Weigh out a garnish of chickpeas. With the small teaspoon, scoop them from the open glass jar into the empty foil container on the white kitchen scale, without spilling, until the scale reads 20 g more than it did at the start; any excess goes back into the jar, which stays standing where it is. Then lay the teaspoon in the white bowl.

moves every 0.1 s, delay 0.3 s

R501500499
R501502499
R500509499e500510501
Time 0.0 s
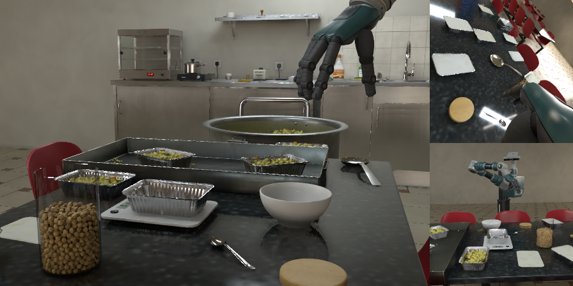C510 R548514432499600500412500453096t515488623i521606624m504606625r487607622l472604602e636461492

R500517499e500519501
R501523499e500524501
R501525499e500523501
R501524499e499522501
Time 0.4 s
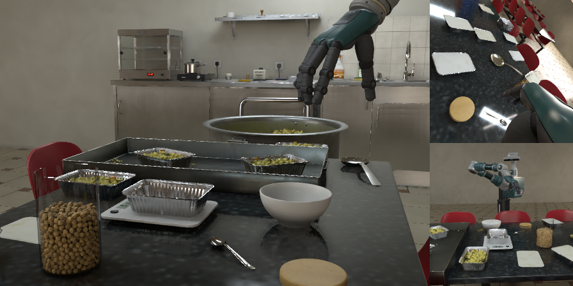C510 R548517432499600500412500453096t515488623i521606624m504606625r487607622l472604602e636463492

R500519499e499521501
R500517499e500520500
R501514499e501521500
Re501514500
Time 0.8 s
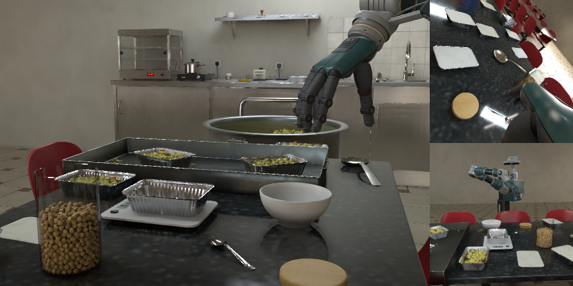C510 R548527432500600500412500453096t515488623i521606624m504606625r487607622l472604602e636472492

hold
hold
hold
hold
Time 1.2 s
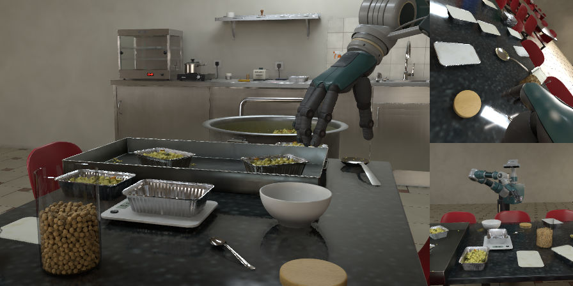C510 R548532432500600500412500453096t515488623i521606624m504606625r487607622l472604602e636480492

hold
Ri499500500m500493500r500499500
Ri497500500m500467494r500480501l501492504
Ri495500500m501445473r501448487l503463506
Ri495500500m502450457r502438457l507439486
Rm502474462r502460448l506448460
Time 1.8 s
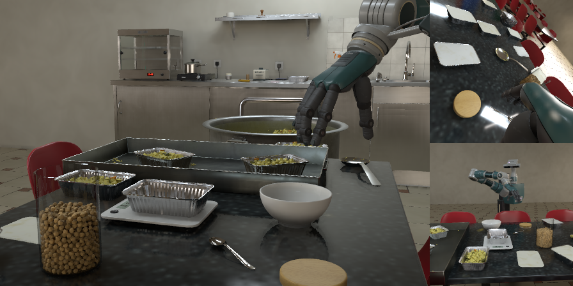C510 R548532432500600500412500453096t515488623i521606624m504605625r487606622l472604602e636479492

Rr502488462l504475456
Rm500498493r501499488l500497472
Rm500500494r500500498l500500492
R500500499t500502501i500492502r500500497l500501496
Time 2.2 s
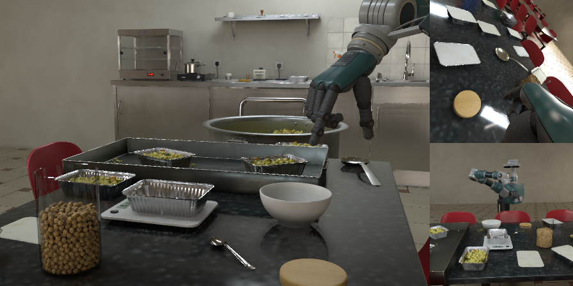C510 R548532432500600500412500453072t515488623i515605624m506545585r489540582l478542588e636479492

R495504499t500507502i500487502
R488509498t500512501i500484497
R478516498500499500500t500513500i500488493
R468522498500498500500t500510500i500490486
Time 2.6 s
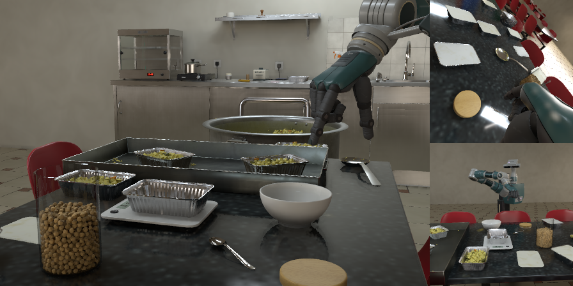C510 R548532432500600500412500453071t515488623i515603624m506544575r490540568l479538562e636479492

R463527497i501489486
R462528497500499500500t500501497i501490490
R463527497501498501500t500506492i501490496
R463527498t501511483i501494499
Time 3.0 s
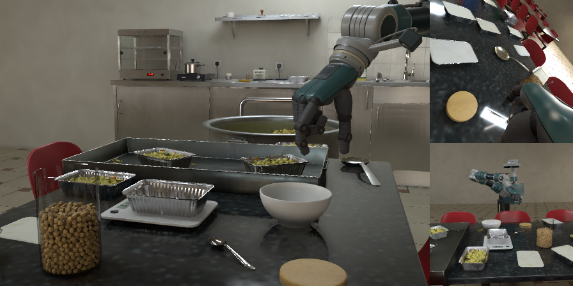C510 R539538432500600500413500451045t515503626i515583617m506544574r490540566l478539560e626482492

R464527498500499501500t501510484i501495500
R466527498500498500500t501509490i501496500
R475528498t500509497i500497500e476535497
R484529498
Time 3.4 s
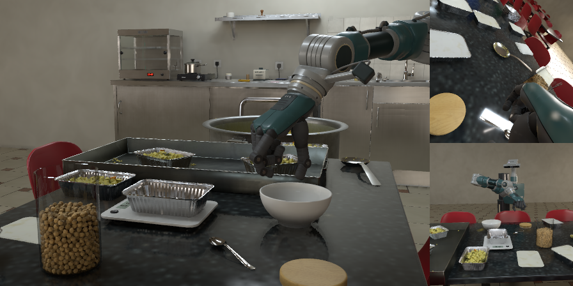C510 R522550431500600500414500450031t516511617i517571608m506544574r490540566l478539560e609493492

R493523499t500506498i501493497m500500499r500500498l501500499
R499517499t501500500i500499500m500500501r500501500l501500500
R501508499t501502500i500501501m500500501r500500501
R501503499500500501500t500502500i500499500m500499500r500500501
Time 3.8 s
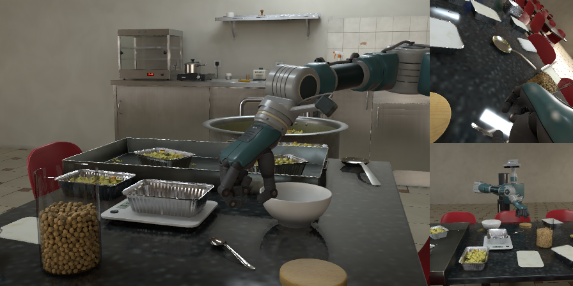C510 R510563431501600500415501448018t516523607i517567608m506544574r490540566l478539560e598508491

Rt500509497i501492496m500500497r500500497l500500498
Rt500501500i499501500m500499500r499500500l500499500
Ri499504502m500500501r500500501l500500501
Rl500500501
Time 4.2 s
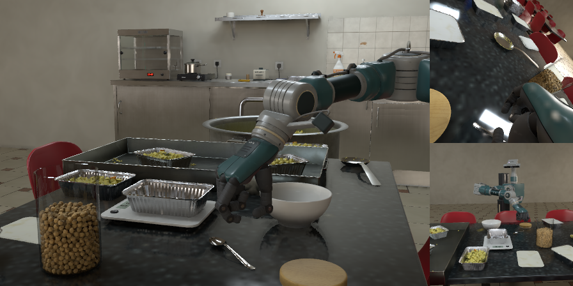C510 R509568430500600500415500448013t517526606i518565607m506544574r490540566l479539560e597510490

R502498499
Ri500501500
R502498499
hold
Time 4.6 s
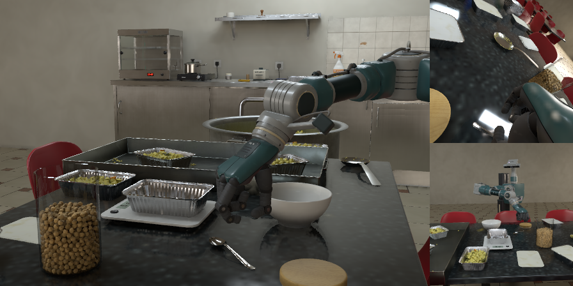C510 R509568431500600500415500448012t517527606i517566608m506543574r490540566l479539560e597510490

hold
hold
R501508499
R501517500
R501526500500499500500
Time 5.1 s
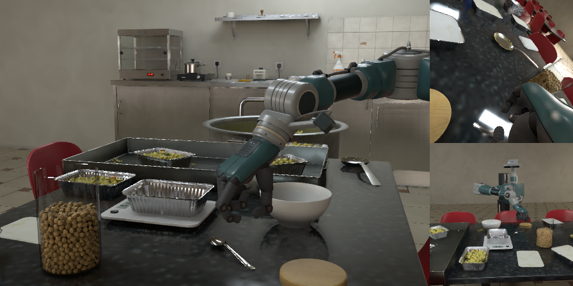C510 R510567430500600500415500448013t517527606i517567608m506543574r490540566l479539560e597509490

R501530500
R500528500
R501522500
R501514499
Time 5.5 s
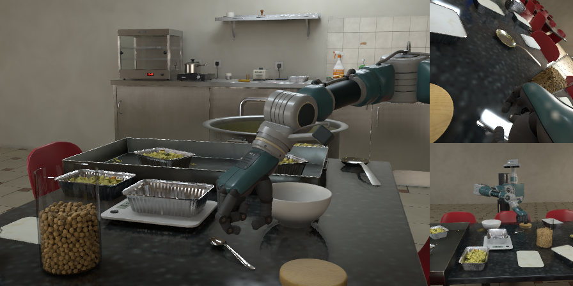C510 R510574431500600500415500447013t517527606i517567608m506543574r490540566l479539560e596512490

R501508499
R501504499
R502501500
hold
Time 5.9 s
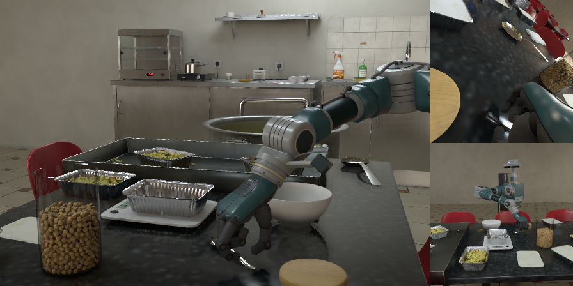C510 R509584431500600500415500447013t517527606i517567608m506543574r490540566l479539560e595516490

hold
R501500499
R501501499
R501503499
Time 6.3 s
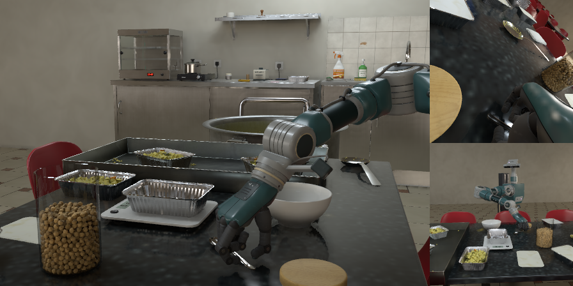C510 R509585431500600500415500447013t517527606i517567608m506543574r490540566l479539560e595517490

R501504499
R501504500
R501504500
R501504500
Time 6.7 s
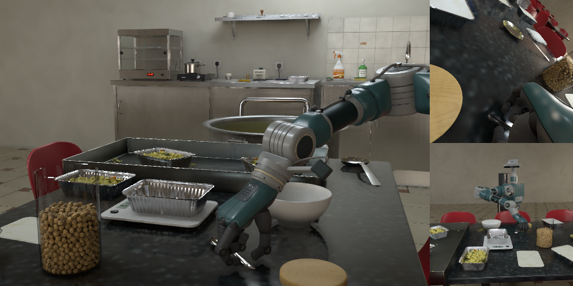C510 R509586431500600500415500447013t517527606i517567608m506543574r490540566l479539560e595517490

R501505499
R501499499
hold
hold
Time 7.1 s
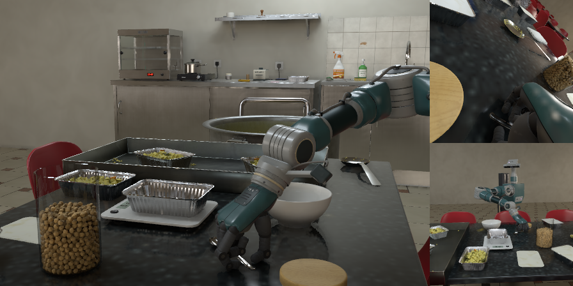C510 R509588431499600500415500447013t517527606i518566607m506543574r490540566l479539560e595518490

R502499500
hold
hold
Rt500505500i500495500
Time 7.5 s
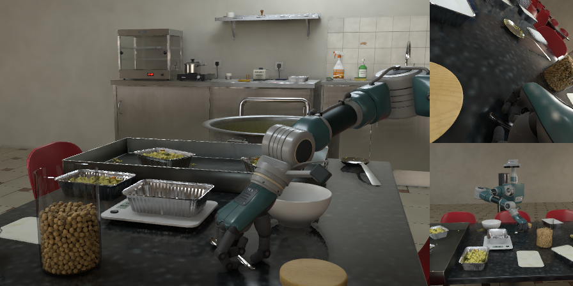C510 R509588431500600500415500447013t517527606i518566607m506543574r490540566l479539560e595519490

hold
hold
Ri500495500
Rt500501500
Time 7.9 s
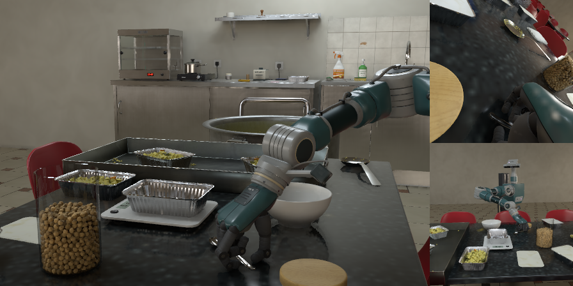C510 R509588431500600500415500447011t517528606i517566608m506543574r490540566l479539560e595518490

R501500499t500502500i500495500
Rt500503500i500495500
Rt500504500i500495500
Ri500495500
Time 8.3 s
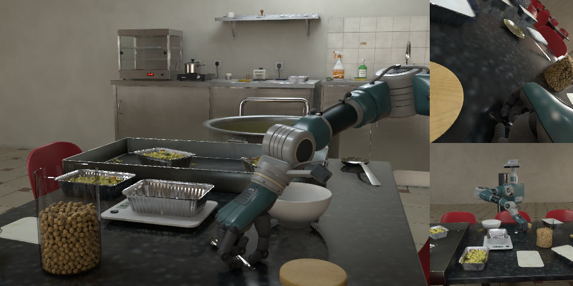C510 R509588431500600500415500447004t517532606i518560608m506543574r490540566l479539560e595518490

Rt500503500i500495500
Rt500499499i500499499
Rt501501498i501497498m500500498r500500498l500500498
Rt501502498m500500497r500500497
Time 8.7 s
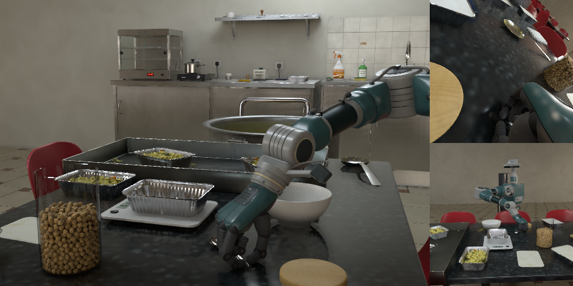C510 R509587431500600500415500447000t517536607i519555608m506543574r490540566l479539560e595518490

Rt501504498i501497498m500500497l501500497
Ri500497499m500500497r500500497
Rm500500497r500500497l501501498
Rm500500497r500500497l500500498
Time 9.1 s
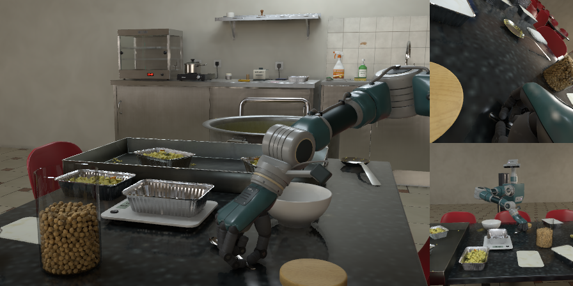C510 R509588431500600500415500447000t518535606i519554607m506543572r490540564l479539558e595518490

R501498500m500500497r500500497l500500498
R501497500
R501493499m500501498r499501498l500501498
R501487499
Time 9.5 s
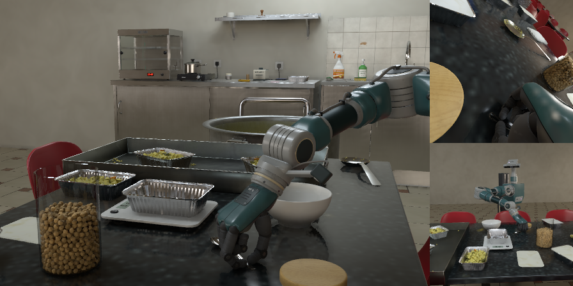C510 R509588431500600500415500447000t518535606i519554608m506543568r491540561l479540555e595518490

R501481500
R501475500i501496498m500500499r500501499l500501499
R501473499
R501475499
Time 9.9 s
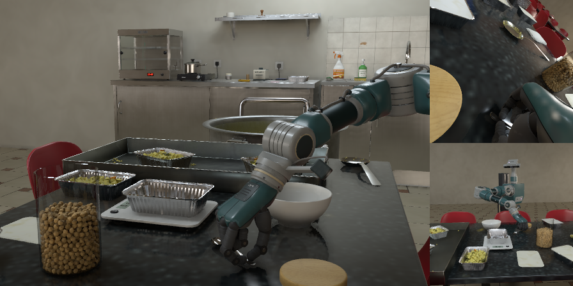C510 R509585431500600500415500447000t518535606i519554608m506544566r490541558l479540553e595517490

R501483499
R501492499
hold
hold
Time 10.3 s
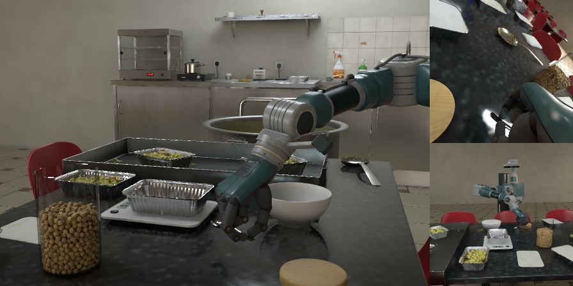C510 R509575431500600500415500447000t518535606i519554608m507544565r490541558l478541552e596512490

R497490499499501501500
R491479497497503501500
R485467494495505502500
R481459492494507503500
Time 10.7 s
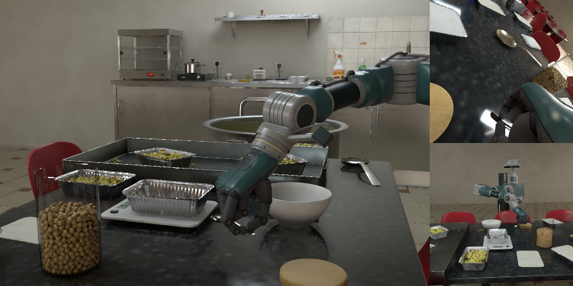C510 R509573431500600500415500447000t518535606i519554608m507544565r490541558l478541552e596512490

R479454492494508503500
R479453492494508503500
R478453492494507503500
R478453492494507504500
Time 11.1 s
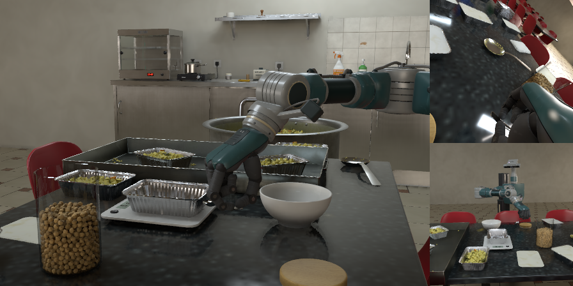C510 R503560428497600494412494453000t518535606i519554608m507544565r490541558l478541552e594520489

R478456491493508504500
R476460490493508504500
R468471488493508504500
R461483486492509504500
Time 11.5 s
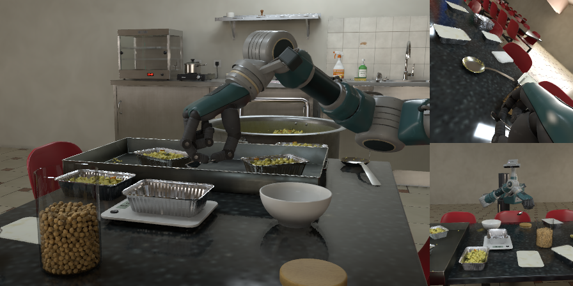C510 R493540425491598484407486465000t518535606i519554608m507544565r490541558l478541552e582535479

R456492485491510504500
R455495484491511505500t499503499r500501500
R454496484491511505500
R454497484491511505500
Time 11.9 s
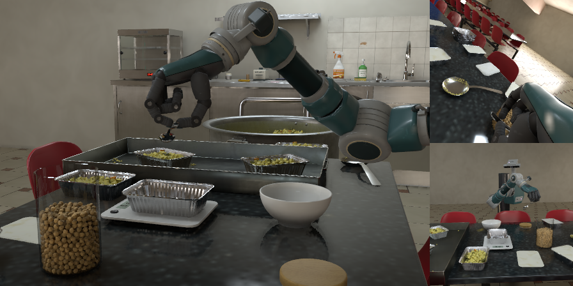C510 R479527420484595474405478479000t518535606i519554608m507544565r490541558l478541552e570536465

R453497484491511506500
R454497484491511506500
R457497486491511505500
R462498490490510505500
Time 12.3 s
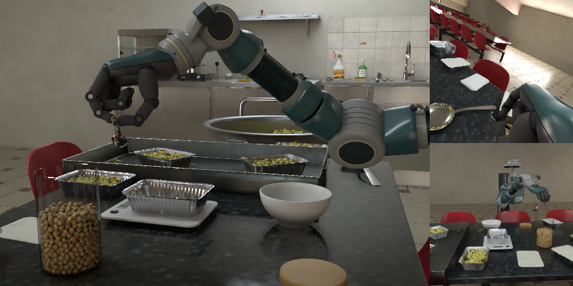C510 R458526413475590464404472497000t518535606i519553608m507544565r490542558l478541552e561534449

R476502499488508505500
R490506508485507505500
R498508514483505505500
R501507514483504504500
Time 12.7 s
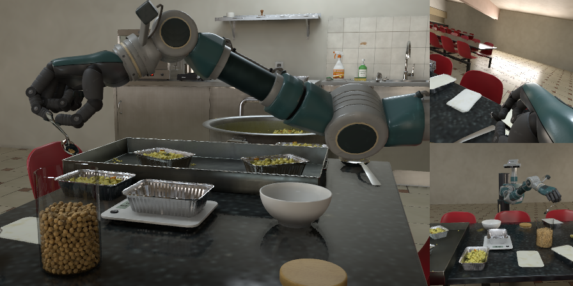C510 R438524407464582456407467515000t518535606i519553608m507544565r490542558l478541552e555525432

R502507513483503503500
R503508512485503503500
R503511509489502503500
R503512506493501502500
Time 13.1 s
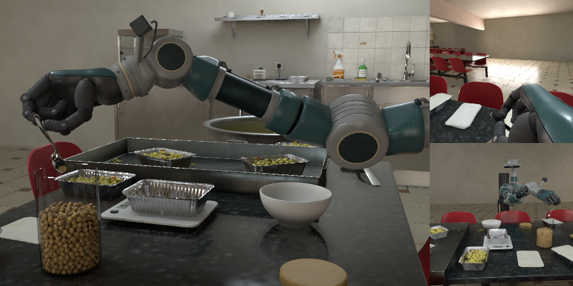C510 R435527411455568442411467530000t518535606i519553608m507544565r490542558l478541552e556532435

R502513504495500501500
R502513503497500500500
R503514502498500500500e501505503
R503513502498500500500e502504503
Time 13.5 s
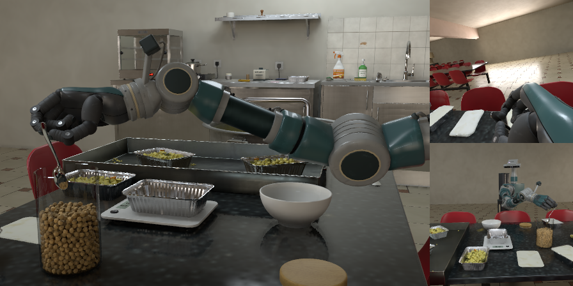C510 R435531415451555433413469538000t518535606i519553608m507544565r490542558l478541552e559540438

R502511502498500500500
R502507501498500500500
R503503500
hold
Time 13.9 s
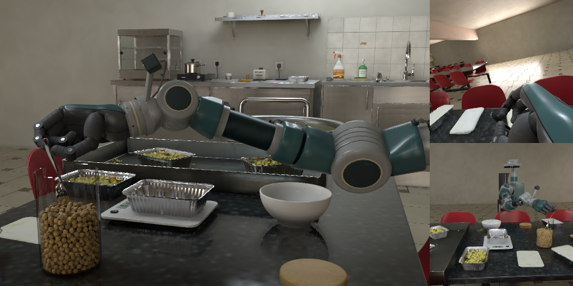C510 R435537416451552430413471540000t518535606i519553608m507544565r490542558l478541552e560543440

hold
R502499499
hold
hold
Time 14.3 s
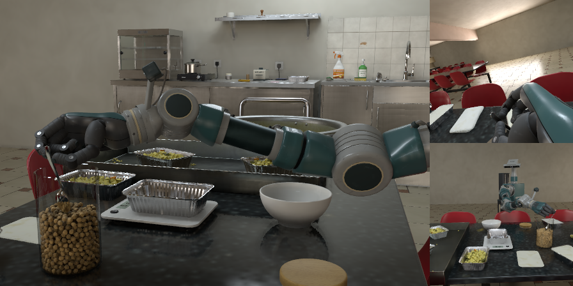C510 R435539417451551429413472540000t518535606i519553608m507544565r490542558l478541552e560544440

Rt500503499i500497498
Rt500501500i500499500
Rt500499500i500501500
Rt500498500i500502500
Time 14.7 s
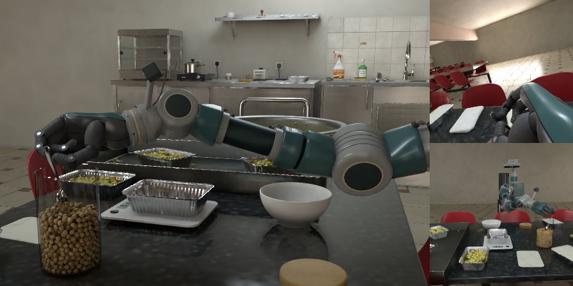C510 R435539416451551429413472540000t518535606i519553608m507544565r490542558l478541552e560544440

Rt500497500i500503500
Rt500497500i500504500
Rt500493500i499510500m500499505r500500503l500499503
Rt499492501i498511500m500500506r500500504
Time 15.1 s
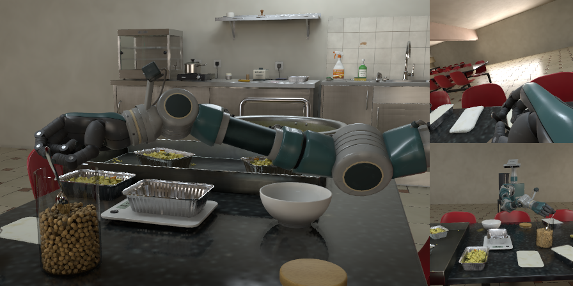C510 R435539416451551429413472540000t517534607i519554608m507544565r490542558l478541552e560544440

Rt500496500m500500506r500499504
Rm500500505r500500503l500500502
Rr500500502
Rr500500502l500500502
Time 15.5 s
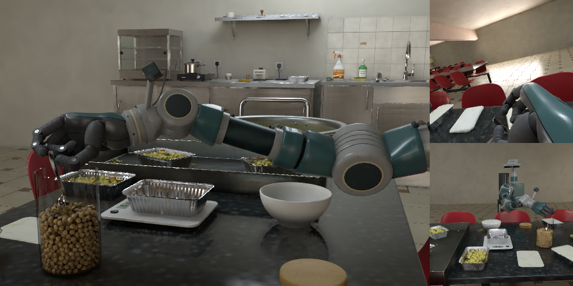C510 R435539416451551429413472540012t517527607i518564608m507543569r490542560l478540554e560544440

hold
Rr500500502l500500502
Rr500499501
Rr500499501l501500501
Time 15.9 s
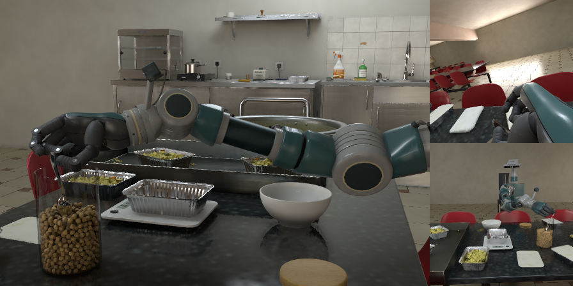C510 R435539416451551429413472540014t518526607i517568608m507543574r490542563l478540557e560544440

Rr500499501l501499501
R503498499
R504498499
hold
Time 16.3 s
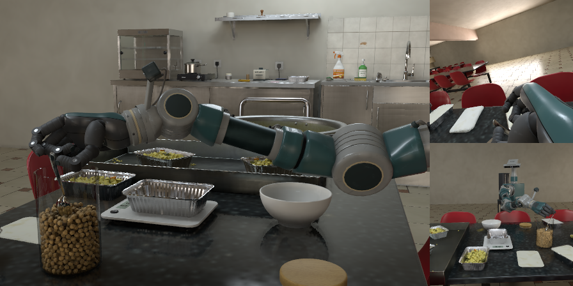C510 R435539416451551429413472540014t518526607i517568608m507543574r490541565l478540558e560544440

hold
hold
hold
hold
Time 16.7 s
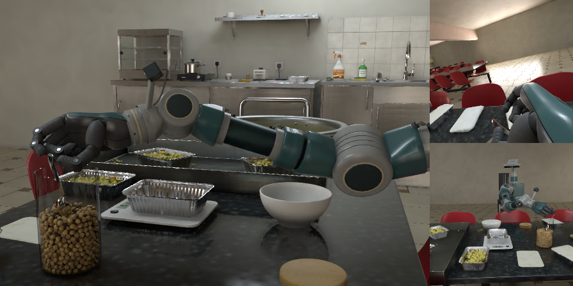C510 R435539416451551429413472540014t518526607i517568608m507543574r490540566l479539559e560544440

hold
hold
hold
hold
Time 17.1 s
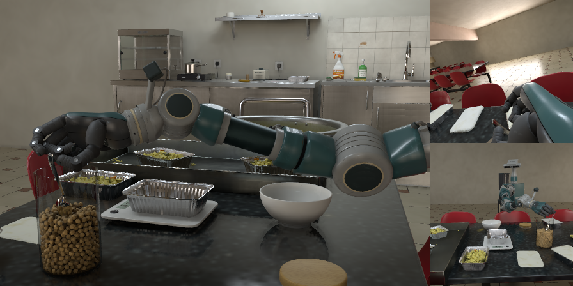C510 R435539416451551429413472540014t518526607i517568608m507543574r490540566l479539559e560544440

R504493502
R506486506
R509478510
R510473513499501499500
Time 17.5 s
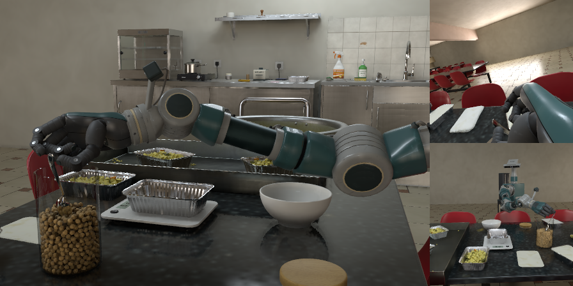C510 R435539416451551429413472540014t518526607i517568608m507543574r490540566l479539559e560544440

R508476515494503495500
R505482516488505490500
R501489518484507486500
R500492519481509485500
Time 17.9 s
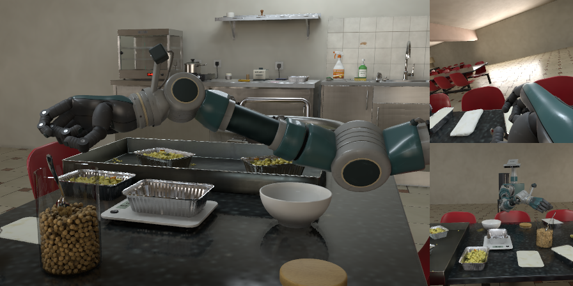C510 R437531420451551429413473541014t518526607i517568608m507543574r490540566l479539559e561542444

R501494519481510484500
R501496520481511484500
R502497521481512485500
R503499521481512485500
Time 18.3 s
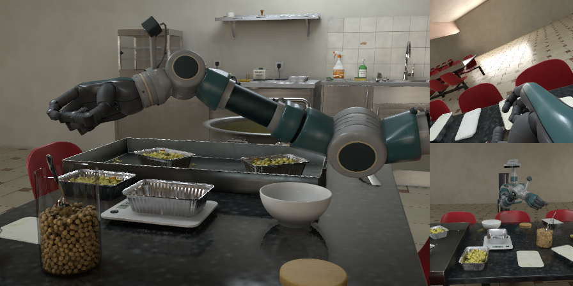C510 R438525428452543423415499553014t518526607i517568608m507543574r490540566l479539559e560536445

R504501522482513485500
R505503522482513485500
R507505521482513486500
R508505520483513486500
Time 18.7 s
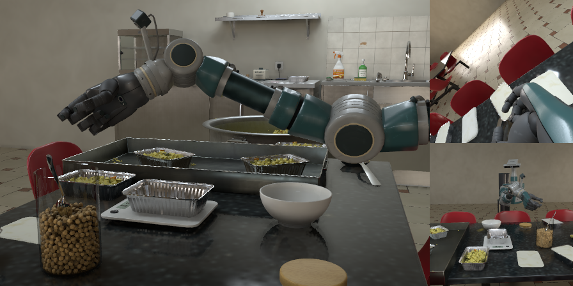C510 R438524437447531421429535561014t518526607i517568608m507543574r490540566l479539559e559530445

R507505516487511489500
R505502511491508492500
R504502505495504496500
hold
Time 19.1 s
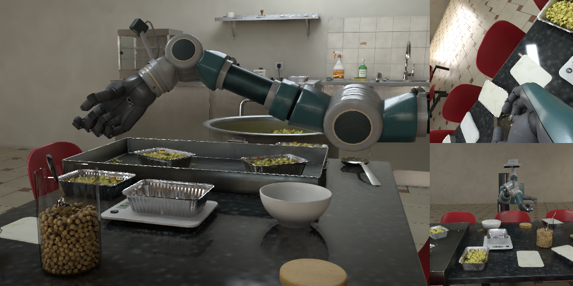C510 R439526447438522425452565559014t518526607i517568608m507543574r490540566l479539559e559526446

hold
hold
hold
hold
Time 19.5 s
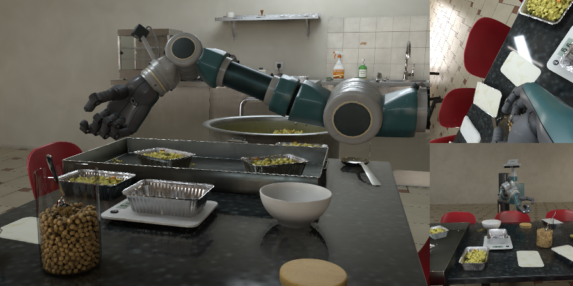C510 R440528450434520427461573556014t518526607i517568608m507543574r490540566l479539559e559524447

hold
hold
hold
hold
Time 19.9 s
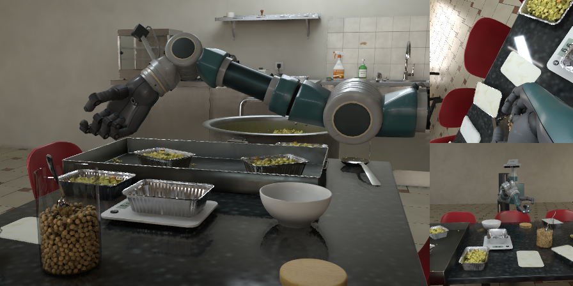C510 R440528450434520427461573556014t518526607i517568608m507543574r490540566l479539559e559524447

hold
hold
hold
hold
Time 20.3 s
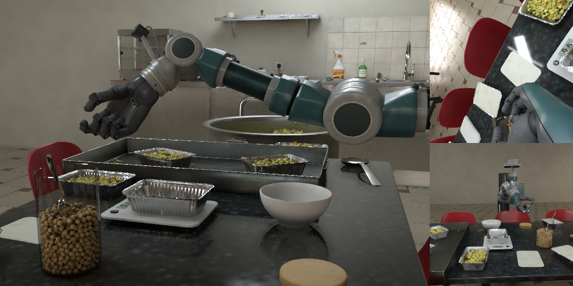C510 R440527450434520427461573556014t518526607i517568608m507543574r490540566l479539559e559524447

hold
Rt500500501i500501502m500500501
Rt500494508i500509510m499501512
Rt500481516i502523516m498510532
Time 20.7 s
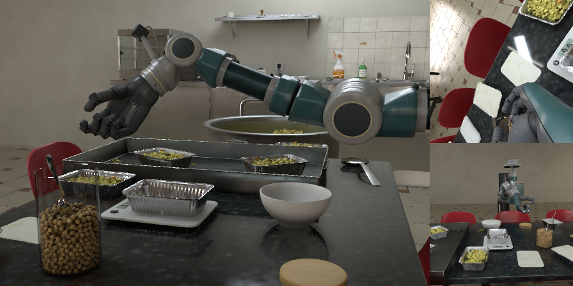C510 R440527450434520427461573556014t518526607i517568608m507543574r490540566l479539559e559524447

Rt499470515i502532512m499538546
Rt498471508i505526505m501559536
Rt499481501i506513500m502544517
Rt499491498i504504499m501525501
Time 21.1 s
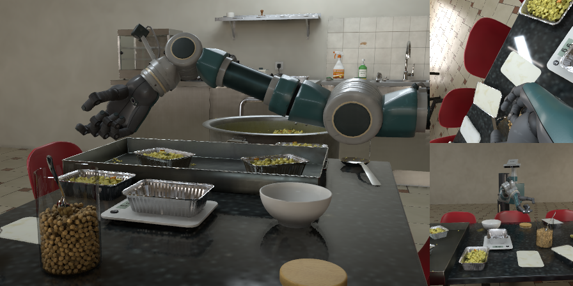C510 R440528450434520427461573556028t518519616i517579620m506544589r490540566l479539559e559524447

Rt499497499i502501500m500510499
hold
R503498499503499501500t499509501i500495500m500493500
R504497498509495503500t500515501i500489500m500487500
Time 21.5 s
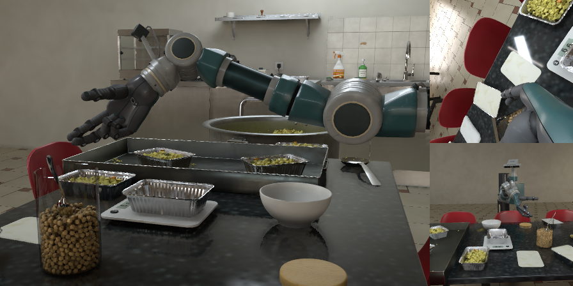C510 R440528450434520427461573556096t516489624i523606624m506600626r490540566l479539559e559524447

R505496496516491506500t500515501i500488500m500488500
R505496494524487509500t500512500i500488500m500488500
R505495492529484510500t500513500i500487500m500488500
R505495492531483510500t500513500i500487500m500488500
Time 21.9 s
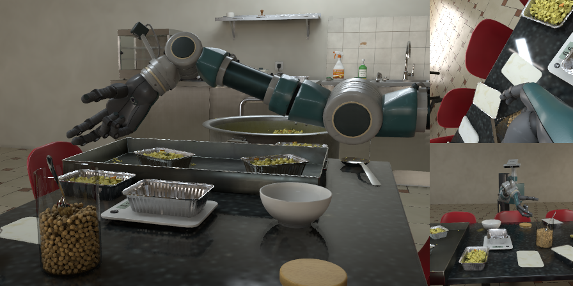C510 R440527450436524427458569559086t515497624i523598625m506597625r490540566l479539559e559524447

R505495492531483511500t500512500i500488500m500488500
R506496491531483510500t500499500i500499500m500499500e503504506
R506498491531483509500t500503500i500498500m500498500r500500499l500500499
R506498492531483509500t500502500i500496500m500496500r499500500l500500501
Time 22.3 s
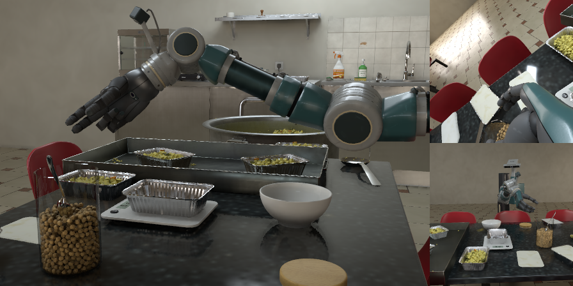C510 R441526447448546428436535569053t515513624i523581625m506582625r490540566l479539559e559526448

R507500491531483509500i500495500m500495500r500500501l500500501
R507500490532483509500t500504500i500496500m500495500r500500501
R507500491532483509500t500504500i500499500m500499500r500500499l500500499
R507501491532483509500t500501500i500499500m500499500r500500499l501500500
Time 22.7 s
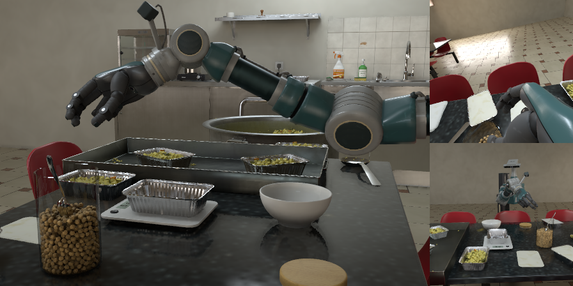C510 R443526445457570444418495556043t515518625i523576625m506576625r490540565l479539559e561529451

R507502491532484508500t500502500i500499500m500499500
R507502491532484508500t500506499i500496500m500496500r500500498l500500498
R507502490532484508500t500501500i500499500m500499500r500500501l500499500
R507503489532484508500t500499500r500500501l500500501
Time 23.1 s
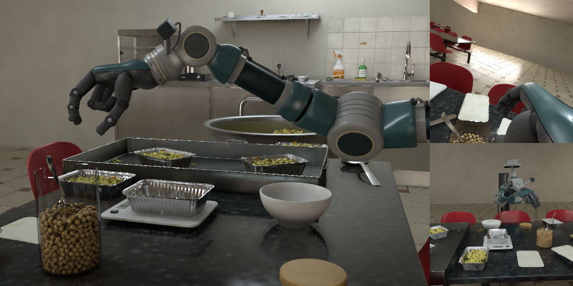C510 R445528442458586471410463523035t515522625i523572625m506572625r490540566l479539559e563532454

R507503489532484508500
R508502488532484508500i500501500e505500510
R508503488532485508500t500499500e506499511
R508503488532485509500
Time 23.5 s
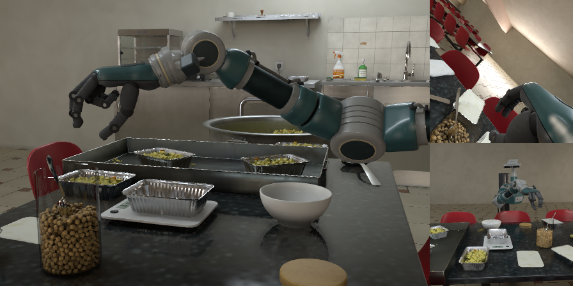C510 R447529439451587504414452480031t515524624i523570625m506570625r490540566l479539559e565534457

R509503486532485509500
R510503484532485509500
R510504483532485509500
R510503483532485509500
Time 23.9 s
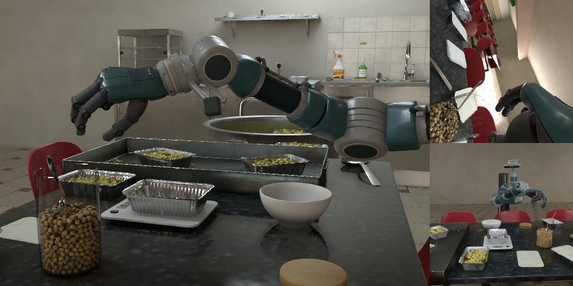C510 R449530435437571531429463440034t515522624i523571625m506571625r490540566l479539560e568534462

R511503482532485510500
R513504479532486511500
R515504478532486511500
R516504476532485511500
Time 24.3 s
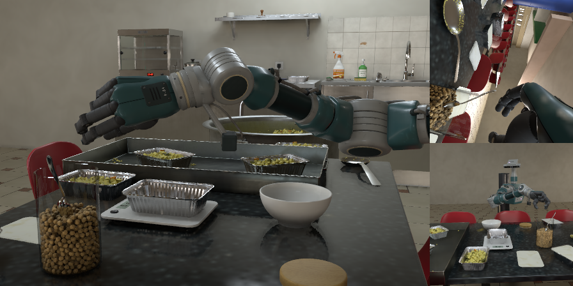C510 R452530429421543543449491415034t515522624i523571625m506571625r490540566l479539560e571534466

R513505478529486511500
R507506483525489509500
R498509489518492507500
R488512497
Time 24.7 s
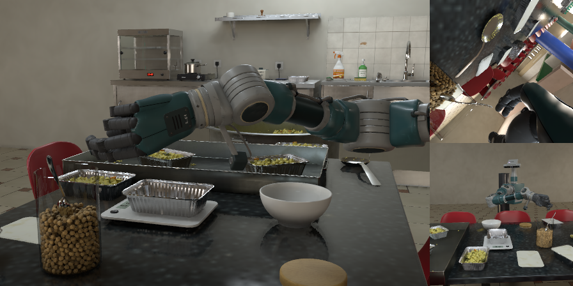C510 R457531419407508537467528410034t515522624i523571625m506571625r490540566l479539560e573534470

R481515503502499501500
R478514506
R481512505
R486509504
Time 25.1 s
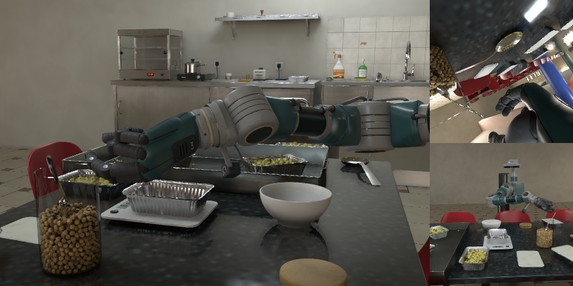C510 R456534414404490525473549417034t515522624i523571625m506571625r490540566l479539560e573535469

R492506502
R497502501
hold
hold
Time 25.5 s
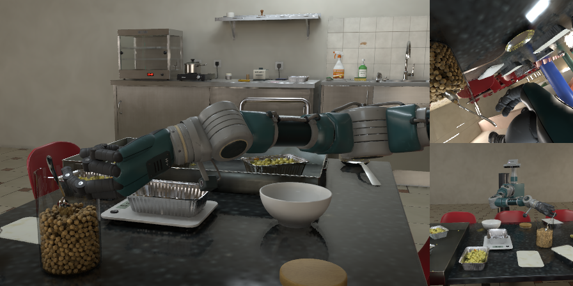C510 R447540416404490525473549417034t515522624i523571625m506571625r490540566l479539560e570536464

hold
hold
hold
R501500499
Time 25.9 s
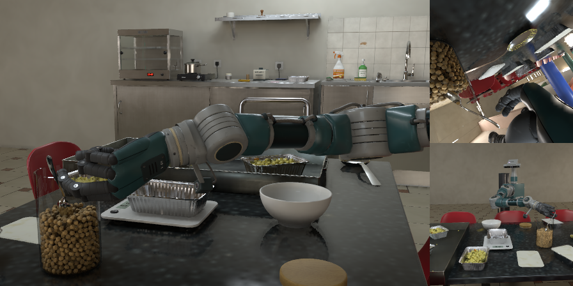C510 R445541417404490525473549417034t515522624i523571625m506571625r490540566l479539560e569537463

hold
hold
hold
R501499500t500501500
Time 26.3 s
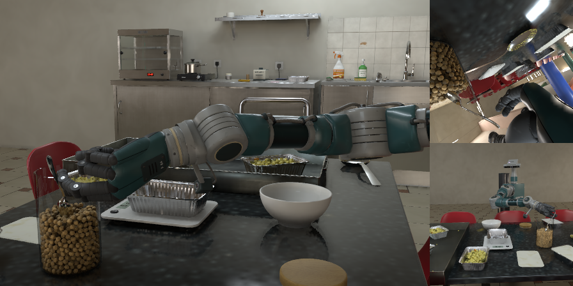C510 R445541417404490525473549417034t515522624i523571625m506571625r490540566l479539560e569537463

R499499500500499499500t500505500i500496500m500495500
R497498499500497497500
R494497498500496496500t500505500i500496500m500495500
R492496499500496496500t500504500i500496500m500495500
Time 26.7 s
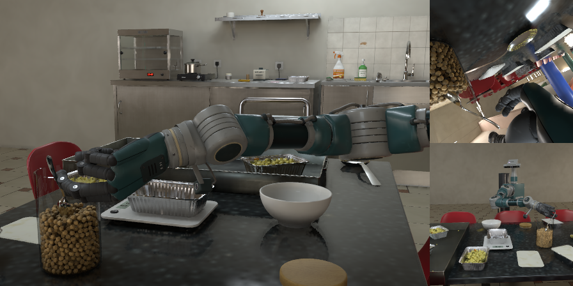C510 R445541417404490525473549417034t515522624i523571625m506571625r490540566l479539560e569537463

R492496499499496495500t500504500i500496500
R492496500499496495500t500501500i501500500m501500500
R494496499499496496500t500505499i500498500m500498499r500500498l500500498
R496497498500497498500t500501500m500499500r499500500l500500499e494493492
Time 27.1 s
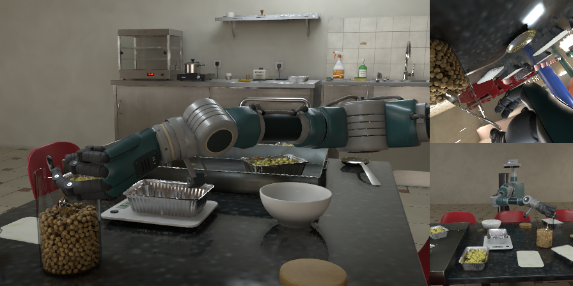C510 R442541416402495520480550416022t515528624i523566625m506565625r490540566l479539560e567532461

R499498499500498499500t500502500i500499500r499500500e498496496
Rt500506498i500497499m500497499r500500498l500500498
Rt500499500i500499500m500501500r501500501l501500501
R502499499m500501500
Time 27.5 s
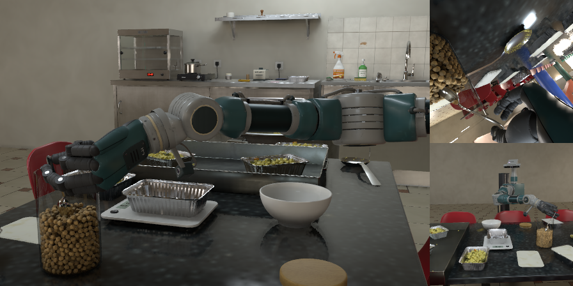C510 R438540416401501515488550414015t515532624i524564625m506562625r490540565l479539559e564529458

Rt500498501i500499501m500499501
Rt500503500i500496500m500496500
Rt500504500i500495500m500495500
Rt500504500i500494500m500495500
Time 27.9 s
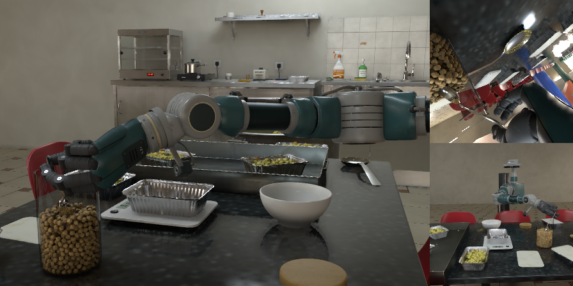C510 R438540416401502514489550414014t515533624i524562625m506562625r490540566l479539559e564528458

Rt500503500i500495500m500496500
Rt500503500i500494500m500495500
Rt500503500i500495500m500495500
Rt500504500
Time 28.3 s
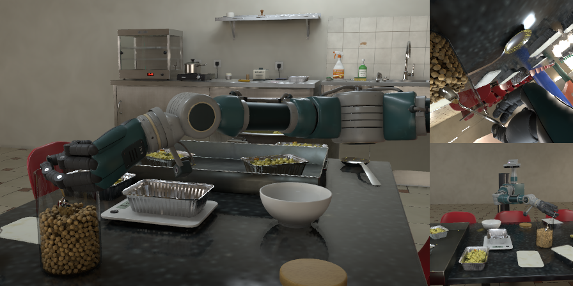C510 R438540416401502514489550414006t515536624i524557626m506557625r490540566l479539560e564528458

Rt500503499i499497499m500499499r500500499
Rt500508497i498496498m500498498r500500497l500500498
Rt501513495i498493497m499495497
Rt501513495m499494497r500500497l501500497
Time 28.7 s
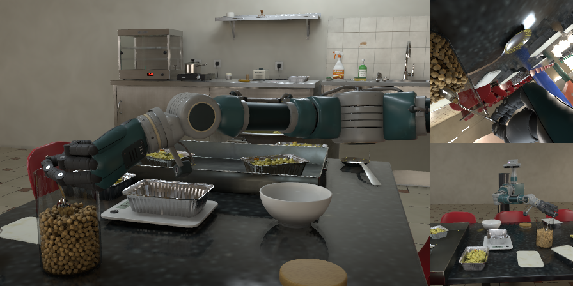C510 R438540416401502514489550414000t515538625i524552626m506552626r490540566l479539560e564528458

Rt501513495i498492497r500500497
Rm500494497l501500497
Rr500500497
Rl500500498
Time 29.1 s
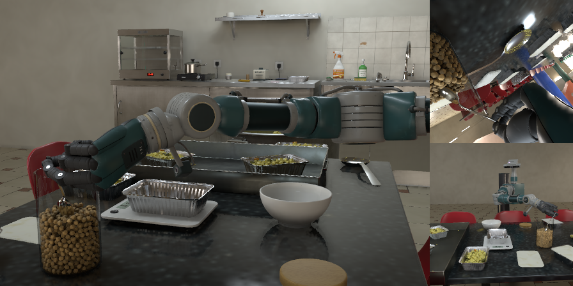C510 R438540416401502514489550414000t515539624i524552626m506552625r491540563l479539558e564528458

Rr499500497l500500498
hold
Rr500501498l500501498
R503498499
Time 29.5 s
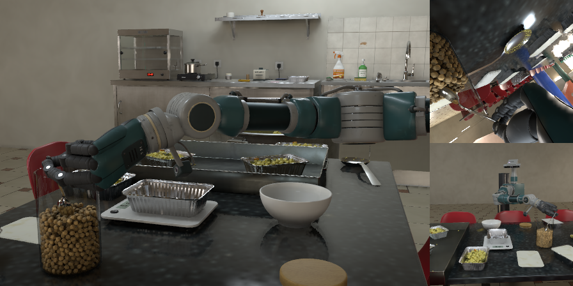C510 R438540416401502514489550414000t515539624i523552626m506552625r491540560l479539555e564528458

hold
Rr499501499l500501499
hold
hold
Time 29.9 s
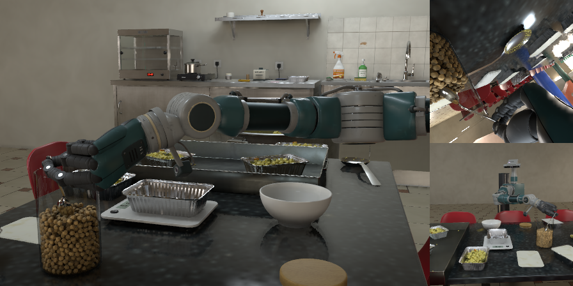C510 R438540416401502514489550414000t515539624i523552626m506552625r490540558l479540552e564528458

Rr500502499l500501499
hold
hold
hold
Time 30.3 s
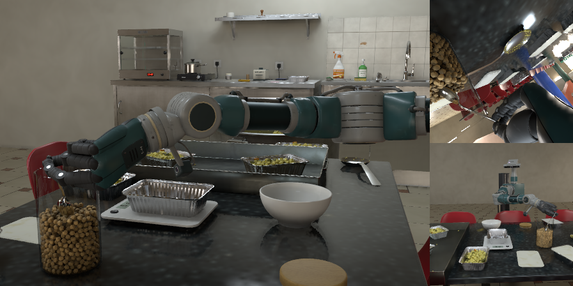C510 R438540416401502514489550414000t515539624i523552626m506552625r490541557l478541552e564528458

hold
hold
hold
hold
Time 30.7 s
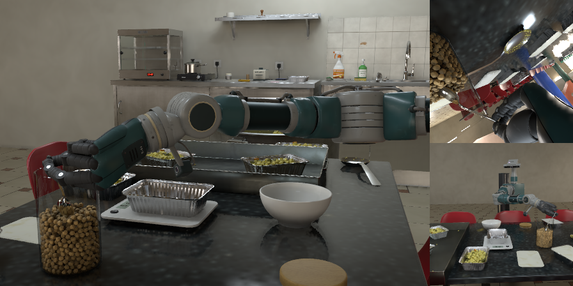C510 R438540416401502514489550414000t515539624i523552626m506552625r490543556l478542551e564528458

hold
hold
hold
hold
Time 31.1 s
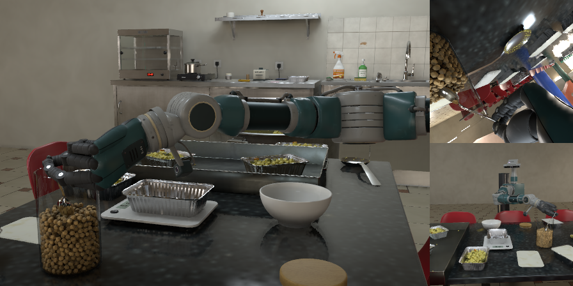C510 R438540416401502514489550414000t515539624i523552626m506552625r490543556l478542551e564528458

hold
hold
hold
hold
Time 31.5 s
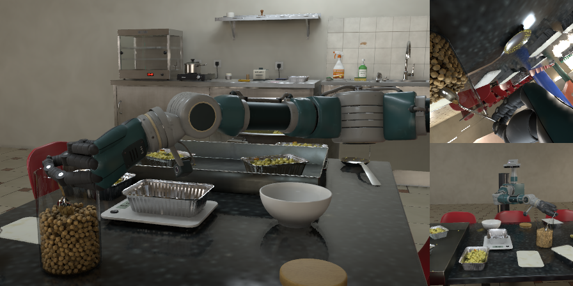C510 R438540416401502514489550414000t515539624i523552626m506552625r490543556l478542551e564528458

hold
hold
hold
hold
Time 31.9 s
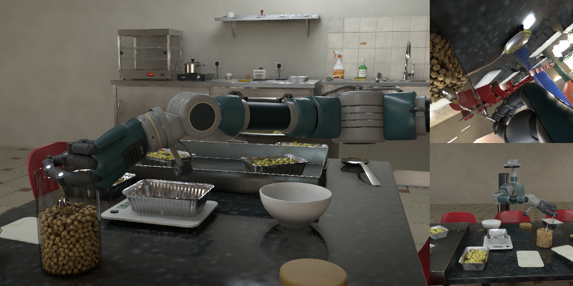C510 R438540416401502514489550414000t515539624i523552626m506552625r490543556l478542551e564528458

hold
hold
hold
hold
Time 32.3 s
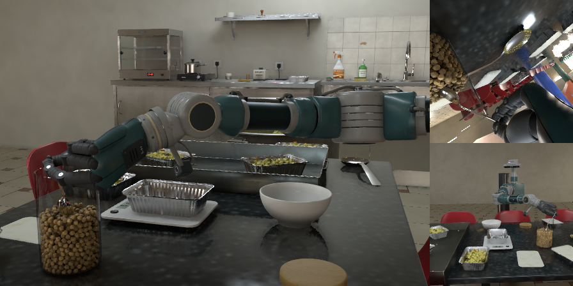C510 R438540416401502514489550414000t515539624i523552626m506552625r490543556l478542551e564528458

R503495497
R503491495
R503488493
R503486493
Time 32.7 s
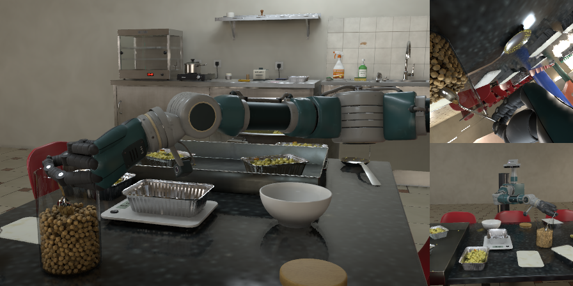C510 R438540416401502514489550414000t515539624i523552626m506552625r490543556l478542551e564528458

R502486496500499498500
R501487499499496495500
R500487502497493493500
R500490505496492492500
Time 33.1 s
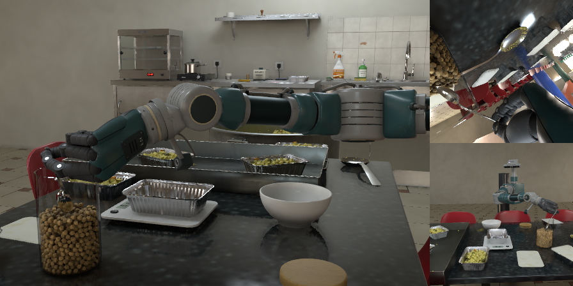C510 R438536414401502514489550414000t515539624i523552626m506552625r490543556l478542551e564527457

R500498506494494494500
R501507506491497497500
R502512508490499499500
R502513510491500501500
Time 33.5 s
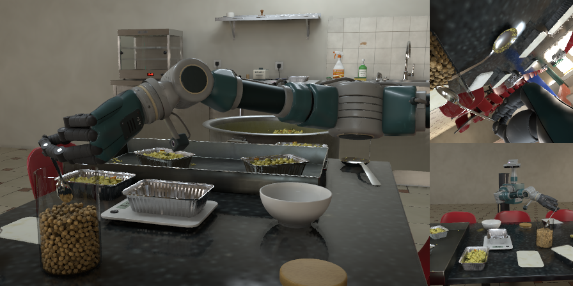C510 R438532414401512505501547412000t515540624i523552626m506552625r490543556l478542551e562525454

R502511512493501501500
R503509513494500500500
R503506514498500500500
R503504515502500500500
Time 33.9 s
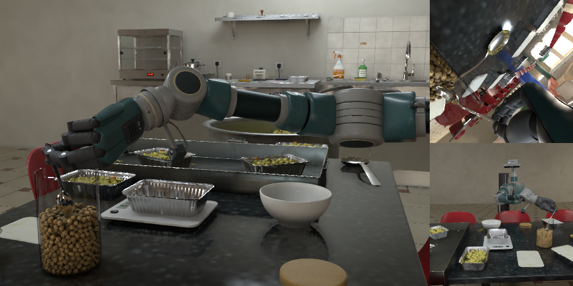C510 R438536417401514500505535406000t515539624i523552626m506552625r490543556l478542551e563529455

R502499512507500500500
R502497507512500500500
R502497500515500500500
R502497496517500500500
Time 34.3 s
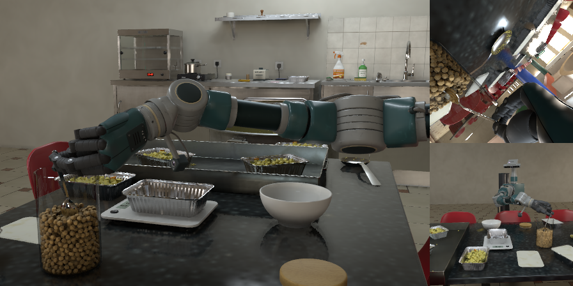C510 R438540424401514500505531405000t515539624i523552626m506552625r490543556l478542551e564531457

R502497490518500499500e495485492
R502498486517500499500
R502499486517500500500
R501502486518500500500
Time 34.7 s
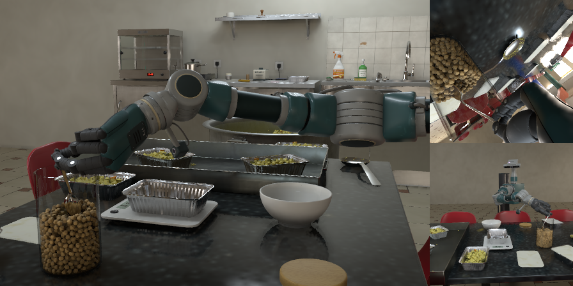C510 R438539425401514503505550414000t515539624i523552626m506551625r490543556l478542551e564528457

R501503486518500499500
R502504487518501499500
R503505488518500500500
R503505489517499500500
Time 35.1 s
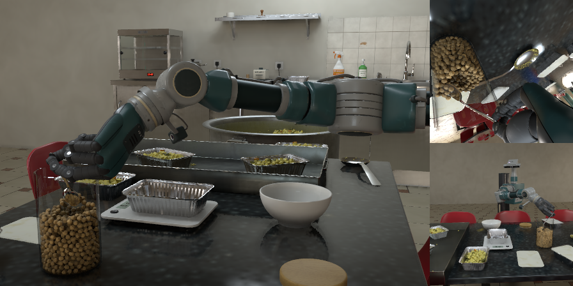C510 R438540419401514506506571430000t515539624i523552626m506551625r490543556l478542551e561523453

R503502488517499500500
R504501487517498500500
R504501486517497500500
R504502488517498500500
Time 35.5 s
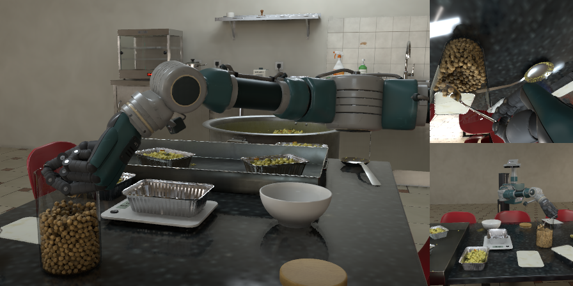C510 R438542414401513510507587451000t515539624i523552626m506551625r490543556l478542551e559521447

R505504491518498500500
R505506494518498500500
R504504496518498501500i499492497m500496498
R503501498518499501500
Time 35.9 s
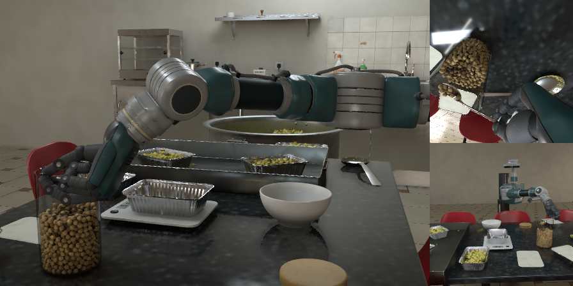C510 R439543409401511509508596475000t515539624i523552626m506551625r490543556l478542551e557519442

R502499499515500500500
R502497499511500500500
R502497499506500501500
hold
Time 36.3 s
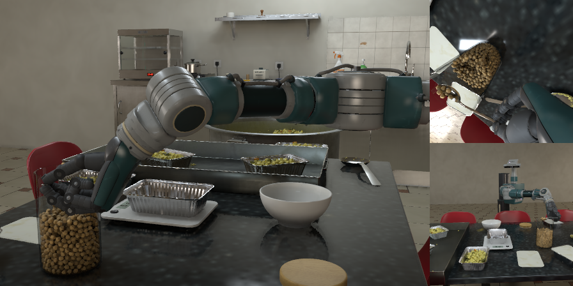C510 R440545407401508509508600502000t516539624i524552626m507552625r490543556l478542551e556518438

hold
hold
hold
hold
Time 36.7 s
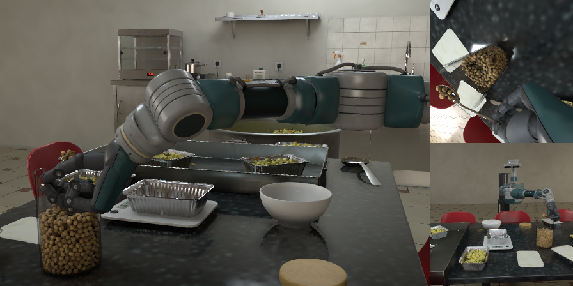C510 R440544407401506510508599513000t516539624i525552626m507552625r490543556l478542551e555518436

hold
hold
R510498499501502500500
R520497499502505500500e502495508
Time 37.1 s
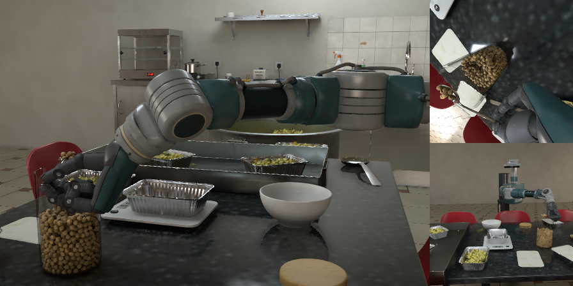C510 R440545407401507510508599513000t516539624i525552626m507552625r490543556l478542551e555518436

R530496501503508500500
R534497506503510499500
R528503517502510499500
R519510530501508500500
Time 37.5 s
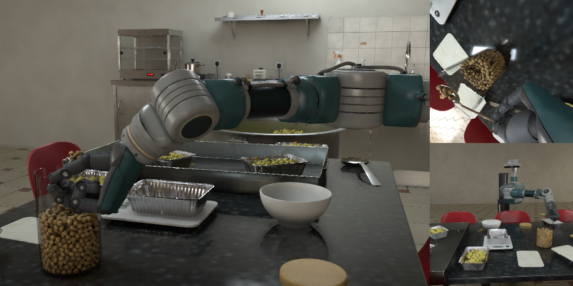C510 R443544407401507514508599514000t516539624i525552626m507552625r490543556l478542551e556517438

R512515539500507500500
R510517543499506500500
R510516542499506500500
R510516542500505500500
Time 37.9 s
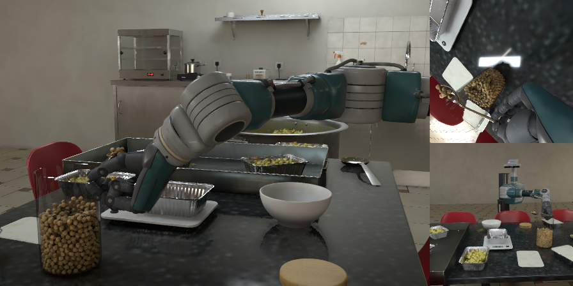C510 R455546415404507527511598515000t516539624i525552626m507552625r490543556l478542551e559517447

R509516542500505500500
R509517542499506501500
R509516542499506501500e511501519
R509516542500505500500e513501518
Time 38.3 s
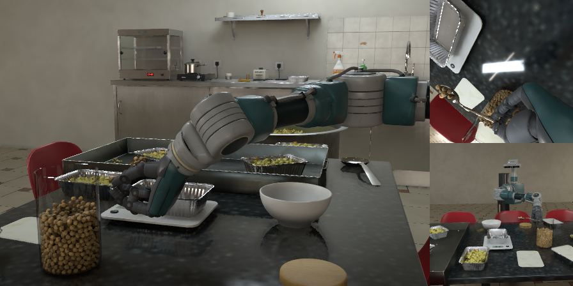C510 R459554434407507535512598513000t516539624i525552626m507552625r490543556l478542551e564520458

R510515542499505500500
R510516541498506500500
R507510531495504500500
R505505520491503501500
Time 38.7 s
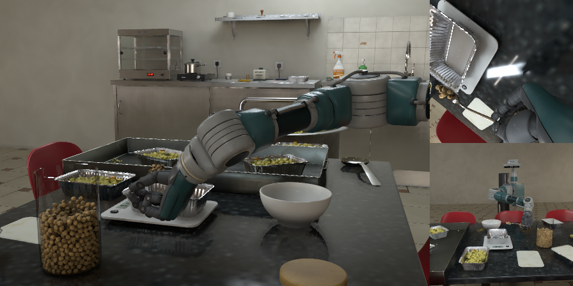C510 R463561452410507542512599511000t516539624i525552626m507552625r490543556l478542551e570521467

R503498510487502501500
R501495503485501501500
R500493500483500502500
R500493500483500502500t502512496i497492497m499495498
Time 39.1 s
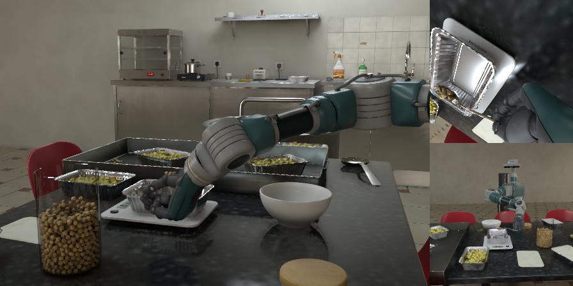C510 R466566466413510547512599503000t516539624i525552626m507552625r490543556l478542551e575522473

R501493500483500501500
R501493500483500501500
R501492502483500502500
R501491505483500502500
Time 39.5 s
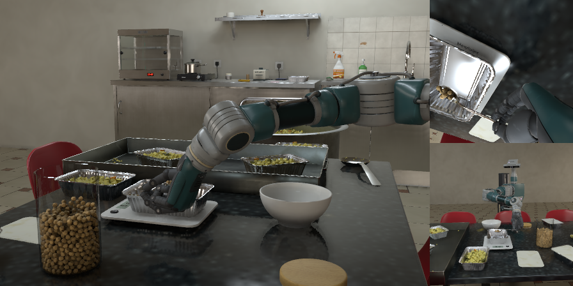C510 R465565467413519545510597478000t516539624i524552626m507552625r490543556l478542551e578521477

R501489508483500501500
R501487510483500501500
R501487511483500501500
R501487511482500501500
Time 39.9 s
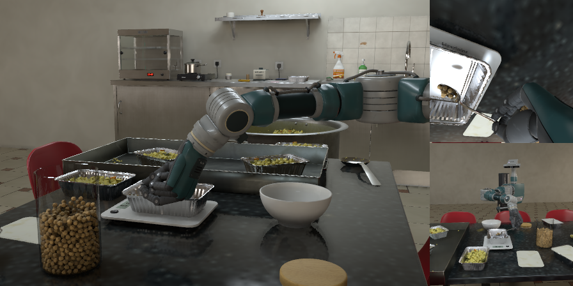C510 R465562468412528539508589454000t516539624i524552626m506551625r490543556l478542551e582521480

R501488511482500500500
R501488511483500500500
R501488510483500501500
R502487510483500501500
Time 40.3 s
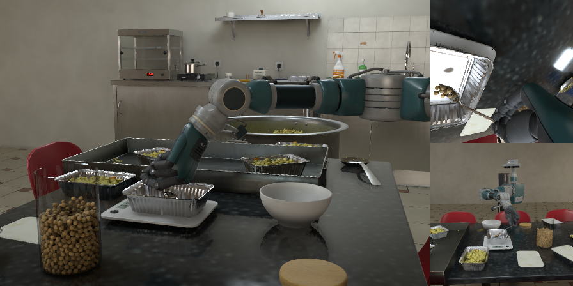C510 R465557473412536531506574432000t516539624i524552626m506551625r490543556l478542551e585520483

R502487511483500501500
R501488510483500501500
R501491508486500501500
R501493505491500501500
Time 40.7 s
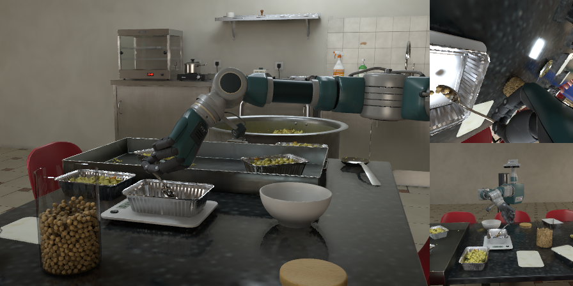C510 R465553477411541520506553416000t516539624i524552626m506551625r490543556l478542551e586520484

R502495502496500500500
hold
hold
hold
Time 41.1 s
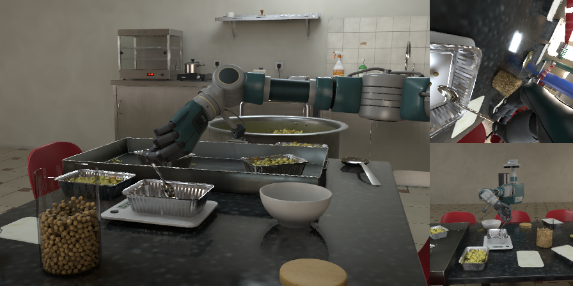C510 R465549481411543511505535407000t516539624i524551626m506551625r490543556l478542551e585521483

Rt500513496
hold
R502498499501500500500
R502494495505500500500
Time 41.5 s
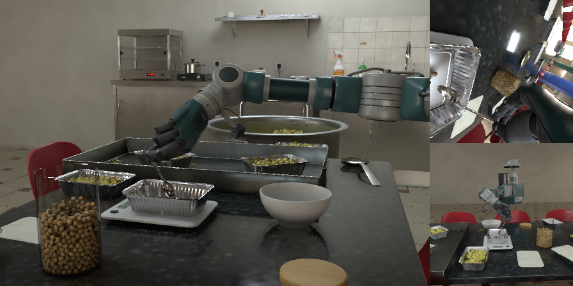C510 R465549481411544511505534406000t516539624i524551626m506551625r490543556l478542551e585521483

R502489491510500500500
R502484487514499500500
R502481482516499501500
R501480471513498502500
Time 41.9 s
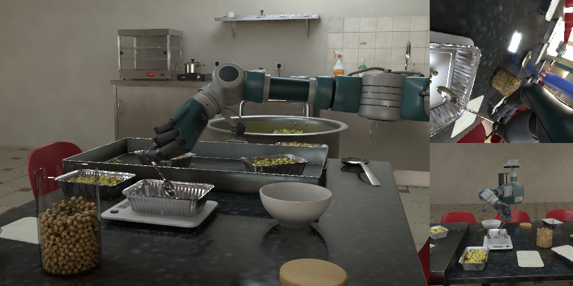C510 R465548480411544512505537407000t515539624i524551626m506552625r490543556l478542551e585520483

R499480462509497504500
R497480454505496505500
R497480451504495506500
R497480450504495507500e492494491
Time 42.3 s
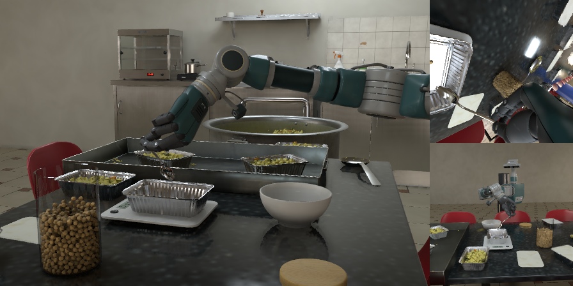C510 R465541473410539519506555417000t515539624i524551626m506552625r490543556l478542551e585519483

R498480450503495507500e490492490
R498479450503495506500
R497480450504495506500
R497480450504495506500
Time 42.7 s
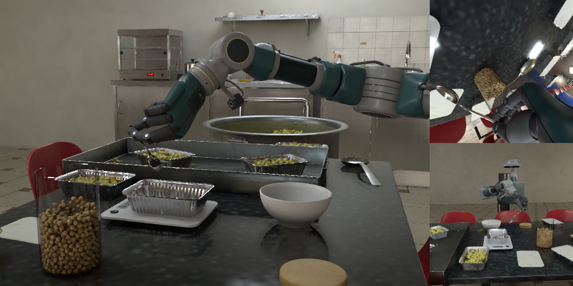C510 R462532452406530516506562422000t515539624i524551626m506552625r490543556l478542551e582517480

R497481451503495506500
R495481453503495507500
R489485459502495506500
R475493472500497504500
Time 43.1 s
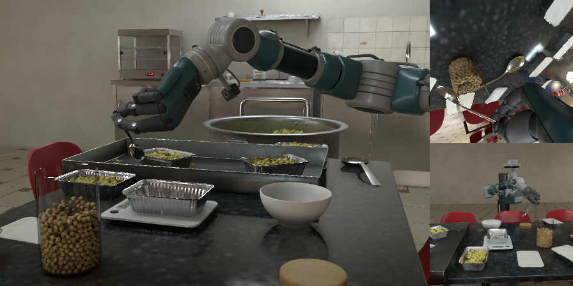C510 R460523430403521511506567426000t515539624i524551626m506552625r490543556l478542551e576515474

R462502485497499502500
R458508494494500501500
R464511499492500501500
R480517503488500501500
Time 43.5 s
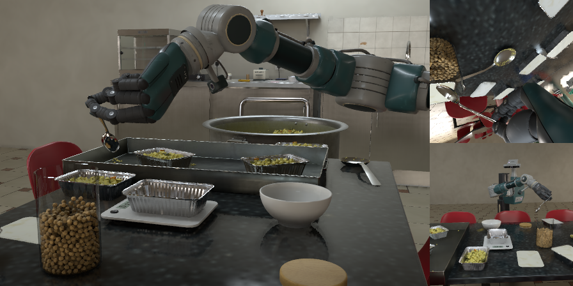C510 R453517413401513505505569428000t515539624i524551626m506552625r490543556l478542551e568513463

R494521506486500501500e500517501
R501521509487500501500e503516509
R503518507489500501500
R503517505490500501500
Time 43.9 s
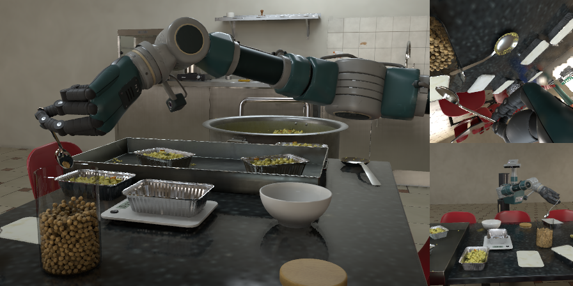C510 R438523412401513503505560420000t515539624i524551626m506552625r490543556l478542551e560516450

R502516504491500500500
R502516505492500500500
R502514507492500501500
R503511511492500501500
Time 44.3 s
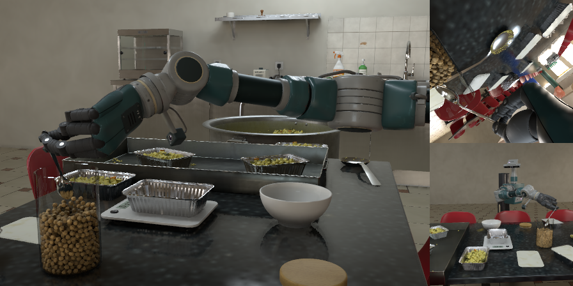C510 R438531415401512501504545411000t515539624i524551626m506552625r490543556l478542551e562522455

R503507514492500500500
R503505516492500500500
R502504516494500500500
R502502516499500500500
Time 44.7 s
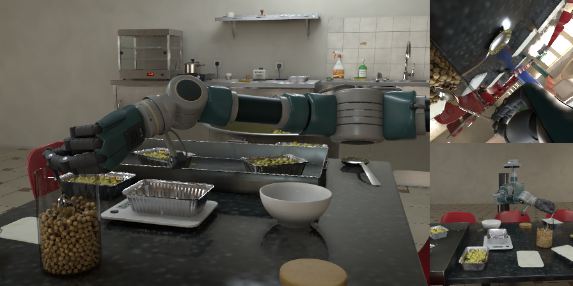C510 R438538418401511500504533406000t515539624i524551626m506552625r490543556l478542551e564528457

R502499512504500500500
R502497506510500500500
R502495500515500500500
R502495495518500500500
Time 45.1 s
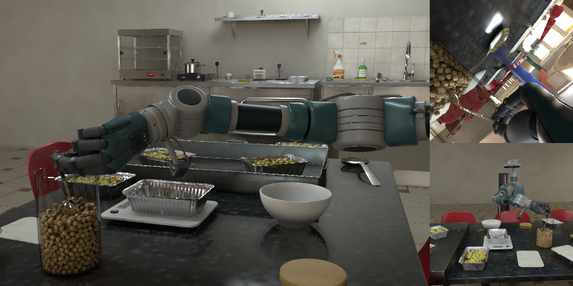C510 R438540425401512498504526403000t515539624i524551626m506552625r490543556l478542551e565531459

R502496492519500500500e495484494
R502498487519500499500
R502498485518500499500
R502499484518500499500
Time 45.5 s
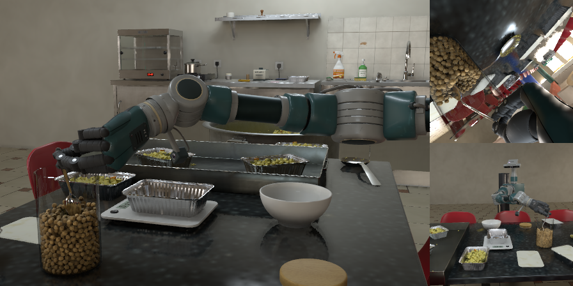C510 R438539427401512501505544410000t515539624i524552626m506551625r490543556l478542551e565527459

R502501485518500500500
R501503487518500500500
R501505488518500499500
R502506488518500499500
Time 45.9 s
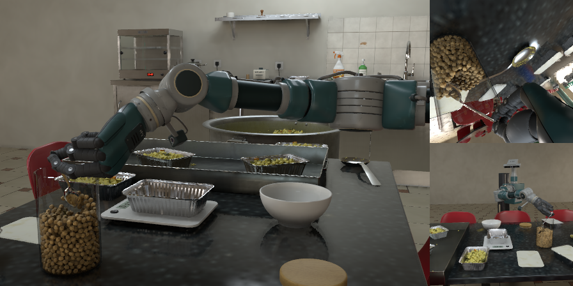C510 R438539421401513504506567426000t515539624i524552626m506551625r490543556l478542551e562521455

R503505487518500500500
R504503487518499500500
R504501487517498500500
R505502487517497500500
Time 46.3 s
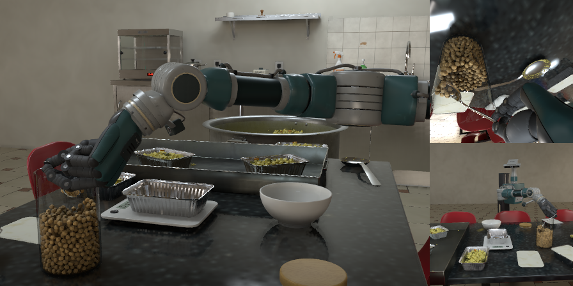C510 R438542416401512507507584447000t515539624i524552626m506551625r490543556l478542551e560518449

R505503488518497500500
R504504491519497500500
R504504494519498500500e497494486
R504503497518499501500
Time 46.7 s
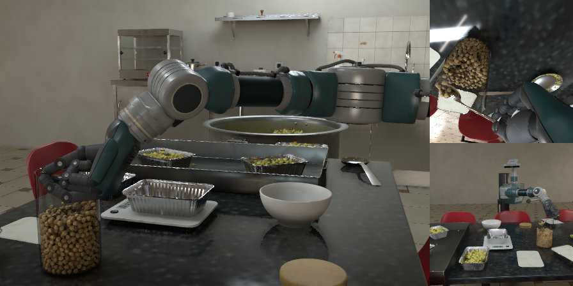C510 R439543411401511507508595471000t515539624i524552626m506551625r490543556l478542551e558517444

R503500499517499501500
R502499499514499500500
R502497499510500500500
R502497499505501501500
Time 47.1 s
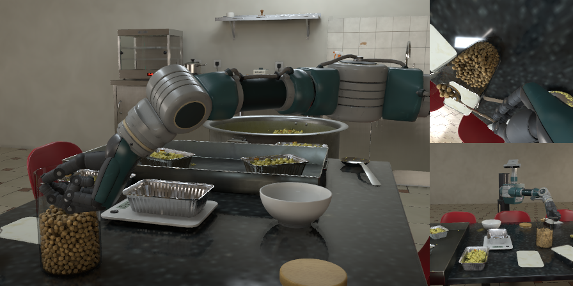C510 R440545408401508507508600499000t515539624i524552626m506551625r490543556l478542551e557514439

hold
R502500499500500500500
hold
hold
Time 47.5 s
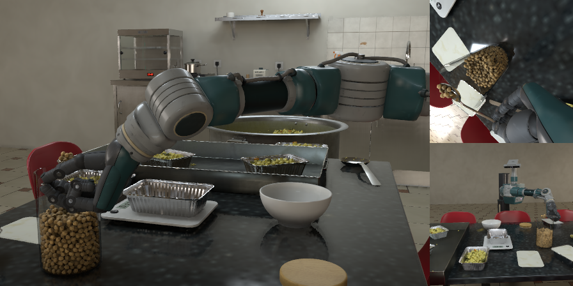C510 R440545408401507508508599514000t515539624i524552626m506551625r490543556l478542551e556514436

hold
R510497500502502500500
R520496500503505500500
R530496501504508500500
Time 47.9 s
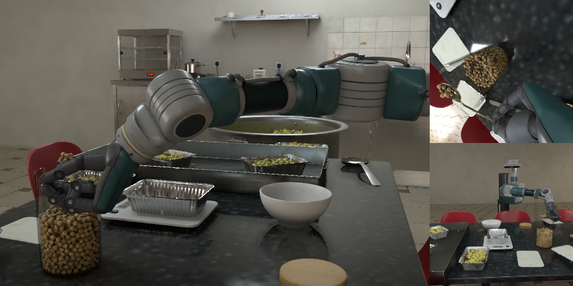C510 R440545407401507508508599514000t515539624i524552626m506551625r490543556l478542551e556514436

R535498505504510500500
R528503517502510500500
R519510531501508500500
R512515540500507500500
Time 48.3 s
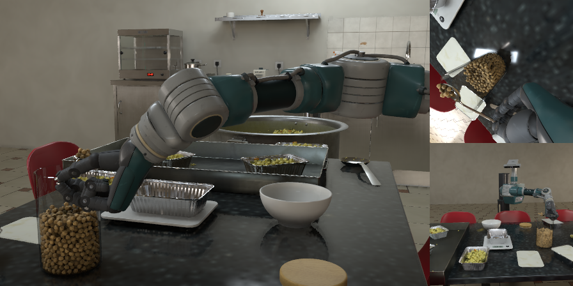C510 R447544408401507515509598517000t515539624i524552626m506551625r490543556l478542551e557512440

R510517542500506500500
R510517542500506500500
R510516542499506500500
R510516542499505500500e512503522
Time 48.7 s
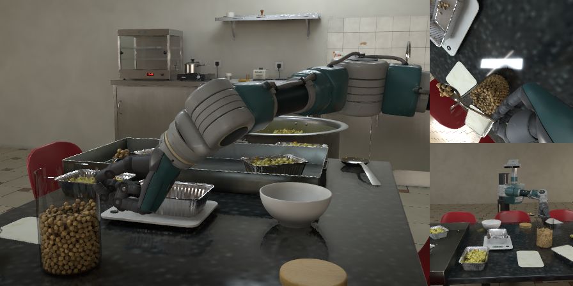C510 R456548420404507527512598518000t515539624i524552626m506551625r490543556l478542551e560513450

R509517542499505500500
R509516542499506500500
R510516543500506500500
R510516542500505500500
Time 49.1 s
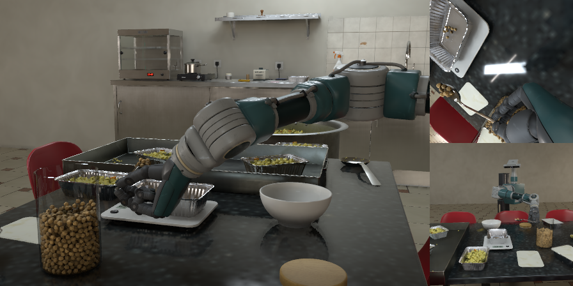C510 R460556439406507535513598516000t515539624i524552626m506551625r490543556l478542551e566516461

R509515540498505500500
R507510531495504501500
R505505521491503501500
R503499509487502501500
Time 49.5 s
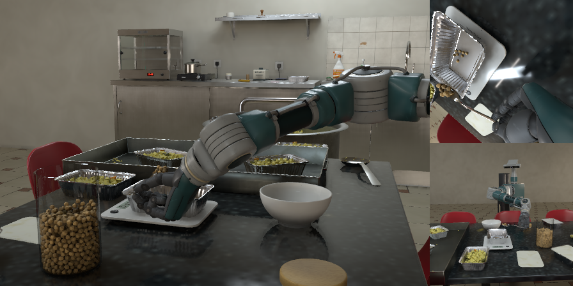C510 R464563458410507542514598514000t515539624i524552626m506551625r490543556l478542551e571519469

R501495503484501501500
R500493500483500502500
R501493500483500502500
R501493500483500501500
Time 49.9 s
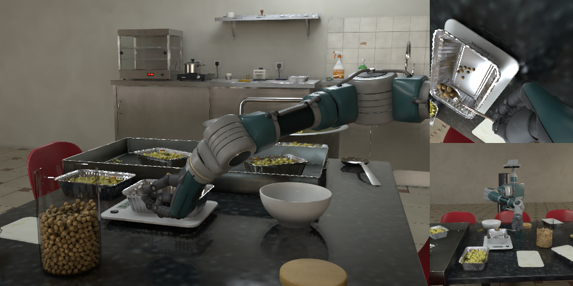C510 R466566468412512545513599500000t515539624i524552626m506551625r490543556l478542551e576520475

R501493500483500501500
R500492502483500502500
R501491505483500502500
R501489508483500501500
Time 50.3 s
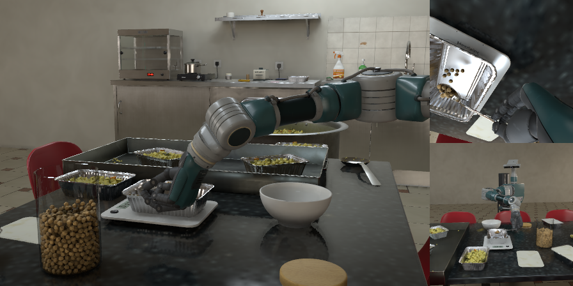C510 R466564468411521541511596475000t515539624i524552626m506551625r490543556l478542551e579519478

R501488509483500500500
R501487510483500501500
R502488511483500501500
R502488511483500501500
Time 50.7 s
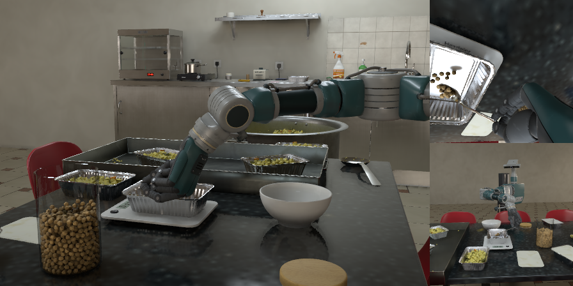C510 R465561470411529535509587451000t515539624i524552626m506551625r490543556l478542551e583520481

R501487510482500501500
R501488510482500501500
R501488511483500501500
R502488511483500500500
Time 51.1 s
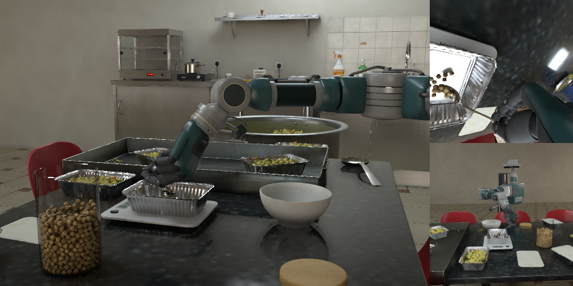C510 R465557474410536527507571430000t515539624i524552626m506551625r490543556l478542551e586520484

R502488510483500500500
R501490508487500501500
R501493505491500501500
R502495501495500501500t501513495i498493497m500496498
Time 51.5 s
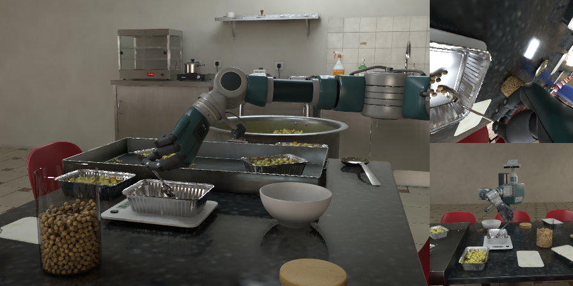C510 R465552479410541516507550414000t515539624i524552626m506552625r490543556l478542551e586520484

hold
R502499499
hold
hold
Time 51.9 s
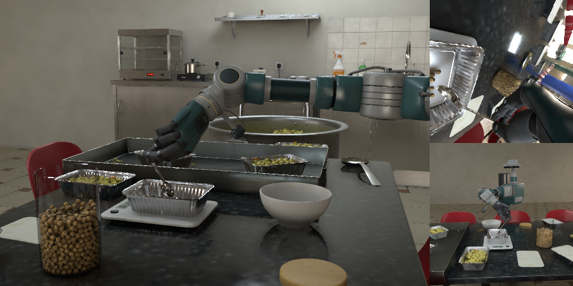C510 R465549481409541510506537407000t515539624i524551626m506552625r490543556l478542551e585520483

hold
R502494496504500499500
R502489492509501499500
R502484486513501499500e499493498
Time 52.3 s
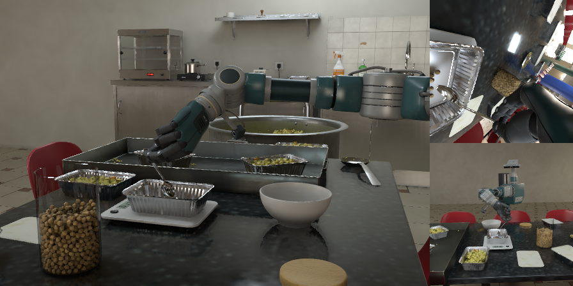C510 R465549481409541510506537407000t515540624i524552626m507552625r490543556l478542551e586520483

R502481483515501499500e498492497
R500479473512499501500e497493496
R499480463509498504500
R498480456506496505500
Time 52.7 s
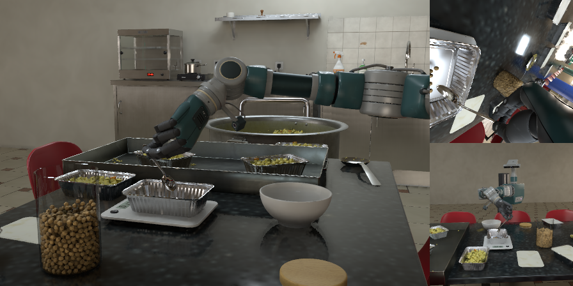C510 R465546478410541516506547412000t515540624i524552626m507552625r490543556l478542551e586518484

R498480452504495506500m499494497
R497480451503495506500
R497480451503495506500
R497480452503495506500
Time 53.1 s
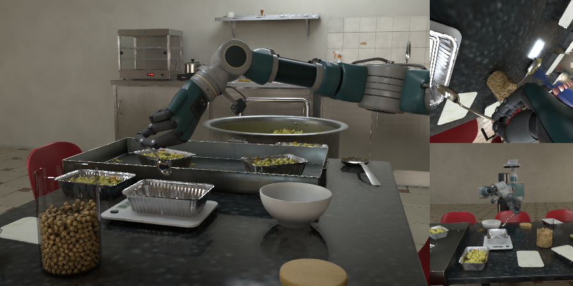C510 R464537464408535519506560420000t515540624i524552626m507552625r490543556l478542551e584516482

R497480452504495507500
R497480452504495507500
R497481451503495506500e486490483
R497481452503495506500
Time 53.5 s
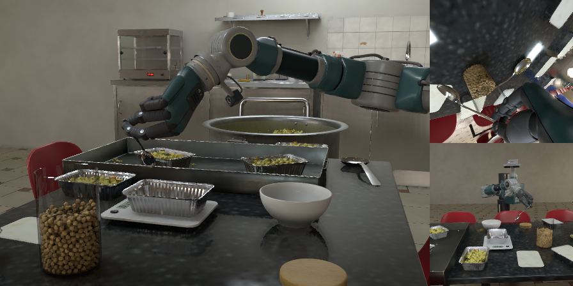C510 R462528443404526514507564424000t515540624i524552626m506552625r490543556l478542551e580514478

R493482456503495506500
R480491468501497504500
R467499482498498502500
R459506491495499501500
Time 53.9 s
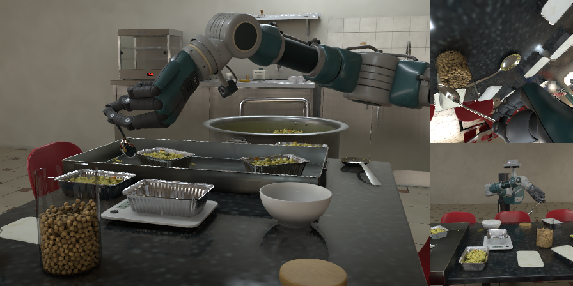C510 R459520422402516508506569428000t515540624i524552626m506552625r490543556l478542551e574511471

R460509496493500501500
R474515501490500501500
R490519505487500501500
R499520509487500501500
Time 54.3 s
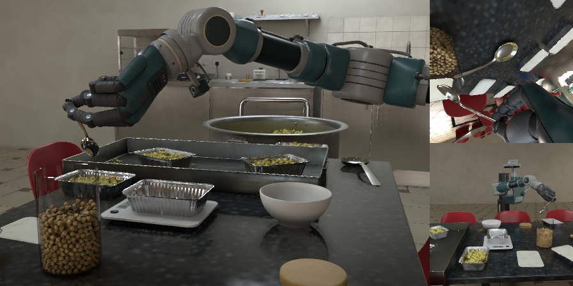C510 R445519412401513504506567426000t515540624i524552626m506552625r490543556l478542551e564510457

R501519508488500501500
R502518505490500501500
R502517504491500501500
R503516504492500501500
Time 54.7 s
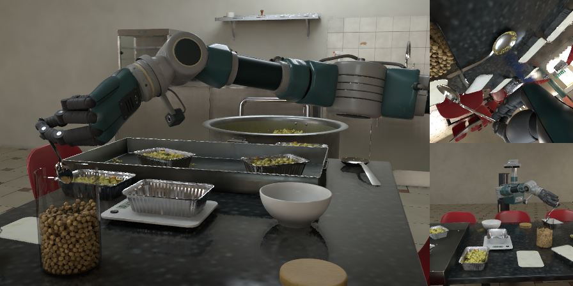C510 R438527414401513502505554416000t515540624i524552626m506552625r490543556l478542551e561516453

R503515505492500500500e501510503
R503512508492500500500e502511503
R502509512492500501500e503512503
R502508514492500501500e502514502
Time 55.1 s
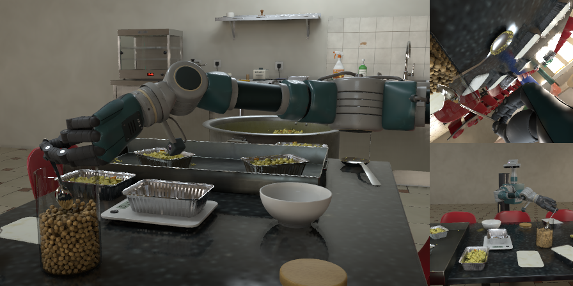C510 R438535416401512500505541409000t515540624i524552626m506552625r490543556l478542551e563523456

R503505515492500500500
R503503516494500500500
R502500516
R502498512503500500500
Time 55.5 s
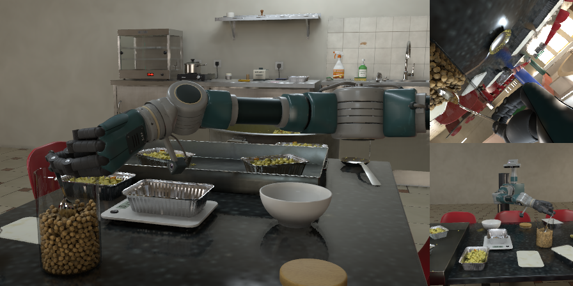C510 R438539421401511499504530405000t515540624i524552626m506552625r490543556l478542551e564527458

R502496508507500500500
R502495501512500500500
R502496496517500499500
R502496491519500499500
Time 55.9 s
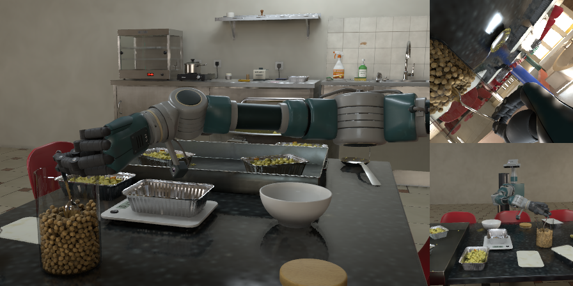C510 R438540427401511498504526404000t515540624i524552626m506552625r490543556l478542551e566529460

R502496488518500500500
R502497486518500500500
R502498485518500499500
R502500486517500499500
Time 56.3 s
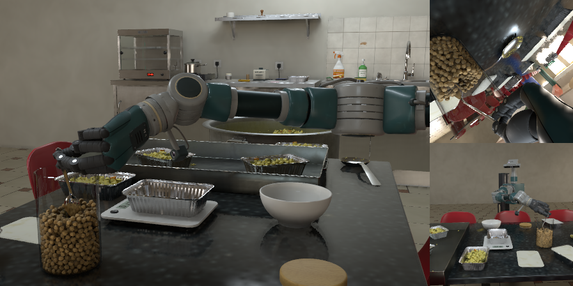C510 R438539427401512501505547412000t516540624i524553626m506551625r490543556l478542551e565524459

R502501486517500500500e493487486
R502503488518501500500
R502504488518500499500
R502505488517500499500
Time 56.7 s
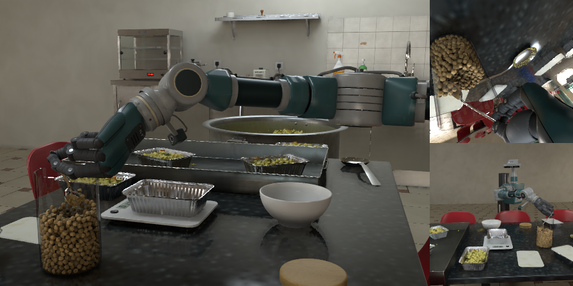C510 R438539421401512504506568427000t516540624i524553626m506551625r490543556l478542551e562519455

R502505488517499500500
R504503488517498500500
R505502487517498500500
R505502487517498500500
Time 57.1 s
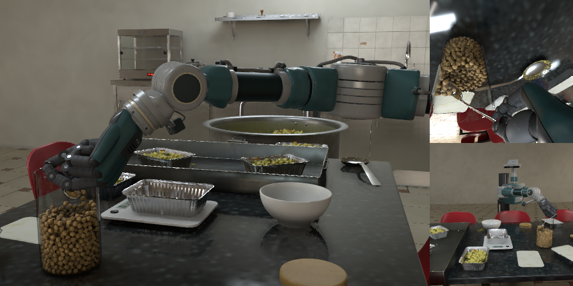C510 R438541416401512507507585448000t516540624i524553626m506551625r490543556l478542551e560515449

R504503488517498500500
R504504491518498500500
R504505494518498500500
R504503497518498501500
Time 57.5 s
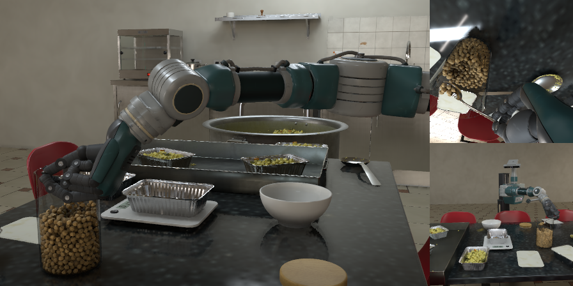C510 R439543411401510507508595471000t516540624i524553626m506551625r490543556l478542551e558513444

R503501499517499501500
R503499499514500500500
R502498499511500500500
R501497499506500500500
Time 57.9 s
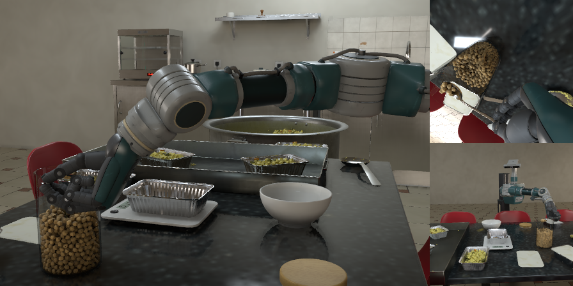C510 R439545408401508506508600498000t516540624i524553626m506551625r490543556l478542551e557512439

hold
R502499500
R502499500500500501500
R502499500
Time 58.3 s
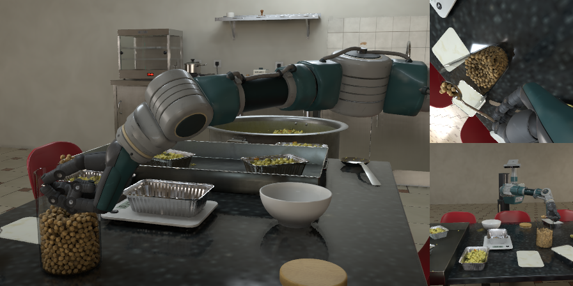C510 R440545408401507507508599514000t516540624i524553626m506551625r490543556l478542551e556511436

hold
hold
hold
hold
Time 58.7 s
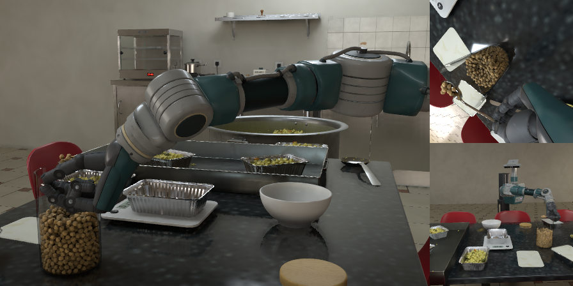C510 R440545408401507507508599514000t516540624i524553626m506551625r490543556l478542551e556511436

hold
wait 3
R510498499502502500500e501494501
R520497499504505500500t499512495m499496498e502491505
R529495500506508499500
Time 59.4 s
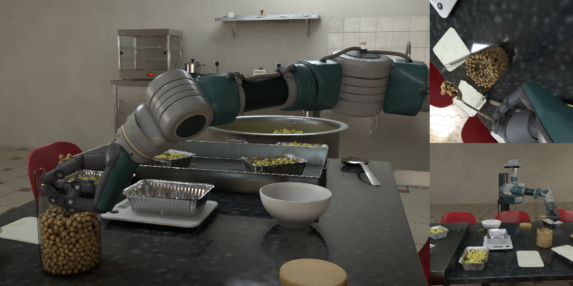C510 R440545408401507507508599514000t516540624i524553626m506551625r490543556l478542551e556511436

R534497504507509499500
R528502515505509500500
R520509529503508500500
R513515538501507500500
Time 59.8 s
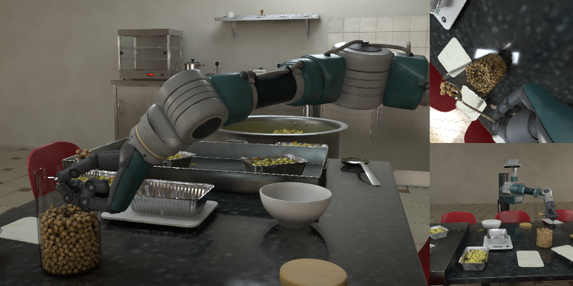C510 R447544408401507514510598519000t515540624i524552626m506552625r490543556l478542551e557507439

R511516541499506500500
R510516542499506500500
R510516542500506500500
R509517542500505500500
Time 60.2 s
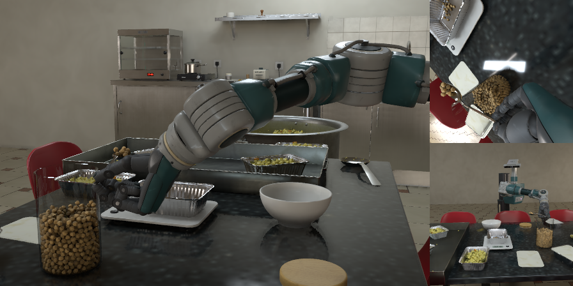C510 R456547419404506526513597523000t515540624i524552626m505552625r490543556l478542551e560508448

R510517542499505500500e511506521
R510517543499506500500
R510516542499506500500
R509516542500505500500
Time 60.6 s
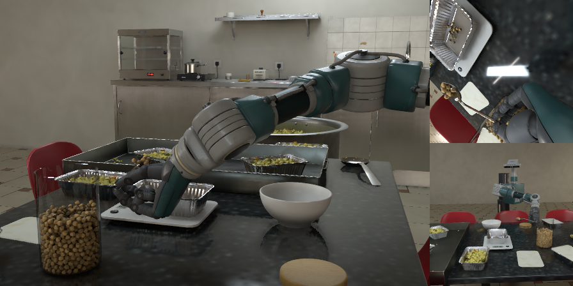C510 R460555438406507534514597520000t515540624i524552626m505552625r490543556l478542551e565512459

R509515541499505501500
R508511533495505501500
R506505522491503501500
R503499511488502501500
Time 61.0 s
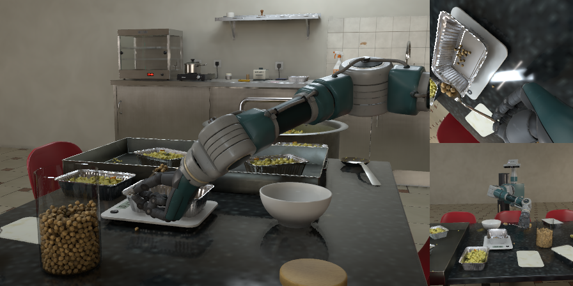C510 R464563457409507542516597518000t515540624i524552626m505552625r490543556l478542551e570515467

R501495503485501501500
R500494499483500501500
R501494500483500502500
R501493500483500502500
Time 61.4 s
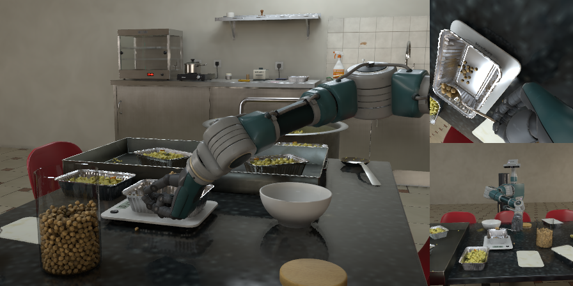C510 R466566468412511545515599505000t515540624i524552626m505552625r490543556l478542551e575516473

R501493501483500502500
R500492502483500501500
R500491504482500501500
R501489507482500501500
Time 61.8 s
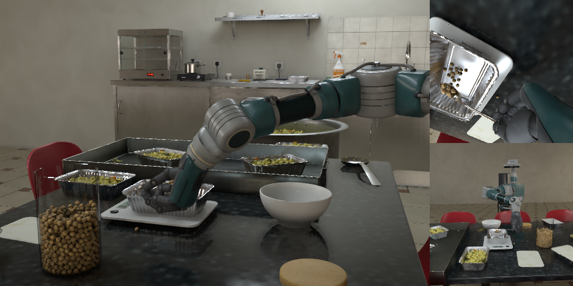C510 R466564468411520541512597480000t515540624i524552626m505552625r490543556l478542551e579517477

R502488510483500501500
R502487511483500501500
R501488511483500501500
R501488510483500501500
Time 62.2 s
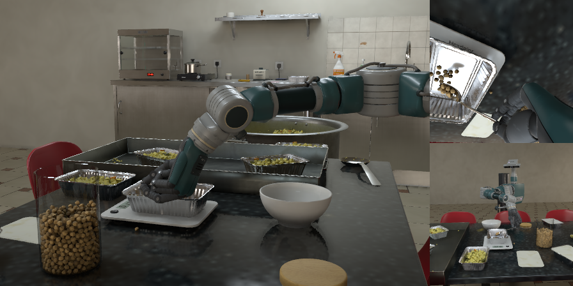C510 R465561469411529535511589455000t515540624i524552626m505552625r490543556l478542551e582517481

R501488510482500501500
R502487511482500501500
R502487511483500501500
R502488510483500501500
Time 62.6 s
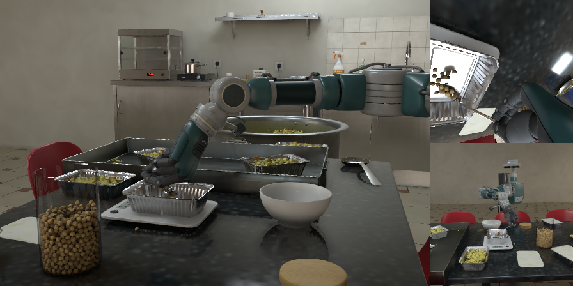C510 R465557474410535527509574434000t515540624i524552626m505552625r490543556l478542551e585518483

R501489510483500501500
R501490508486500500500
R501493505491500500500
R502495501495500501500
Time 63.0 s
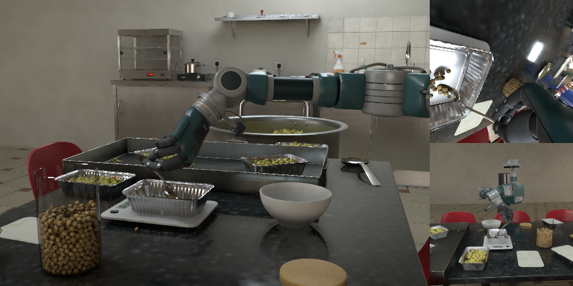C510 R465552478410540517508554416000t515540624i524552626m505552625r490543556l478542551e586518484

hold
hold
hold
hold
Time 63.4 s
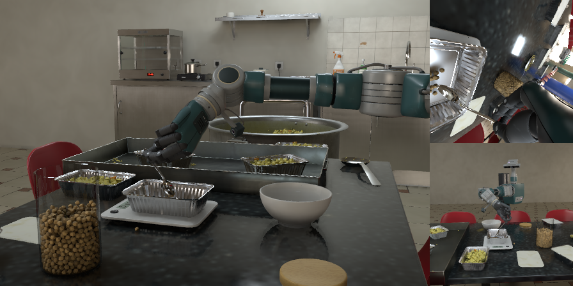C510 R465549481409541510508540409000t515540624i524552626m505552625r490543556l478542551e585518483

R502494495505501499500
R502487490510501499500
R502481484512501500500
R501479479513501500500e498493497
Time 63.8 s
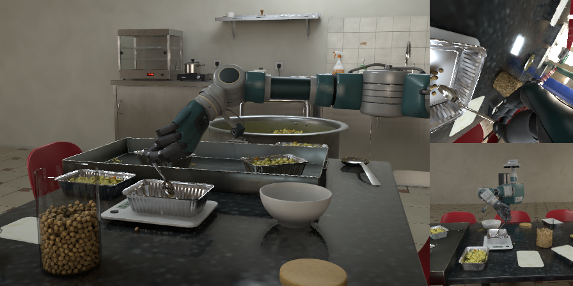C510 R465549481409541510508540409000t515540624i524552626m505552625r490543556l478542551e586518483

R500478468511499502500e497492496
R498478457507497505500e496493496
R497479452505496506500
R497481451504495506500
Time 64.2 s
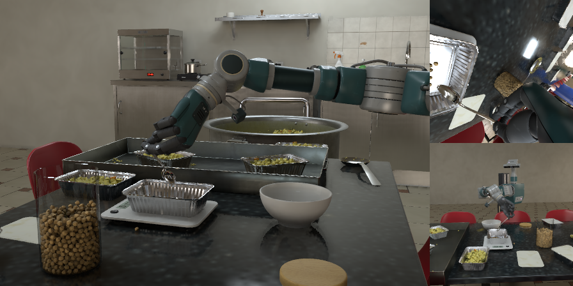C510 R465543475410539518507555417000t515540624i524552626m505552625r490543556l478542551e586516484

R497480450503495506500
R498480450503495506500
R498480450504494507500t501511496i498492497m500494497
R497480451504494507500
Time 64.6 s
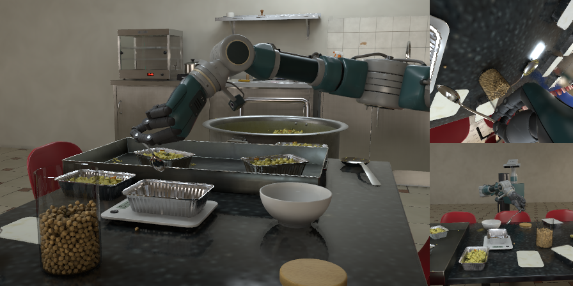C510 R463534456406531517507563422000t515540624i524552626m505552625r490543556l478542551e583514481

R497480451503495506500e486488483
R496481451503495506500
R492482456503495506500
R485487462502496505500
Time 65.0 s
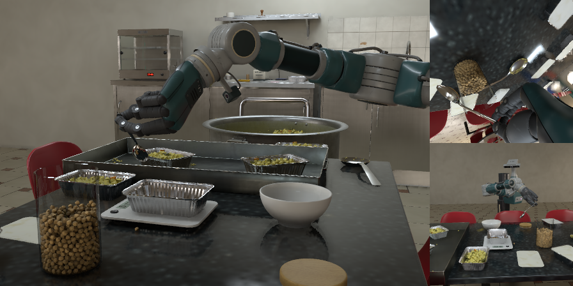C510 R461525434403521511507568427000t515540624i524552626m506552625r490543556l478542551e578511476

R471496476499498503500
R460504489496499502500
R460511497493500501500
R469514500490500501500
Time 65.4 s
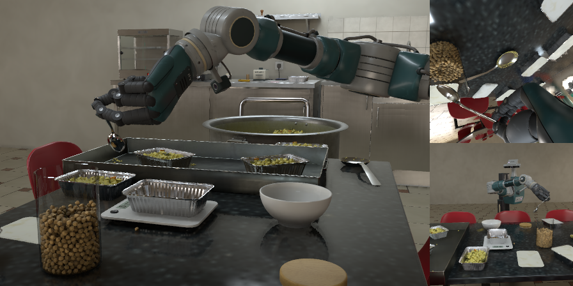C510 R456518415401513505506571430000t515539624i523552626m506552625r490543556l478542551e571506467

R484518504487500501500
R497521508486500501500
R502520509487500501500
R503518506489500501500e502514507
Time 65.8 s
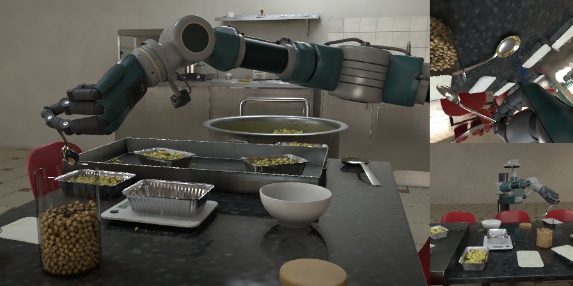C510 R439522412401512503506564423000t515539624i523552626m506552625r490543556l478542551e562509452

R503517504491500500500e502512505
R503515504492500500500
R502515506492500501500
R502513509492500501500
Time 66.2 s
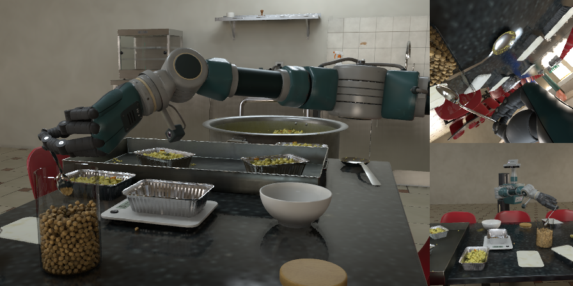C510 R438531415401511501505548412000t515539624i523552626m506552625r490543556l478542551e563516455

R503509512492500500500
R503506515492500500500
R503504516493500501500
R502503516495500501500e502515500
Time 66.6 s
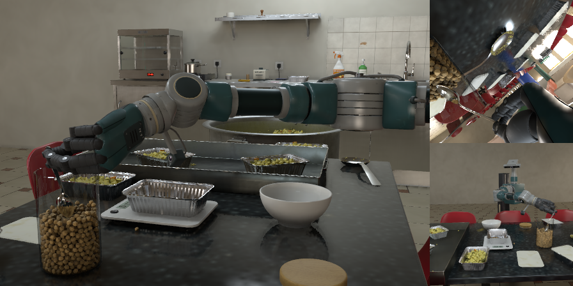C510 R438538418401510499504537407000t515539624i523551626m506552625r490543556l478542551e564523458

R502500514500500500500e500510498
R502499511505500500500
R502496505511500500500
R502495499515500499500
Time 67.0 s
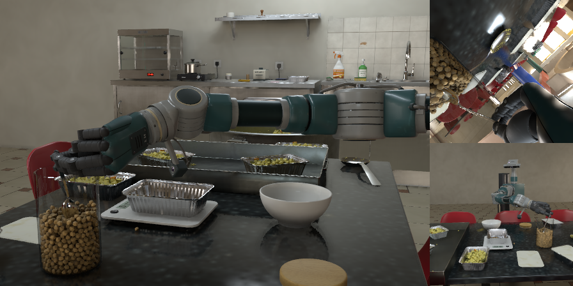C510 R438540425400510498504527404000t515539624i523551626m506552625r490543556l478542551e565528460

R502495493517500499500
R502496490518500500500
R502497488518500500500
R502498486517500499500
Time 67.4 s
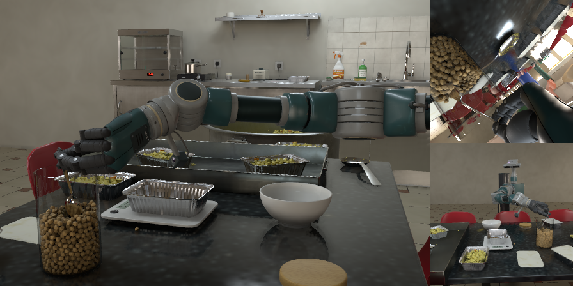C510 R438539428401511499505540409000t515539624i523552626m506551625r490543556l478542551e565526460

R502499486517501499500
R502501486517500500500
R502502486518500500500
R502504488518500499500
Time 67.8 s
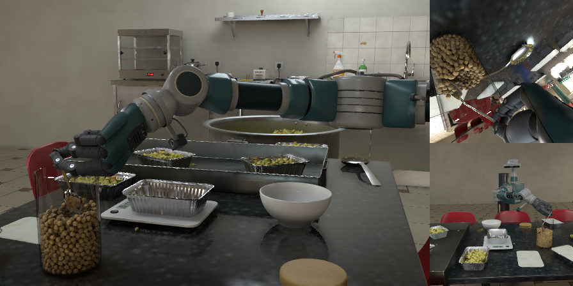C510 R438539423401512502506563422000t515539624i524552626m506551625r490543556l478542551e563521457

R502504487518500499500
R502505488518499500500
R503505487518499500500e495492484
R504504487518498500500
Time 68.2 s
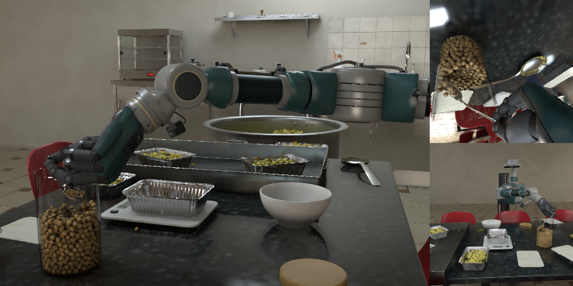C510 R438540417401512506506581441000t515539624i524552626m506551625r490543556l478542551e561517452

R505502487518498500500
R505503488518498500500
R504504491518497500500
R504504494518497500500
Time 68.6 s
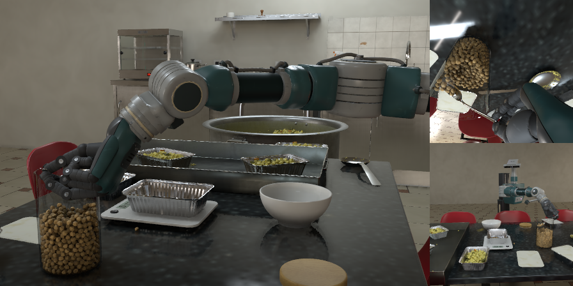C510 R438543412401510507507594465000t515539624i524552626m506551625r490543556l478542551e559513446

R504503496518498500500
R503501498518499501500
R503499499515500501500
R502497499511500500500
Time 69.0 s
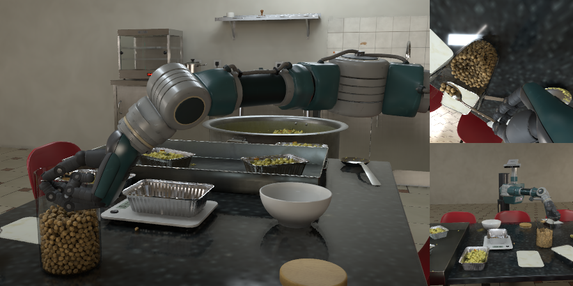C510 R439545408401509505509599492000t515539624i524552626m506551625r490543556l478542551e557512441

R502497499506500500500
hold
hold
hold
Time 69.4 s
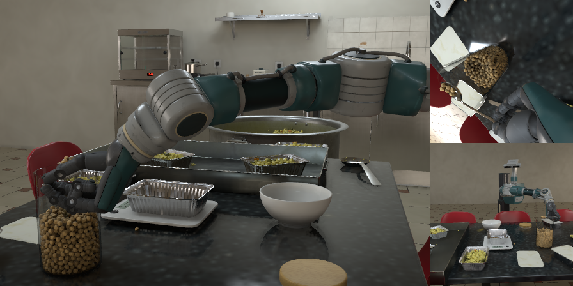C510 R440545408400508506508599514000t515539624i524552626m506551625r490543556l478542551e556511437

hold
hold
R508499500502502500500
R516498499503504500500
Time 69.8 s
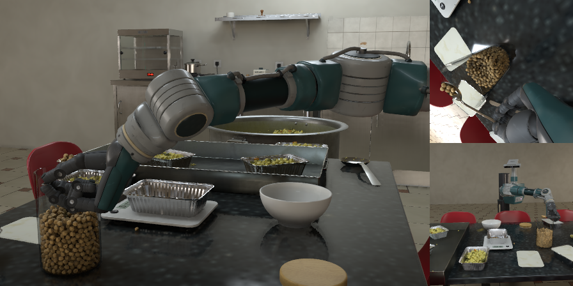C510 R440545408400507506508598516000t515539624i524552626m506551625r490543556l478542551e556511436

R525496499504507500500
R531496501505509500500e503490507
R529501509505509500500
R523506519504508500500
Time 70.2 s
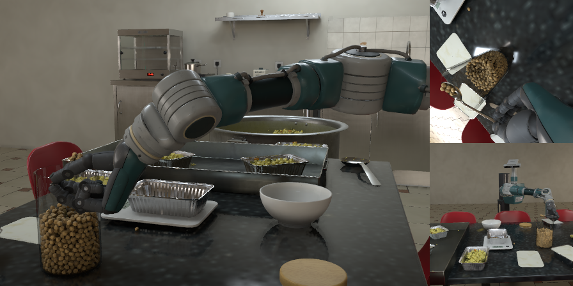C510 R444544408401507511509598519000t515539624i524552626m506551625r490543556l478542551e556510438

R515511530502507500500
R511514537500506500500
R509516540499506500500
R509516539500506500500
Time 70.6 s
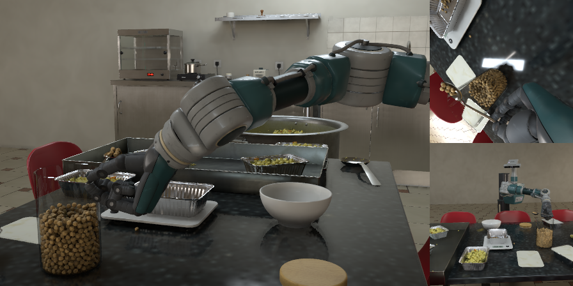C510 R455546414403506523512596523000t515539624i524552626m506551625r490543556l478542551e559508443

R509515538500505500500
R510515539500505500500
R510515539500505500500t499512496m500496498
R509515539500505500500
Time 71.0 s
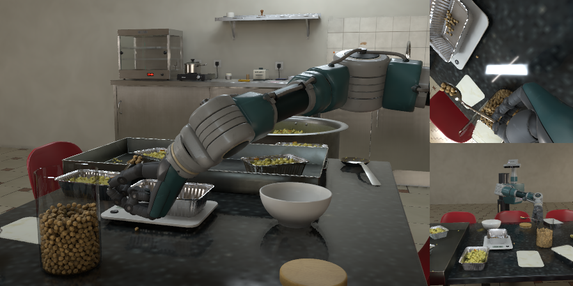C510 R458553431405507531514597522000t515539624i524552626m506551625r490543556l478542551e562511454

R509516539499505500500
R509516539499505500500e509506515
R509515538500505500500e509504513
R508513535499505500500e509505512
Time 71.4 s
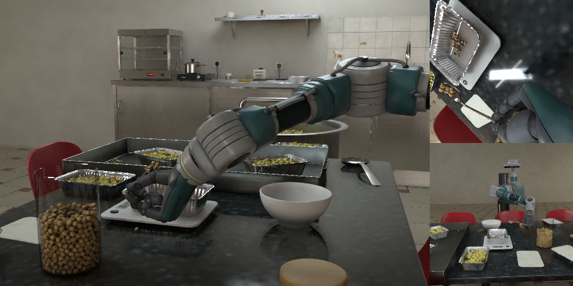C510 R462560449408507538516597520000t515539624i524552626m506551625r490543556l478542551e567514463

R506508527494504501500e509505512
R504502517490502501500e510502512
R502496507486501502500e510500511
R501493502483501502500
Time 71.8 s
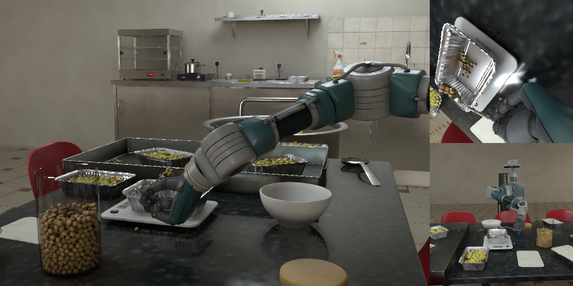C510 R465567465411508545517597517000t515539624i524552626m506551625r490543556l478542551e572516469

R501493499482501502500
R501493499483500502500
R500493500483500502500
R500492500482500502500
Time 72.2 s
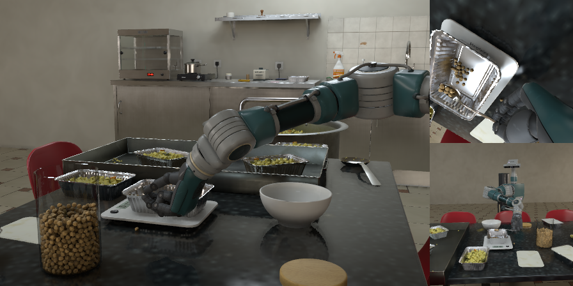C510 R466566468411515544514599494000t515539624i524552626m506551625r490543556l478542551e576517475

R501491502482500502500
R501490504483500501500
R501489508483500501500
R501488510482500501500
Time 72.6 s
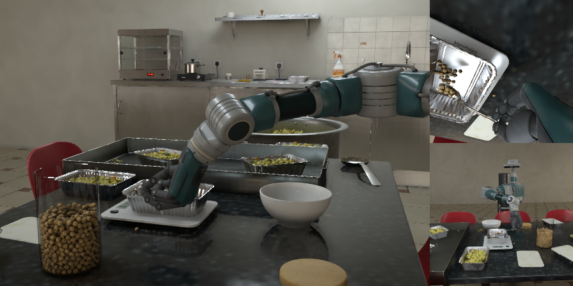C510 R465564468411523539511594468000t515539624i524552626m506551625r490543556l478542551e580517478

R501487511482500501500
R501487510483500501500
R502487511483500501500
R502487511482500501500
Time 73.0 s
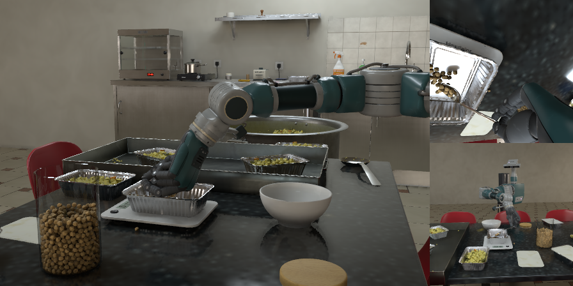C510 R465560471411532532509583444000t515539624i524552626m506551625r490543556l478542551e584518482

R501488511482500501500
R501489510483500501500
R502488510483500501500
R502488510483500500500
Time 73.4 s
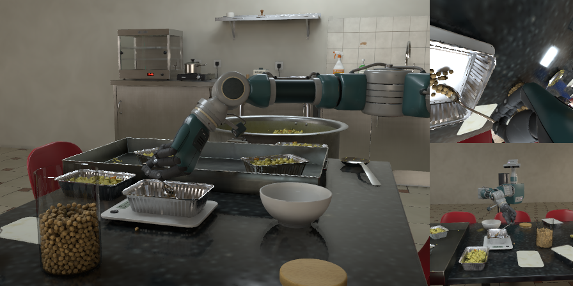C510 R465555476410537523508565424000t515539624i523552626m506551625r490543556l478542551e586518484

R502490508487500500500
R501493504491500501500
R501496501
R502498500
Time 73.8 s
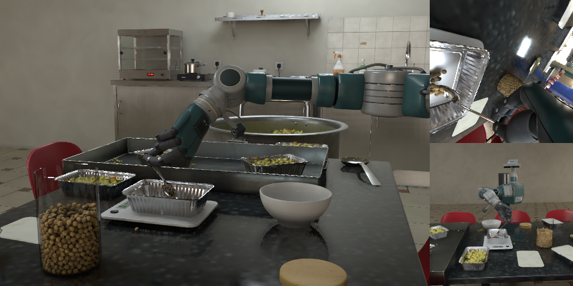C510 R465550480410541513507544411000t515539624i523552626m506552625r490543556l478542551e586518484

hold
Rt501512496
hold
hold
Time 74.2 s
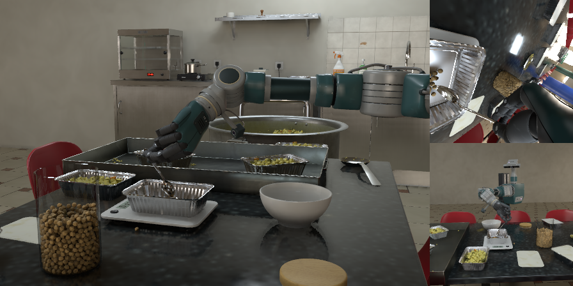C510 R465549481409541510507539408000t515539624i523551626m506552625r490543556l478542551e586519483

R502498499
R502494495504500500500
R502489491509501499500
R502483486513501499500
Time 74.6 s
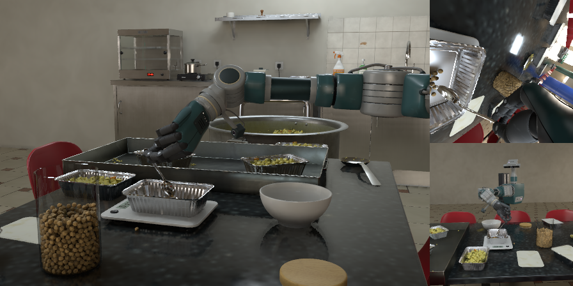C510 R465549481409541510507539408000t515539624i523551626m506552625r490543556l478542551e586519484

R502480481514501500500
R500479471512499502500
R498479461508497504500
R497479454505496505500e494491493
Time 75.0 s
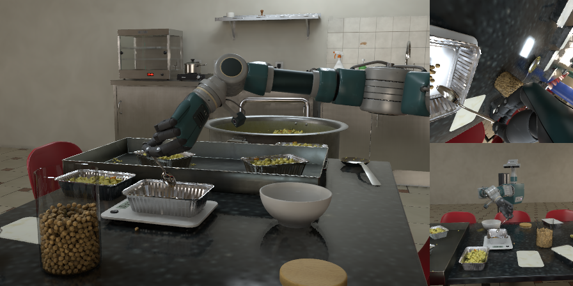C510 R465544477410540517507552415000t515539624i523551626m506552625r490543556l478542551e586517484

R498480452504496506500
R498480451503495506500
R497482451503495506500
R497481451504495506500
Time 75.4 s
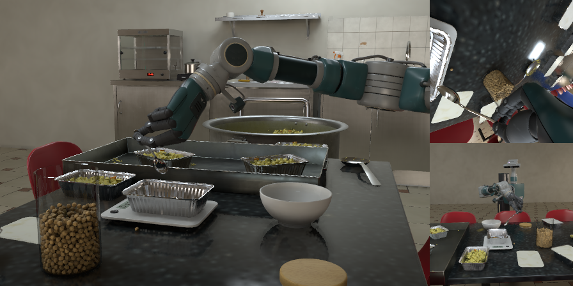C510 R463535460407533518507562422000t515539624i523551626m506552625r490543556l478542551e584515482

R497480451504495506500
R497480451503494507500
R497481452503494507500
R495482454503495506500
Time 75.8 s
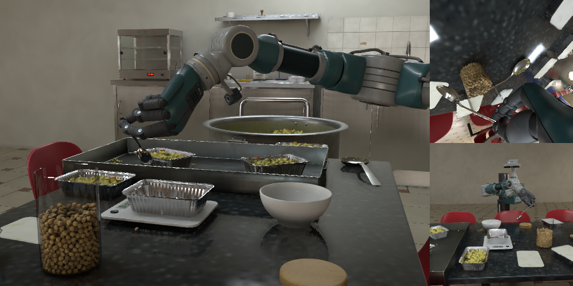C510 R461527439404524512507567426000t515539624i523551626m506552625r490543556l478542551e580512478

R491484458503496505500e484488477
R478492471500497504500
R464499484497499502500
R458508494495500501500
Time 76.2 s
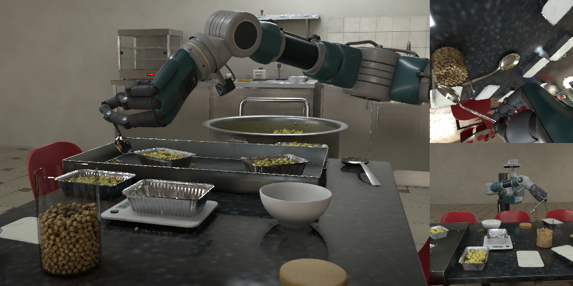C510 R458519418401514506506571429000t515539624i523551626m506552625r490543556l478542551e574509471

R462510497493500501500
R477516502489500501500
R493520506486500501500
R501521509486500501500
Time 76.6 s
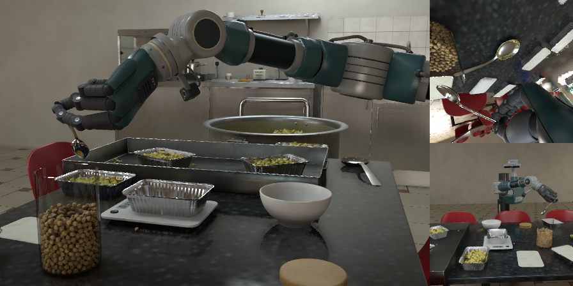C510 R442520412401512504506567426000t515539624i523551626m506552625r490543556l478542551e564507456

R502519507488500501500
R502518505491500501500t502512496m499494497
R503516504492500501500
R503515505492500500500
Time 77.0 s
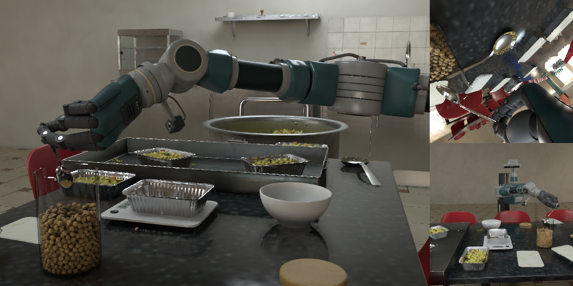C510 R438528414401511501505552415000t515539624i523551626m506552625r490543556l478542551e562514454

R502514506492500500500e502513502
R502512508492500501500e503513503
R503508512492500501500e503513504
R503506515492500500500e503514503
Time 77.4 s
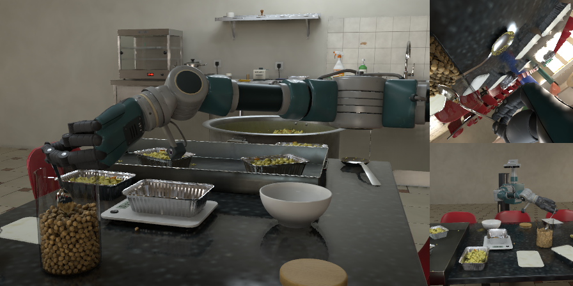C510 R438536417401511500505541409000t515539624i523551626m505551625r490543556l478542551e563521457

R502505516492500500500e501516500
R502503515495500500500e501514499
R503500514e501509500
R503497512503500501500
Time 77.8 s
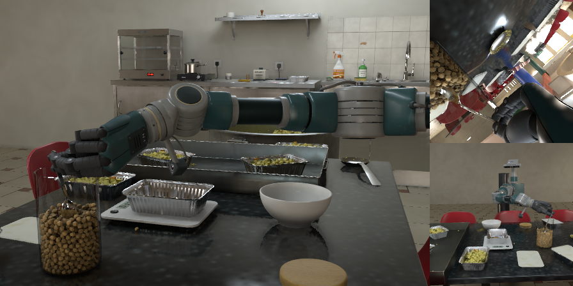C510 R438540422401510499504529404000t515539624i523551626m505552625r490543556l478542551e565526459

R502496508507500500500
R501495501513500500500t500512495m500496497
R502495495517500500500
R502495490518500499500
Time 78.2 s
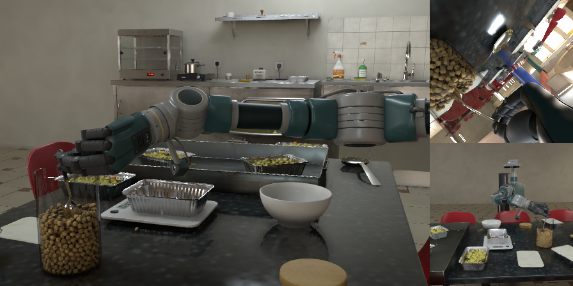C510 R438540428401510499504529404000t516539624i523552626m505551625r490543556l478542551e566530460

R502496489518500499500
R502497486517500500500
R502498486517500500500
R501500486517500499500
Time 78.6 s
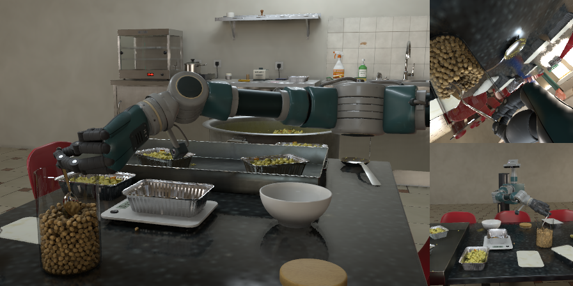C510 R438539426401511501505551414000t515539624i524552626m506551624r490543556l478542551e565525459

R501501486517500499500
R502503487517500499500e495488486
R502504488518500500500e493490485
R502504489518500500500
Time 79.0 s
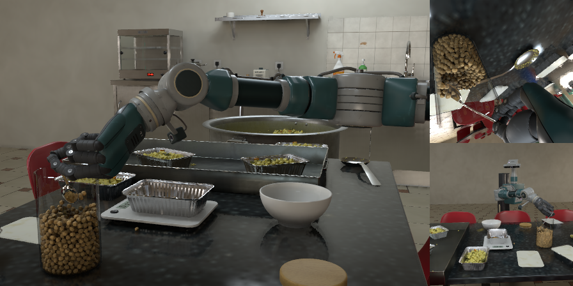C510 R438539420401512504506571430000t515539624i524552626m506551624r490543556l478542551e562520455

R503506487518499499500
R504504487517499500500t500512496m500496499
R504503487517498500500
R504502488517498500500
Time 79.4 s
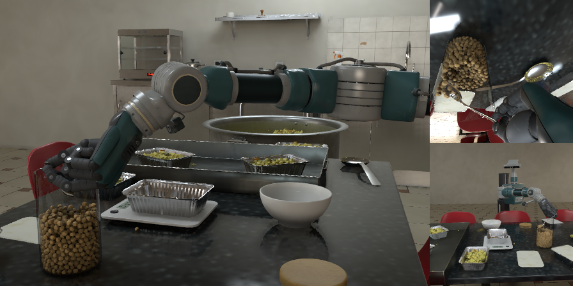C510 R438542415401511507507587451000t515539624i524552626m506551624r490543556l478542551e560516450

R505502488518497500500
R505504491518497500500
R504505495518498501500
R503504497518499501500
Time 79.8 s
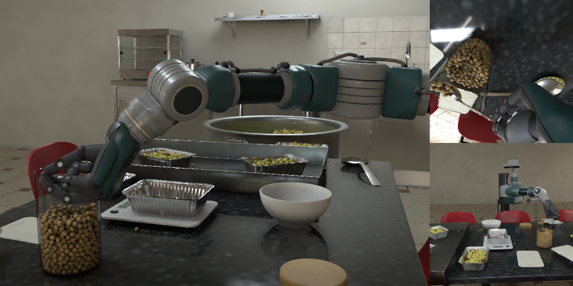C510 R439543410401510506508597475000t515539624i524552626m506551625r490543556l478542551e558514444

R503501498517499500500
R503498498515499500500
R502497499511500501500
R502498499506501501500
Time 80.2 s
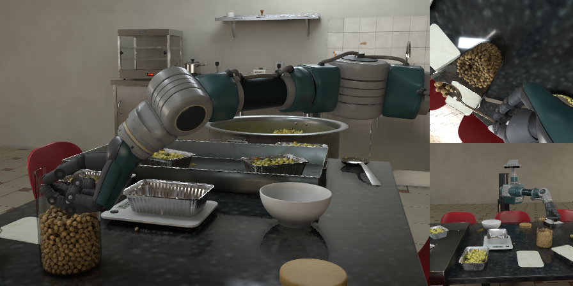C510 R439545408400508506508600503000t515539624i524552626m506551625r490543556l478542551e557513440

hold
hold
R502499500500500500500
hold
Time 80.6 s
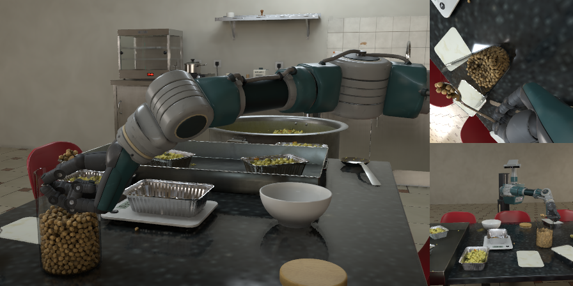C510 R440545408400507507508598516000t515539624i524552626m506551625r490543556l478542551e556512436

hold
R502493500494500500500
R501488501487499499500e502496507
R501485501484499499500
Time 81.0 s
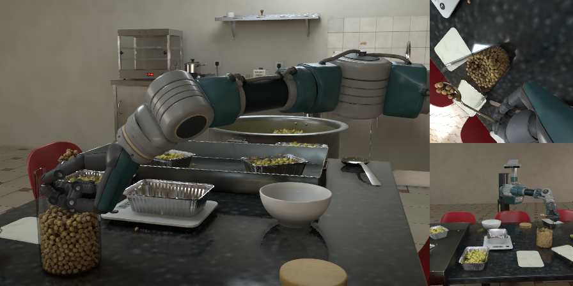C510 R440545408400507507508598516000t515539624i524552626m506551625r490543556l478542551e556512436

R502484501483499500500
R502484500482499500500
R501483501481500499500
R501484500481500499500
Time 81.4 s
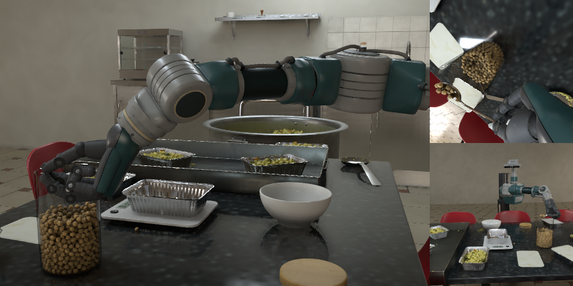C510 R440540408400509504509600498000t515539624i524552626m506551625r490543556l478542551e557510439

R502484501482499500500
R502486501484499500500
R502489500489499500500
R502499499501500500500
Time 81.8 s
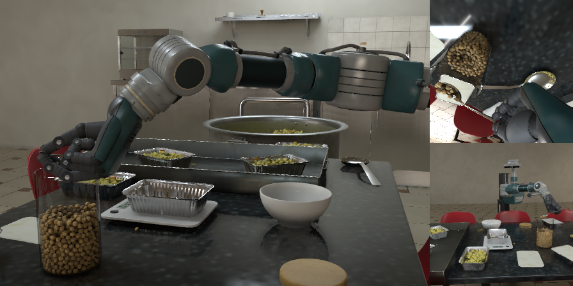C510 R439534408401510501510595470000t515539624i524552626m506551625r490543556l478542551e558511444

R502509499512500501500
R502513497518499501500
R502514499519500501500
R502514499519500501500e497497488
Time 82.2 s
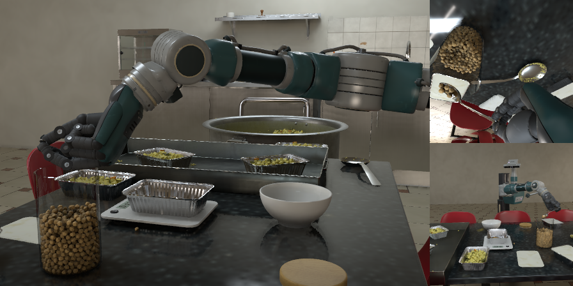C510 R440532408401510500510592463000t515539624i524552626m506551625r490543556l478542551e559511446

R502514499519500501500
R503512498519500501500
R503513498518500501500
R502512499517500501500
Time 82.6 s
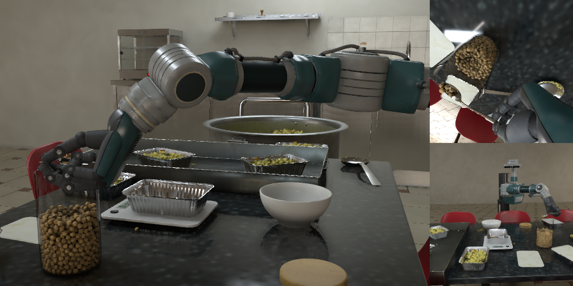C510 R439538408400509502509599490000t515539624i524552626m506551625r490543556l478542551e558511443

R502511499515500501500
R502506499509501501500
hold
hold
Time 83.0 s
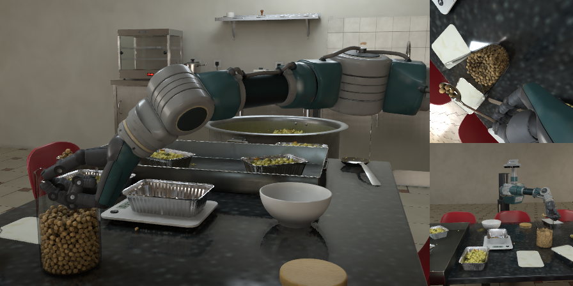C510 R440544408400507504508598516000t515539624i524552626m506551625r490543556l478542551e556511438

hold
hold
hold
R501500500
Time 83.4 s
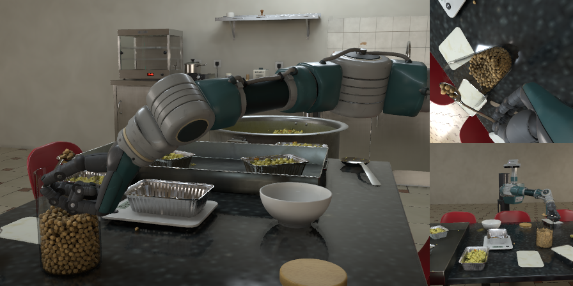C510 R440545407400507505507597521000t515539624i524552626m506551625r490543556l478542551e556511436

hold
hold
R502498500
hold
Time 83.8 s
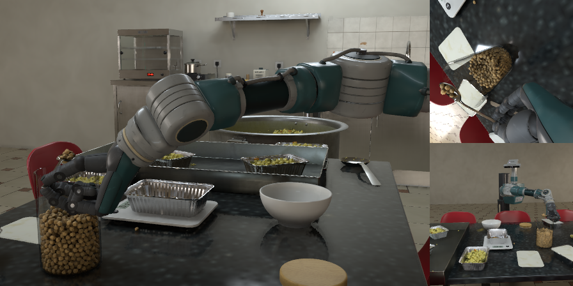C510 R440546408400507505508597521000t515539624i524552626m506551625r490543556l478542551e556511436

R503498500
R508498500501502500500
R515497499501504500500
R525496499501508500500
R531496501502510500500
R529499509502510500500
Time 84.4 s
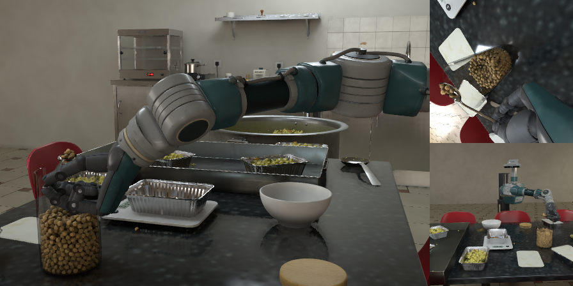C510 R441545408400507506508597521000t515539624i524552626m506551625r490543556l478542551e556511437

R523505519501509500500t500511496m500495497
R516511530501508500500
R511514537500506500500e507503521
R509516540500505500500
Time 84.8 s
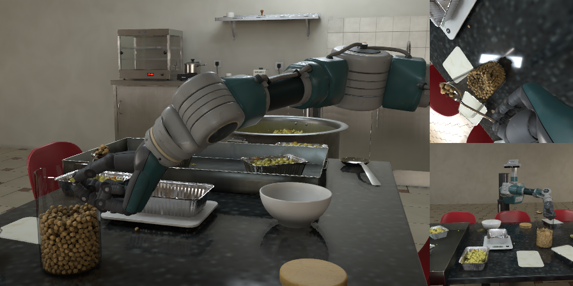C510 R452544409402507518511597522000t515539624i524552626m506551625r490543556l478542551e558509442

R509515539500505500500
R509516539500505500500
R509515539499506500500
R509515539499506500500
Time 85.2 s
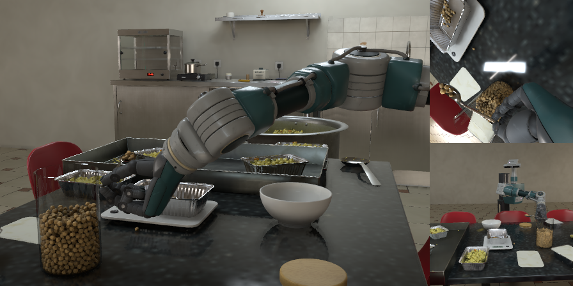C510 R457550425404506528513597522000t515539624i524552626m506551625r490543556l478542551e561510452

R509516539500505500500
R509516539500505500500
R509515539500505500500
R509515538499505500500
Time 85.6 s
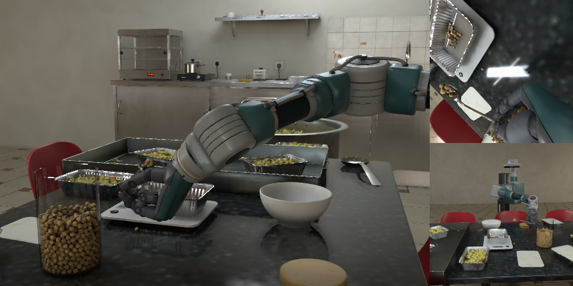C510 R461558442407507536515597519000t515539624i524552626m506551625r490543556l478542551e566514461

R508513536498505500500
R506507527495504501500
R504502516490502501500
R503497507486501502500
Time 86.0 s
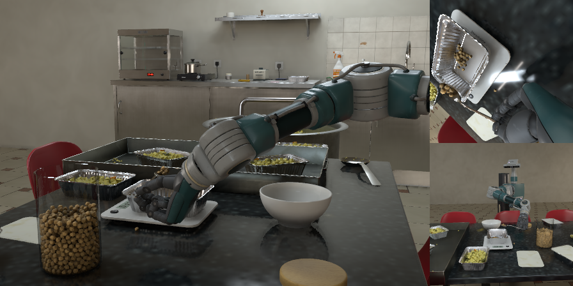C510 R464565460410507543516597518000t515539624i524552626m506551625r490543556l478542551e571517468

R501494502484501502500
R501493500483500502500
R500492499482500502500
R501492500482500502500
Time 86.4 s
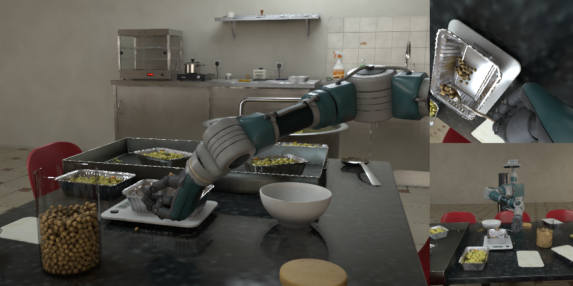C510 R466567468411512545515599504000t515539624i524552626m506551625r490543556l478542551e575518474

R500492500482500502500
R500492502483500502500
R501491504483500501500
R502489508482500501500
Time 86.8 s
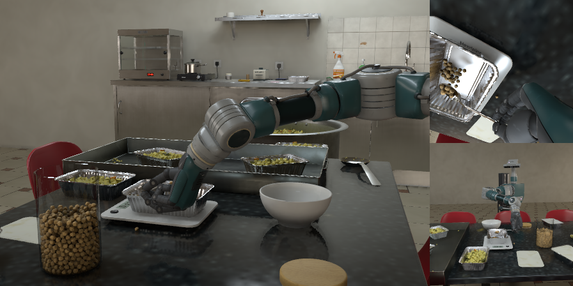C510 R466565468411520541512597477000t515539624i524552626m506551625r490543556l478542551e579518478

R501487509482500501500
R501487511483500501500
R501487510483500501500
R502488511482500501500
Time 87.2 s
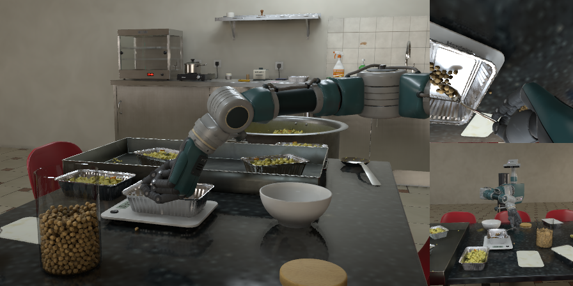C510 R465562470411528535509587452000t515539624i524552626m506551625r490543556l478542551e583518481

R502488511482500501500
R501487511482500501500
R501488510483500500500
R501488510483500501500
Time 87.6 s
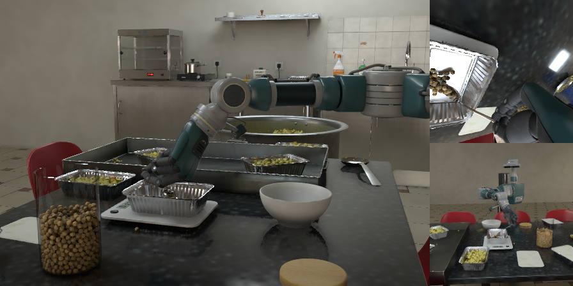C510 R465557474410535526508572431000t515539624i524552626m506551625r490543556l478542551e586519484

R502488510483500501500
R502491508487500501500
R502493504491500501500
R502496501
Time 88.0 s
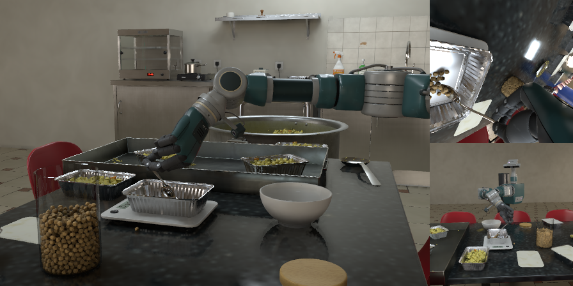C510 R465552479410540516507551414000t515539624i523552626m506551625r490543556l478542551e586519484

hold
hold
hold
hold
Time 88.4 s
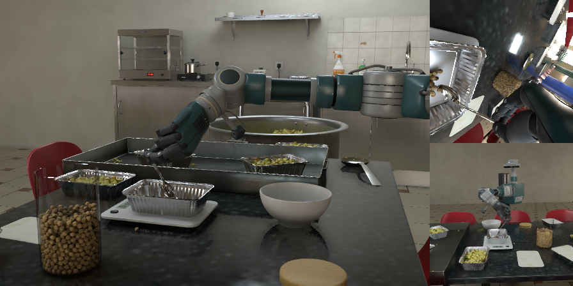C510 R465549481409541510507538408000t515539624i523552626m506551625r490543556l478542551e586519484

hold
R502498498
hold
hold
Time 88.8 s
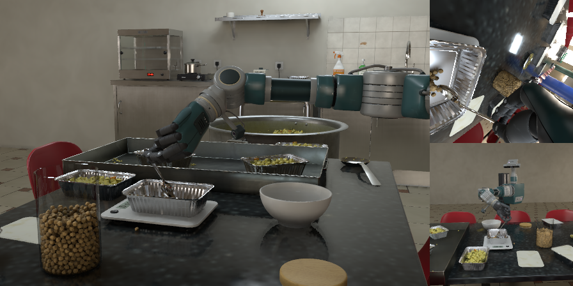C510 R465549481409541510507538408000t515539624i523552626m506551625r490543556l478542551e586519484

hold
hold
hold
R500496498498500500500
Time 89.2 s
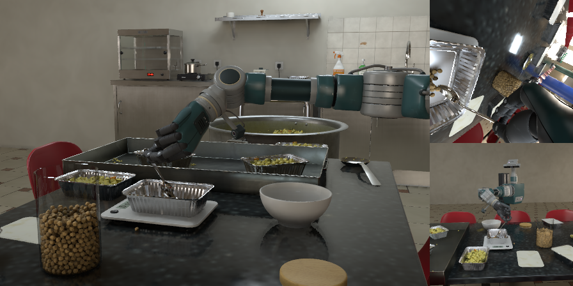C510 R465549481409541510507539408000t515539624i523552626m506551625r490543556l478542551e586519484

R499492495497500500500
R499487491502500500500
R501483487508500500500e497493497
R501480480511499501500e499492498
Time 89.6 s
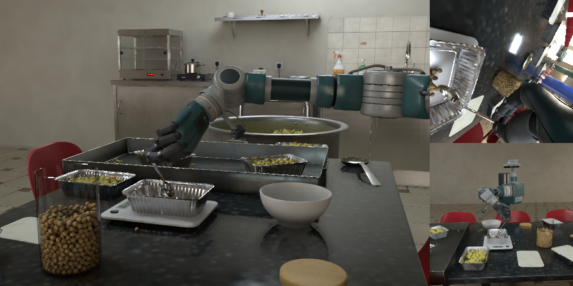C510 R465549481409541510507537408000t515539624i523552626m506551625r490543556l478542551e585519483

R501479472512498502500
R500480462510497504500
R498480454507497506500
R498481451506496506500
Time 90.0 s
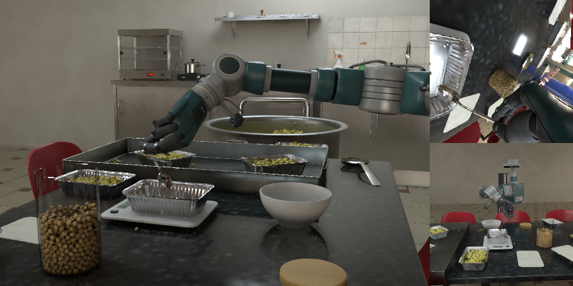C510 R464543475409540513507545411000t515539624i523552626m506551625r490543556l478542551e585517483

R498480450506496506500
R498480450506495506500
R498480450506495506500
R498480450505496506500e487490486
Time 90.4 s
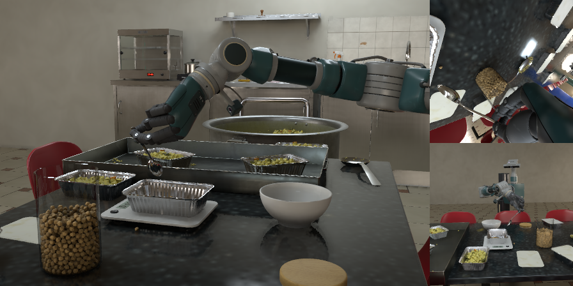C510 R462534457406531513508557418000t515539624i523552626m506551625r490543556l478542551e584515482

R498480450505496507500e487489485
R498480451506495507500e485488482
R496482453506496506500
R487487461503497505500
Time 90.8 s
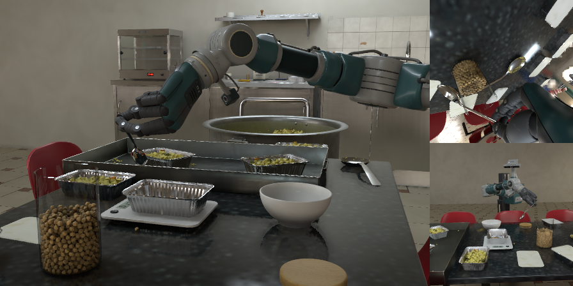C510 R460526436403522509507564424000t515539624i523552626m506551625r490543556l478542551e578512477

R476494472500498503500
R463501485498499502500
R457506493496499501500
R467513499492499501500
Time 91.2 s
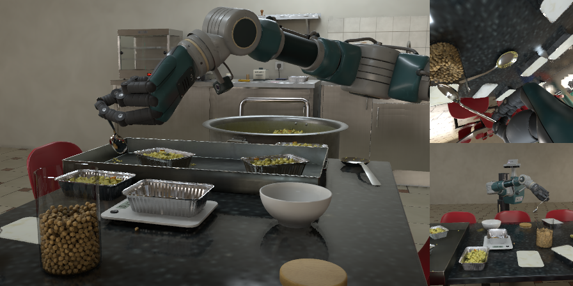C510 R456518416401513505506570429000t515539624i523552626m506551625r490543556l478542551e571507468

R482518503488500501500
R494520507486501501500
R500520507486500501500
R502518506488500501500
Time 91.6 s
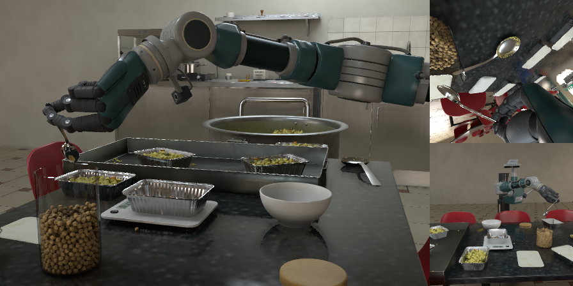C510 R440521411401512502506565425000t515539624i523552626m506551625r490543556l478542551e562509452

R502517506491500501500
R503516504492500501500e501513505
R503516505492500500500e503512504
R502513508492500500500
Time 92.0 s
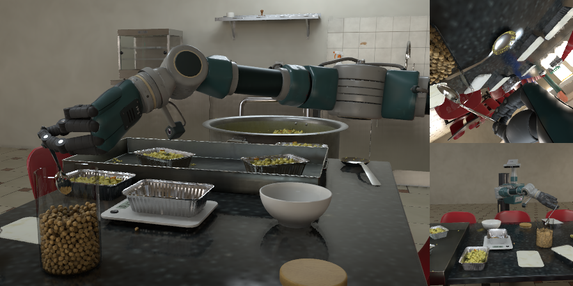C510 R438530415401511501505549413000t515539624i523552626m506551625r490543556l478542551e562517455

R502510511492500501500
R503508513491500501500
R503506515492500500500
R502503515494500500500
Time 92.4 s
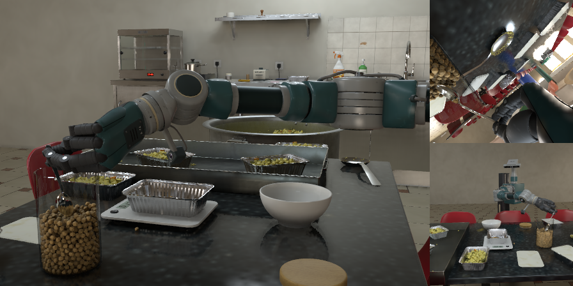C510 R438537417401511500505538408000t515539624i523551626m506551625r490543556l478542551e564522457

R502501515e501512499
R503499512503500500500e500508499
R502498509508500500500
R502495503512500500500
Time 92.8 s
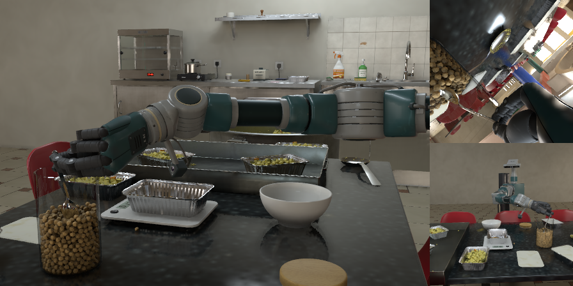C510 R438540424401510499504527404000t515539624i523551626m506552625r490543556l478542551e565527459

R502496497516500500500
R502496492517500500500
R502496489517500499500
R502497487517500499500
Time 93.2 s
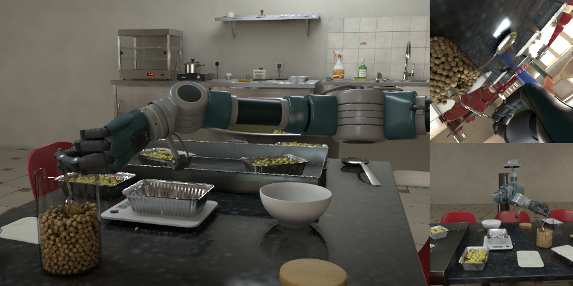C510 R438540428401510499505536407000t515539624i523552626m506551625r490543556l478542551e565527460

R502498486517500500500
R501500486517500500500
R501501486517500499500
R502503488518501499500
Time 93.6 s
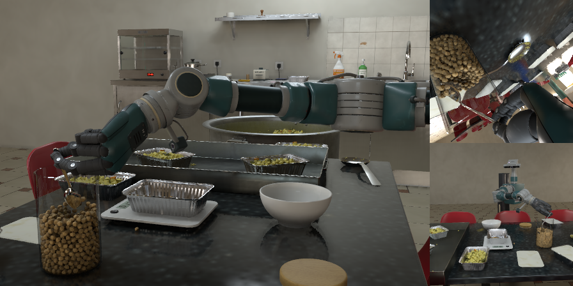C510 R438539424401511502505559419000t515539624i523552626m506551625r490543556l478542551e564522457

R502504488518500500500t501511497
R502505488518500500500e495490485
R503505488518499499500e494492484
R504503487517498499500e494495484
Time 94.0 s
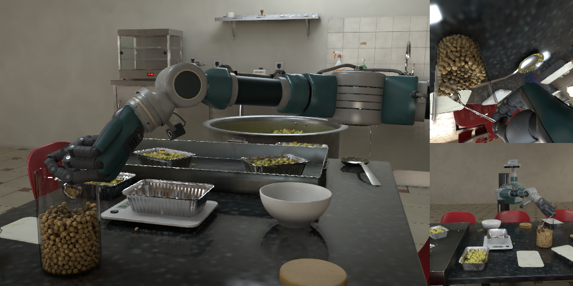C510 R438540418401512505506578437000t515539624i523552626m506551625r490543556l478542551e561518453

R504504487517498500500
R504502487517498501500
R505502488518498500500
R505503491518498500500
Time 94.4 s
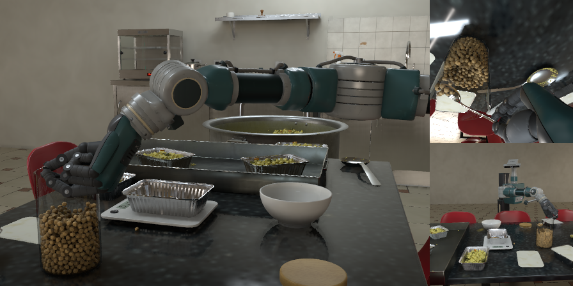C510 R438542413401511506508591460000t515539624i523552626m506551625r490543556l478542551e559515447

R504505494518498500500
R503504497518498500500
R503501499517499501500
R503498499514500501500
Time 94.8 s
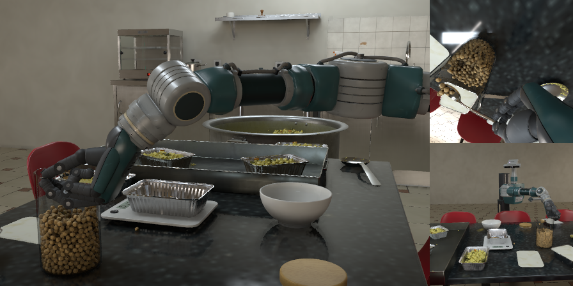C510 R439544408401509506508599486000t515539624i523552626m506551625r490543556l478542551e557513442

R502498499511500500500
R502497499507500500500
hold
hold
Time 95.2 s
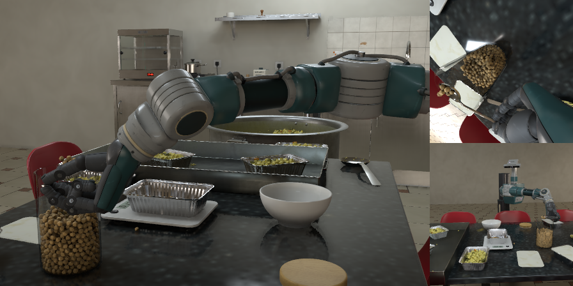C510 R440545408400507506508599510000t515539624i523552626m506551625r490543556l478542551e556512438

hold
Rt501512495
hold
hold
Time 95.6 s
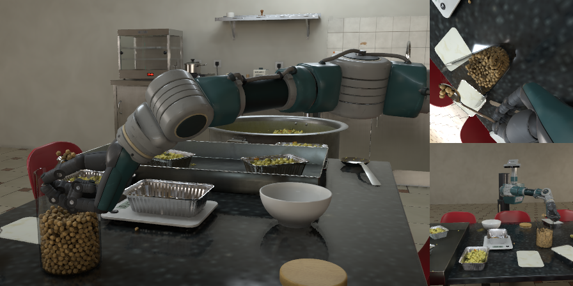C510 R440545408400507507508598517000t515539624i523552626m506551625r490543556l478542551e556512436

hold
hold
hold
hold
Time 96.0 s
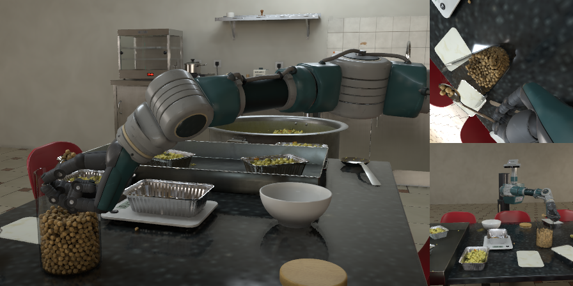C510 R440545408400507507508598516000t515539624i523552626m506551625r490543556l478542551e556512436

R501494501494500500500
R501489501487500500500
R502486502484500500500
R502485502482499499500
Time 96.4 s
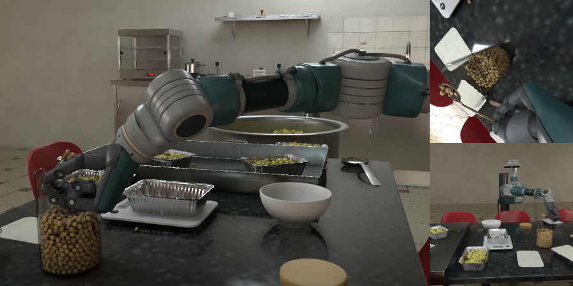C510 R440545408400507507508598516000t515539624i523552626m506551625r490543556l478542551e556512436

R502484502482499499500e503497510
R501483502482500500500
R501483501482500500500
R502484502481500499500
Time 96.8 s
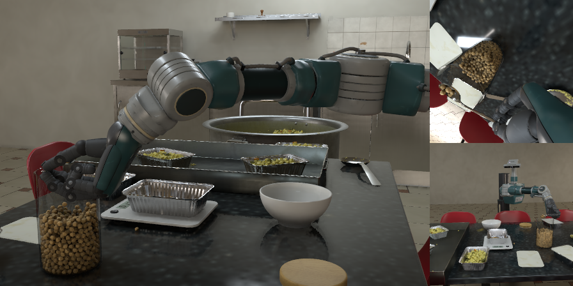C510 R440540408401509504509599494000t515539624i523552626m506551625r490543556l478542551e557512441

R502484502481499499500
R501484502482499500500
R501486502484500500500
R502489501487500500500
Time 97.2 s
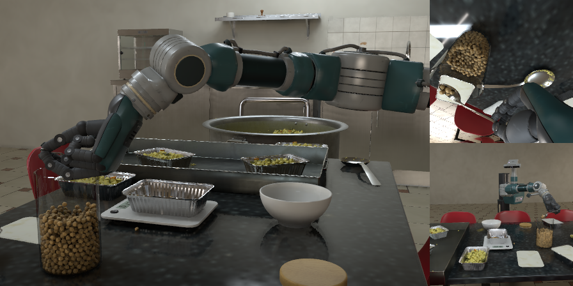C510 R439533409401511502510594467000t515539624i523552626m506551625r490543556l478542551e559511446

R502498500498500500500
R502507498511500501500
R502512496517500501500
R503514496519500501500
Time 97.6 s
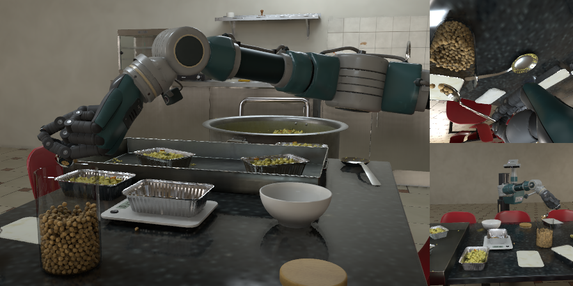C510 R439528410401511498510583445000t515539624i523552626m506551625r490543556l478542551e560512449

R503514497519500501500
R502514497519500501500e497496488
R502514498519500501500
R502513497518500501500
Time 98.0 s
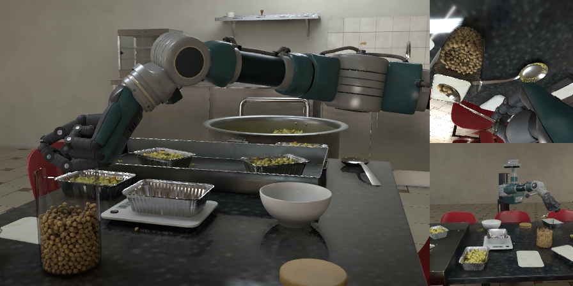C510 R439532409401510501509593463000t515539624i523552626m506551625r490543556l478542551e559512446

R502514497518500501500
R502514497518500500500
R503513497517500500500
R503511498515501501500
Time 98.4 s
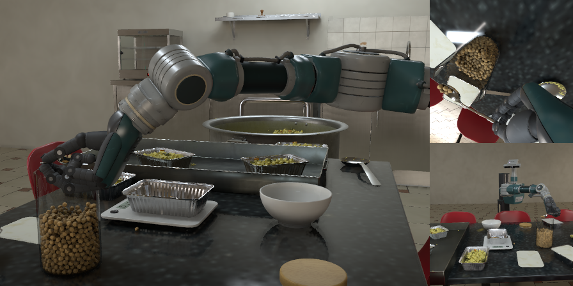C510 R439539408400509503508599490000t515539624i523552626m506551625r490543556l478542551e558510442

R502506499509501501500
hold
hold
hold
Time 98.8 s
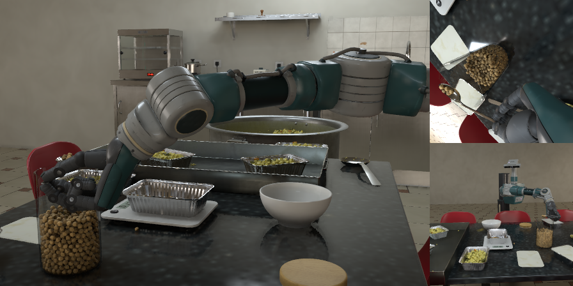C510 R440545407400507505508598516000t515539624i523552626m506551625r490543556l478542551e556511437

hold
hold
R502499500
hold
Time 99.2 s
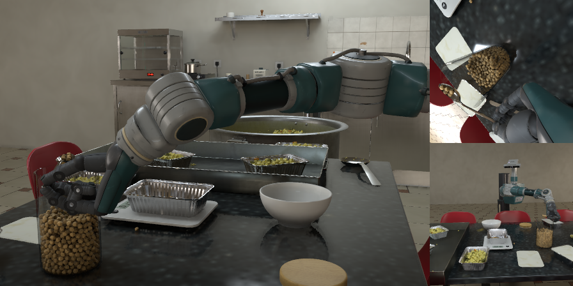C510 R440545407400507506508598518000t515539624i523552626m506551625r490543556l478542551e556512436

hold
R508498500501502500500
R515497500501504500500
R525496499502508500500
R531496500502510500500
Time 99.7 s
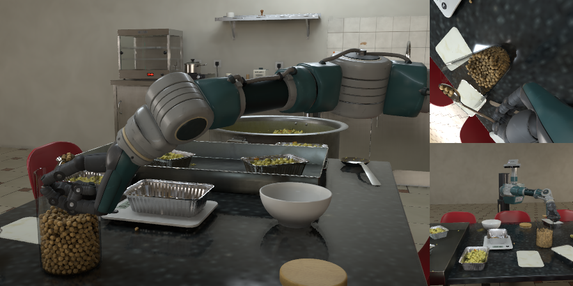C510 R440545407400507506508598518000t515539624i523552626m506551625r490543556l478542551e556512436

R530499508502510500500
R525505519501509500500
R519511530500508500500e507501521
R514514536500506500500
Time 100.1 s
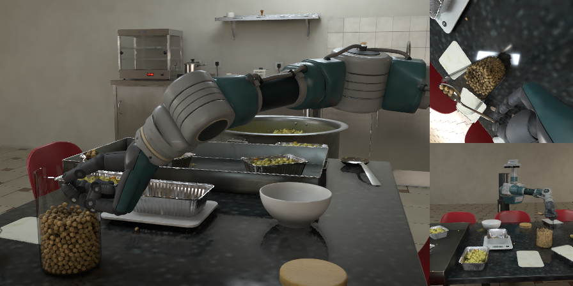C510 R449544408402507516510598519000t515539624i523552626m506551625r490543556l478542551e557509440

R513516538500505500500
R513517538500505500500
R513516538500505500500
R513515538500506500500
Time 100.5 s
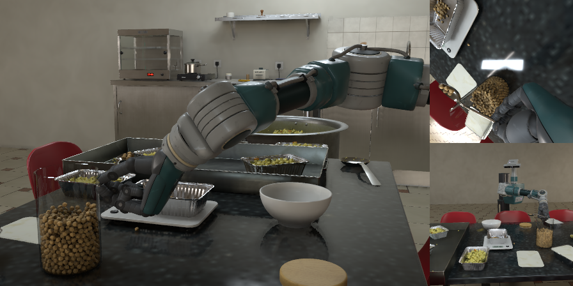C510 R457548420404507527512597519000t515539624i523552626m506551625r490543556l478542551e561510450

R513515538500506500500
R512516537500505500500
R512516538500505500500
R513515538499505500500
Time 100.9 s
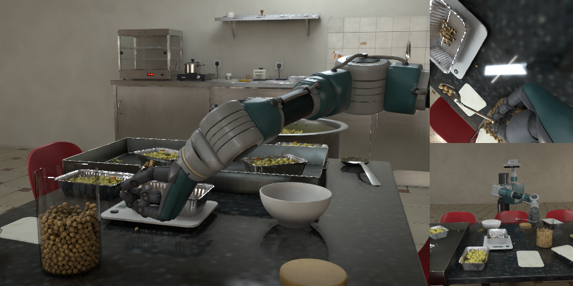C510 R463556437406507535514598517000t515539624i523552626m506551625r490543556l478542551e566513461

R513514537499505500500
R512513534498505500500
R508508525495504501500
R505502516490502502500
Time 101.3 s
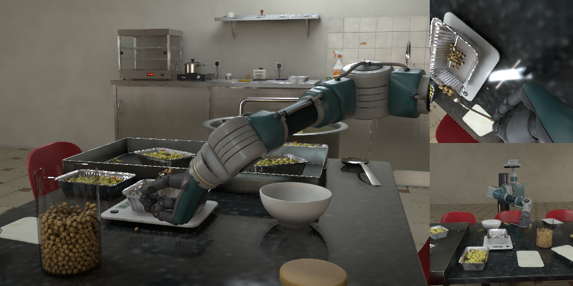C510 R468563454409507542515598516000t515539624i523552626m506551625r490543556l478542551e572516469

R503497507486501502500
R502494502484501502500
R501492499483500502500
R500492500482500501500
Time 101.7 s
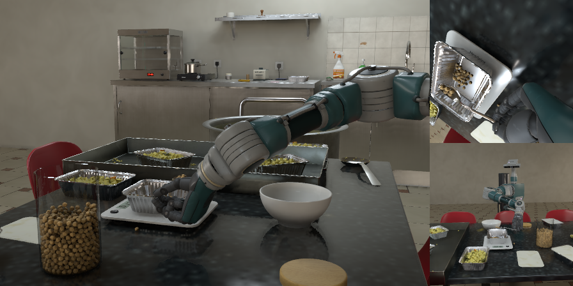C510 R471567465412510546514599507000t515539624i523552626m506551625r490543556l478542551e577518476

R500492500482500502500
R500493500482500502500
R501492502483500502500
R501490505483500501500
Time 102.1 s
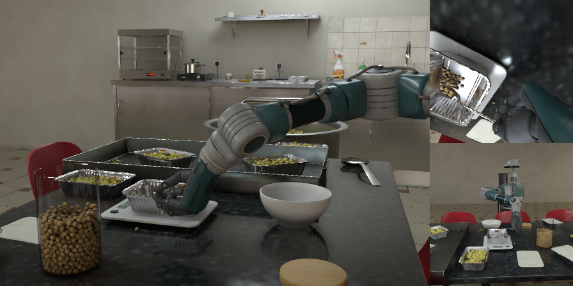C510 R471565466412519543511598481000t515539624i523552626m506551625r490543556l478542551e582518480

R501489508482500501500
R501488509482500501500
R501487511483500501500
R501487511483500501500
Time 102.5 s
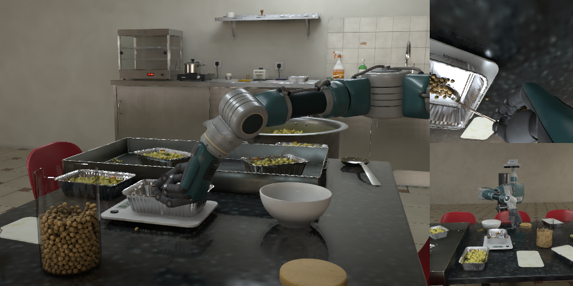C510 R471562467411527537509590456000t515539624i523552626m506551625r490543556l478542551e586519484

R501487511482500501500
R501487511482500501500
R502488511482500501500
R502488511483500501500
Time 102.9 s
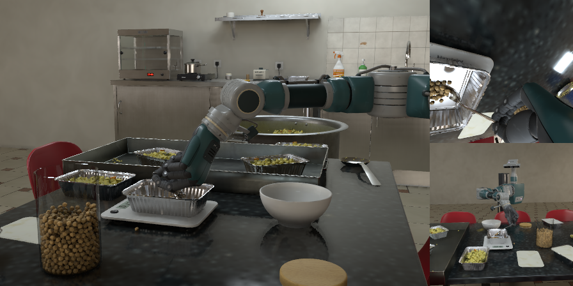C510 R471558471411534529507575434000t515539624i523552626m506551625r490543556l478542551e590519487

R501488510483500500500
R501489510483500500500
R501490507487500501500
R502493505492500501500
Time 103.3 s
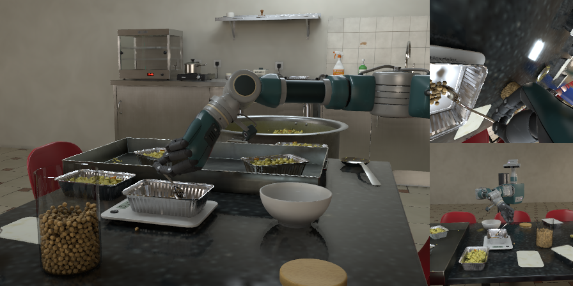C510 R471553476410539519506554416000t515539624i523552626m506551625r490543556l478542551e592519488

R502496502496500501500
hold
R502499499500500500500
hold
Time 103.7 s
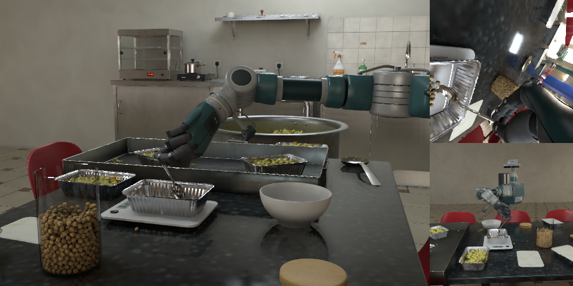C510 R471550479410542511506537407000t515539624i523552626m506551625r490543556l478542551e592519488

R502498498
R501492496503500500500
R502485493507500500500
R504479488512501499500t500511496i499493497m499496498
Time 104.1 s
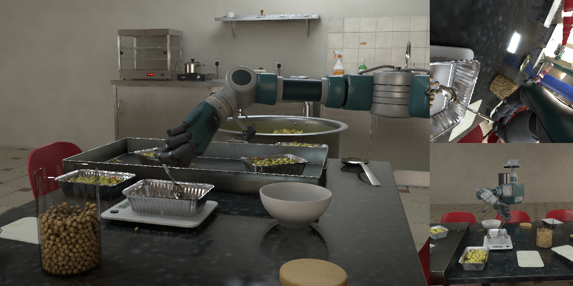C510 R471549479410542510506536407000t515539624i523552626m506551625r490543556l478542551e592519488

R508476486515502499500
R519483486514506500500
R531493489513510501500
R540500491512512501500
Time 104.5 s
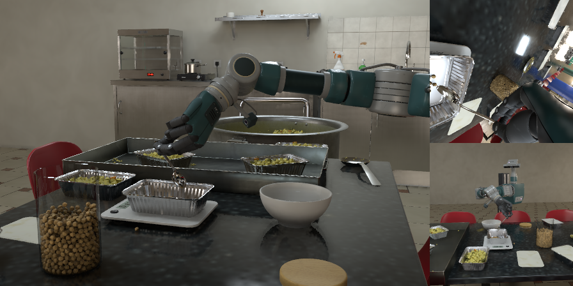C510 R472543476410541516506548412000t515539624i524551625m506552625r490543556l478542551e592519488

R543503490511513502500
R543504490511513502500
R543504490511513502500e521513507
R543505490511513502500e517512506
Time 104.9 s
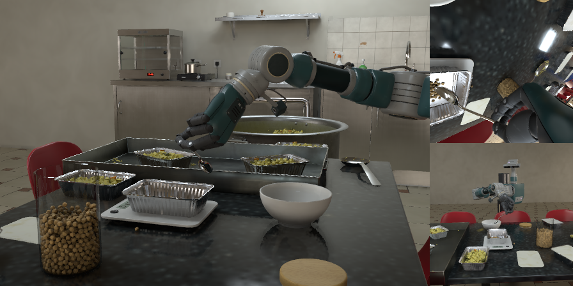C510 R485540472414535537493564423000t515539624i525551625m506552625r490543556l478542551e601521493

R543505491510514502500e513508504
R543506491511514502500
R542507492511513502500
R535511493508511501500
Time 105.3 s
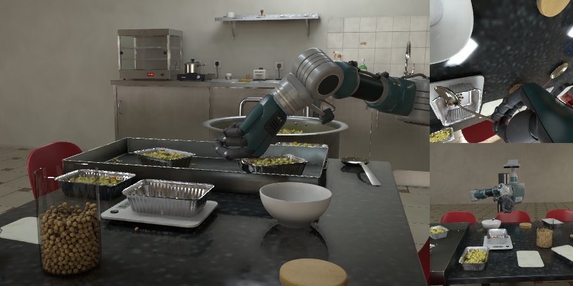C510 R504542469422524558477575438000t515539624i525551625m506552625r490543556l478542551e610525497

R527517496506509501500
R516525499503506501500
R508530500500502502500
R504530501498500502500
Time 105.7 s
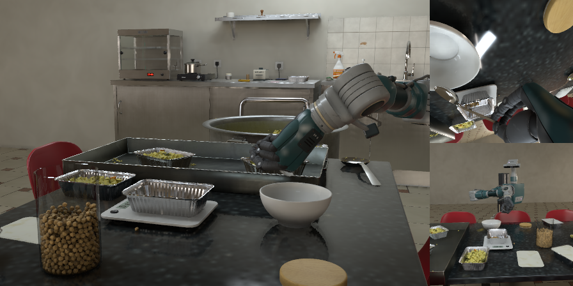C510 R520546466433513573465581453000t515539624i525551625m506552625r490543556l478542551e614525498

R503527501498500501500e506502502
R502521501e503502501
R502515500e502501501
R502510500e502500501
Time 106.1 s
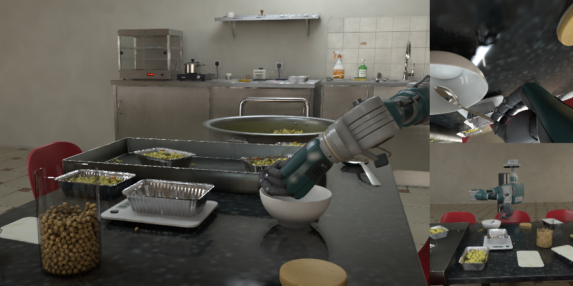C510 R524558467436511576461580455000t515539624i525551625m506552625r490543556l478542551e616524499

R501506500e501502500
R501503499e502502501
Re501500501
hold
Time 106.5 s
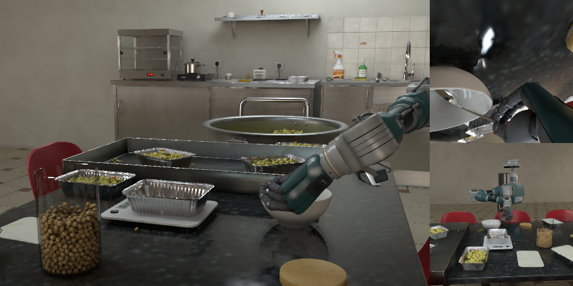C510 R524564467436512576461580455000t515539624i525551625m506552625r490543556l478542551e616525499

hold
Rt501509497i498495498m500496498
Rt500503499i499498499m500499499
Rt500499500i500501500m500501500
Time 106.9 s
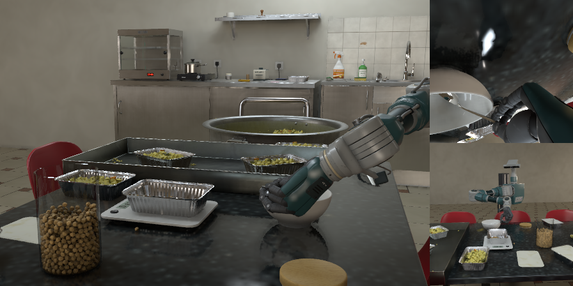C510 R524565467436512576461580454000t515539624i525551625m506552625r490543556l478542551e616525499

Rt500499500i500501500m500501500
Rt500498500i500502500m500502500
Rt500498500i500502500m500503500
Rt500494500i500507499m500507500r500499501l500499501
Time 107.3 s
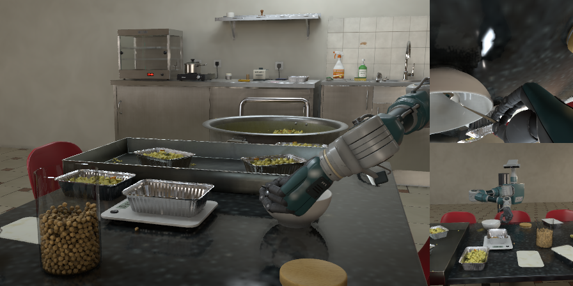C510 R524565467436512576461580454000t515538624i525553626m506553625r490543556l478542551e616525499

Rt500492500i500510500m500510500r500499502
Rt500495500r500498506l501498505
Ri499505500r500499504l501499503
Rm501501500l501499506
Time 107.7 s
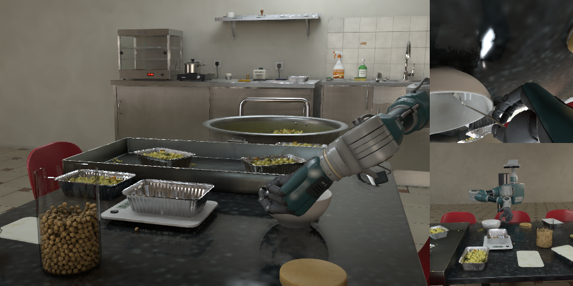C510 R524565467436512576461580454009t515533624i524557625m506558625r490542557l478542551e616525499

Rr500498503l500499504
Rr500498503l500499504
Rr500499503
hold
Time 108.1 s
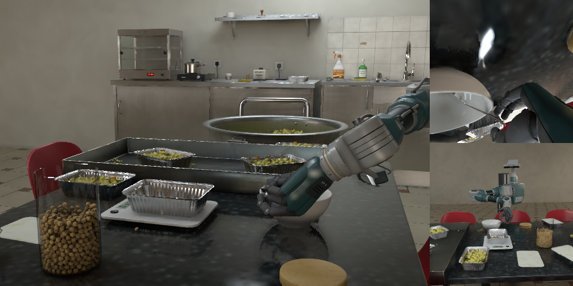C510 R524565467436512576461580454019t515530624i524564625m506564625r490541561l479540557e616525499

Rr500501501
Rr500501501
R500500500r500501501
hold
R500500499
hold
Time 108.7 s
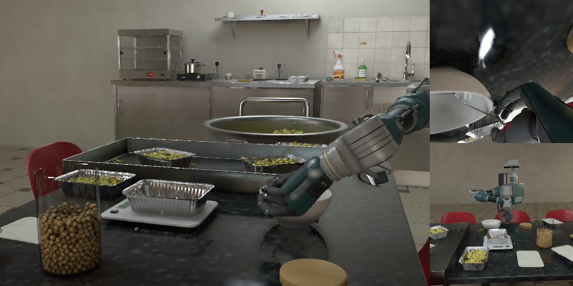C510 R524565467436512576461580454020t515530624i523565625m507564625r490540565l478539560e616525499

hold
hold
R505498496t500493500i500506500m500507500
R508497491t500487500i500512500m500512500
R511496487t500483500i500516500m500516500
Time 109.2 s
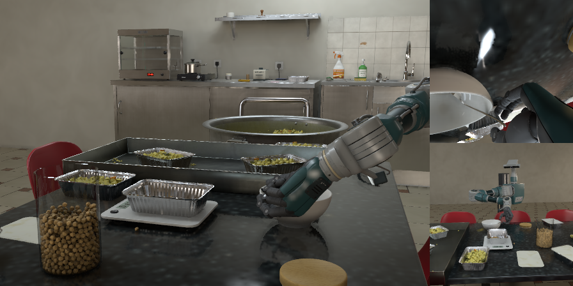C510 R524565467436512576461580454020t515530624i523565625m507564625r490540566l478539560e616525499

R511493484t500483500i500517500m500517500
R508483481t500486500i500513500m500514500
R503473480
R497463484
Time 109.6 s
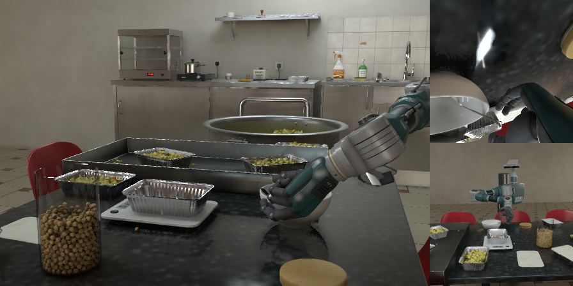C510 R526564464436512576461580454043t515518624i524576625m507576625r490540566l478539560e615525499

R493457488
R492454491500500501500
R492455492
R494461494
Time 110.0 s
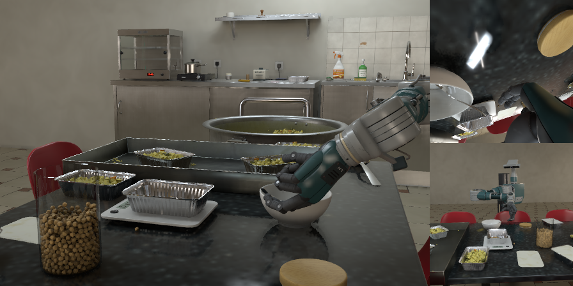C510 R527554456436512576461580454070t515504624i524589625m507589625r490540566l478539560e609524497

R496470495
R498484497
R500494499
hold
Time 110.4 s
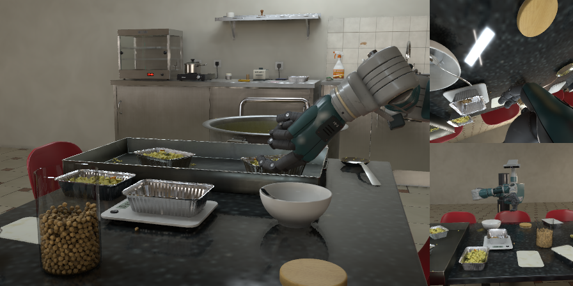C510 R524535453435512575461579454070t515504624i524589625m507590625r490540566l478539560e602522494

hold
hold
hold
hold
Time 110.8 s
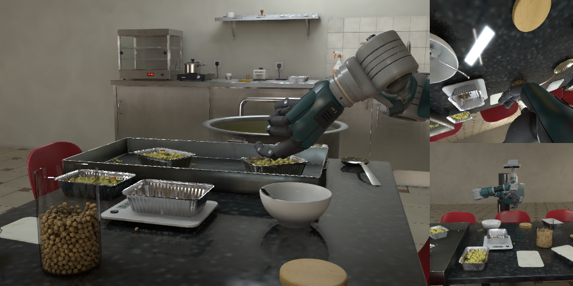C510 R523531452435512575461580454070t515504624i524589625m507590625r490540566l478539560e601521493

hold
hold
hold
hold
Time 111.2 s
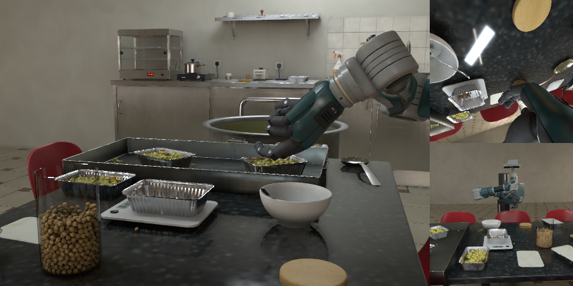C510 R523531452435512576461580454070t515504624i524589625m507590625r490540566l478539560e601521493

hold
hold
hold
hold
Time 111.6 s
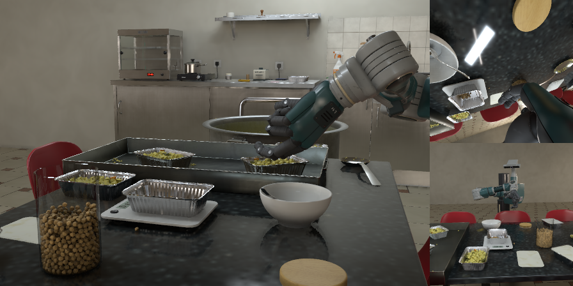C510 R523531452435512575461580454070t515504624i524589625m507590625r490540566l478539560e601521493

hold
hold
hold
hold
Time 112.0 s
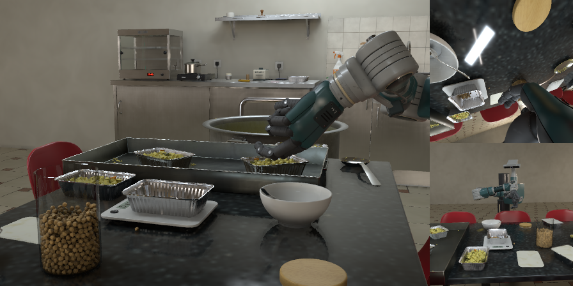C510 R523531452435512576461580454070t515504624i524589625m507590625r490540566l478539560e601521493

done
